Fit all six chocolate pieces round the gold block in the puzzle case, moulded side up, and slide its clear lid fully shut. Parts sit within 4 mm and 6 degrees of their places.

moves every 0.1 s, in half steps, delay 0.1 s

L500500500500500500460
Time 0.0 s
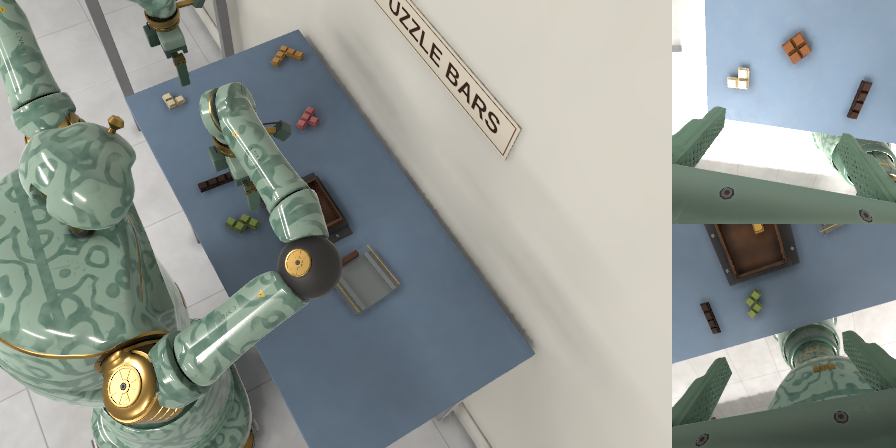C562 R467750404499600499544500410110e499700340 L421771495500600500543500410110e356693474

L497502501500500500460
R501500498 L495508507500500500460
R503498493 L489530521500500500464
R507498488 L479556539
R512498481 L476580548
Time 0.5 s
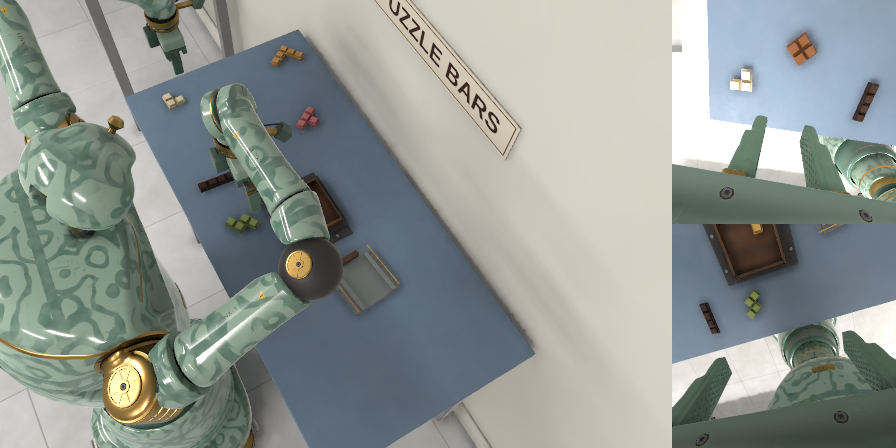C562 R468750403499600499544500410110e500700339 L419778500500600499543500410034e356698477

R518500473 L475596550
R526500463 L488608523502506501500
R532500455 L510608482502514501500
R537498448 L535598437502522501500
R541498443 L557584398500532500500e513618531
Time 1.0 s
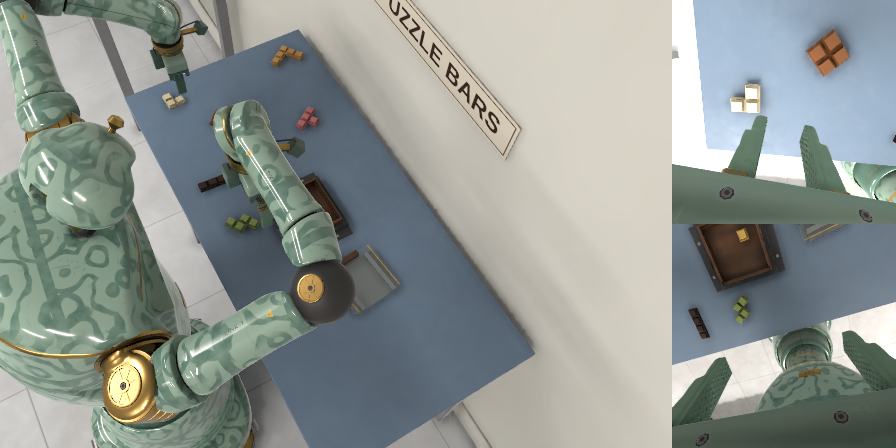C562 R474750395499600500544500410110e504700331 L418802503499600499537500407034e357712484

R541498443 L565558380498536499500e509670521
R541500443 L566530378498536499500e514706502
R538500444 L569510381501536498500
R541500443 L571504376500538500500
R541498443 L576500374500540500500
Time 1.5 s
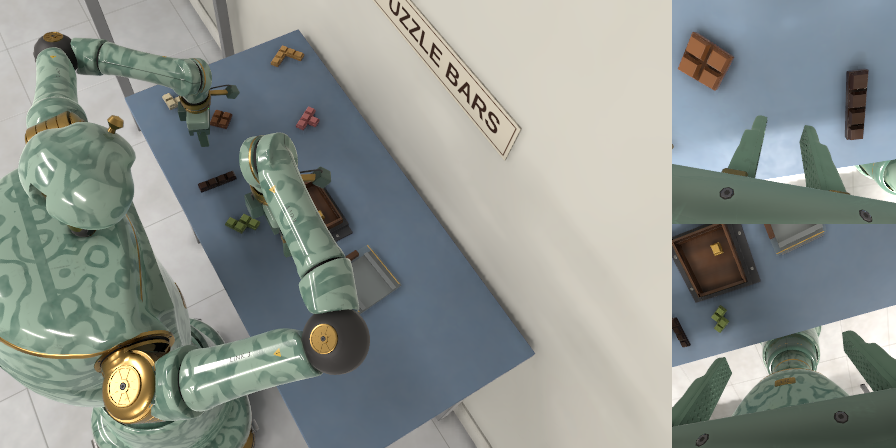C562 R485750380499600500544500410110e509701314 L435813472500600499505499400034e362755487

R542500442 L575500373500542500500e623586480
R542500442 L572500374500540500500e629568471
R541498443 L572498374498540499500e634550465
R541498443 L570498378498538499500e632534459
R541500443 L564500388498536499500e622518457
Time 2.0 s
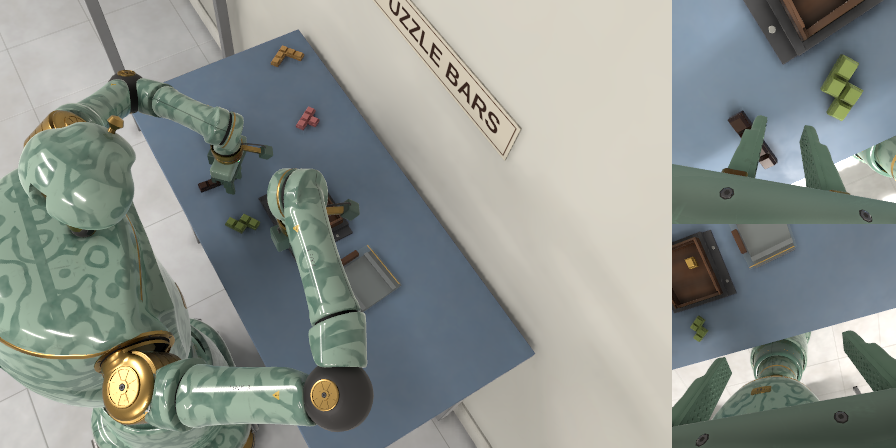C562 R496750365499600500544500410110e509703296 L455812439500600500468500405034e395776480

R541498443 L549500412498528499500e594500466
R539498443 L527498446498516499500e555496477
R538498444499500497500 L511498474498508499500
R537498448 L503502493
R532498455 L500508500
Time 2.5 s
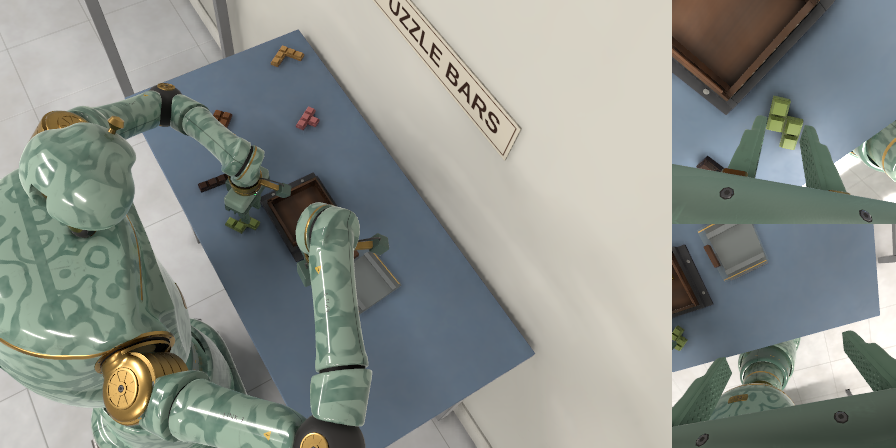C562 R507750350499600500544500410110e506705280 L464812423500600500451500413034e416778473

R527500461 L499518502
R521500470 L497530501
R516498478 L498538499
R510498487 L498536499
R505500493 L498524499
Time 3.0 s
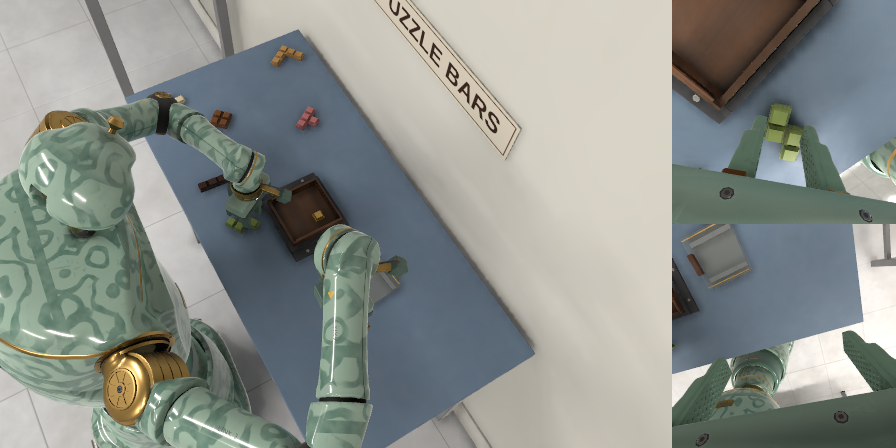C562 R513750341499600500544500410110e503707271 L465819423500600500451500413034e413782471

L499510502
L499502502
R498498499
L498500499
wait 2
L501510503e495512491
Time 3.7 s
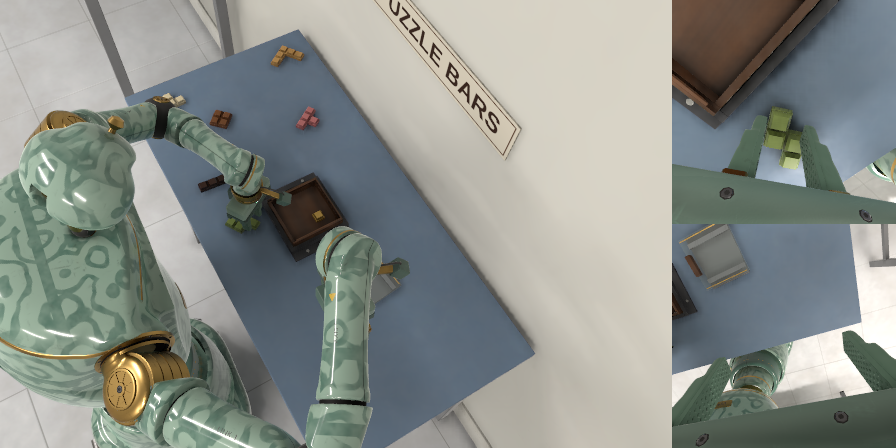C562 R513750340500600499544500410110e503707271 L464822423500600500451500413034e411785469

L502520505500502500500e488520486
L502524505e486520486
L499520502e489516489
L497514501e492512492
L500508500e496506494
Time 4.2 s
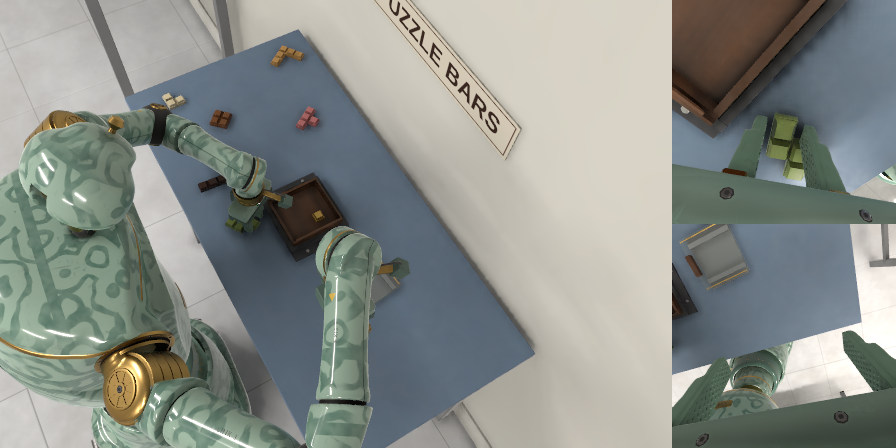C562 R513750340500600499544500410110e503707271 L465826424500600500451500413034e409789467

L502504501
hold
hold
L498498499
L498498499500500500487
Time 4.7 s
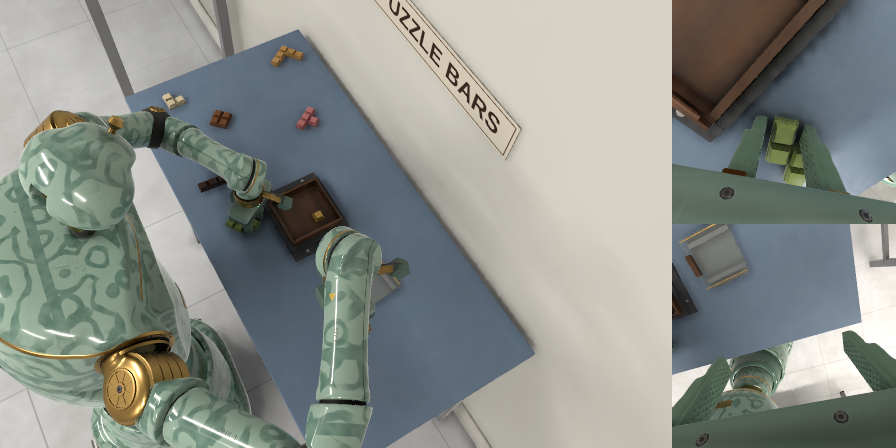C562 R513750340500600499544500410110e503707271 L465827424500600500451500413034e408790466

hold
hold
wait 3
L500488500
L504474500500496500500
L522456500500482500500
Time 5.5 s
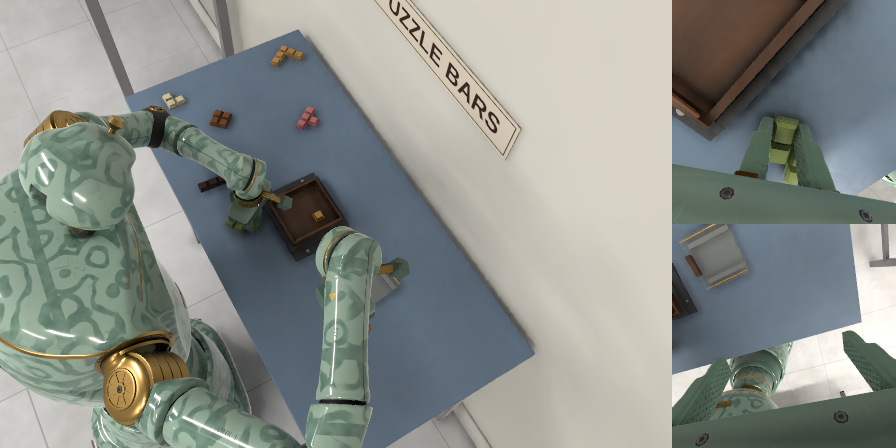C562 R513750340500600499544500410110e503707271 L465826424500600500451500413022e409789466

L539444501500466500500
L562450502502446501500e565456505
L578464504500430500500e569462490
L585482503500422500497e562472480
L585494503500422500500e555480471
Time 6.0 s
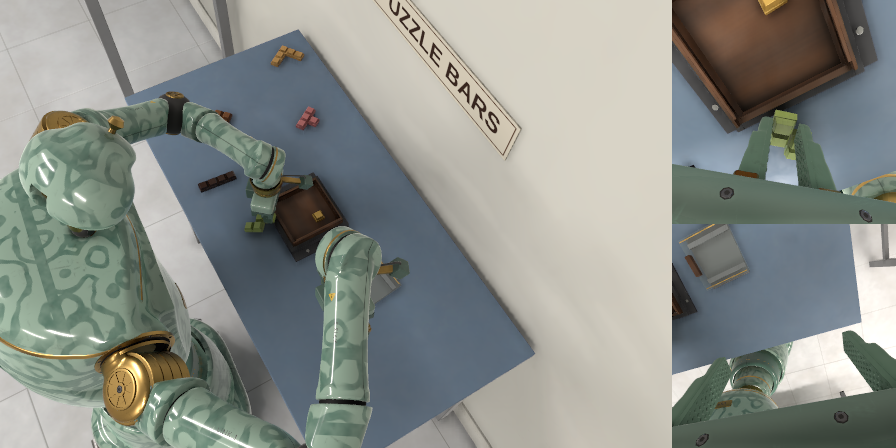C562 R513750340500600499544500410110e503707271 L477815424500600500487500401021e423779468

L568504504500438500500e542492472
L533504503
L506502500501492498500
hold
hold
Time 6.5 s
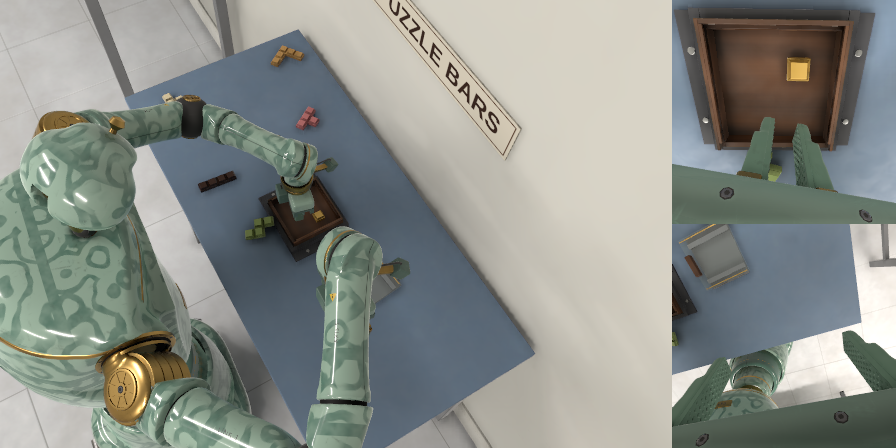C562 R514750340500600499544500410110e503707271 L491815425500600500529500404020e432776464

hold
L491500496501502498514
L475500492502504494500
L442500482508512486500
L411500474513518479500e441522527
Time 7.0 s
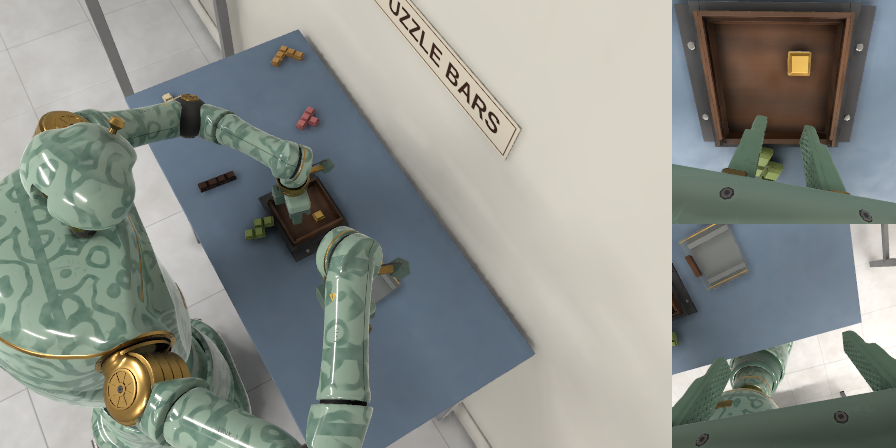C562 R514750340500600499544500410110e503707271 L489815424502600501528500404034e430777465

L394502469512520477500e431526525
L398504469509518478500e436524519
L428504476507514483500e455518509
L460504486504508491500
L485502494
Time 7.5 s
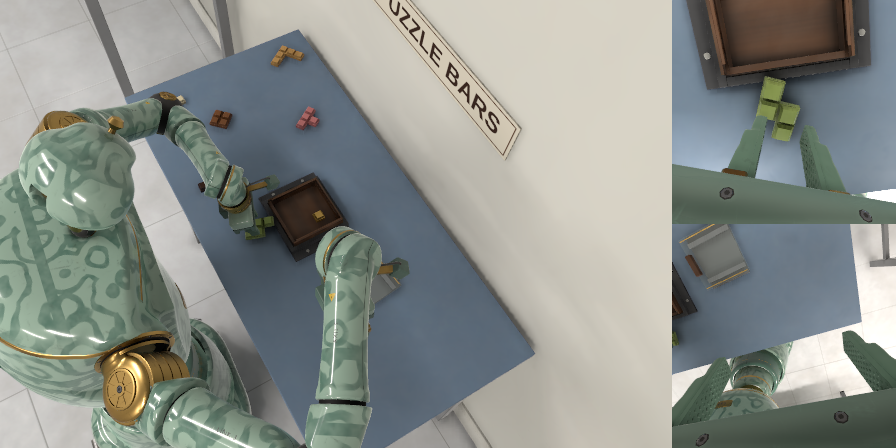C562 R513750340500600499544500410110e503707271 L465816417523597508512505401034e413783470

L494500498
hold
hold
L497508501502502501500
L496518500
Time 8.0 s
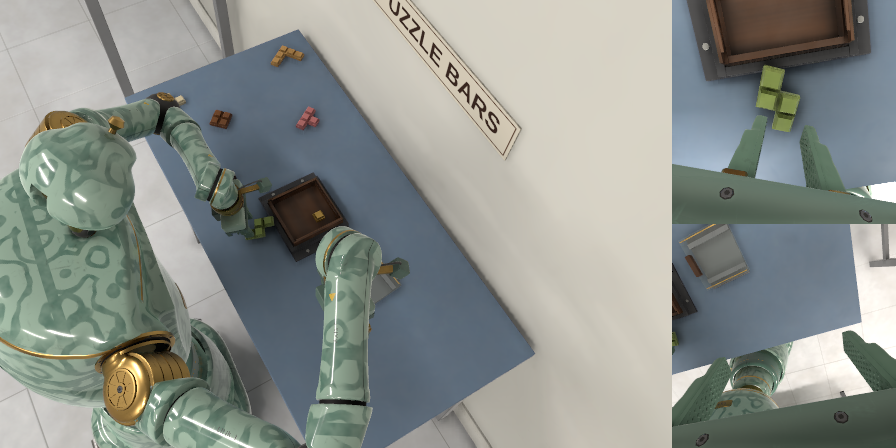C562 R513750340500600499544500410110e503707271 L463817416523597508511506401034e413783470

L496526500503502499500
L497530501
L497534501
L498532499
L500522500
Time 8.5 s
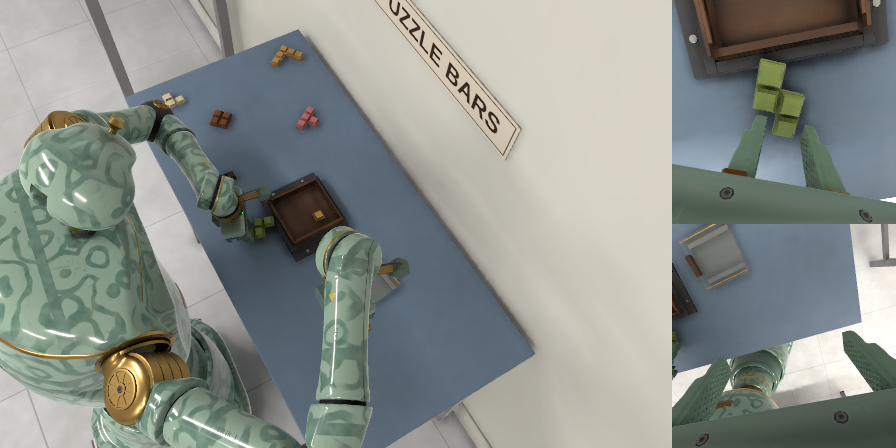C562 R513750340500600499544500410110e503707271 L463825416524597509510507401034e408788468

L500514500
hold
hold
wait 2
L498500499500500500487
hold
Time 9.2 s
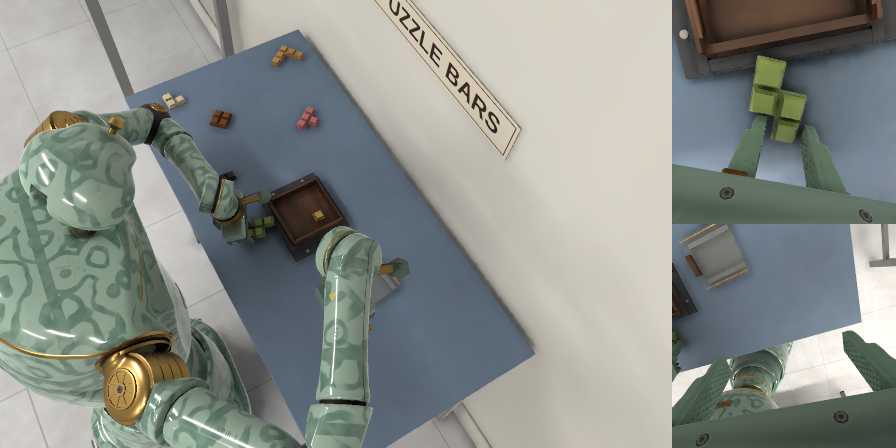C562 R513750340500600499544500410110e503707271 L463827416524597509510507401034e407789468

hold
hold
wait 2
L500488500
L502474501499504502500
L511456500499520502500e520480510
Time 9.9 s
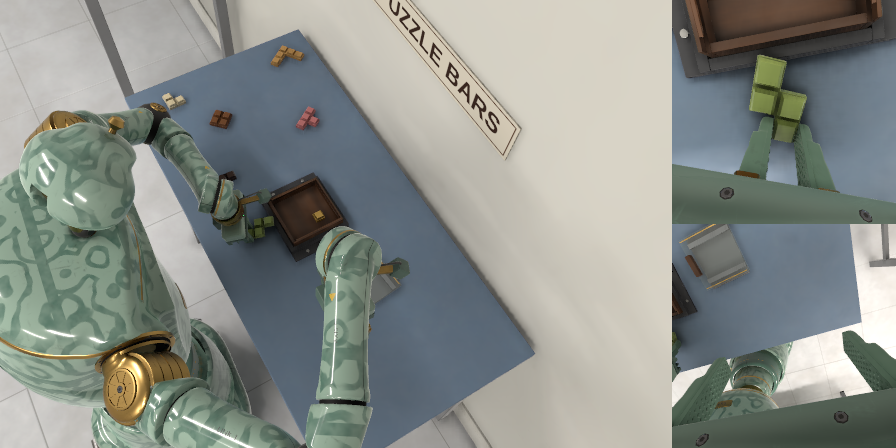C562 R513750340500600499544500410110e503707271 L463826416524597509510507401022e407788468

L521444502498538504500e525474513
L528450505500558506500e523476512
L534466506500574506500
L539482505500584506500
L540494508501586507500e516500492
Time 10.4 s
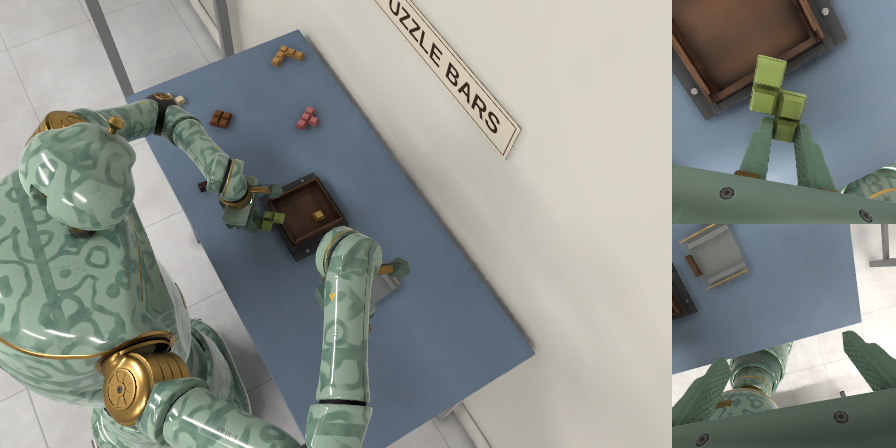C562 R513750340500600499544500410110e503707271 L469814417520598498462506408022e414782471

L537498509503588508500e521504485
L537500509504588506500e527502483
L537500509505588504500e531500483
L537500511505586504500e534498480
L537500511506586502500e538498477
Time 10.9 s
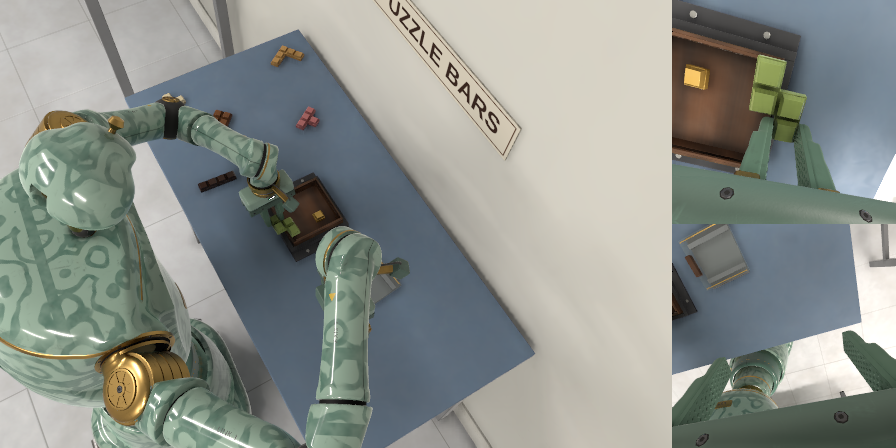C562 R513750340500600499544500410110e503707271 L479814420509599490410504456022e419783467

L538500512506586500500e537498474
L538500514509588499500e538498472
L538500514509588499500e536488480
L538502512507586499500e534488482
L540504512506586496500e529488482
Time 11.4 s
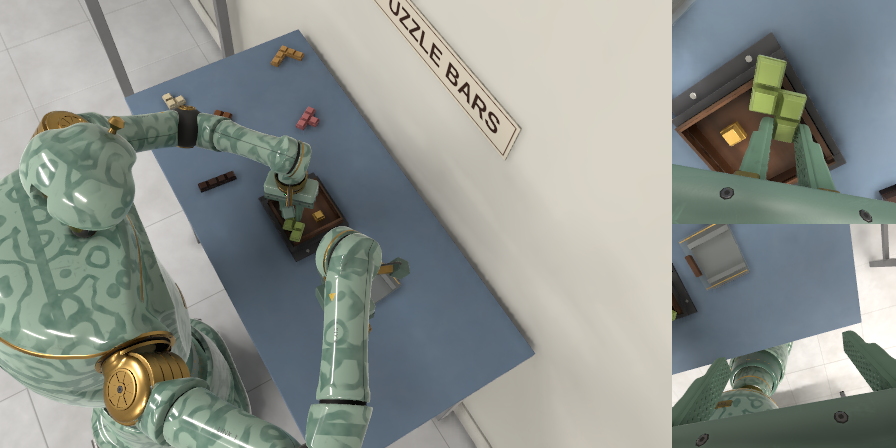C562 R513750340500600499544500410110e503707271 L489814423500600494406502534022e429781461

L538512514507580494500e520500478
L532518511504570495500e512514470
L521518507503548497500
L512512503502528496500
L504504502
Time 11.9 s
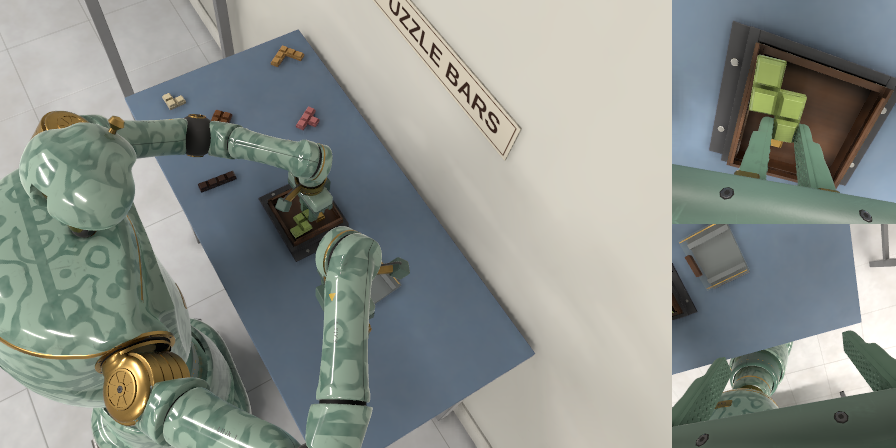C562 R513750340500600499544500410110e503707271 L499817426499600500446500584022e435782454

hold
hold
hold
L501510498
L499518497503500499500
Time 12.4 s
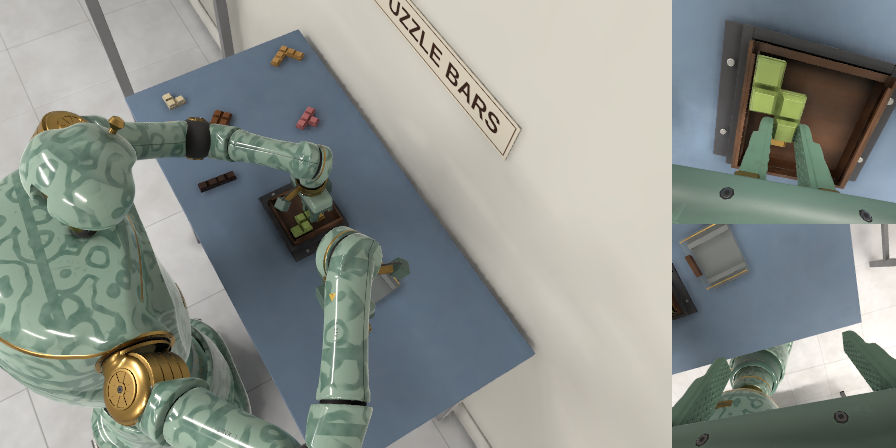C562 R513750340500600499544500410110e503707271 L499818426501600500451500587022e435783454

L499520497
L499518497
L499514497
L498510499
hold
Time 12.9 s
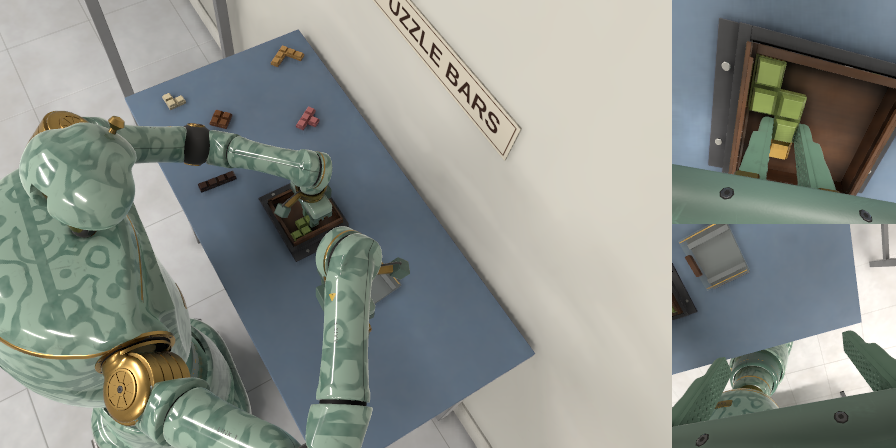C562 R513750340500600499544500410110e503707271 L499823425501600501451500587022e433786451

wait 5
L498498499
hold
hold
hold
L500498500500500500506
hold
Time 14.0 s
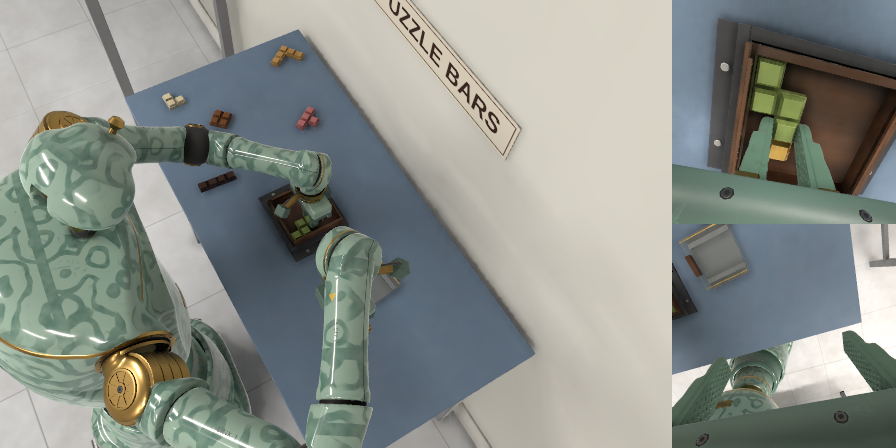C562 R513750340500600499544500410110e503707271 L499823425501600501451500587028e433786451

hold
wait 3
L497490501
L495478507500502500500
L487464525500506500500
L476460548500510500500
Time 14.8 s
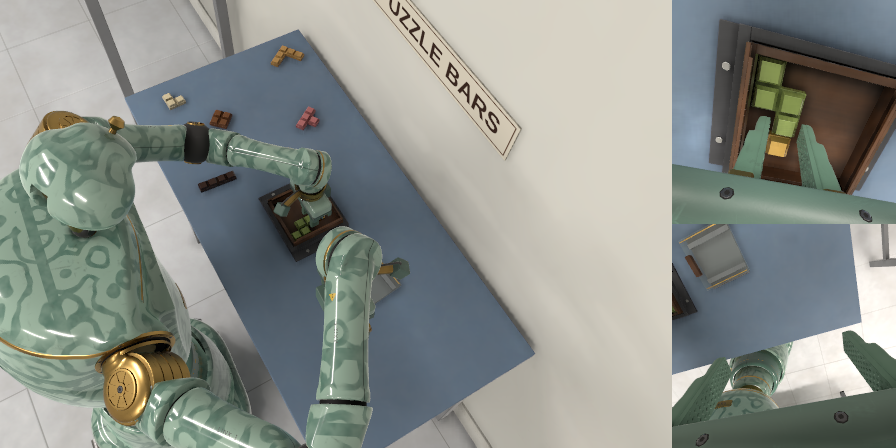C562 R513750340500600499544500410110e503707271 L499820426501600501452500588028e433783455

L461468577500516500500e459474567
L449484598500522500500e438482572
L442494608500524500500e426492562
L439500611499526502500e423498550
L439500609500526500500e424498542
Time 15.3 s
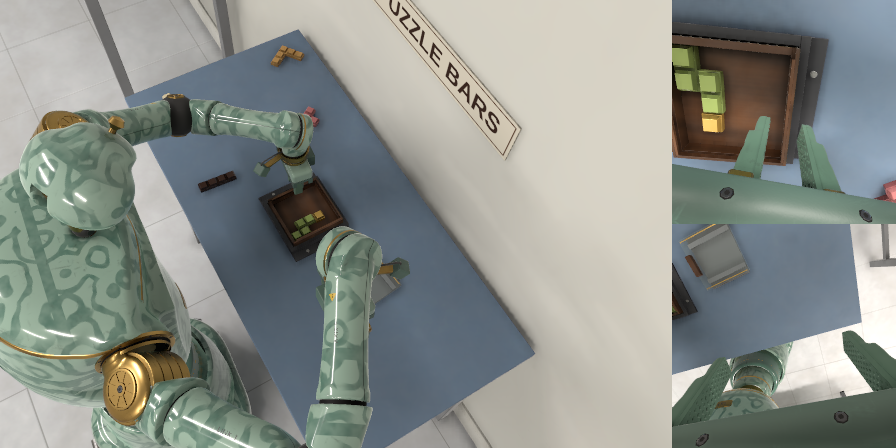C562 R513750341500600499544500410110e503707271 L487815450501600501468500595028e417780471

L439500609500524500500e427498535
L441500610502524501500e430498527
L441500612502526501500e434496522
L439504611502526501500e438496518
L439510609502524501500e445500512
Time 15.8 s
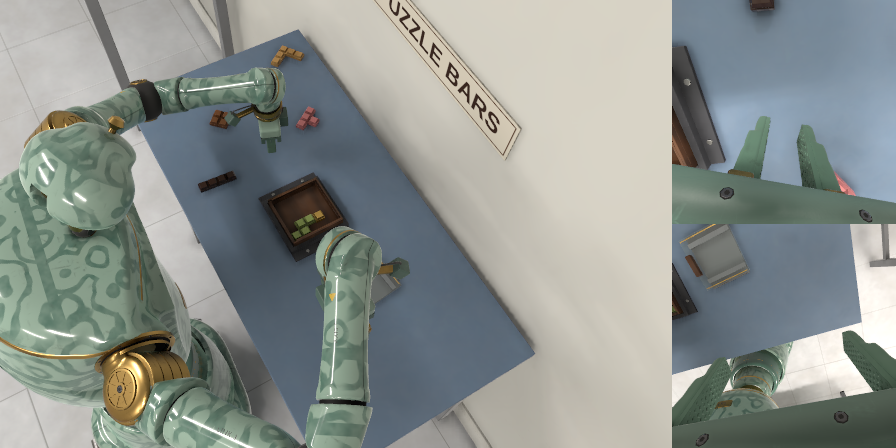C562 R513750340500600499544500410110e503707271 L473815476501600501488499599028e402779477

L443520600500522500500e455506503
L451526588500520500500
L466522562502514501500
L482514534502508501500
L493508512
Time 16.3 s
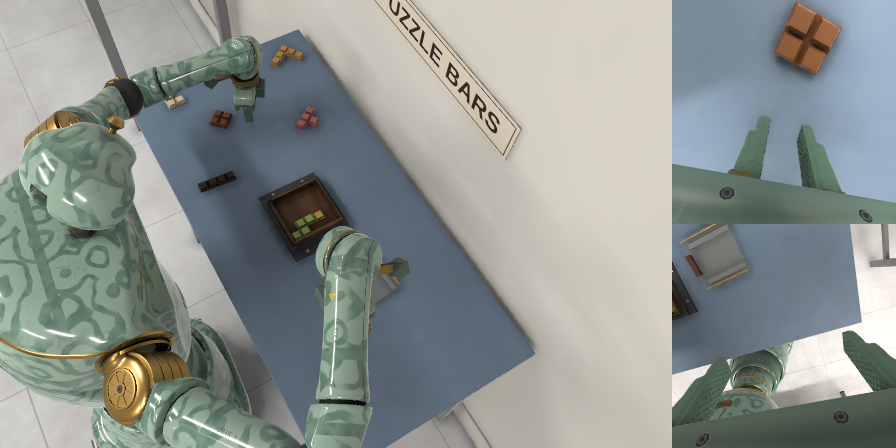C562 R513750341500600499544500410110e503707271 L460820501501600501507499600028e391780479

hold
hold
hold
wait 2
L501498498
hold
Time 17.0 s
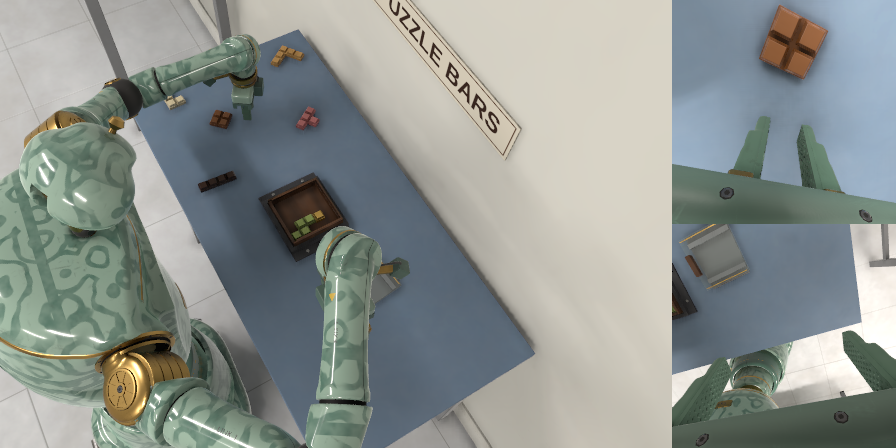C562 R513750340500600499544500410110e503707271 L459821502501600501508499600028e391780478

L501500498
L501500498
hold
B500501499
B499506492
B498515478
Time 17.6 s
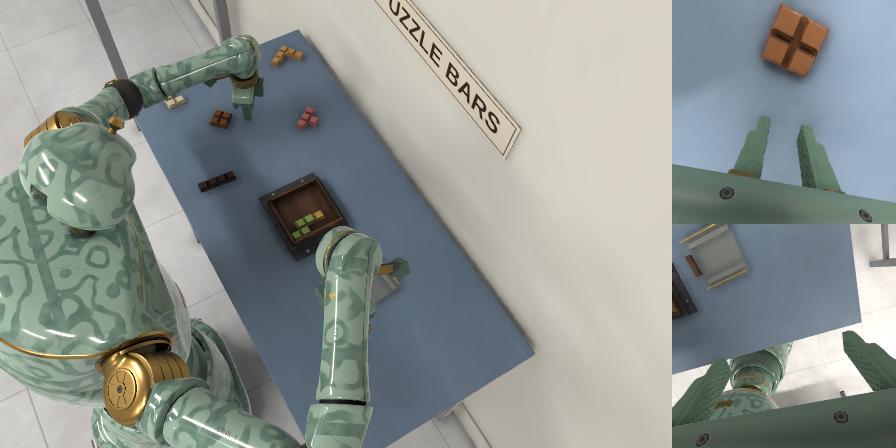C562 R513750340500600499544500410110e501707271 L459821502501600501509499600028e391780479

B497526463
B496536450
B495543441
B495546435
B496547434
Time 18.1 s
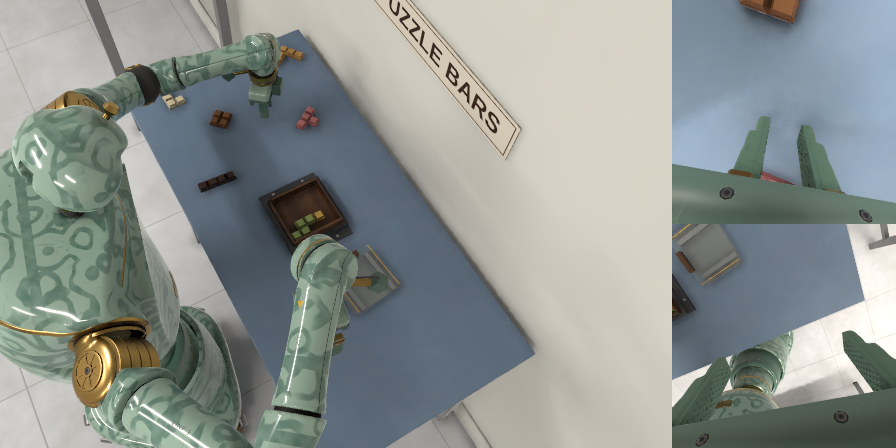C562 R503750337499600500530500405110e482707269 L472821504501600501523499597028e401780491

B496545437
B496540445
B497532456
B498521470
B499510486
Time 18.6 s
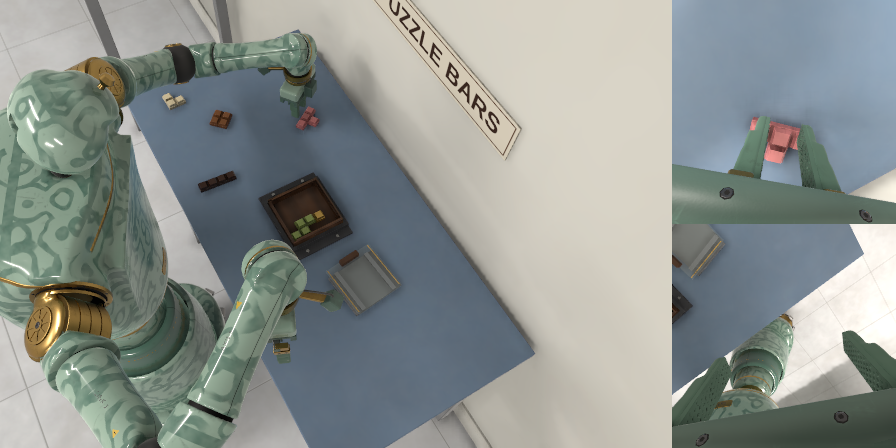C562 R485750334500600499508500400110e449707273 L493821504501600501544499590028e422780507

hold
hold
hold
hold
hold
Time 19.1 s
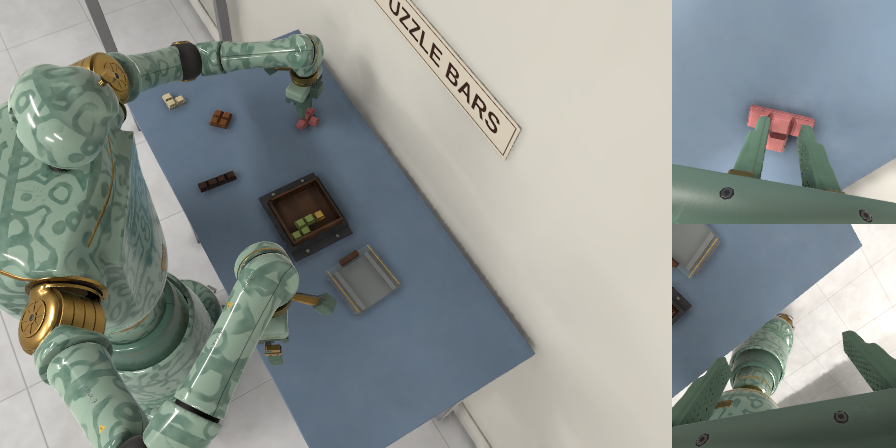C562 R485750334499600500507500400110e449707273 L495821504501600501545499589028e423780508

hold
L502502496500502500540
L503508493500502500540
L503518493502502501540
L502526496502500501514
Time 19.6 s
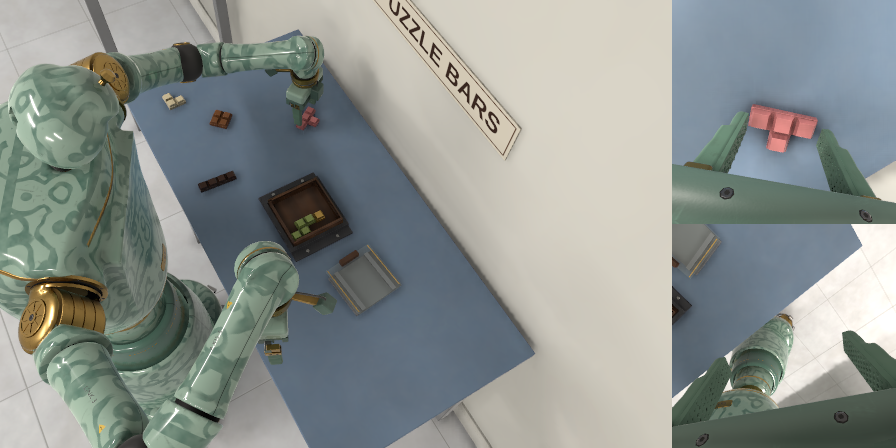C562 R485750334499600500507500400110e449707273 L495822503501600501546499589080e423781507

L501524498
L498518499
hold
hold
L500500500
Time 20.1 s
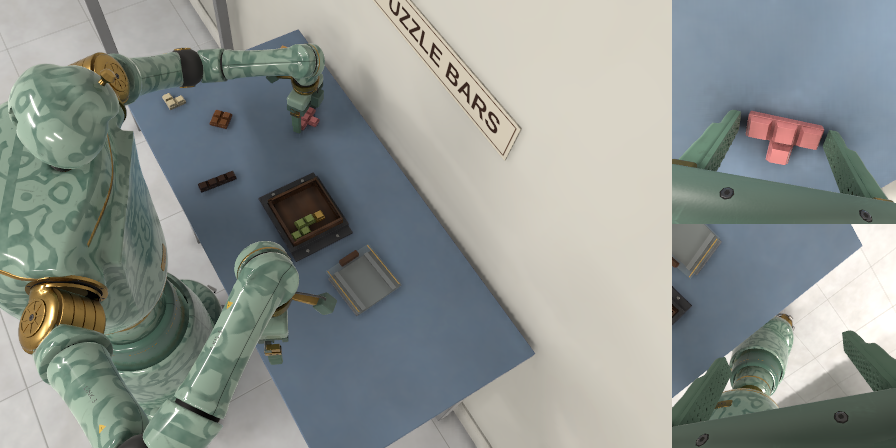C562 R485750334499600500507500400110e449707273 L496827503501600501546498589082e423783505

hold
L500500500500500500487
hold
hold
L498498499501500498497
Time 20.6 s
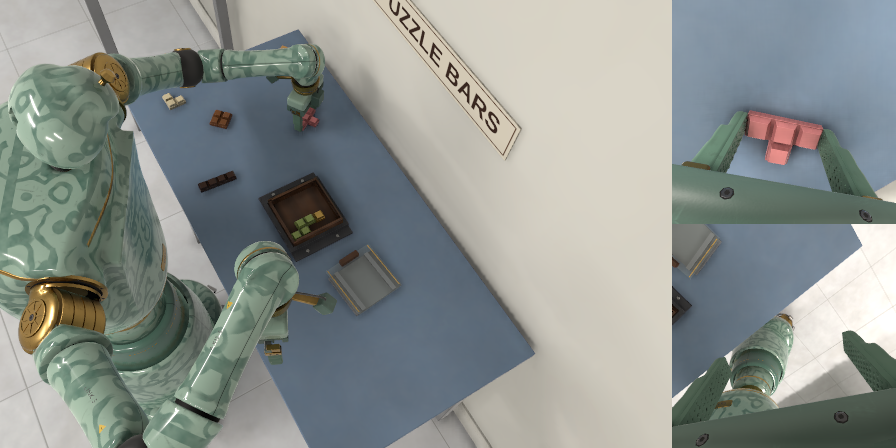C562 R485750334499600500507500400110e449707273 L496827503501600501546498589070e423783505

hold
hold
L499500502500500500496
L499500502500500500509
L500498500500500500490
hold
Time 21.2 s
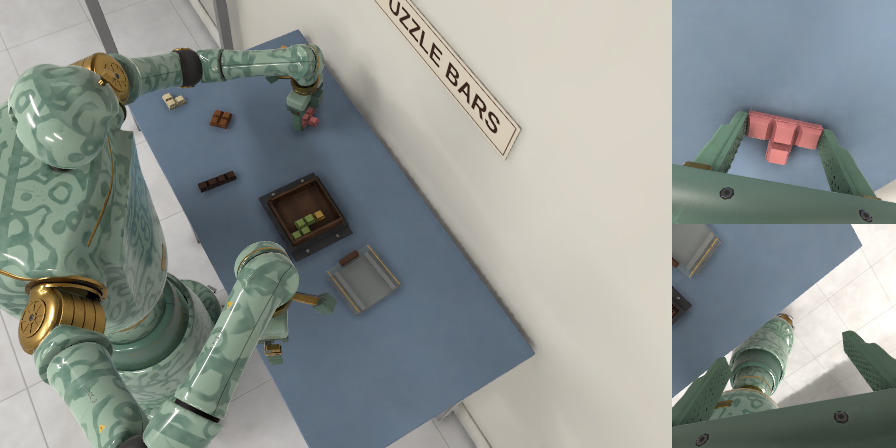C562 R485750334499600500507500400110e449707273 L496827503502600502546498589069e423783505

L500500500500500500510
hold
L498498499500500500490
L498498499
hold
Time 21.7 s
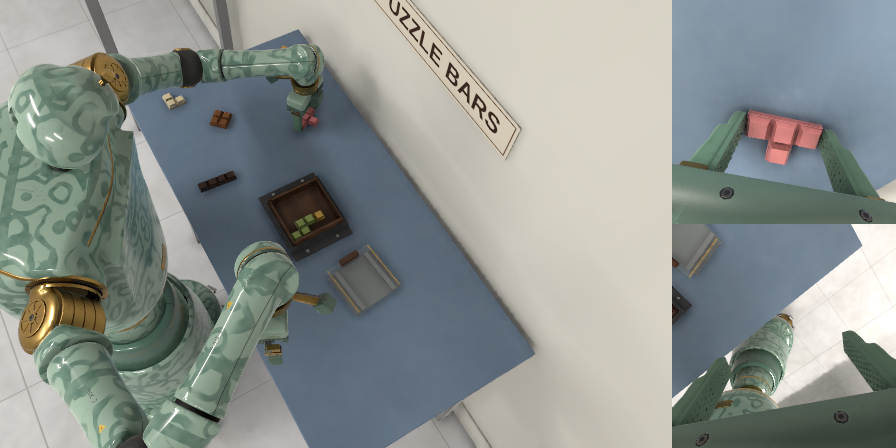C562 R485750334499600500507500400110e449707273 L496827503501600502546498589070e423783505

L500498500
L500490496500494500500
L499478487500486500500
L501460466500468500500
L502444444500446500500
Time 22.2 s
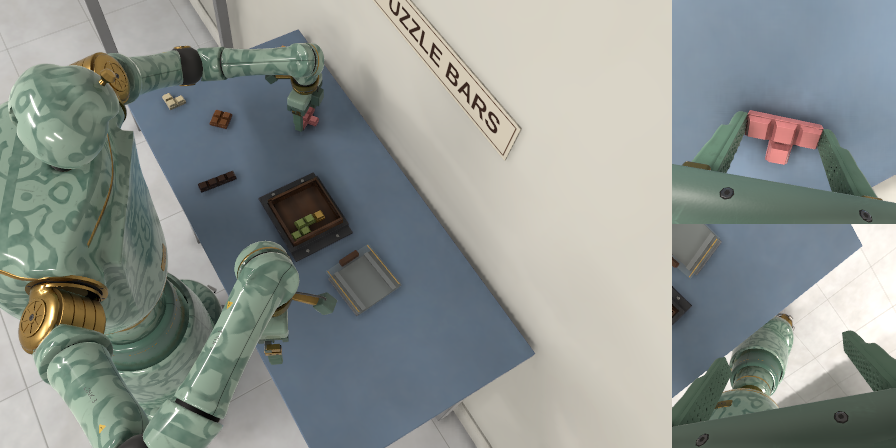C562 R485750334499600500507500400110e449707273 L495824501501600502539498592070e423782506

L502446427500426500500
L501458420500418500500
L500476416498414499500
L500492416498412499500e529492488
L501498414498412499500e532498481
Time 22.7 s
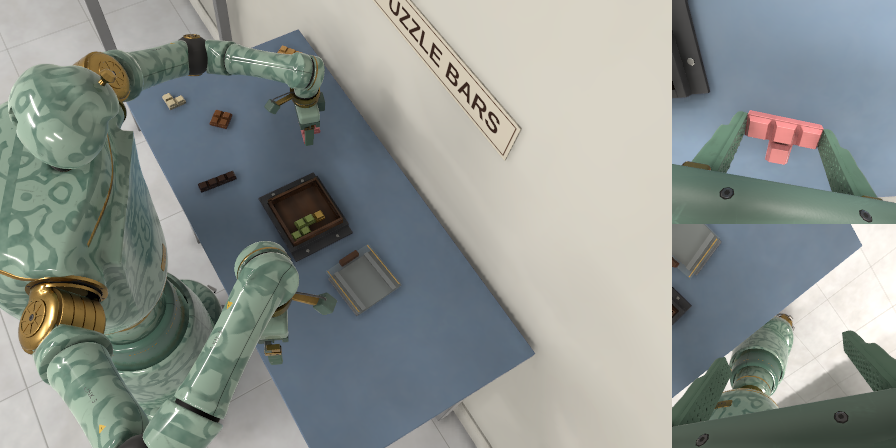C562 R485750334499600500507500400110e449707273 L496814481501600502471499596070e429776508

L501498414498414499500e534496480
L501498414500414500500e537494479
L501500414500412500500e539494473
L501500414498412499500
L499498413498412499500
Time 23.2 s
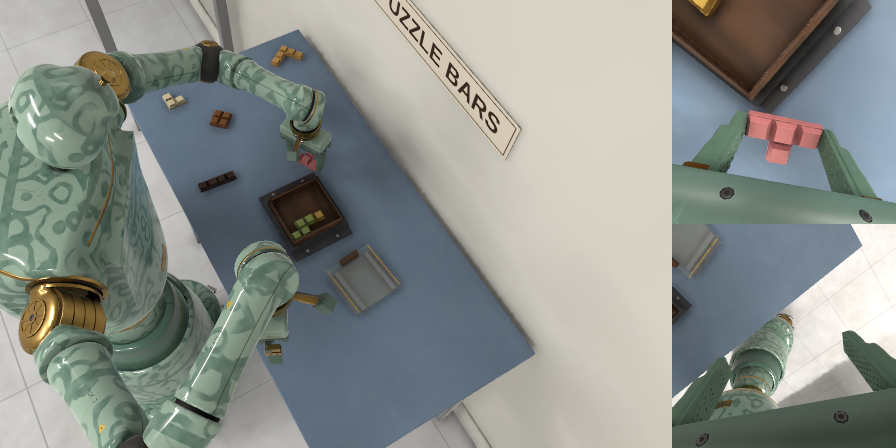C562 R485750334499600500507500400110e449707273 L496814458501600502411500546070e438774502

L499500413498412499500
L500500416500414500500
L501504420500418500500e537500457
L500510428499426497500
L500512448498446499500
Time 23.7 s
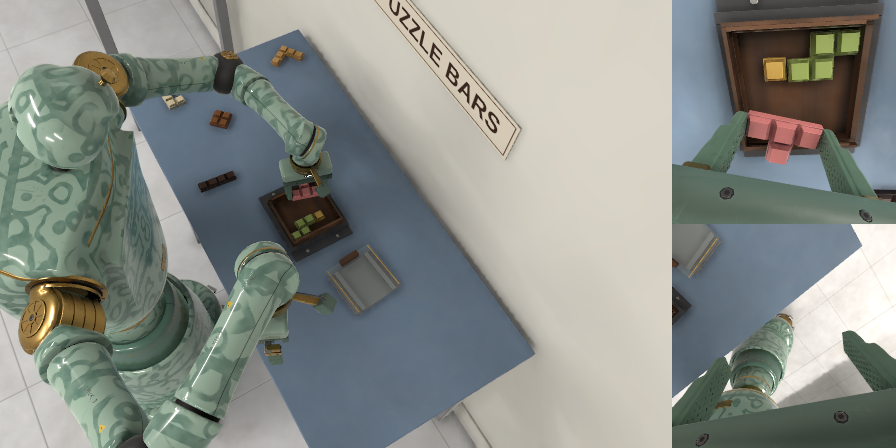C562 R485750334499600500507500400110e449707273 L496815436501600502404502471070e450772492

L499506471498470499500
L498504488500486500500
hold
hold
hold
hold
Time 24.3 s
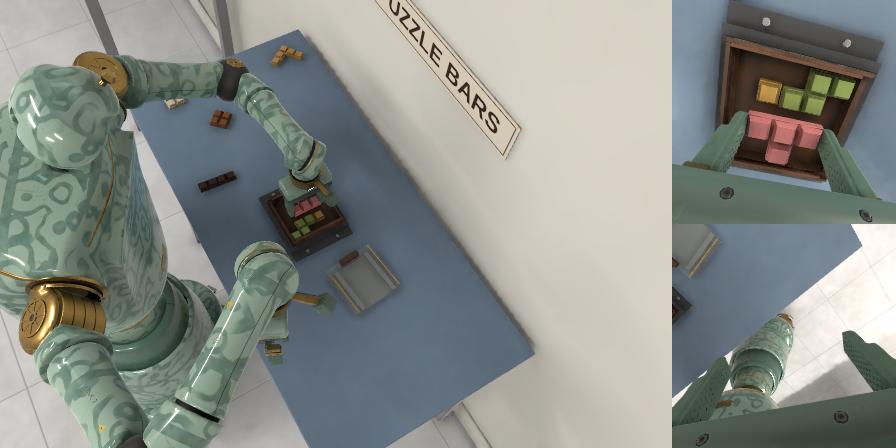C562 R485750334499600500507500400110e449707273 L496817431501600502413502451070e453773487

hold
L497498501
hold
L499500502
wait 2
L498508499498500499500
L496518498
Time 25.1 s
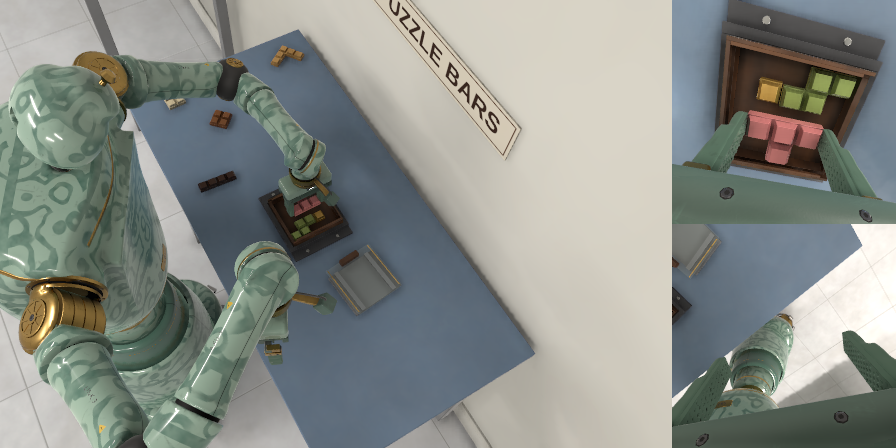C562 R485750334499600500507500400110e449707273 L496817431501600502413502451070e452773488

L496524498498500499500
L498524499
L498522499
L499518502
L499514502
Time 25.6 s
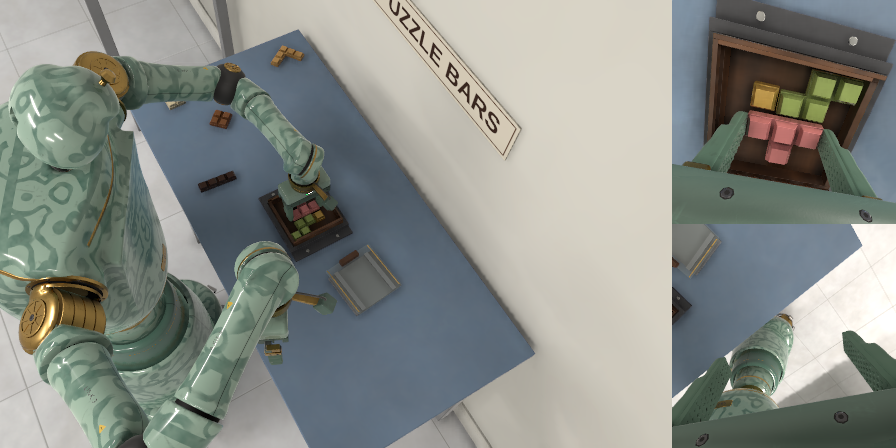C562 R485750334499600500507500400110e449707273 L495822430502600500413501451070e450776487

L500508500
hold
hold
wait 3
L499500497500500500508
hold
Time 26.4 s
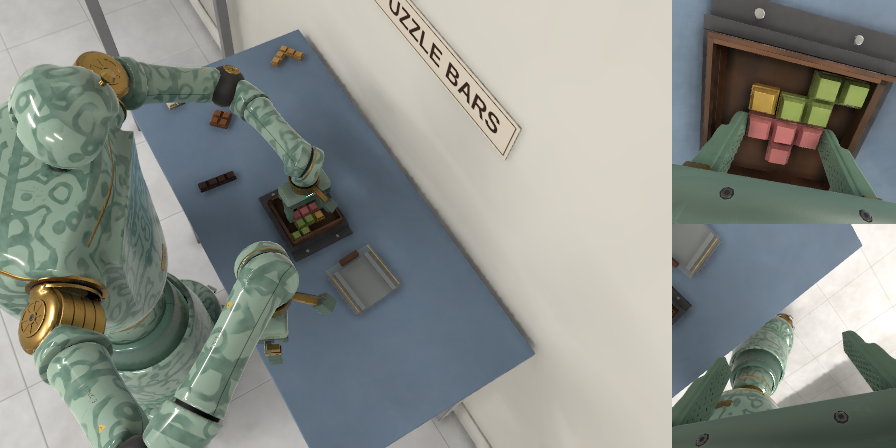C562 R485750334499600500507500400110e449707273 L495824431501600500413501451070e449777487

L500500500
hold
hold
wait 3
L498488499
L499476502500498500500
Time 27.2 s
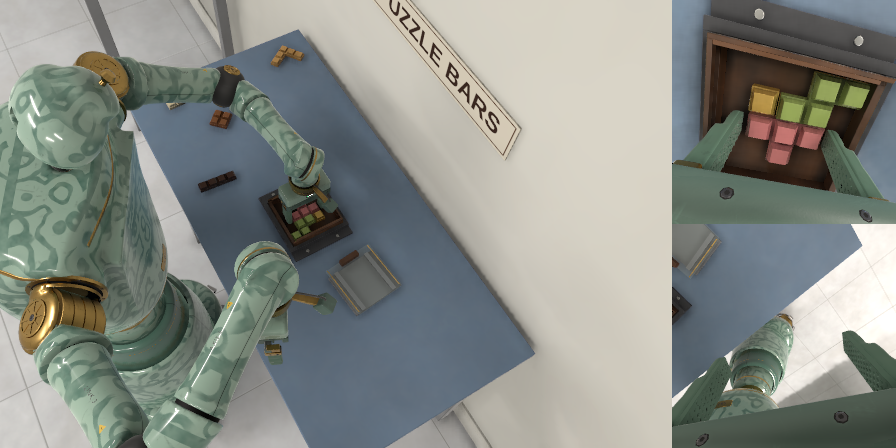C562 R485750334499600500507500400110e449707273 L495825430501600500413501451078e449778487

L498462510501494498500
L496456524501488498500
L491464557501472498500e482476544
L487482590503454497500e460480564
L484492617506442496500e444478576
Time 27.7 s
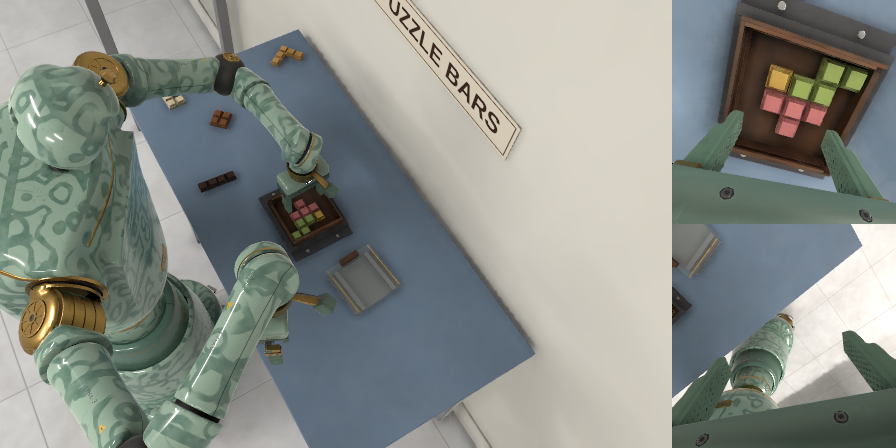C562 R485750334499600500507500400110e449707273 L494816439503600501421503438078e446771497

L482498627506436496500
L480498630506434496500
L479498630506436496500
L478498632508436497500
L478500632509434499500
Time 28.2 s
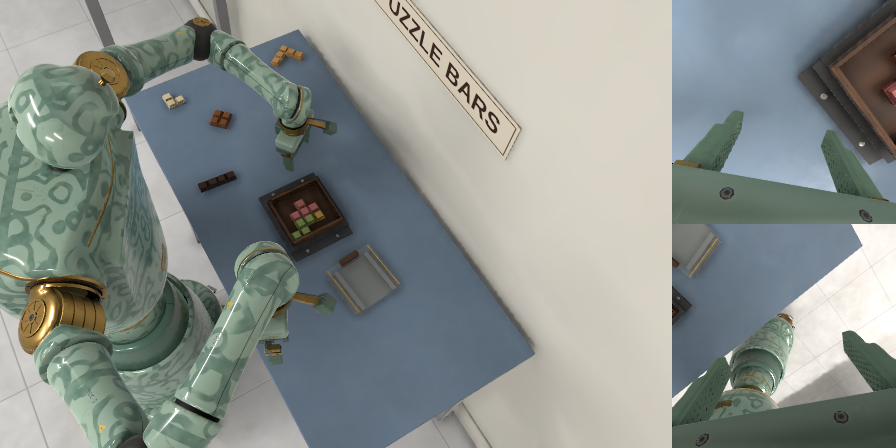C562 R485750334499600500507500400110e449707273 L489815473505600508469509405078e429762515

L479500630509434499500
L478498632509434499500
L476498631508434501500
L475498628507436503500
L475498628507436503500
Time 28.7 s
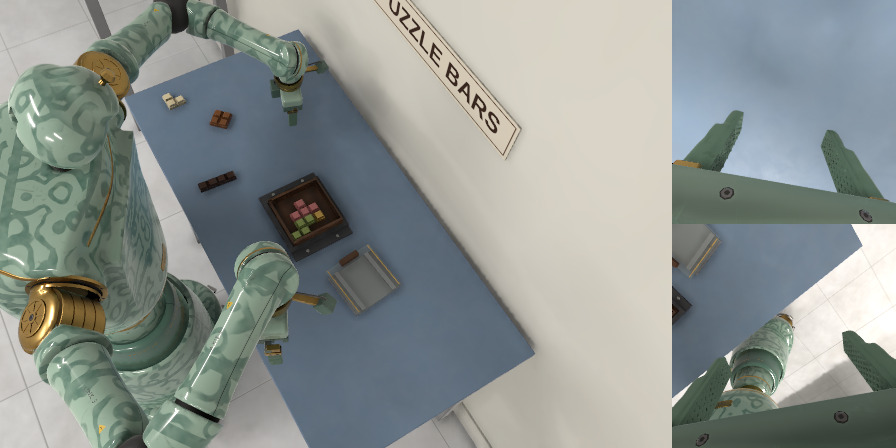C562 R485750334499600500507500400110e449707273 L484815504498599515523515404078e418755522

L475500628507434503500
L475502628507434505500
L475506624507436505500
L476516616507440505500
L479522602505446504500
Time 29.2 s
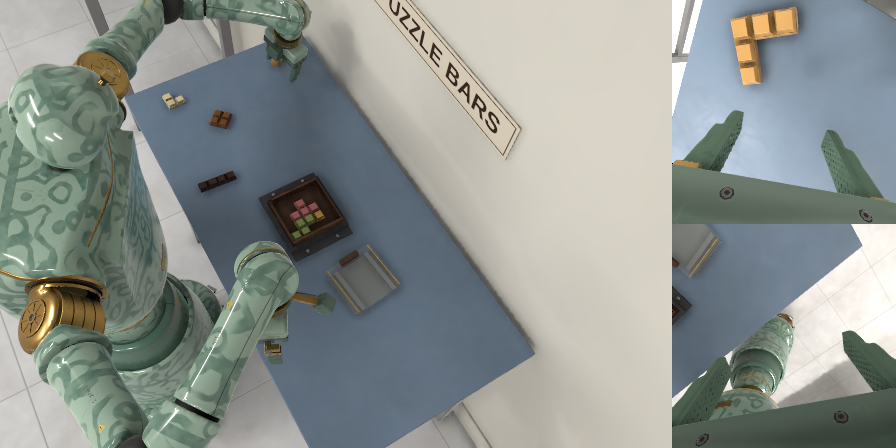C562 R485750334499600500507500400110e449707273 L478816538485598515573521435078e415751524

L487520568503464503500
L494514534501482503500
L499506513502494501500
hold
hold
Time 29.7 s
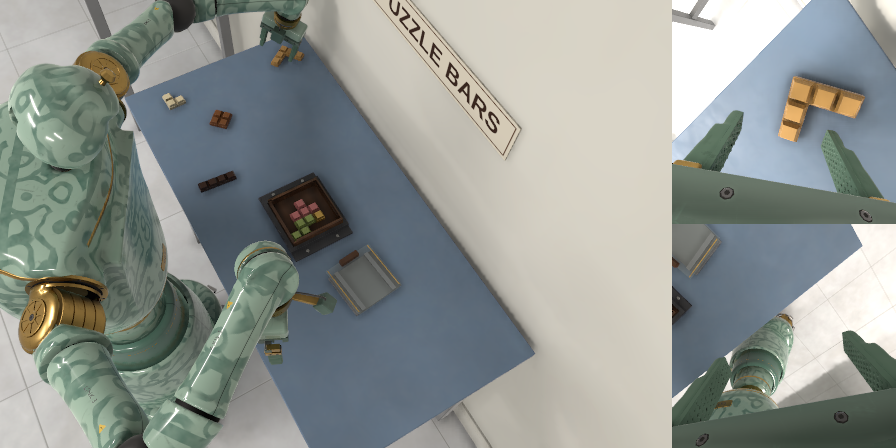C562 R485750334499600500507500400110e449707273 L475820554478597511588525459078e421754522

hold
hold
hold
L501500498
hold
hold
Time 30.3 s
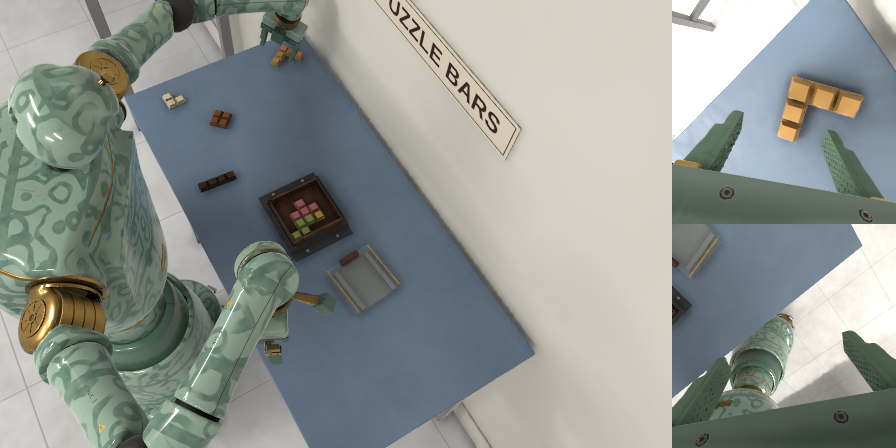C562 R485750334499600500507500400110e449707273 L475820554478597511588525459078e421754522

hold
L501510498500500500460
L502520496500502500460
L502524496500502500460
L501520498500500500486
L498516499
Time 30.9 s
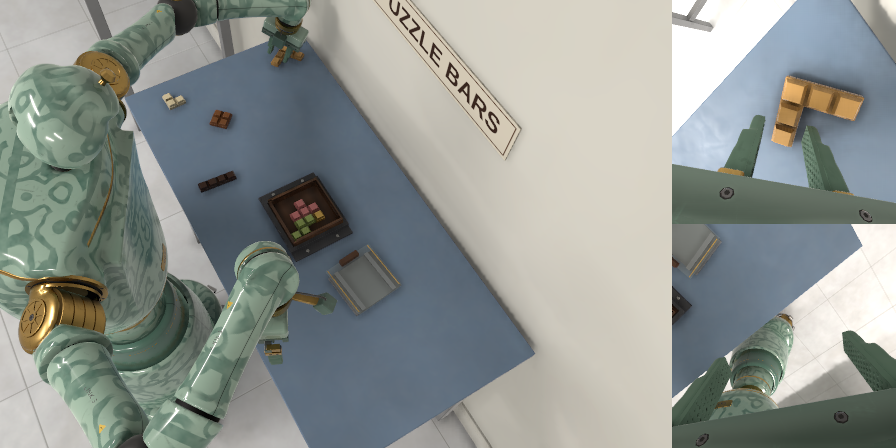C562 R485750334499600500507500400110e449707273 L476825553478597511588525459033e422757520

L498510499
L500504500
hold
hold
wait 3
L498500499500500500487
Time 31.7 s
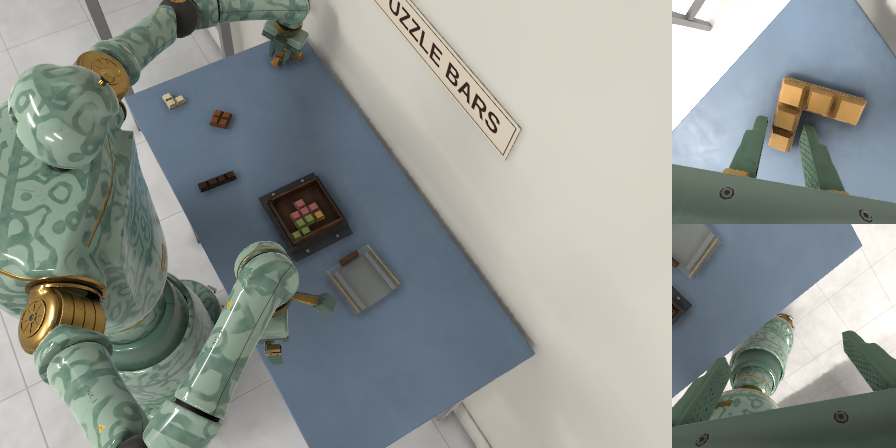C562 R485750334499600500507500400110e449707273 L476826553478597511588525459033e422757520

hold
hold
L500498500500500500497
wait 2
L500500500500500500496
L500500500500500500508
hold
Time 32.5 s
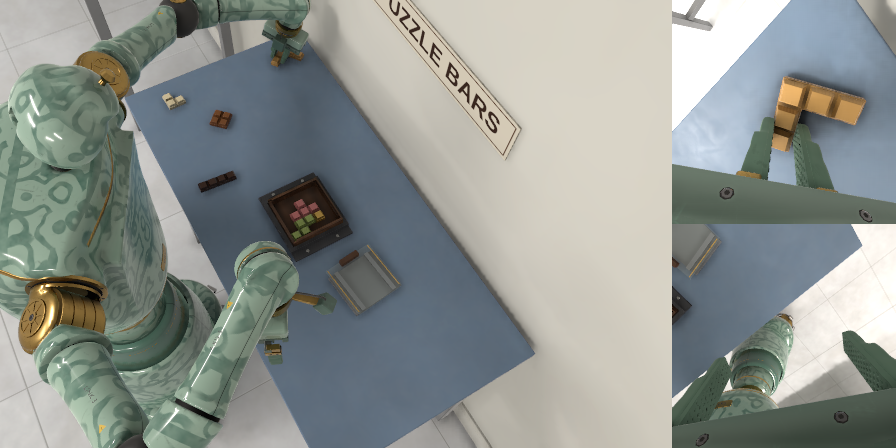C562 R485750334499600500507500400110e449707273 L476826553478597511588525459020e422757520

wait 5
L497500501
hold
hold
hold
L501488492500504500500
L505474478500512500500
L513456449500528500500
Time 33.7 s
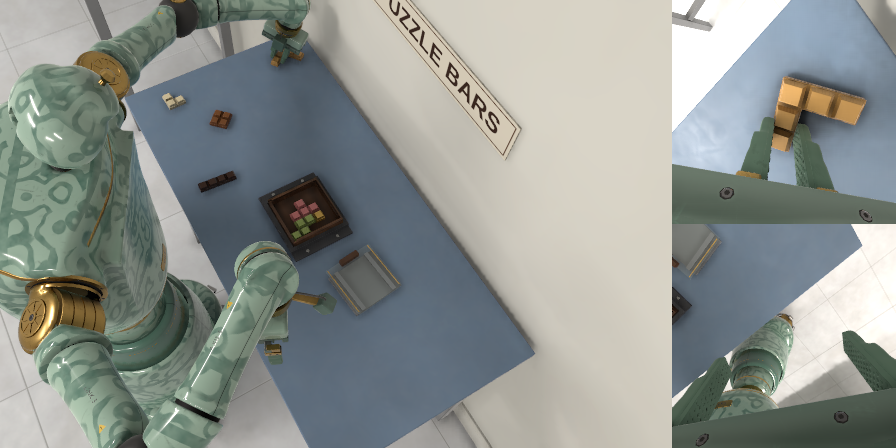C562 R485750334499600500507500400110e449707273 L476826553478597512587525458021e422757520

L520442420500542500500
L527448399500554500500
L532464388500560500500
L531482383499562502500
L532494381499562502500
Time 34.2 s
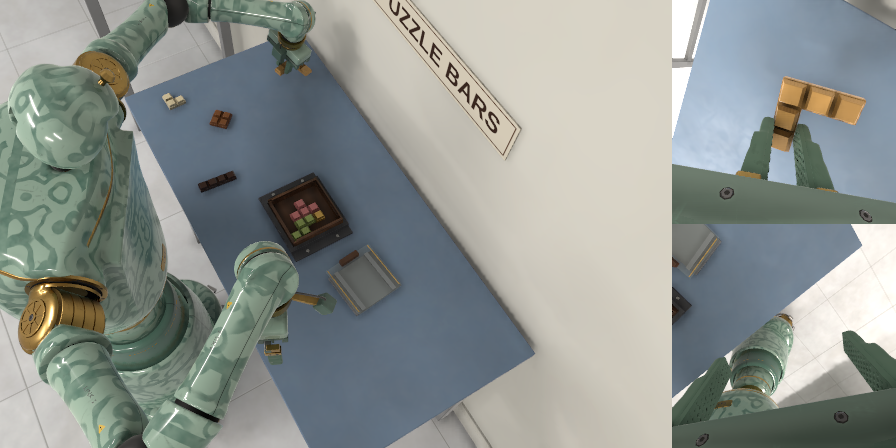C562 R485750334499600500507500400110e449707273 L481814532485597521564525427021e417753523

L532498381499562502500
L532500381500562500500
L532500381500562500500
L533500379500564500500
L533500379499562502500
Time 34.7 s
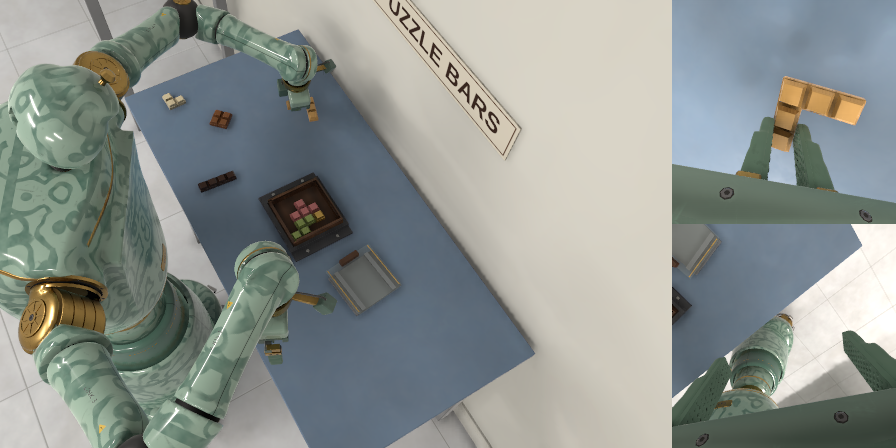C562 R485750334499600500507500400110e449707273 L489813501498596527514527405021e426758518

L532498381499562502500
L530500380500562500500
L531500379498562499500e551536445
L531500379498562499500e550536438
L529500378500562500500e549532434
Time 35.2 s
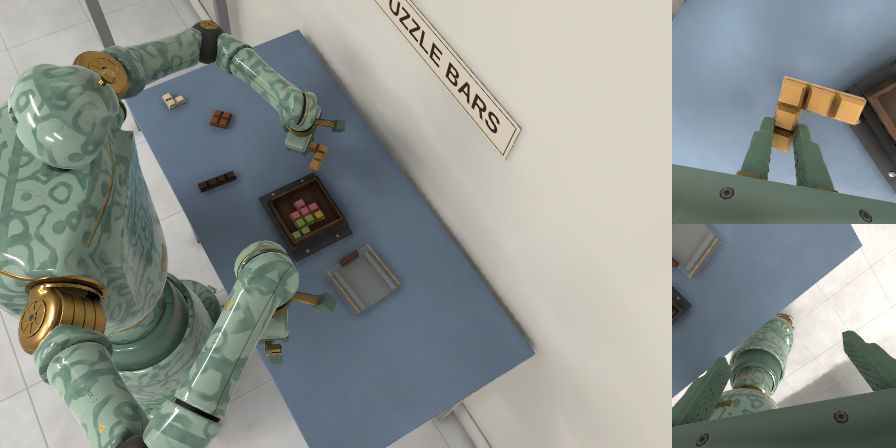C562 R485750334499600500507500400110e449707273 L498813469512596524459527413021e440766506

L528500380500560500500
L526504385500558500500
L524510406498548499500
L515516433498536499500
L506514464498520499500
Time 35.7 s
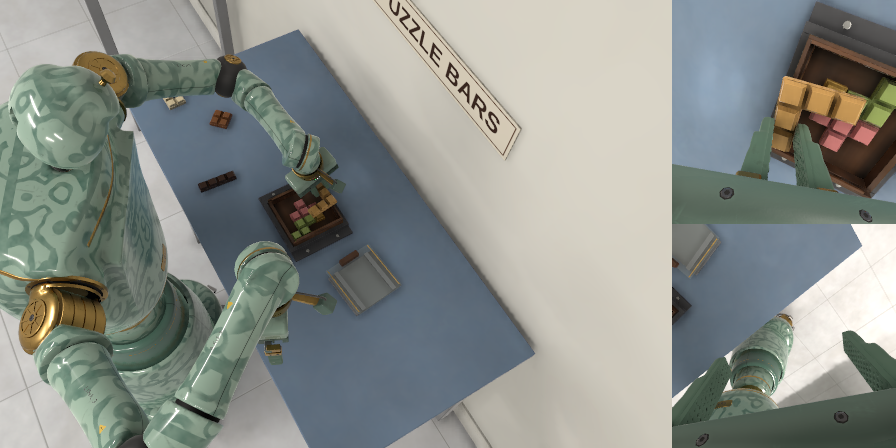C562 R485750334499600500507500400110e449707273 L506814439522596516421527446021e452773488

L503510488
hold
hold
L497500501
hold
hold
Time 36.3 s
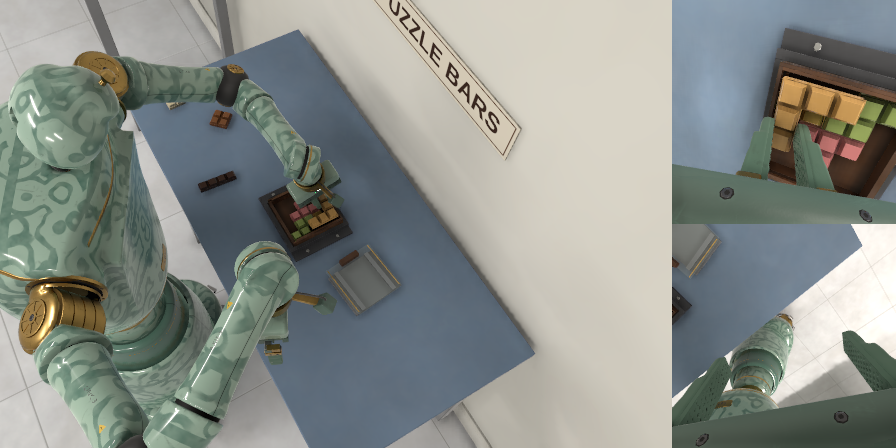C562 R485750334499600500507500400110e449707273 L507817434524596513416527453021e452775485

L500508500
L501516498
L501516498498500499500
L503510499
L500506500
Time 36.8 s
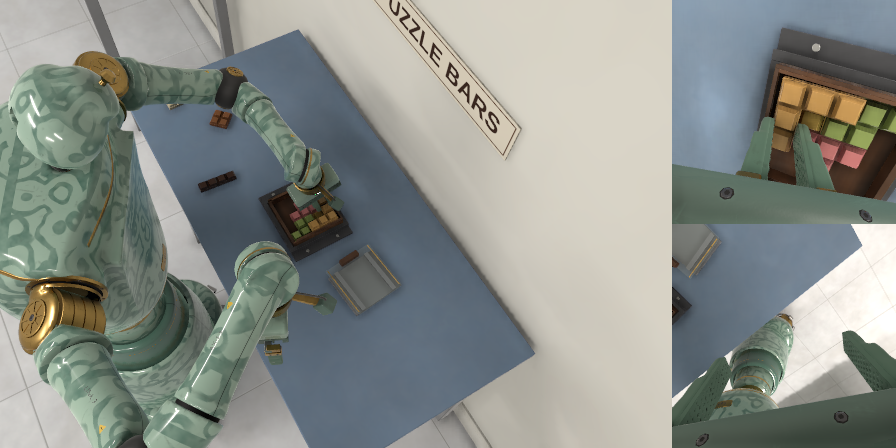C562 R485750334499600500507500400110e449707273 L507820433524596512416527452021e451776485

hold
hold
hold
L500498500500500500510
L500498500500500500506
hold
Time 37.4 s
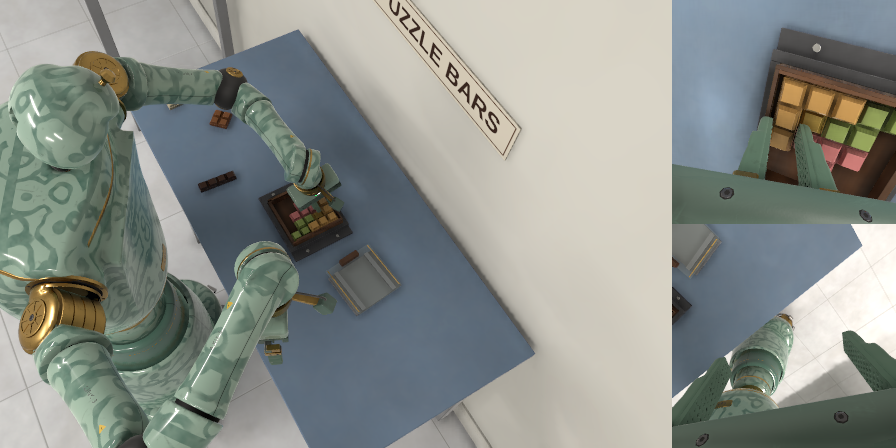C562 R485750334499600500507500400110e449707273 L507820433524596512416527452031e451777485

hold
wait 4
L499490502
L497480507
L494470530499494502500
L489466558498486504500
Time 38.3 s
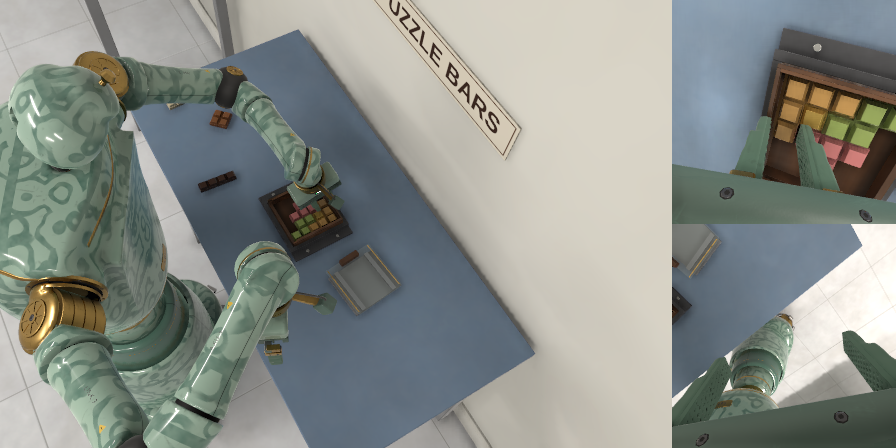C562 R485750334499600500507500400110e449707273 L507818434524596512416527452027e451776485

L480476589496478505500e466482562
L474490615496472505500
L473498627495468507500
L471498631495466507500
L471500631493468506500
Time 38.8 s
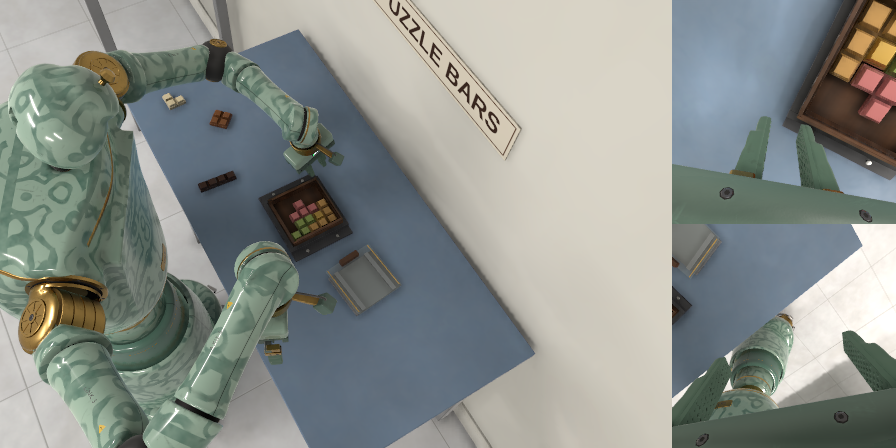C562 R485750334499600500507500400110e449707273 L502814458517598513427522435027e442770502

L472500629494468504500
L471498631494468504500
L471498631493468506500
L472498629493468506500
L473500627494468504500
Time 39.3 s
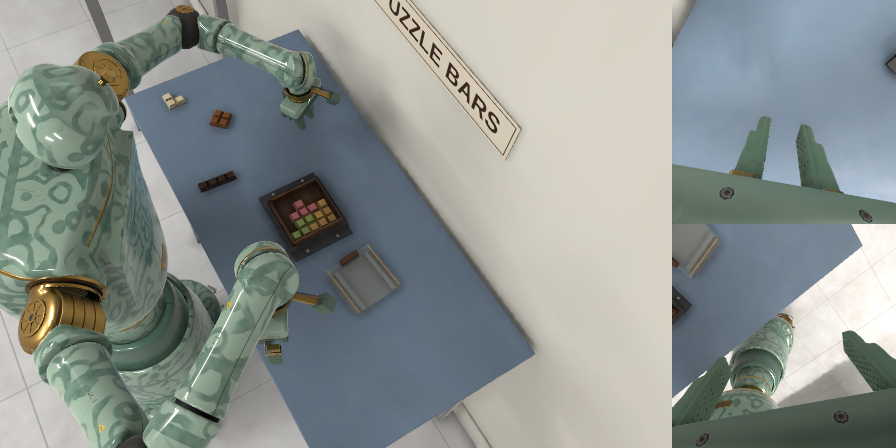C562 R485750334499600500507500400110e449707273 L495814493509599510449513415027e424762518

L470500628495468502500
L471500627493468501500
L472506629493468501500
L473512627493468501500
L472524618493470501500
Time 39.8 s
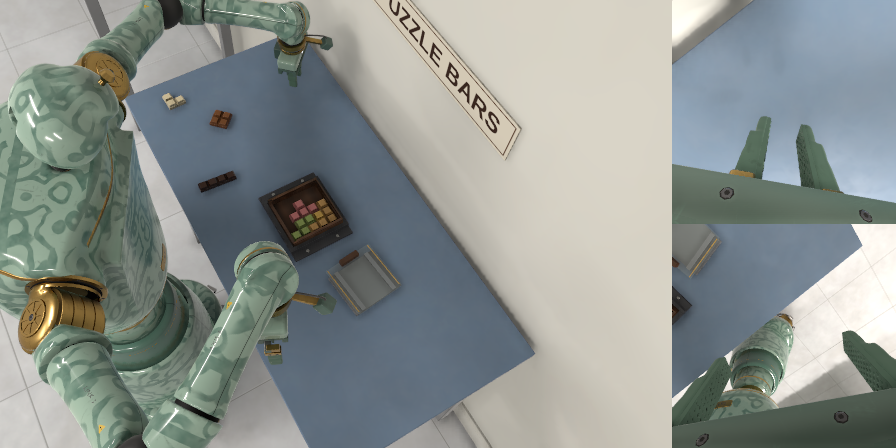C562 R485750334499600500507500400110e449707273 L487815531503600504479505402027e413754524

L477530603495474502500
L483528571497482501500
L492518536500492500500
L496508514
hold
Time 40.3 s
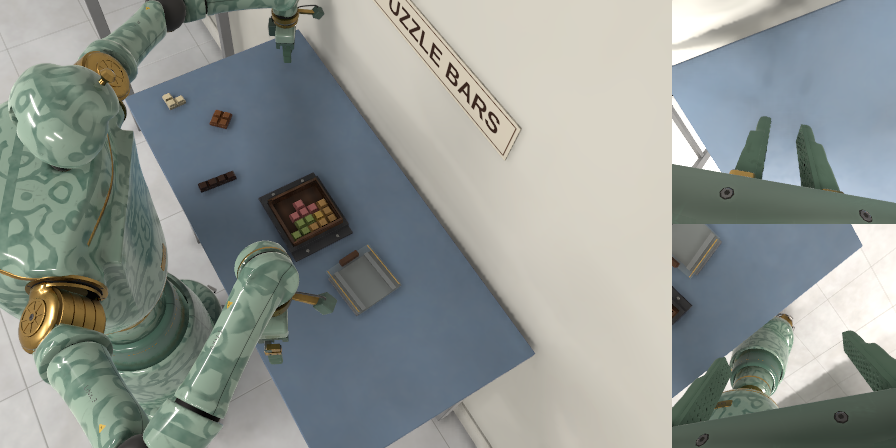C562 R485750334499600500507500400110e449707273 L483821550502600500495500400027e415756523

L501498498500498500500
hold
L501500498500500500500
hold
B500494507
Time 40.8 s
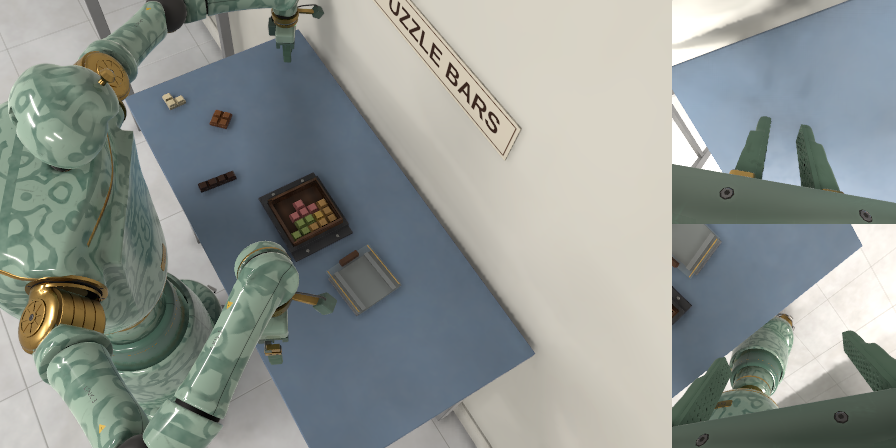C562 R485750334499600500507500400110e449707273 L483821550502600500496500400027e415756523

B501484518
B503473531
B505463543
B506454553
B507446563
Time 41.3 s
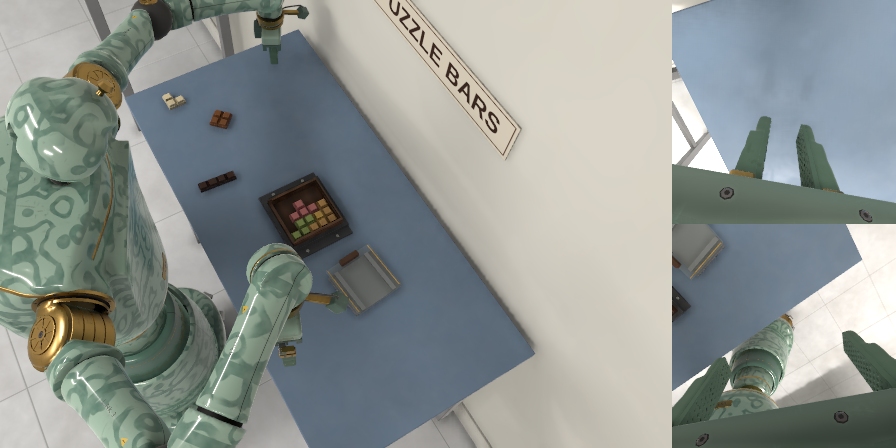C562 R491750333500600499515500401110e460707269 L471821548502600500504500400027e406756515

B507442569
B508438572
B509436574
B509437573
B508441569
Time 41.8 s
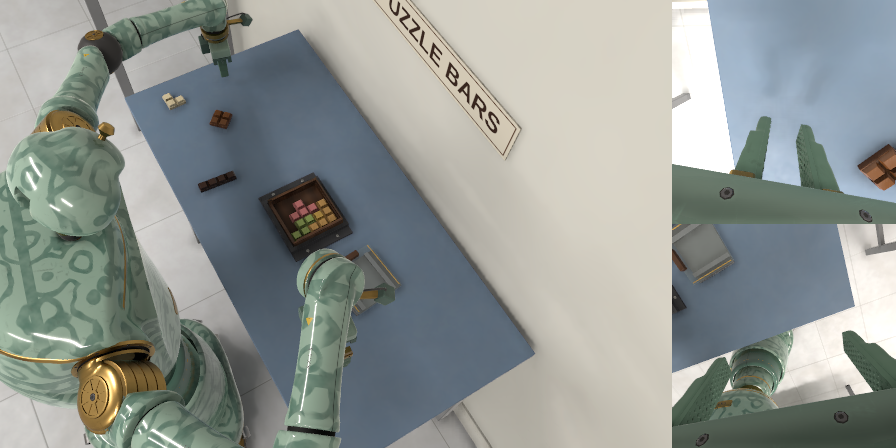C562 R509750331500600499540500408110e495707262 L436821535502600501529500404027e382756487

B507446563
L497500501 B506453556
B505461545
B504471534
B502482521
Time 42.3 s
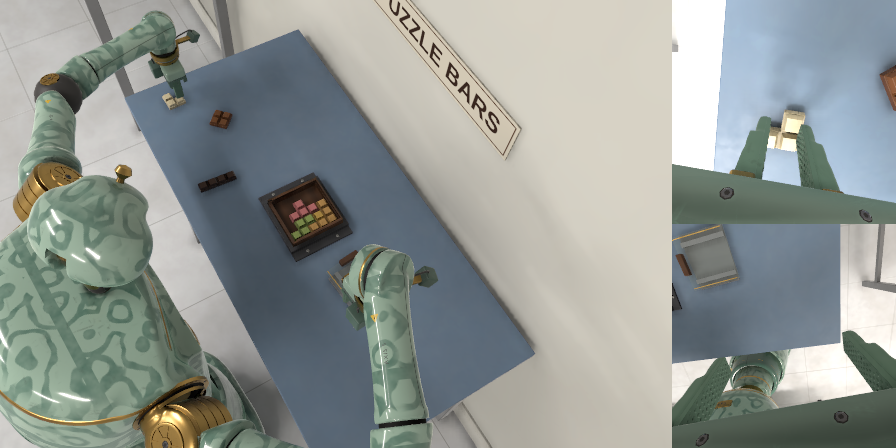C562 R526750334500600499559500419110e527707264 L410821517501600501549500413027e367756458

hold
hold
hold
hold
hold
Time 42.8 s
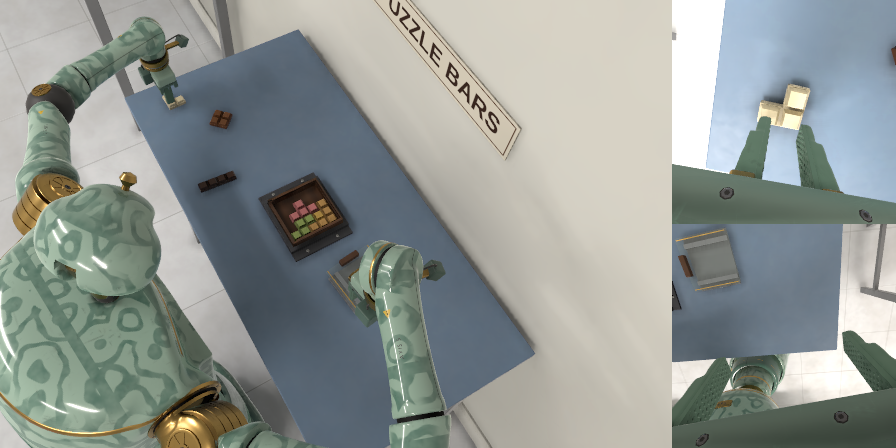C562 R528750336500600499562500421110e532707265 L405821514501600501552500415027e365756453

hold
hold
L498504504500500500531
L498508506498500499500
L500518506
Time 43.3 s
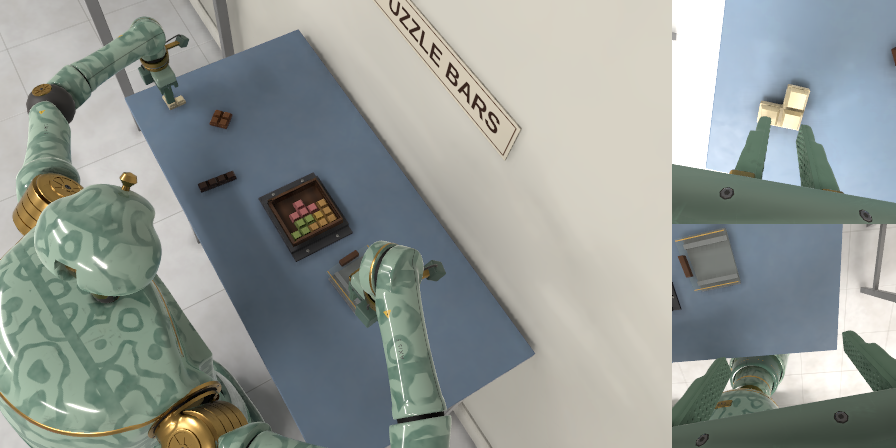C562 R528750336500600499562500421110e532707265 L405821514501600501552500415048e366757453

L498528506
L498528504
L498520499
hold
L498502499
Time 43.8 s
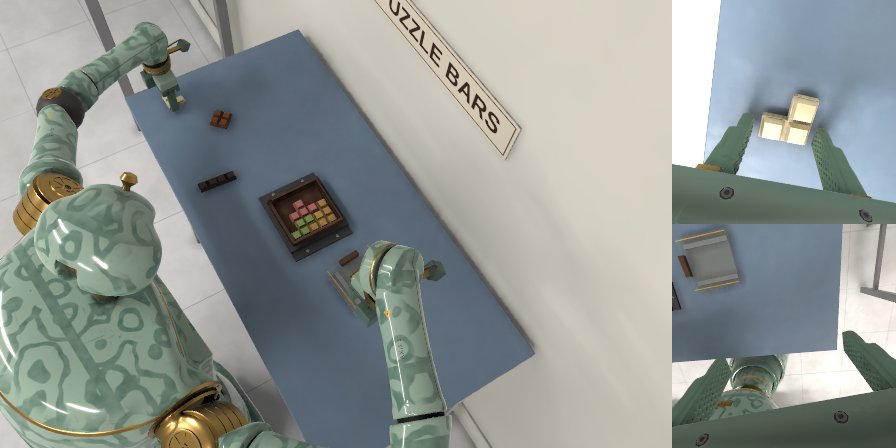C562 R528750336500600499562500421110e532707265 L405827515502600500552499415058e369759453

hold
hold
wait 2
L501498498500500500487
hold
hold
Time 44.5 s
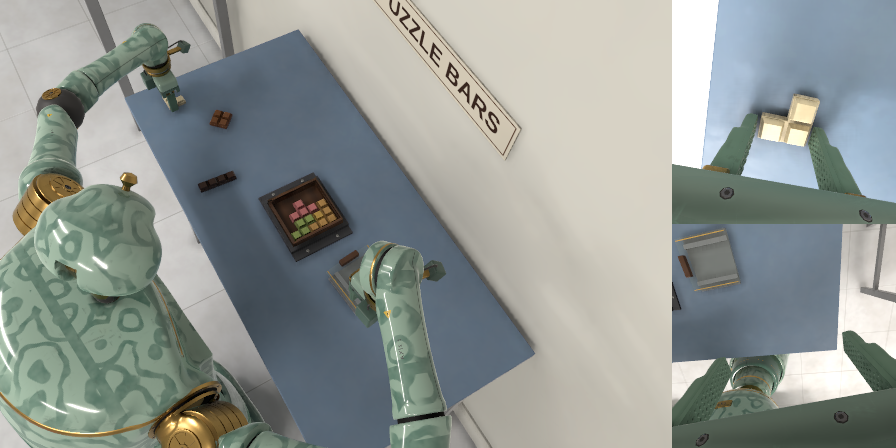C562 R528750336500600499562500421110e532707265 L405827515502600500552499415046e369760453

hold
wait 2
L507488494500504500500
L518474484500510500500
L542454461500524500500
L567442437501538498500
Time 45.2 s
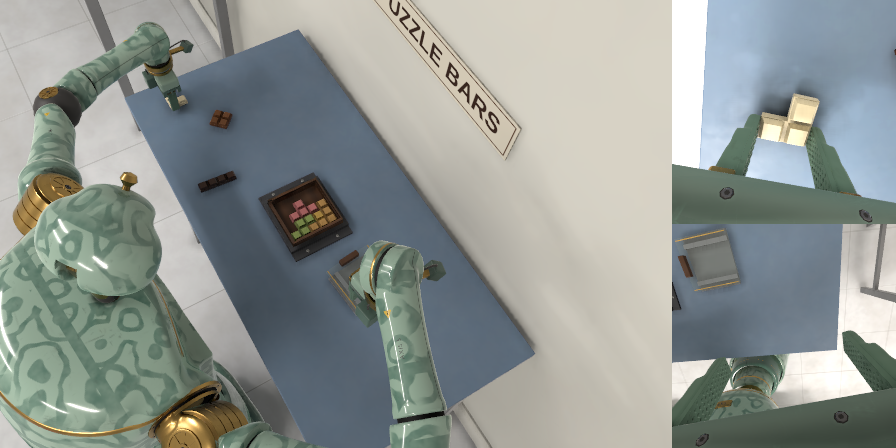C562 R528750336500600499562500421110e532707265 L408824513501600500548500412046e368759453

L587448421501548498500
L595462412500552500500
L599480409500554500500
L599494409498556499500
L599498409498556499500
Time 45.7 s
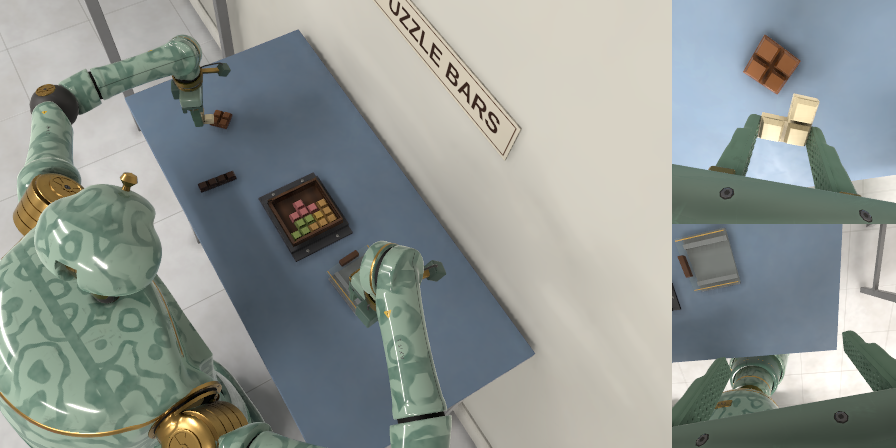C562 R528750336500600499562500421110e532707265 L431814491502600501504501400046e367757453

L599498407500556500500
L597498408500554500500
L597500408500554500500
L597500408498554499500
L597498408499554497500
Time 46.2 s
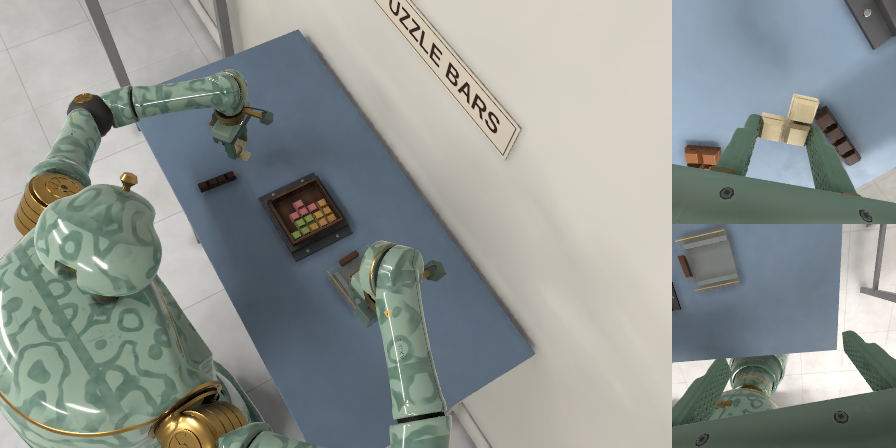C562 R528750336500600499562500421110e532707265 L459814464501600500450501413046e387766453

L597498408501554498500
L594502409500552500500
L587506415500550500500
L576510426501544498500e579524466
L552510448501530498500
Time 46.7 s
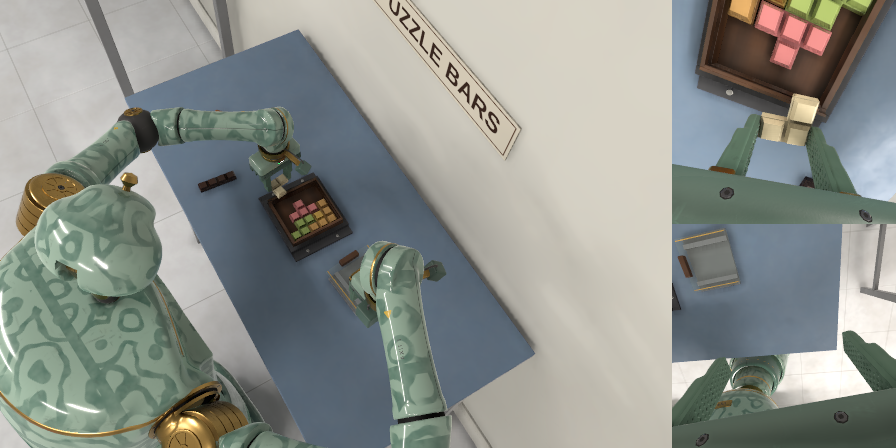C562 R529750335500600499562500421110e532707265 L483815442501600501417502445046e410771447

L529508471501516498500
L511502489500506500500
hold
hold
L497500501
hold
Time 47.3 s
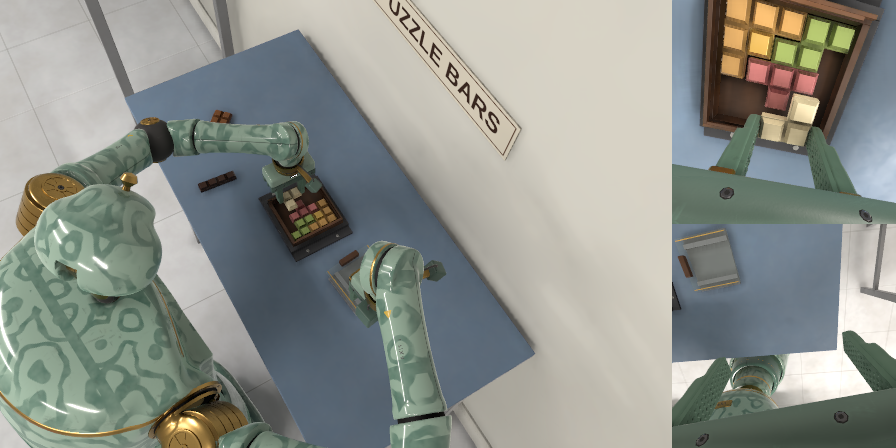C562 R528750335500600499562500421110e532707265 L487816438502600500413502451046e415772445

hold
L498510504
L498520506
L497526503
L497526501
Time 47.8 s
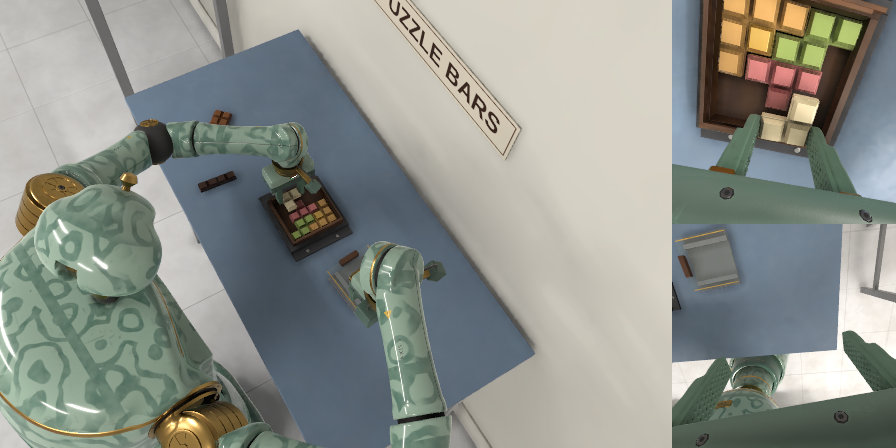C562 R528750335500600499562500421110e532707265 L487819439501600500413501451046e414774444

L497522501
L497518501
L498512499
L500508500
hold
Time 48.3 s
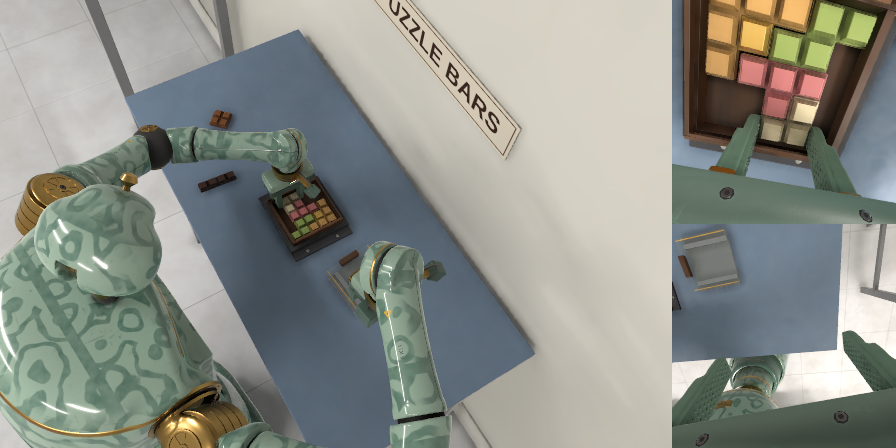C562 R528750336500600499562500421110e532707265 L487824439502600500413502451046e413776443

hold
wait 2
L499500502502500501500
hold
hold
L500500500501500498508
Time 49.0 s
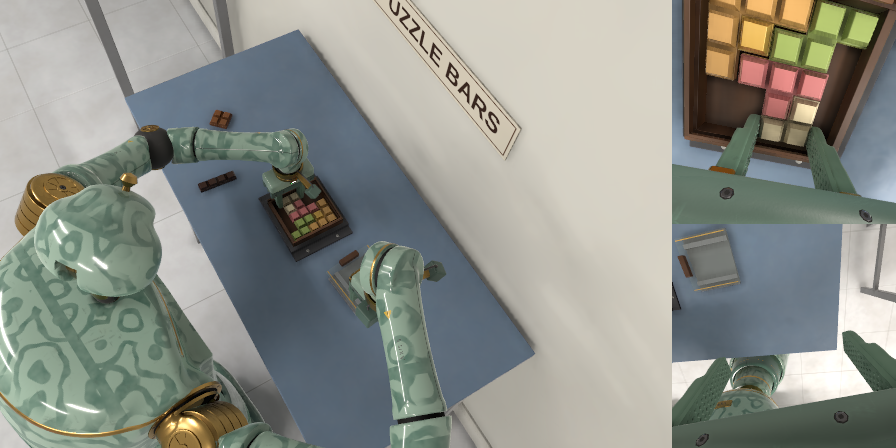C562 R528750335500600499562500421110e532707265 L487824439501600501413501451046e414776443

hold
hold
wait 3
L502500501
L506500502
L507498503
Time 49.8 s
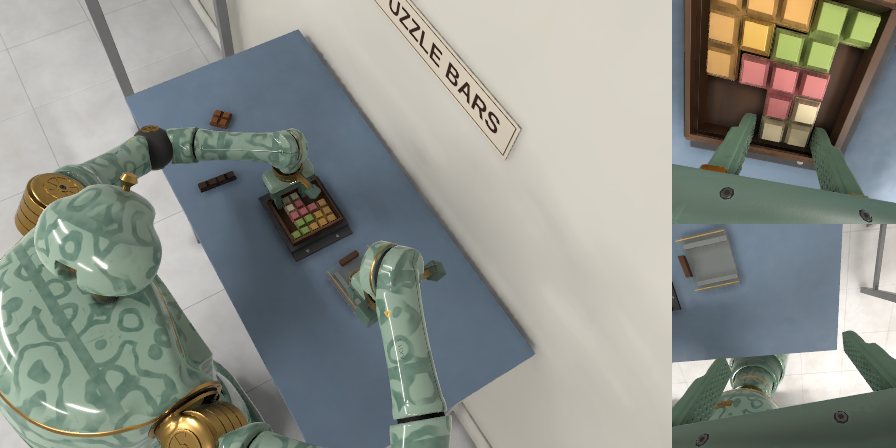C562 R528750336500600499562500421110e532707265 L487825440502600501413502451054e414777443

L506498502
hold
hold
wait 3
L498488499
L498476499
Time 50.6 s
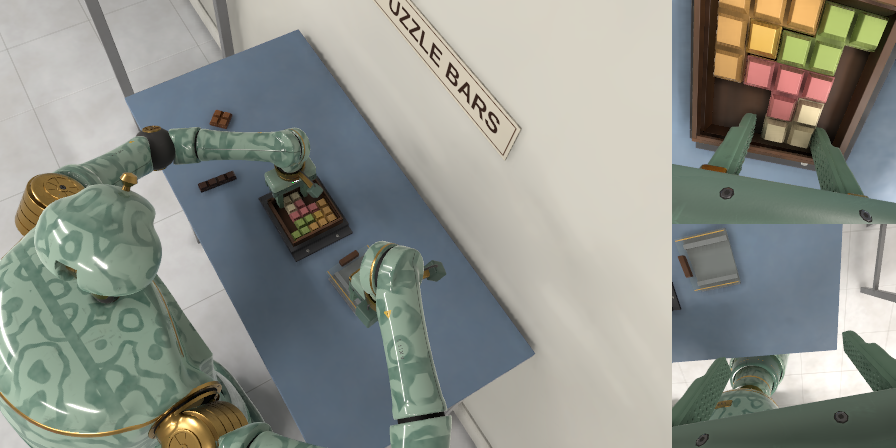C562 R528750335500600499562500421110e532707265 L488824440502600501413502451054e415776442

L498462499500498500500
L496456500500494500500
L478464506500480500500
L458480513499462502500
L432492522500440500500
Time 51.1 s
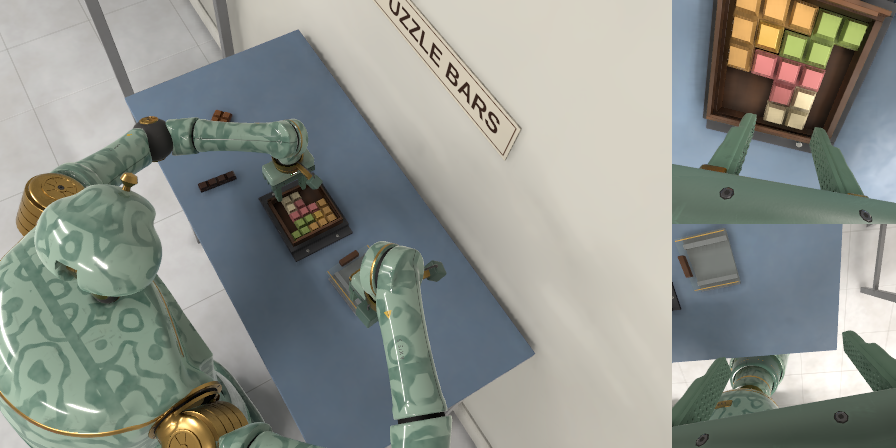C562 R529750335500600499562500421110e532707265 L485816441502600502418502442054e411771447

L413496527500422500500e415488527
L402498528500412500500
L402500528498410499500
L402506528497410501500
L402512528497410501500
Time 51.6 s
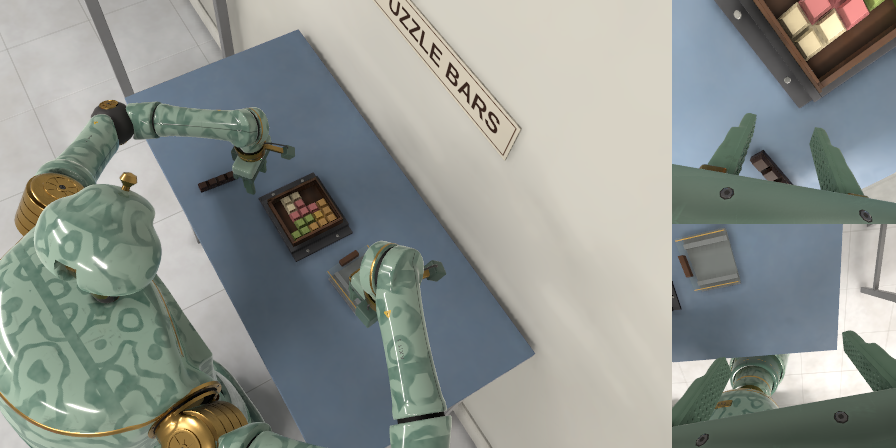C562 R528750335500600499562500421110e532707265 L461815448502600502479502402054e386765454

L407522526499416502500
L418528525500428500500
L444524516500450500500
L470514509500472500500
L488506504
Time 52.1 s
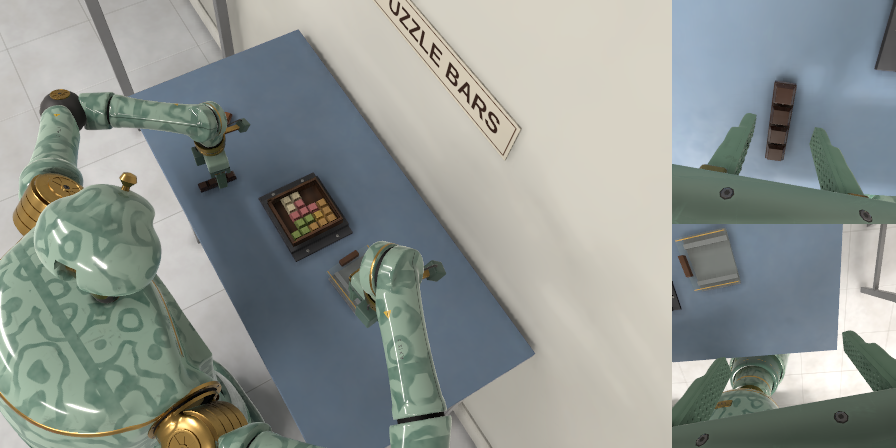C562 R528750336500600499562500421110e532707265 L442821453501600502538501408054e369760453

hold
hold
L501500498500500500500
hold
L500502500500500500480
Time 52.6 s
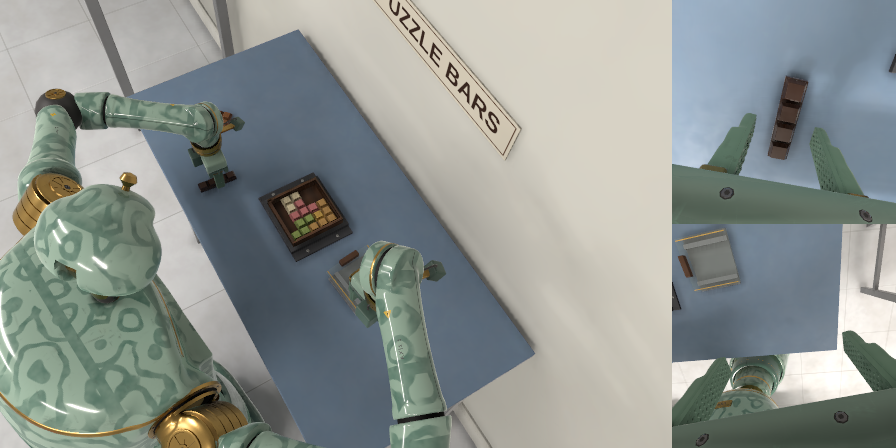C562 R528750336500600499562500421110e532707265 L441822454501600502543501410054e368760453

L499508497
L500518496
L500522496
L499520497
L498514499
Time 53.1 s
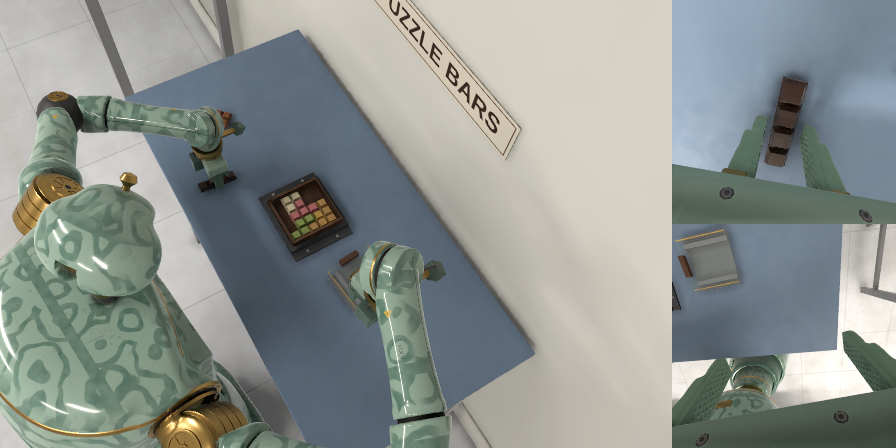C562 R528750336500600499562500421110e532707265 L441825453501600502543501409034e368761452

L500510500
hold
hold
hold
L498498499500500500487
hold
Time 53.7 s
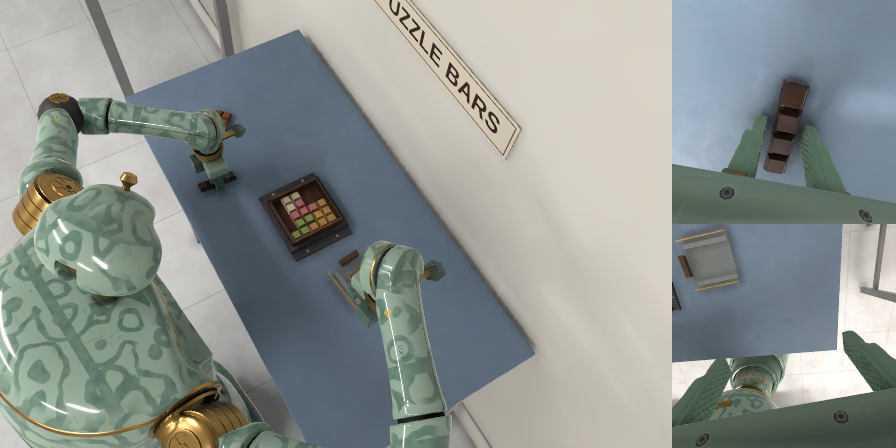C562 R528750335500600499562500421110e532707265 L441827453501600502543501409034e369762452

hold
hold
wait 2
L506488496500506500500
L517476490500514500500
L538456477500536500500
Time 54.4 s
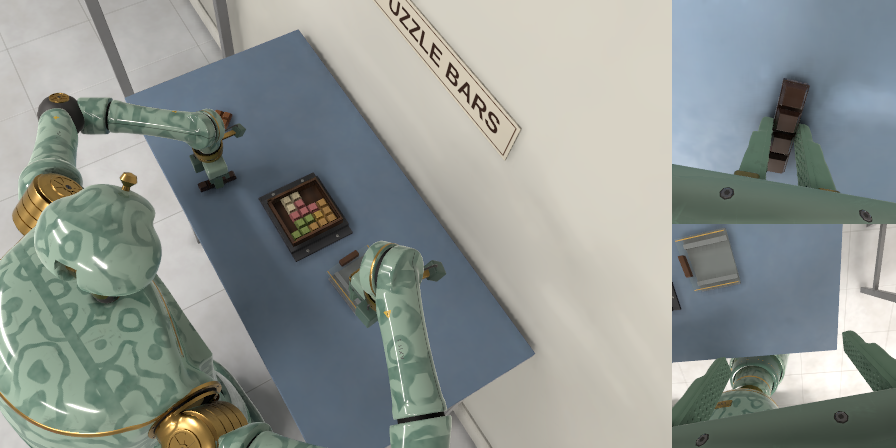C562 R528750336500600499562500421110e532707265 L441826453501600502541501409023e369762452

L558442466500556500500
L572448456499570502500
L578464452499578502500
L581480451500582500500e590530492
L581492451500582500500
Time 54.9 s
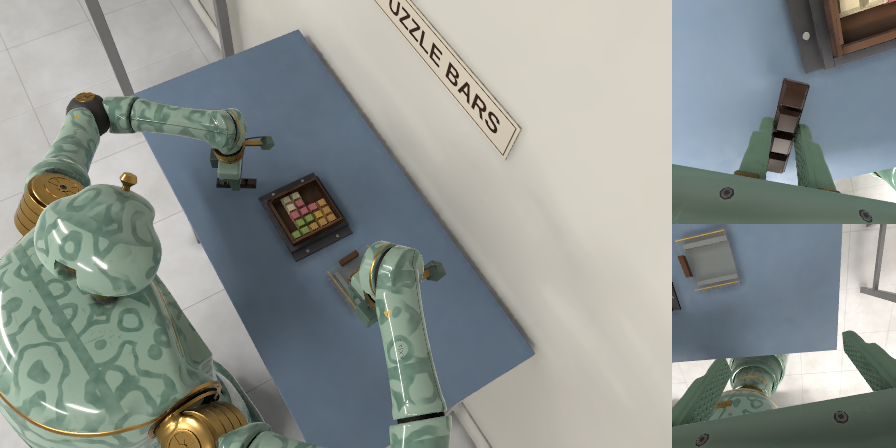C562 R528750335500600499562500421110e532707265 L457815444501600501490501400023e384764454

L579500451500580500500
L579504451500580500500
L574510453501576498500
L564514460501566498500
L544514473500544500500e545524471
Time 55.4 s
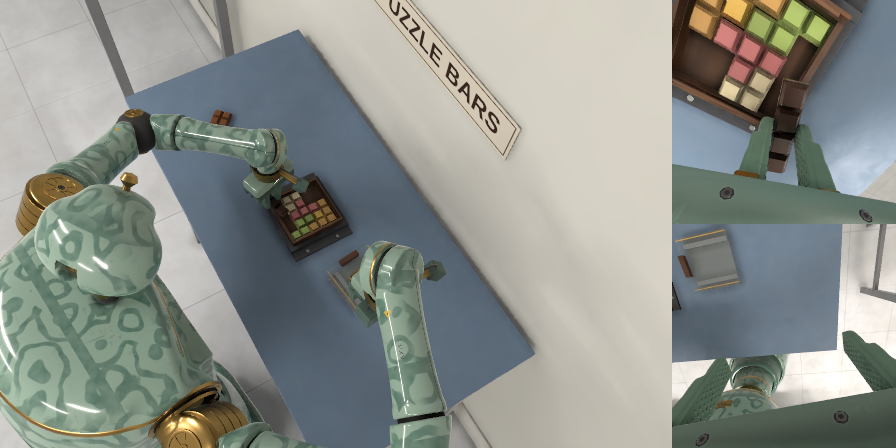C562 R529750335500600499562500421110e532707265 L479815430501600501421501438023e411772446

L524510484500524500500
L508506492501510498500
hold
hold
hold
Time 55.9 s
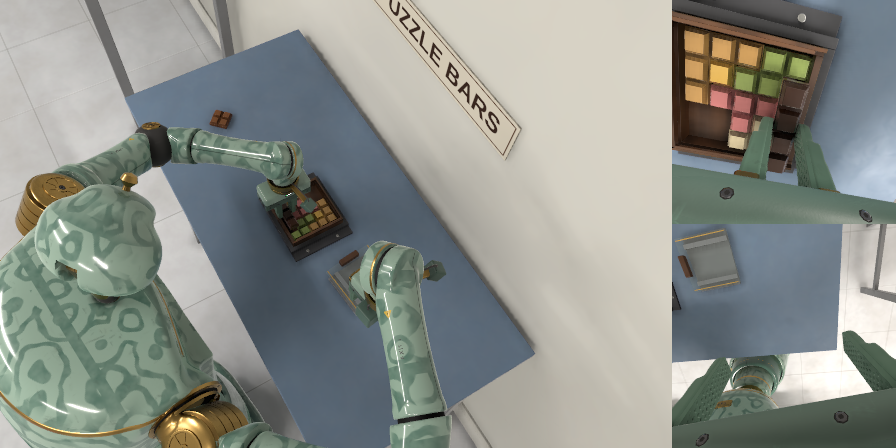C562 R528750335500600499562500421110e532707265 L484817427501600501412502452023e414775444

L497506501498500499500
L497514501497500497500
L497516501
L498516499
L498510499
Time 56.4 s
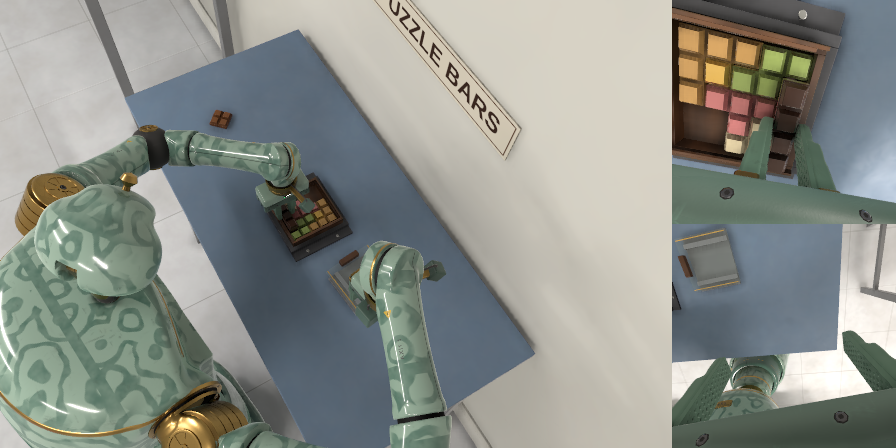C562 R528750336500600499562500421110e532707265 L484820427503600500412502452023e413777443

L498506499
L497502501
hold
hold
L498500499500500500506
hold
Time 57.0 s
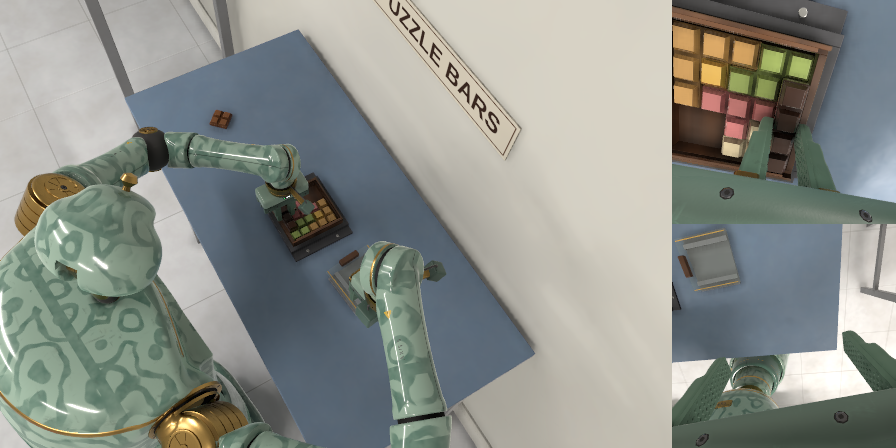C562 R528750335500600499562500421110e532707265 L484821427503600500412502452023e412778443

hold
hold
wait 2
L500494500501500503500
L502488501503498503500
L507486503501498503500
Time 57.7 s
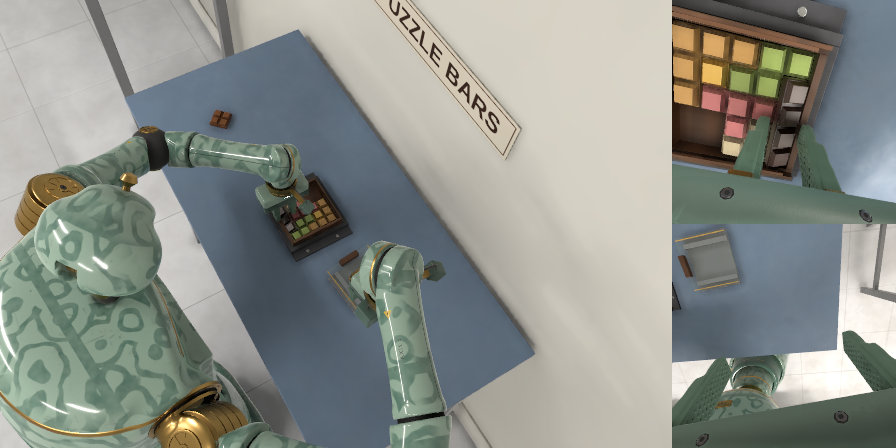C562 R528750336500600499562500421110e532707265 L484820427501600501412501452029e413777443

L512490507
L516496509
L516500509
L513502505
L507504503
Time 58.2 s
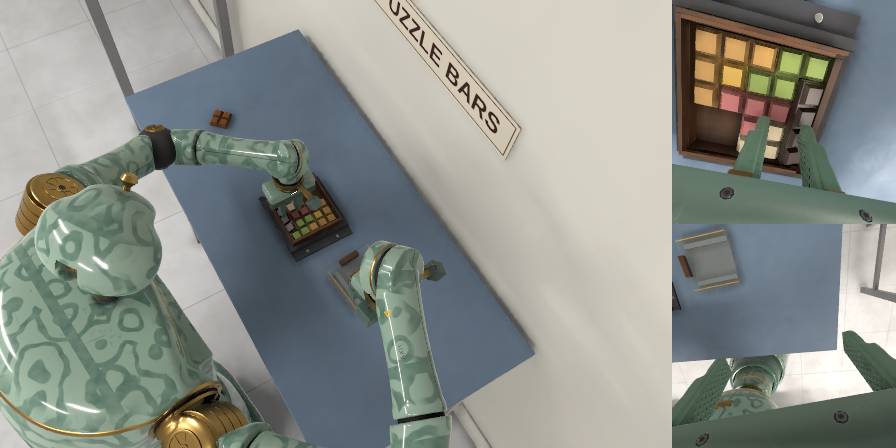C562 R528750336500600499562500421110e532707265 L487819429500600501413501451029e416776442

L504504502
L500504500
hold
hold
L500502500
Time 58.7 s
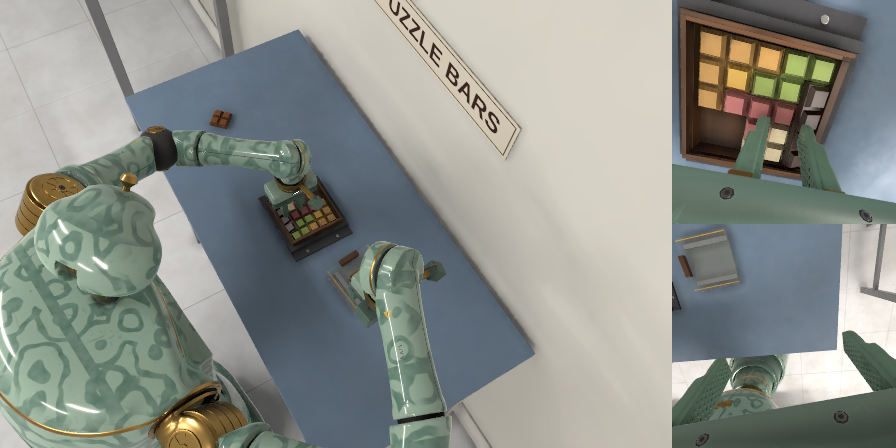C562 R528750335500600499562500421110e532707265 L488820430501600501413501451029e417776442

L502502501
hold
L502498501
hold
hold
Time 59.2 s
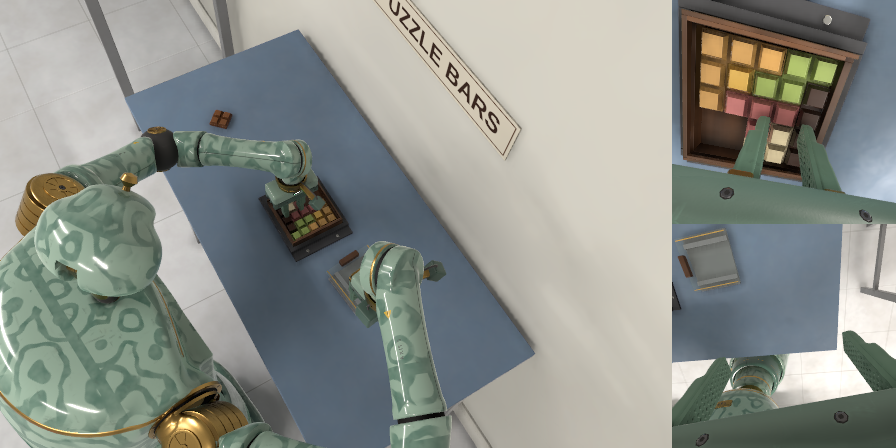C562 R528750335500600499562500421110e532707265 L489820430501600501413501451029e417776442

L496500498
hold
L496500498
L496500498
hold
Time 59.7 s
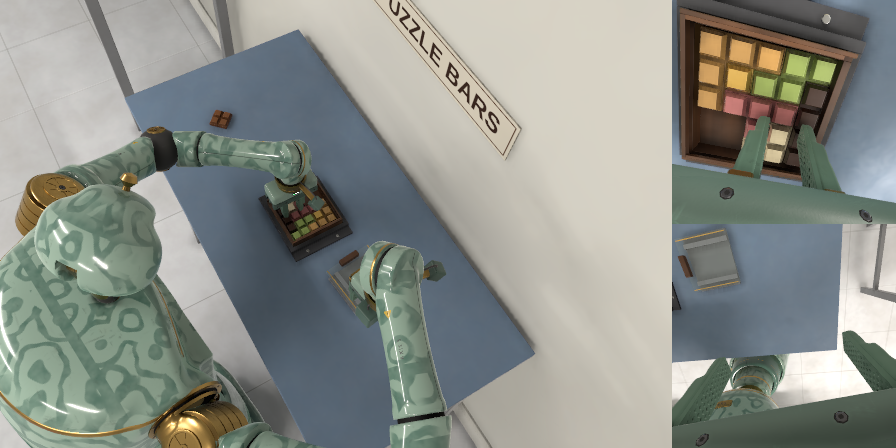C562 R528750335500600499562500421110e532707265 L488821430501600501413501451029e417776442

L498500499
L498500499
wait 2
L494492508500504500527
L485482520500508500500
L466472551499516502500
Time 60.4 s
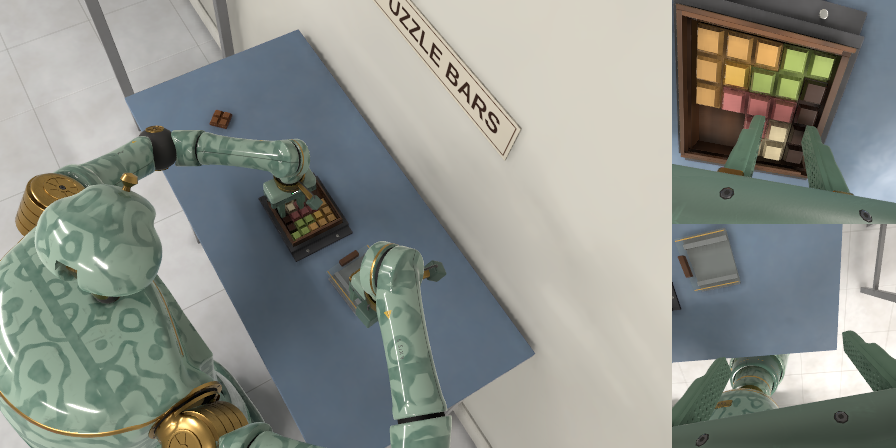C562 R529750335500600499562500421110e532707265 L487820431501600501412501453053e416776442

L446470577498524504500e451482529
L431480599498530504500e439486527
L425494607498534506500e434490522
L423500611498534506500e440490518
L423500611500536506500e446490514
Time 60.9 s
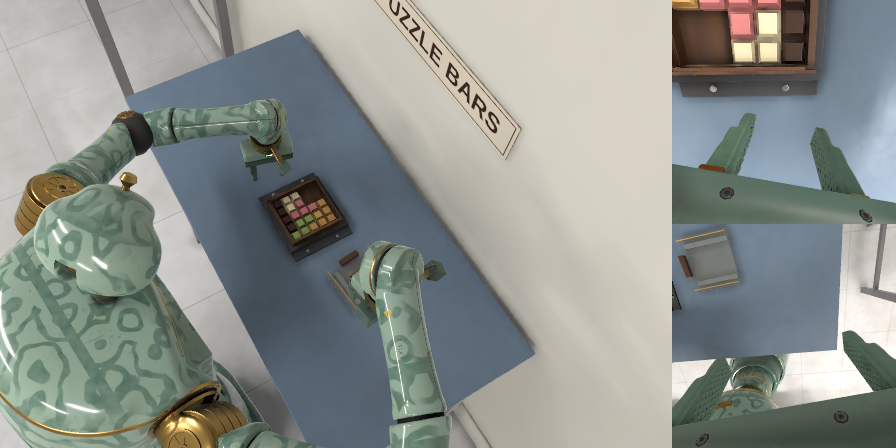C562 R528750335500600499562500421110e532707265 L469815457496600499402496479056e400772450

L421498612500536504500e452490512
L422500610500536504500
L422504610502536505500
L424508609502536505500
L429518603502532505500
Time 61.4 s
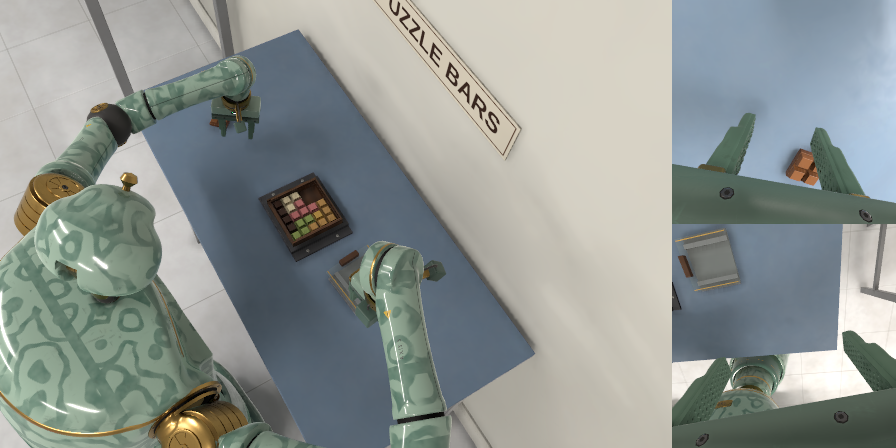C562 R528750336500600499562500421110e532707265 L451816484492600501401492509056e391769452

L436526590502528505500
L455522561503520503500
L477514534504512502500
L493506512
L498502504502502501500
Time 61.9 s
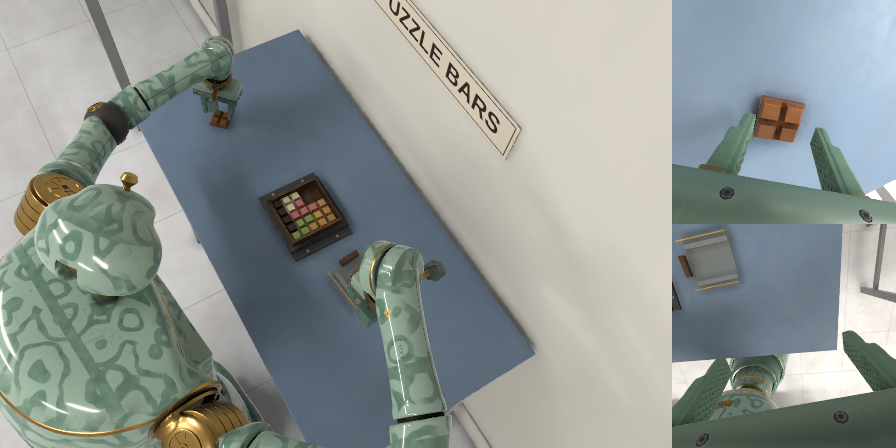C562 R528750336500600499562500421110e532707265 L439820501489599504404489527056e390769452

L500500500
hold
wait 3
L501498498
hold
L500498500
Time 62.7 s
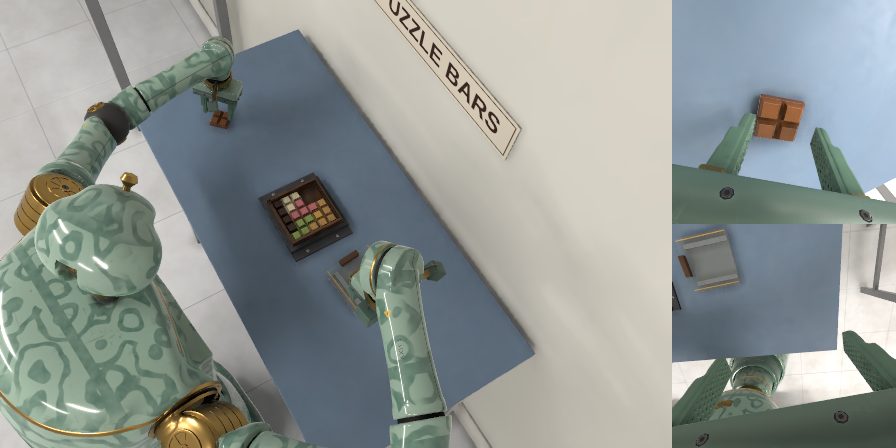C562 R528750336500600499562500421110e532707265 L439821502489599504405488528056e390769452

hold
hold
L504512500
L507526499
L505526498
L501518498
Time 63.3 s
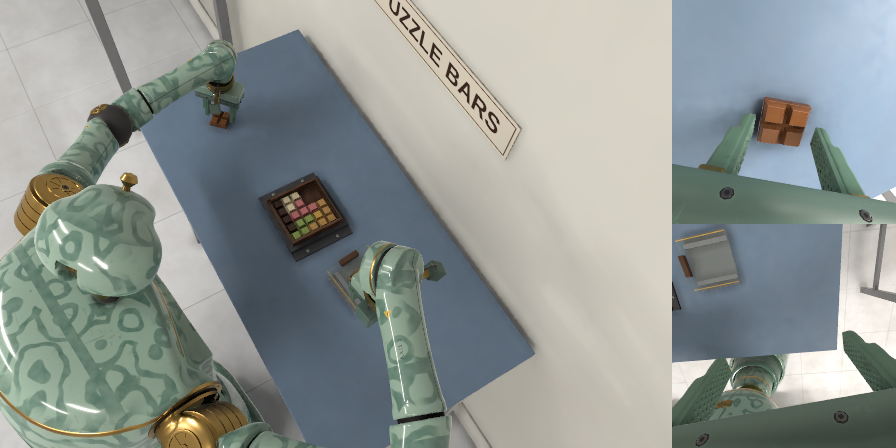C562 R528750336500600499562500421110e532707265 L441824501489599504405488528056e391770452

hold
hold
L500498500
hold
L500500500500500500488
hold
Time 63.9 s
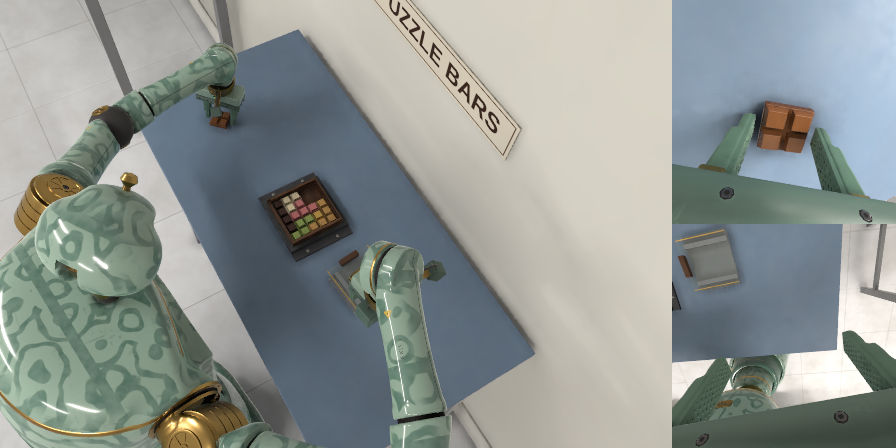C562 R528750336500600499562500421110e532707265 L441826502489599504405488528056e392771451

hold
L498498499500500500497
hold
hold
L500500500500500500496
L500500500500500500509
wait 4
L505488493500502500500
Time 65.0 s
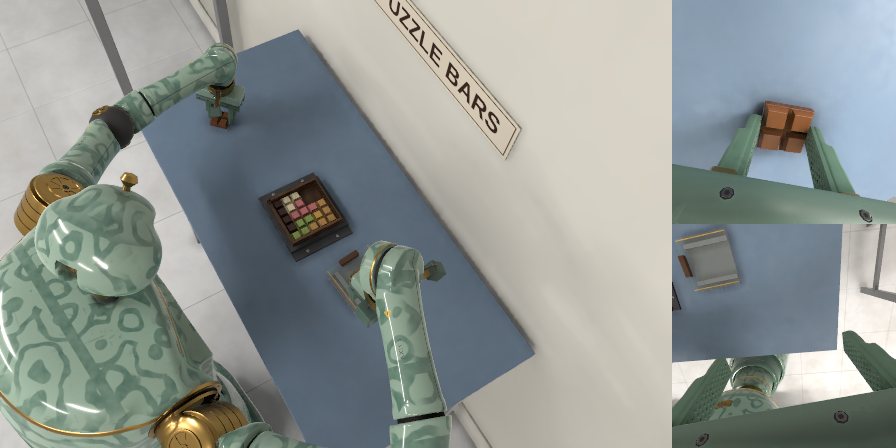C562 R528750336500600499562500421110e532707265 L441826502489599504405488528045e392771451

L516474483500506500500
L540454462500514500500
L560444440500522500500
L575450425500528500500
L582464417498532499500
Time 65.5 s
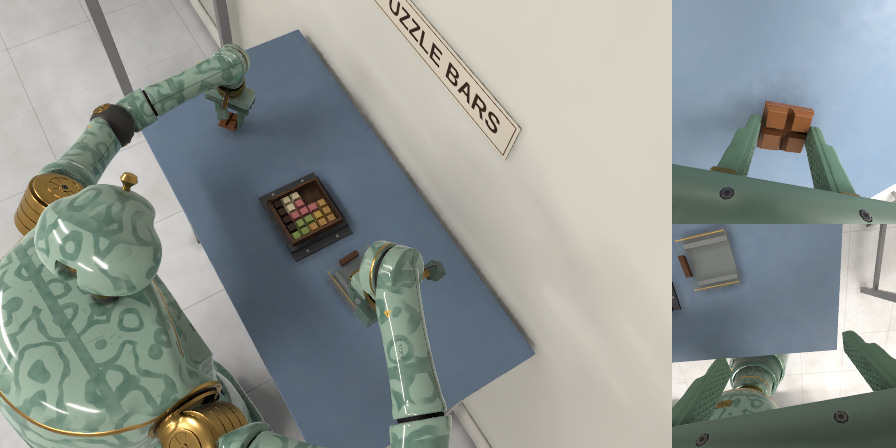C562 R528750336500600499562500421110e532707265 L450816492490599506409488539045e393770452

L585482414497534501500
L585492414499534502500
L586498412500532500500e561516478
L586500412498532499500e565516473
L584500412498532499500e569512470
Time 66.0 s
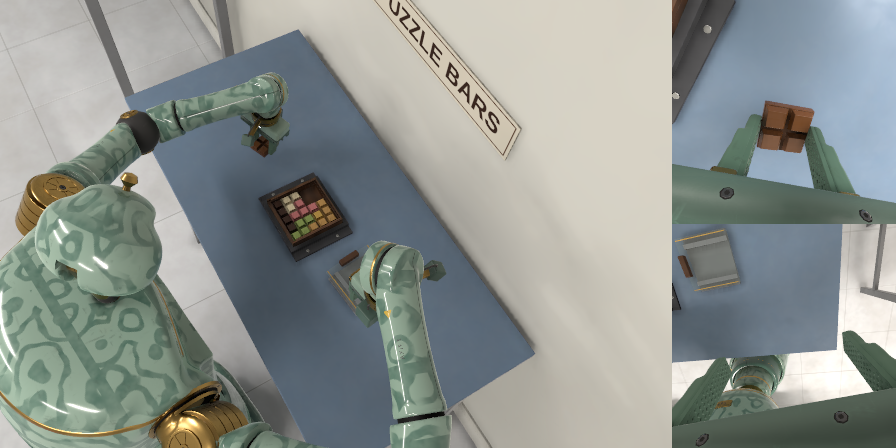C562 R528750336500600499562500421110e532707265 L472813469491599509425487565045e406771449

L584500413500532500500
L584502413501532498500
L580504416500532500500
L565510432498526499500
L546516452499518497500
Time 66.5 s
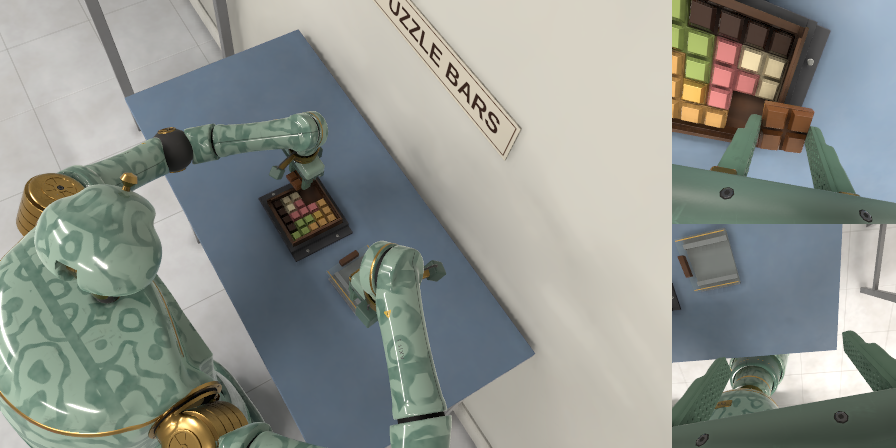C562 R528750335500600499562500421110e532707265 L494813447493599511447487584045e425773439

L524516473501510498500
L508510490
hold
L498502499
L498500499
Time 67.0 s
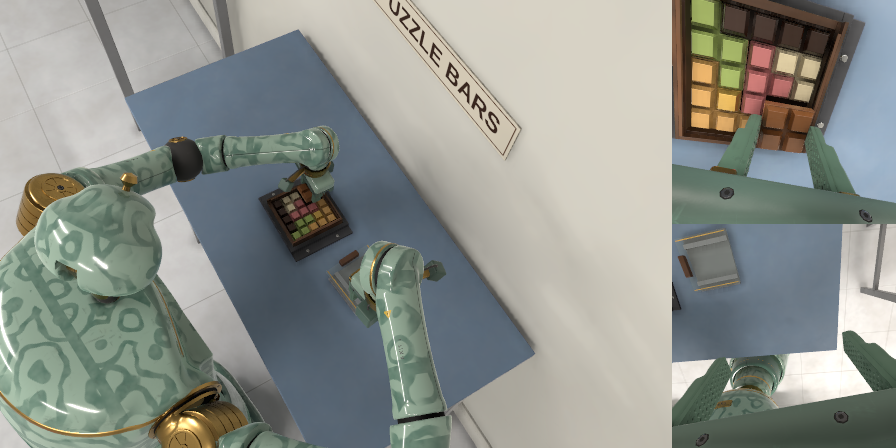C562 R528750336500600499562500421110e532707265 L499816442495599512452487587045e430775434

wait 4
L497498501
hold
hold
hold
L500508500497500501500
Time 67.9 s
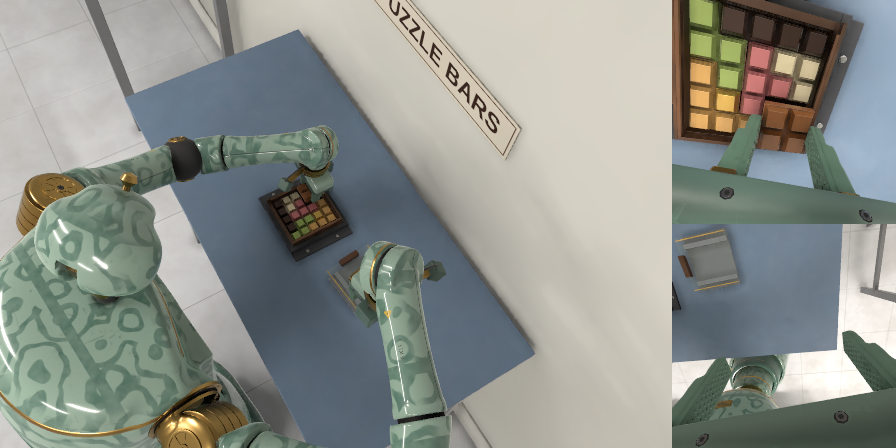C562 R528750335500600499562500421110e532707265 L499817442495599512452487587045e430775435

L501518503497502503500
L501518503
L499510502
hold
L500500500
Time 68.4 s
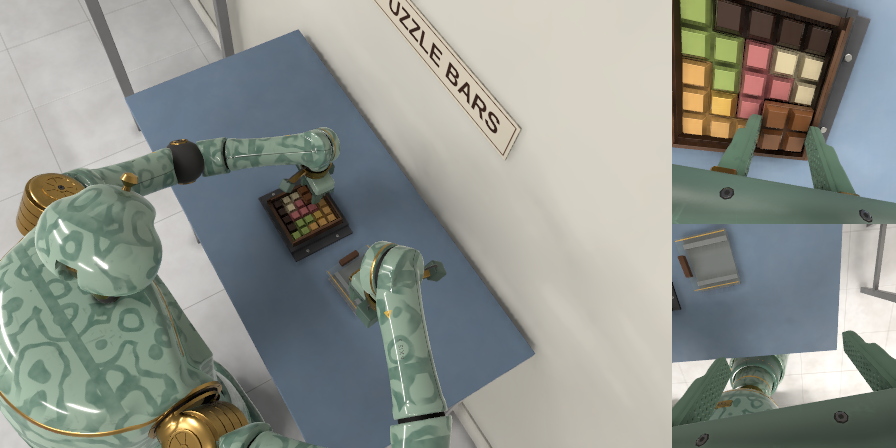C562 R529750335500600499562500421110e532707265 L499820443494599510453488587043e431775433

hold
hold
hold
L500492500497500497500
L500486500492498492500
L497486501490498492500
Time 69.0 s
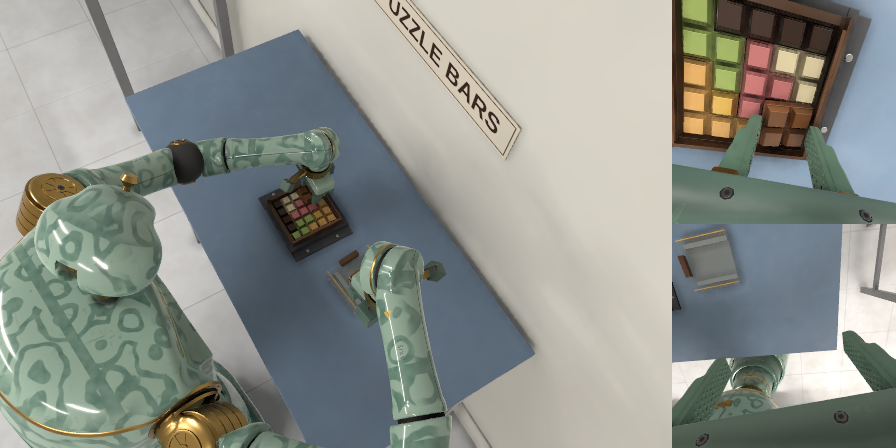C562 R529750335500600499562500421110e532707265 L499819443494599509453489587043e431775434

L494490504490498492500
L488494508492500492500
L483498515495500496500
L483502515
L487504510
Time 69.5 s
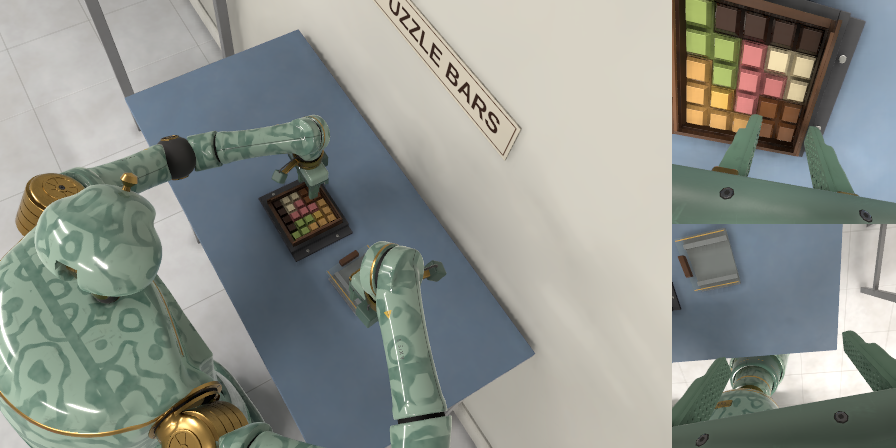C562 R528750336500600499562500421110e532707265 L497817445501600502451499587043e425776437

L492504503
L497504501
L500504500
hold
L499502497
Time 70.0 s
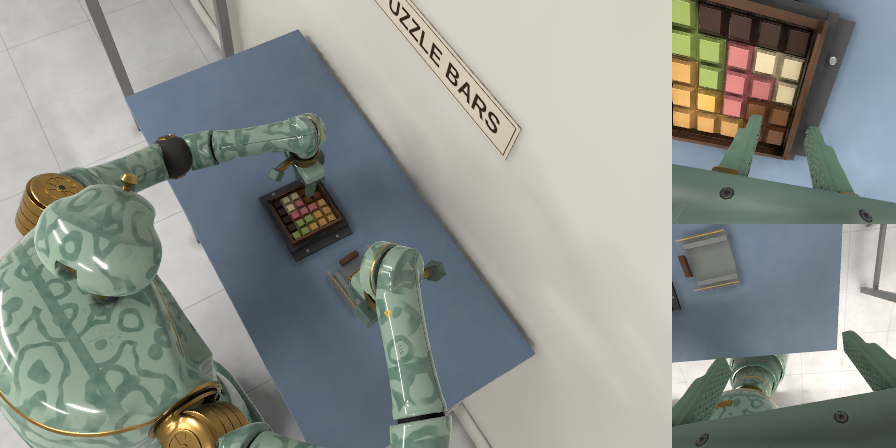C562 R528750335500600499562500421110e532707265 L496819446500600502451499587043e424777437

L497500497
hold
L499498497
L500500500
hold
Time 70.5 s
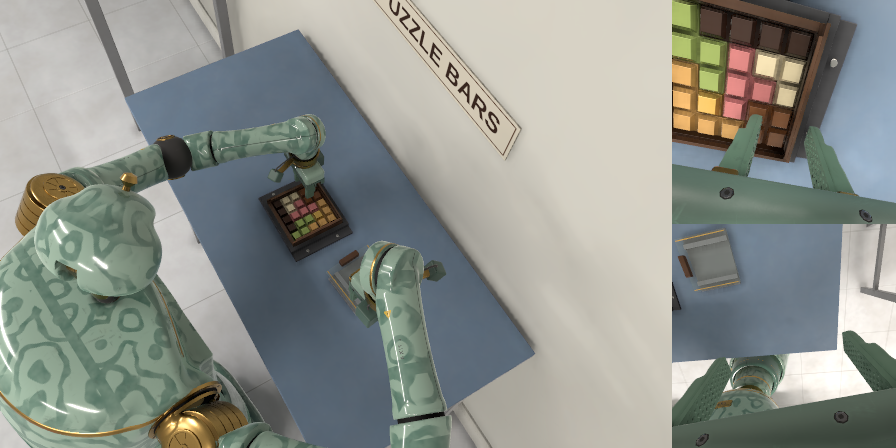C562 R528750335500600499562500421110e532707265 L495819445500600502451498587043e424777437

L501500503
L500500504
hold
L500500500
hold
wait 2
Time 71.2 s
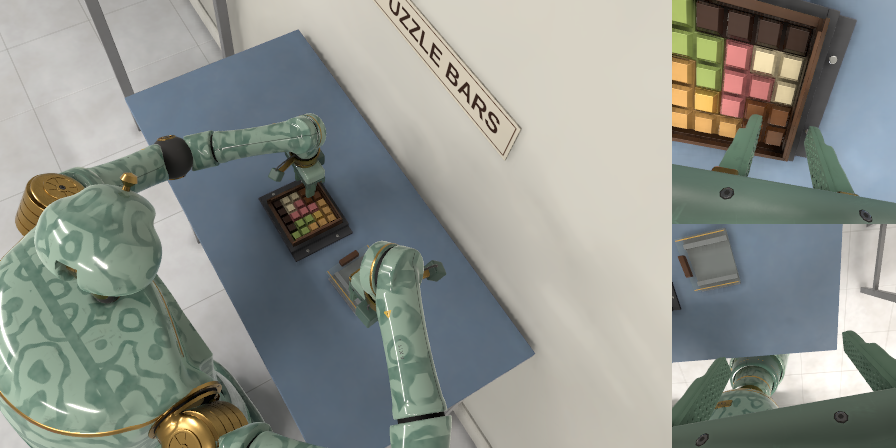C562 R528750335500600499562500421110e532707265 L496819446500600502451498587043e424777437

L501492498500500500486
L502484494
L511476479500498500500
L523476460
L538484434500496500500
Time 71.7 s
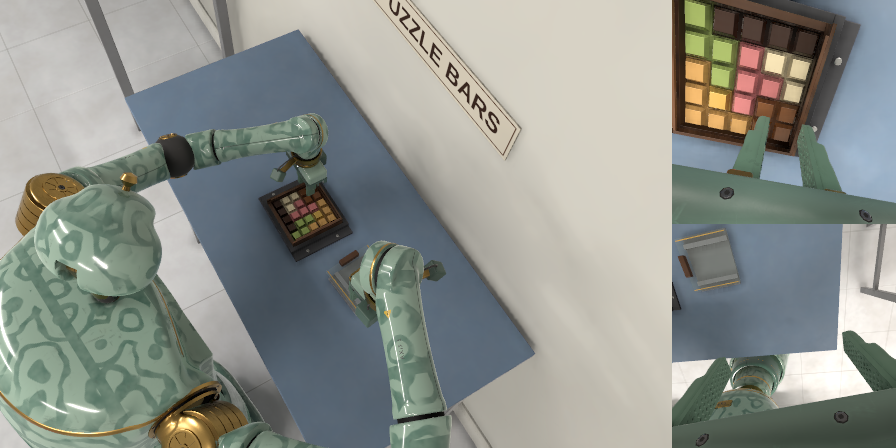C562 R528750336500600499562500421110e532707265 L497816443500600502451499587029e425776437

L547494413500494500500
L553498403500494500500
L553498403500494500500
L553498403500494500500
L553500405500494500500e555494436
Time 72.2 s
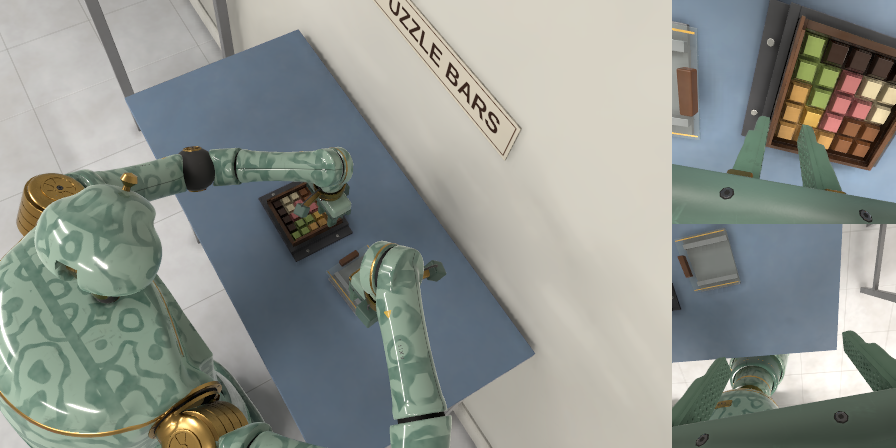C562 R528750335500600499562500421110e532707265 L512815418500600502446498584029e441773425

L550506410500494500500
L544510421501494498500
L529508445
L514506471
L505502489498500499500
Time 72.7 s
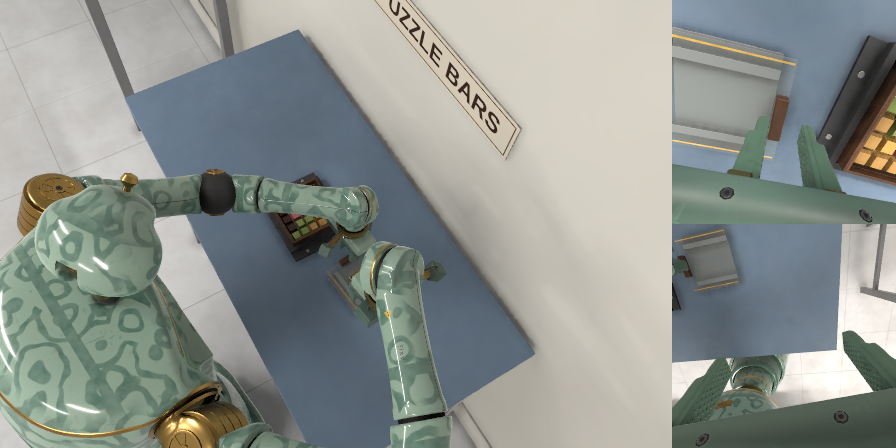C562 R529750335500600499562500421110e532707265 L521817401500600503443498582029e450772413

hold
hold
L500510500
L500522500
L500526500
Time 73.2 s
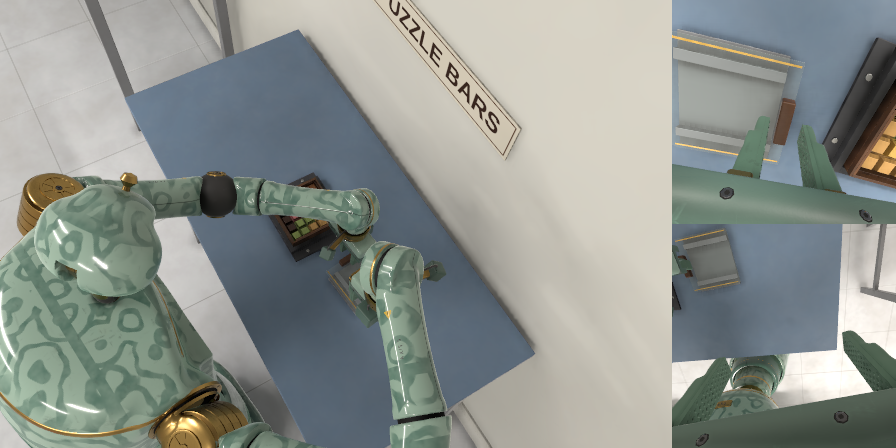C562 R528750335500600499562500421110e532707265 L522818400500600502443499582029e451772411

L500522500
L498516499
L498510499
hold
hold
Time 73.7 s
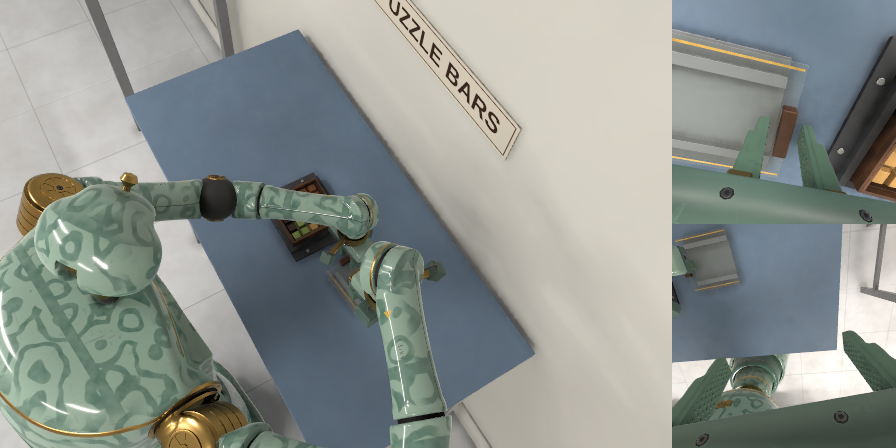C562 R528750335500600499562500421110e532707265 L522823400500600502443499582029e450773410

L500500500
hold
L500498500500498500480
hold
hold
hold
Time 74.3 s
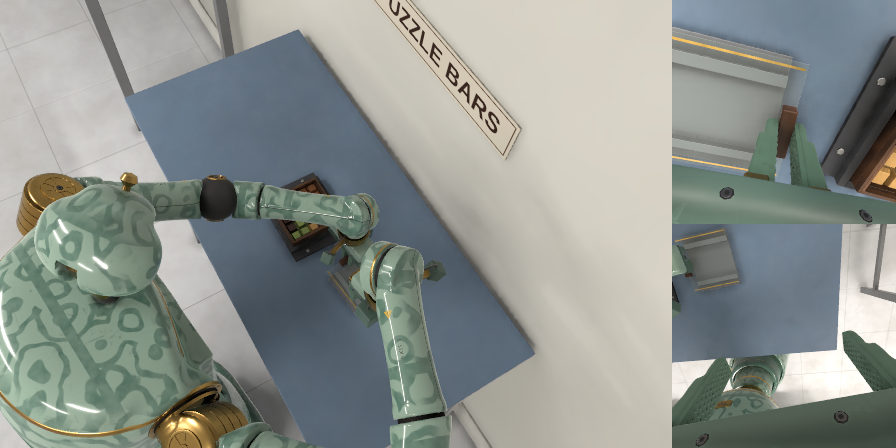C562 R528750335500600499562500421110e532707265 L522823400500600502442499581013e450773410

L498500499501502498496
hold
L498500499500500500500
hold
hold
hold
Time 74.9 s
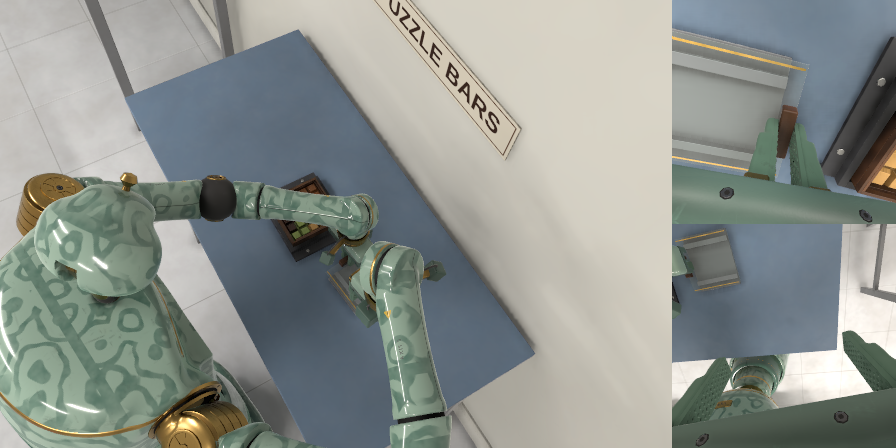C562 R528750335500600499562500421110e532707265 L522823400500600502443499582013e450774410

L491488501500494500500
L478476502500486500500
L448460506500468500500
L419452507500450500500
L398460512500436500500
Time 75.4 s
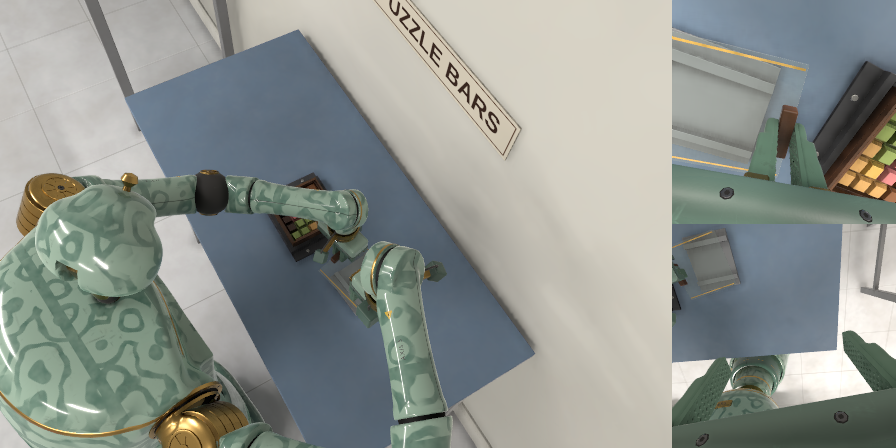C562 R529750335500600499562500421110e532707265 L514817401501600502429500571013e446776415

L387476511499430502500
L381490509498428504500
L379496510498428504500
L381498511499428502500
L381498511499426502500
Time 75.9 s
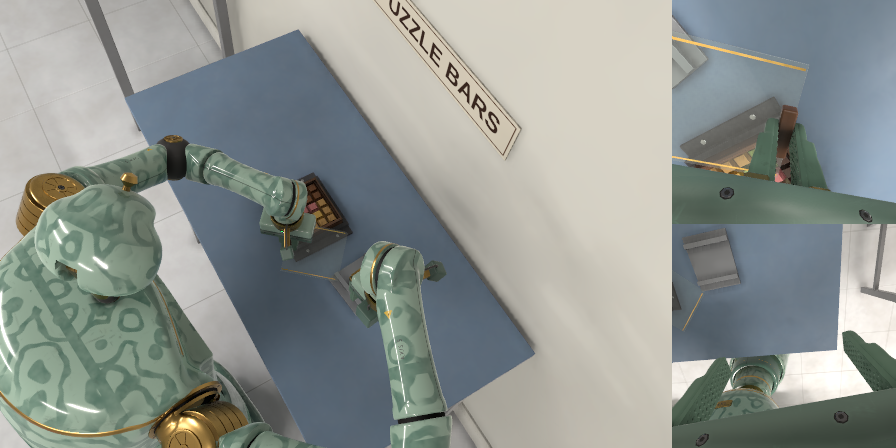C562 R528750335500600499562500421110e532707265 L481813404502600502400502509013e421776440

L381498509499428502500
L386498509499430502500e409480542
L406502508499442502500
L430508506499458502500
L462518504499476502500
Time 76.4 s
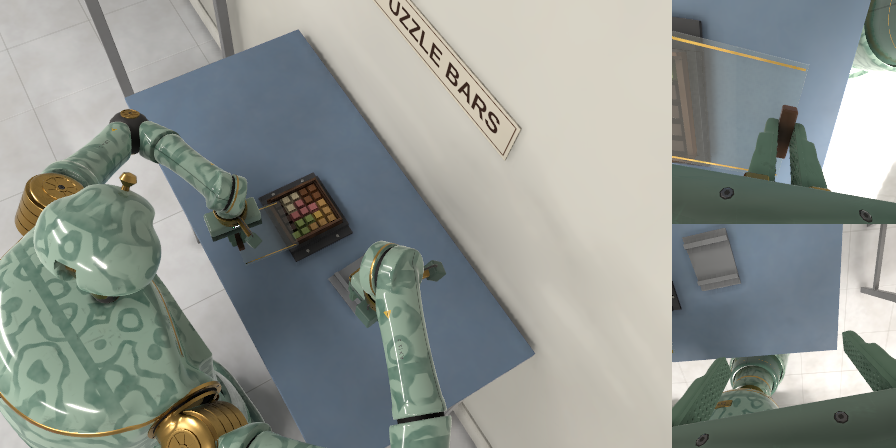C562 R528750335500600499562500421110e532707265 L456814406501600502410502457013e402771449

L485526500
L496522498
L498514499
hold
hold
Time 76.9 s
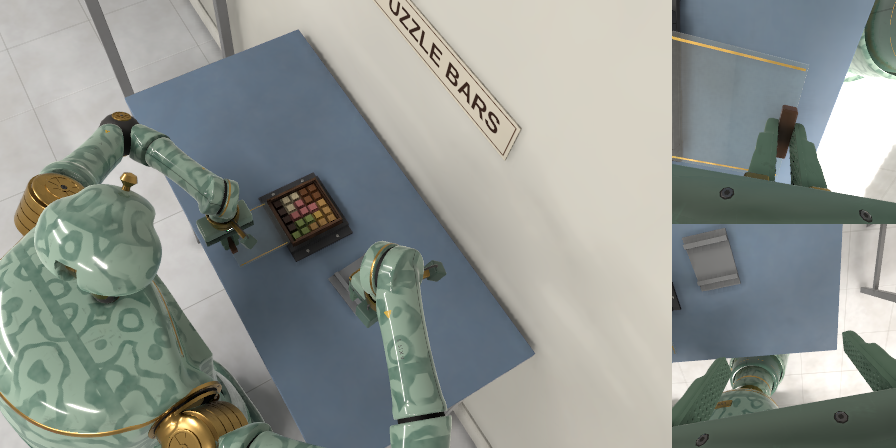C562 R528750335500600499562500421110e532707265 L453819406500600502413501451013e396773449

hold
L498502499498500499500
L496506498
L499506502498500499500
L507504505
L510502506
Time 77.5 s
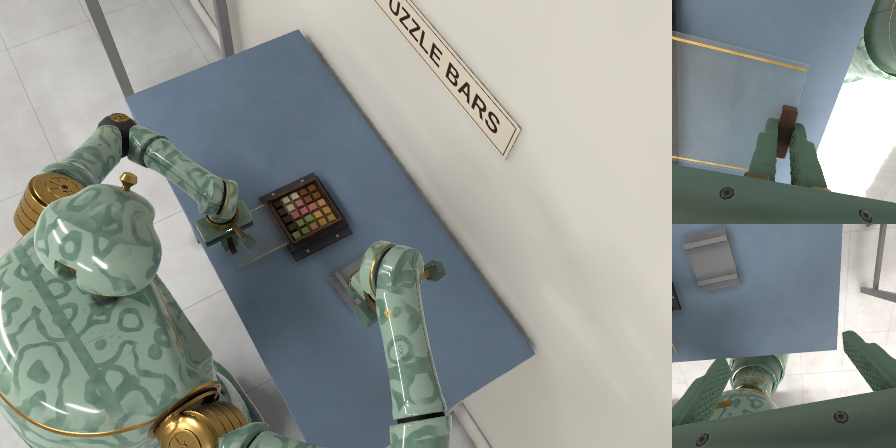C562 R528750335500600499562500421110e532707265 L453820406500600500413500451013e395774449

L513502505
L514502508
L514500508
L516498509
L516498509
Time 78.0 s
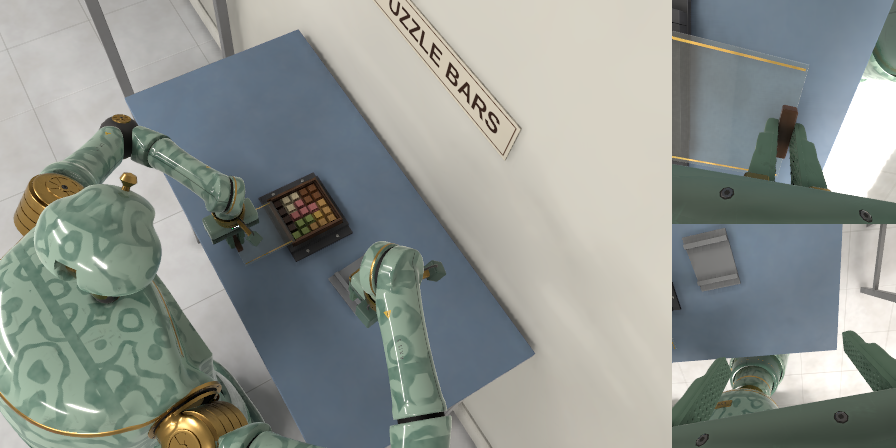C562 R528750335500600499562500421110e532707265 L456821408501600500413500451013e396775448

hold
L502500501
hold
L500498500
L502498501
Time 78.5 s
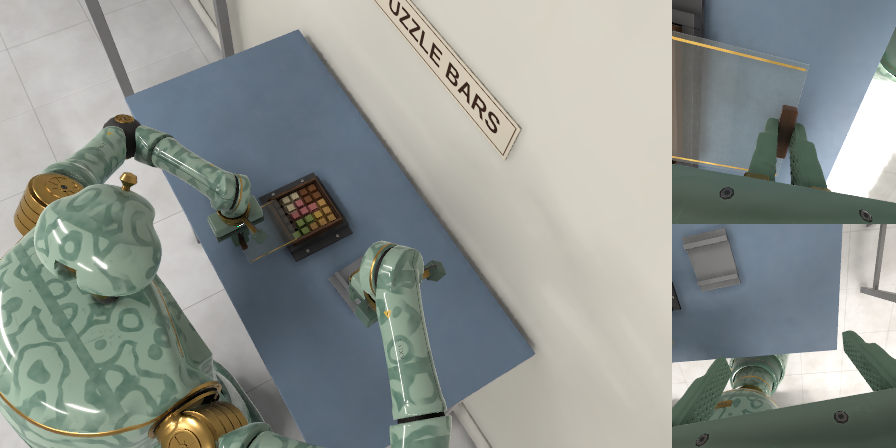C562 R528750335500600499562500421110e532707265 L458821409501600500413501451013e398775448

L512498507
L524500514
L538500522e523506492
L549498529e530508491
L558498533
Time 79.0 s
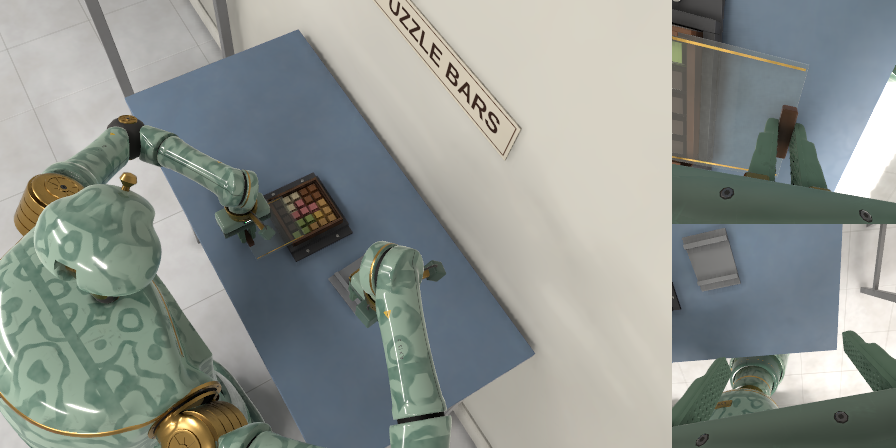C562 R528750335500600499562500421110e532707265 L463821412500600500413500451013e401775448

L562500534
L556500532
L547500528
L536500522
L524500514
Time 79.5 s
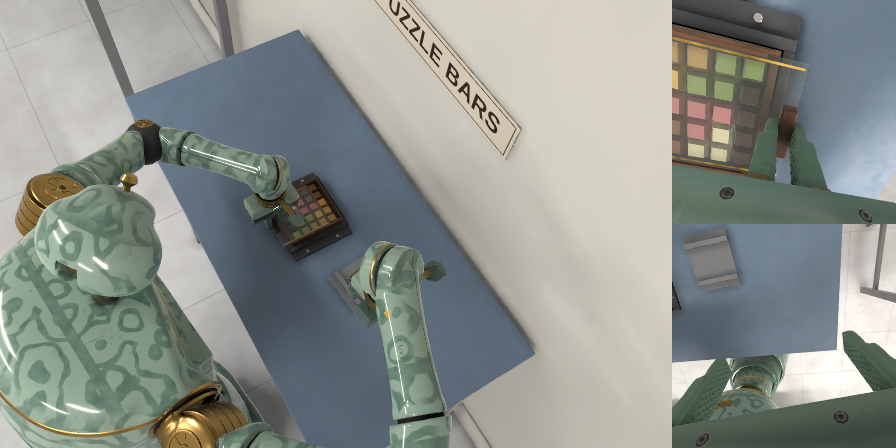C562 R528750335500600499562500421110e532707265 L478820421500600500413500451013e411775445

L514500508
L508500506
hold
hold
hold
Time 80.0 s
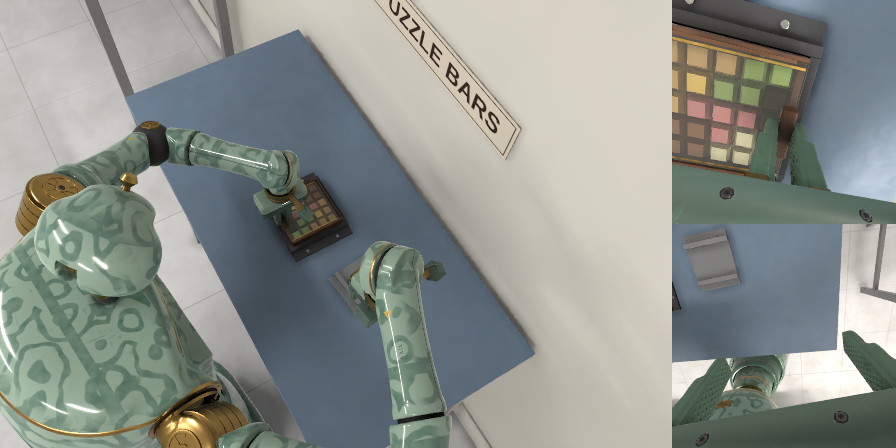C562 R528750335500600499562500421110e532707265 L482820423500600500413500451013e413775444

L504500502
L507498503
hold
hold
hold
L506498502501500498519
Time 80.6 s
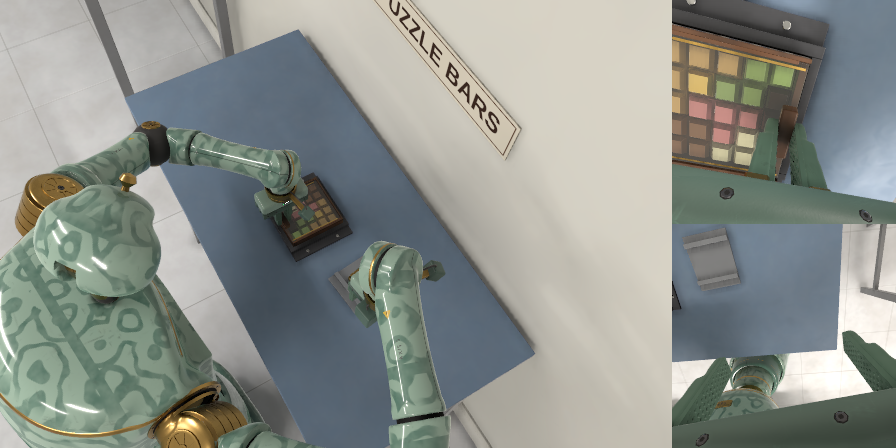C562 R528750335500600499562500421110e532707265 L483820423500600500413500451013e414775444

hold
hold
L500500500500500500500
hold
hold
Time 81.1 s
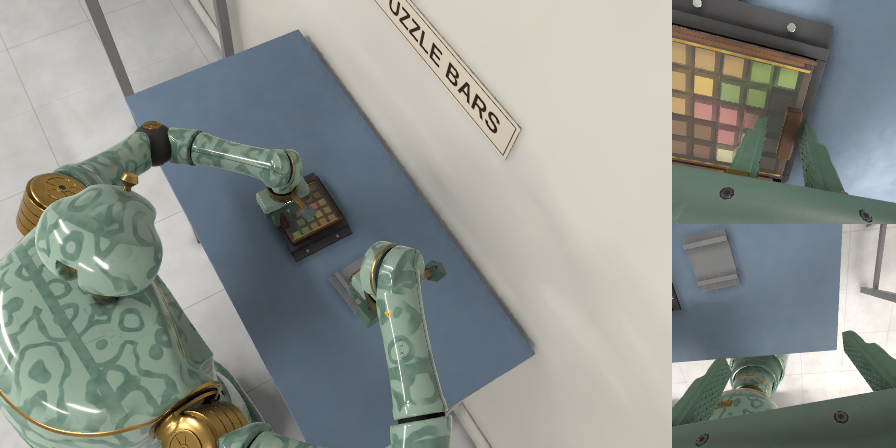C562 R529750335500600499562500421110e532707265 L484820424500600500413501451032e414775444

hold
L498484499500500500540
L498466499500500500540
L500444500500500500540
L502426501500500500540
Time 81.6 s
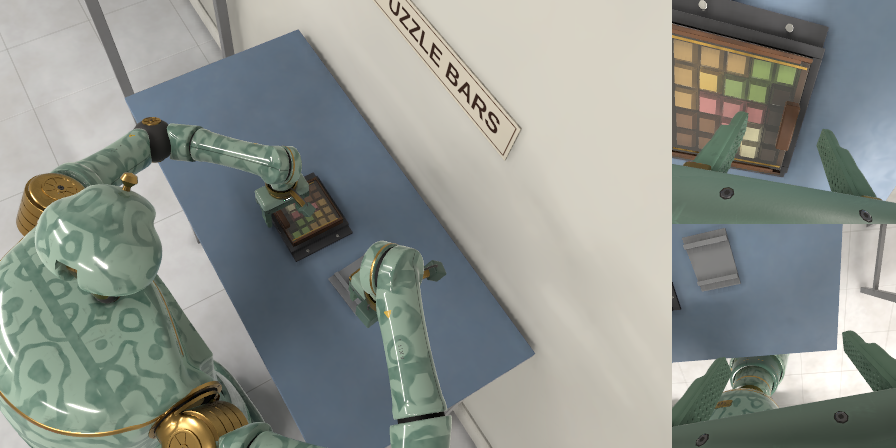C562 R528750336500600499562500421110e532707265 L483814424501600501413501451078e415770446

L500418500500500500532e514448519
L500420500e513448516
L500436500e512456514
L501456498e508468508
L501478498
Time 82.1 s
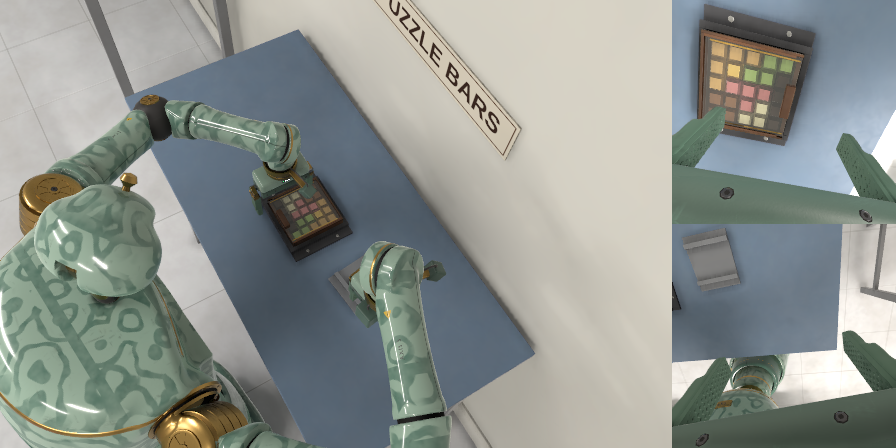C562 R528750335500600499562500421110e532707265 L483797424501600501413501451110e418760450

hold
L498500499
hold
hold
hold
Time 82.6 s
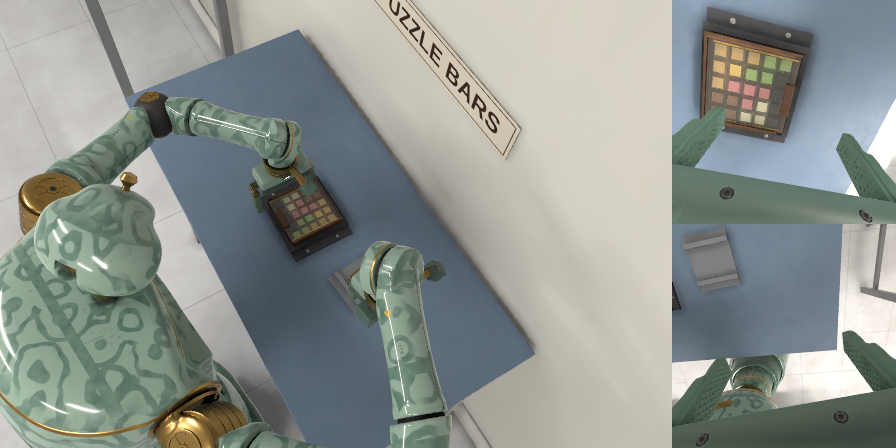C562 R528750336500600499562500421110e532707265 L484795424500600501413501451110e418757450

hold
hold
hold
hold
hold
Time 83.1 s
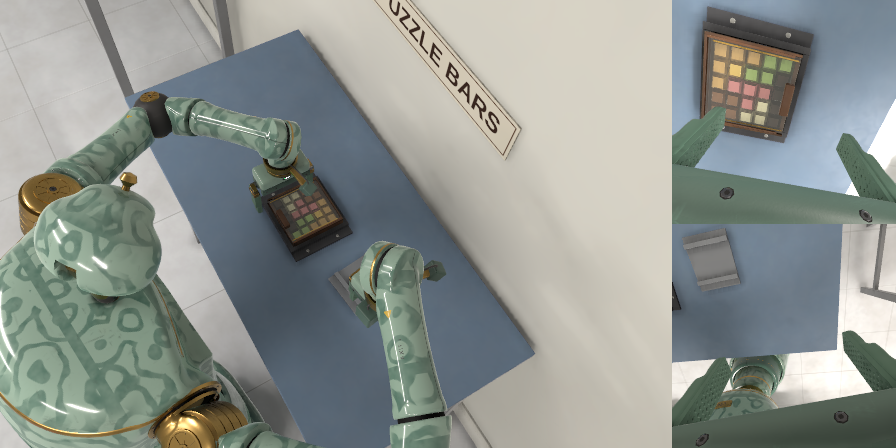C562 R528750335500600499562500421110e532707265 L484795424500600501413501451110e418757450

done
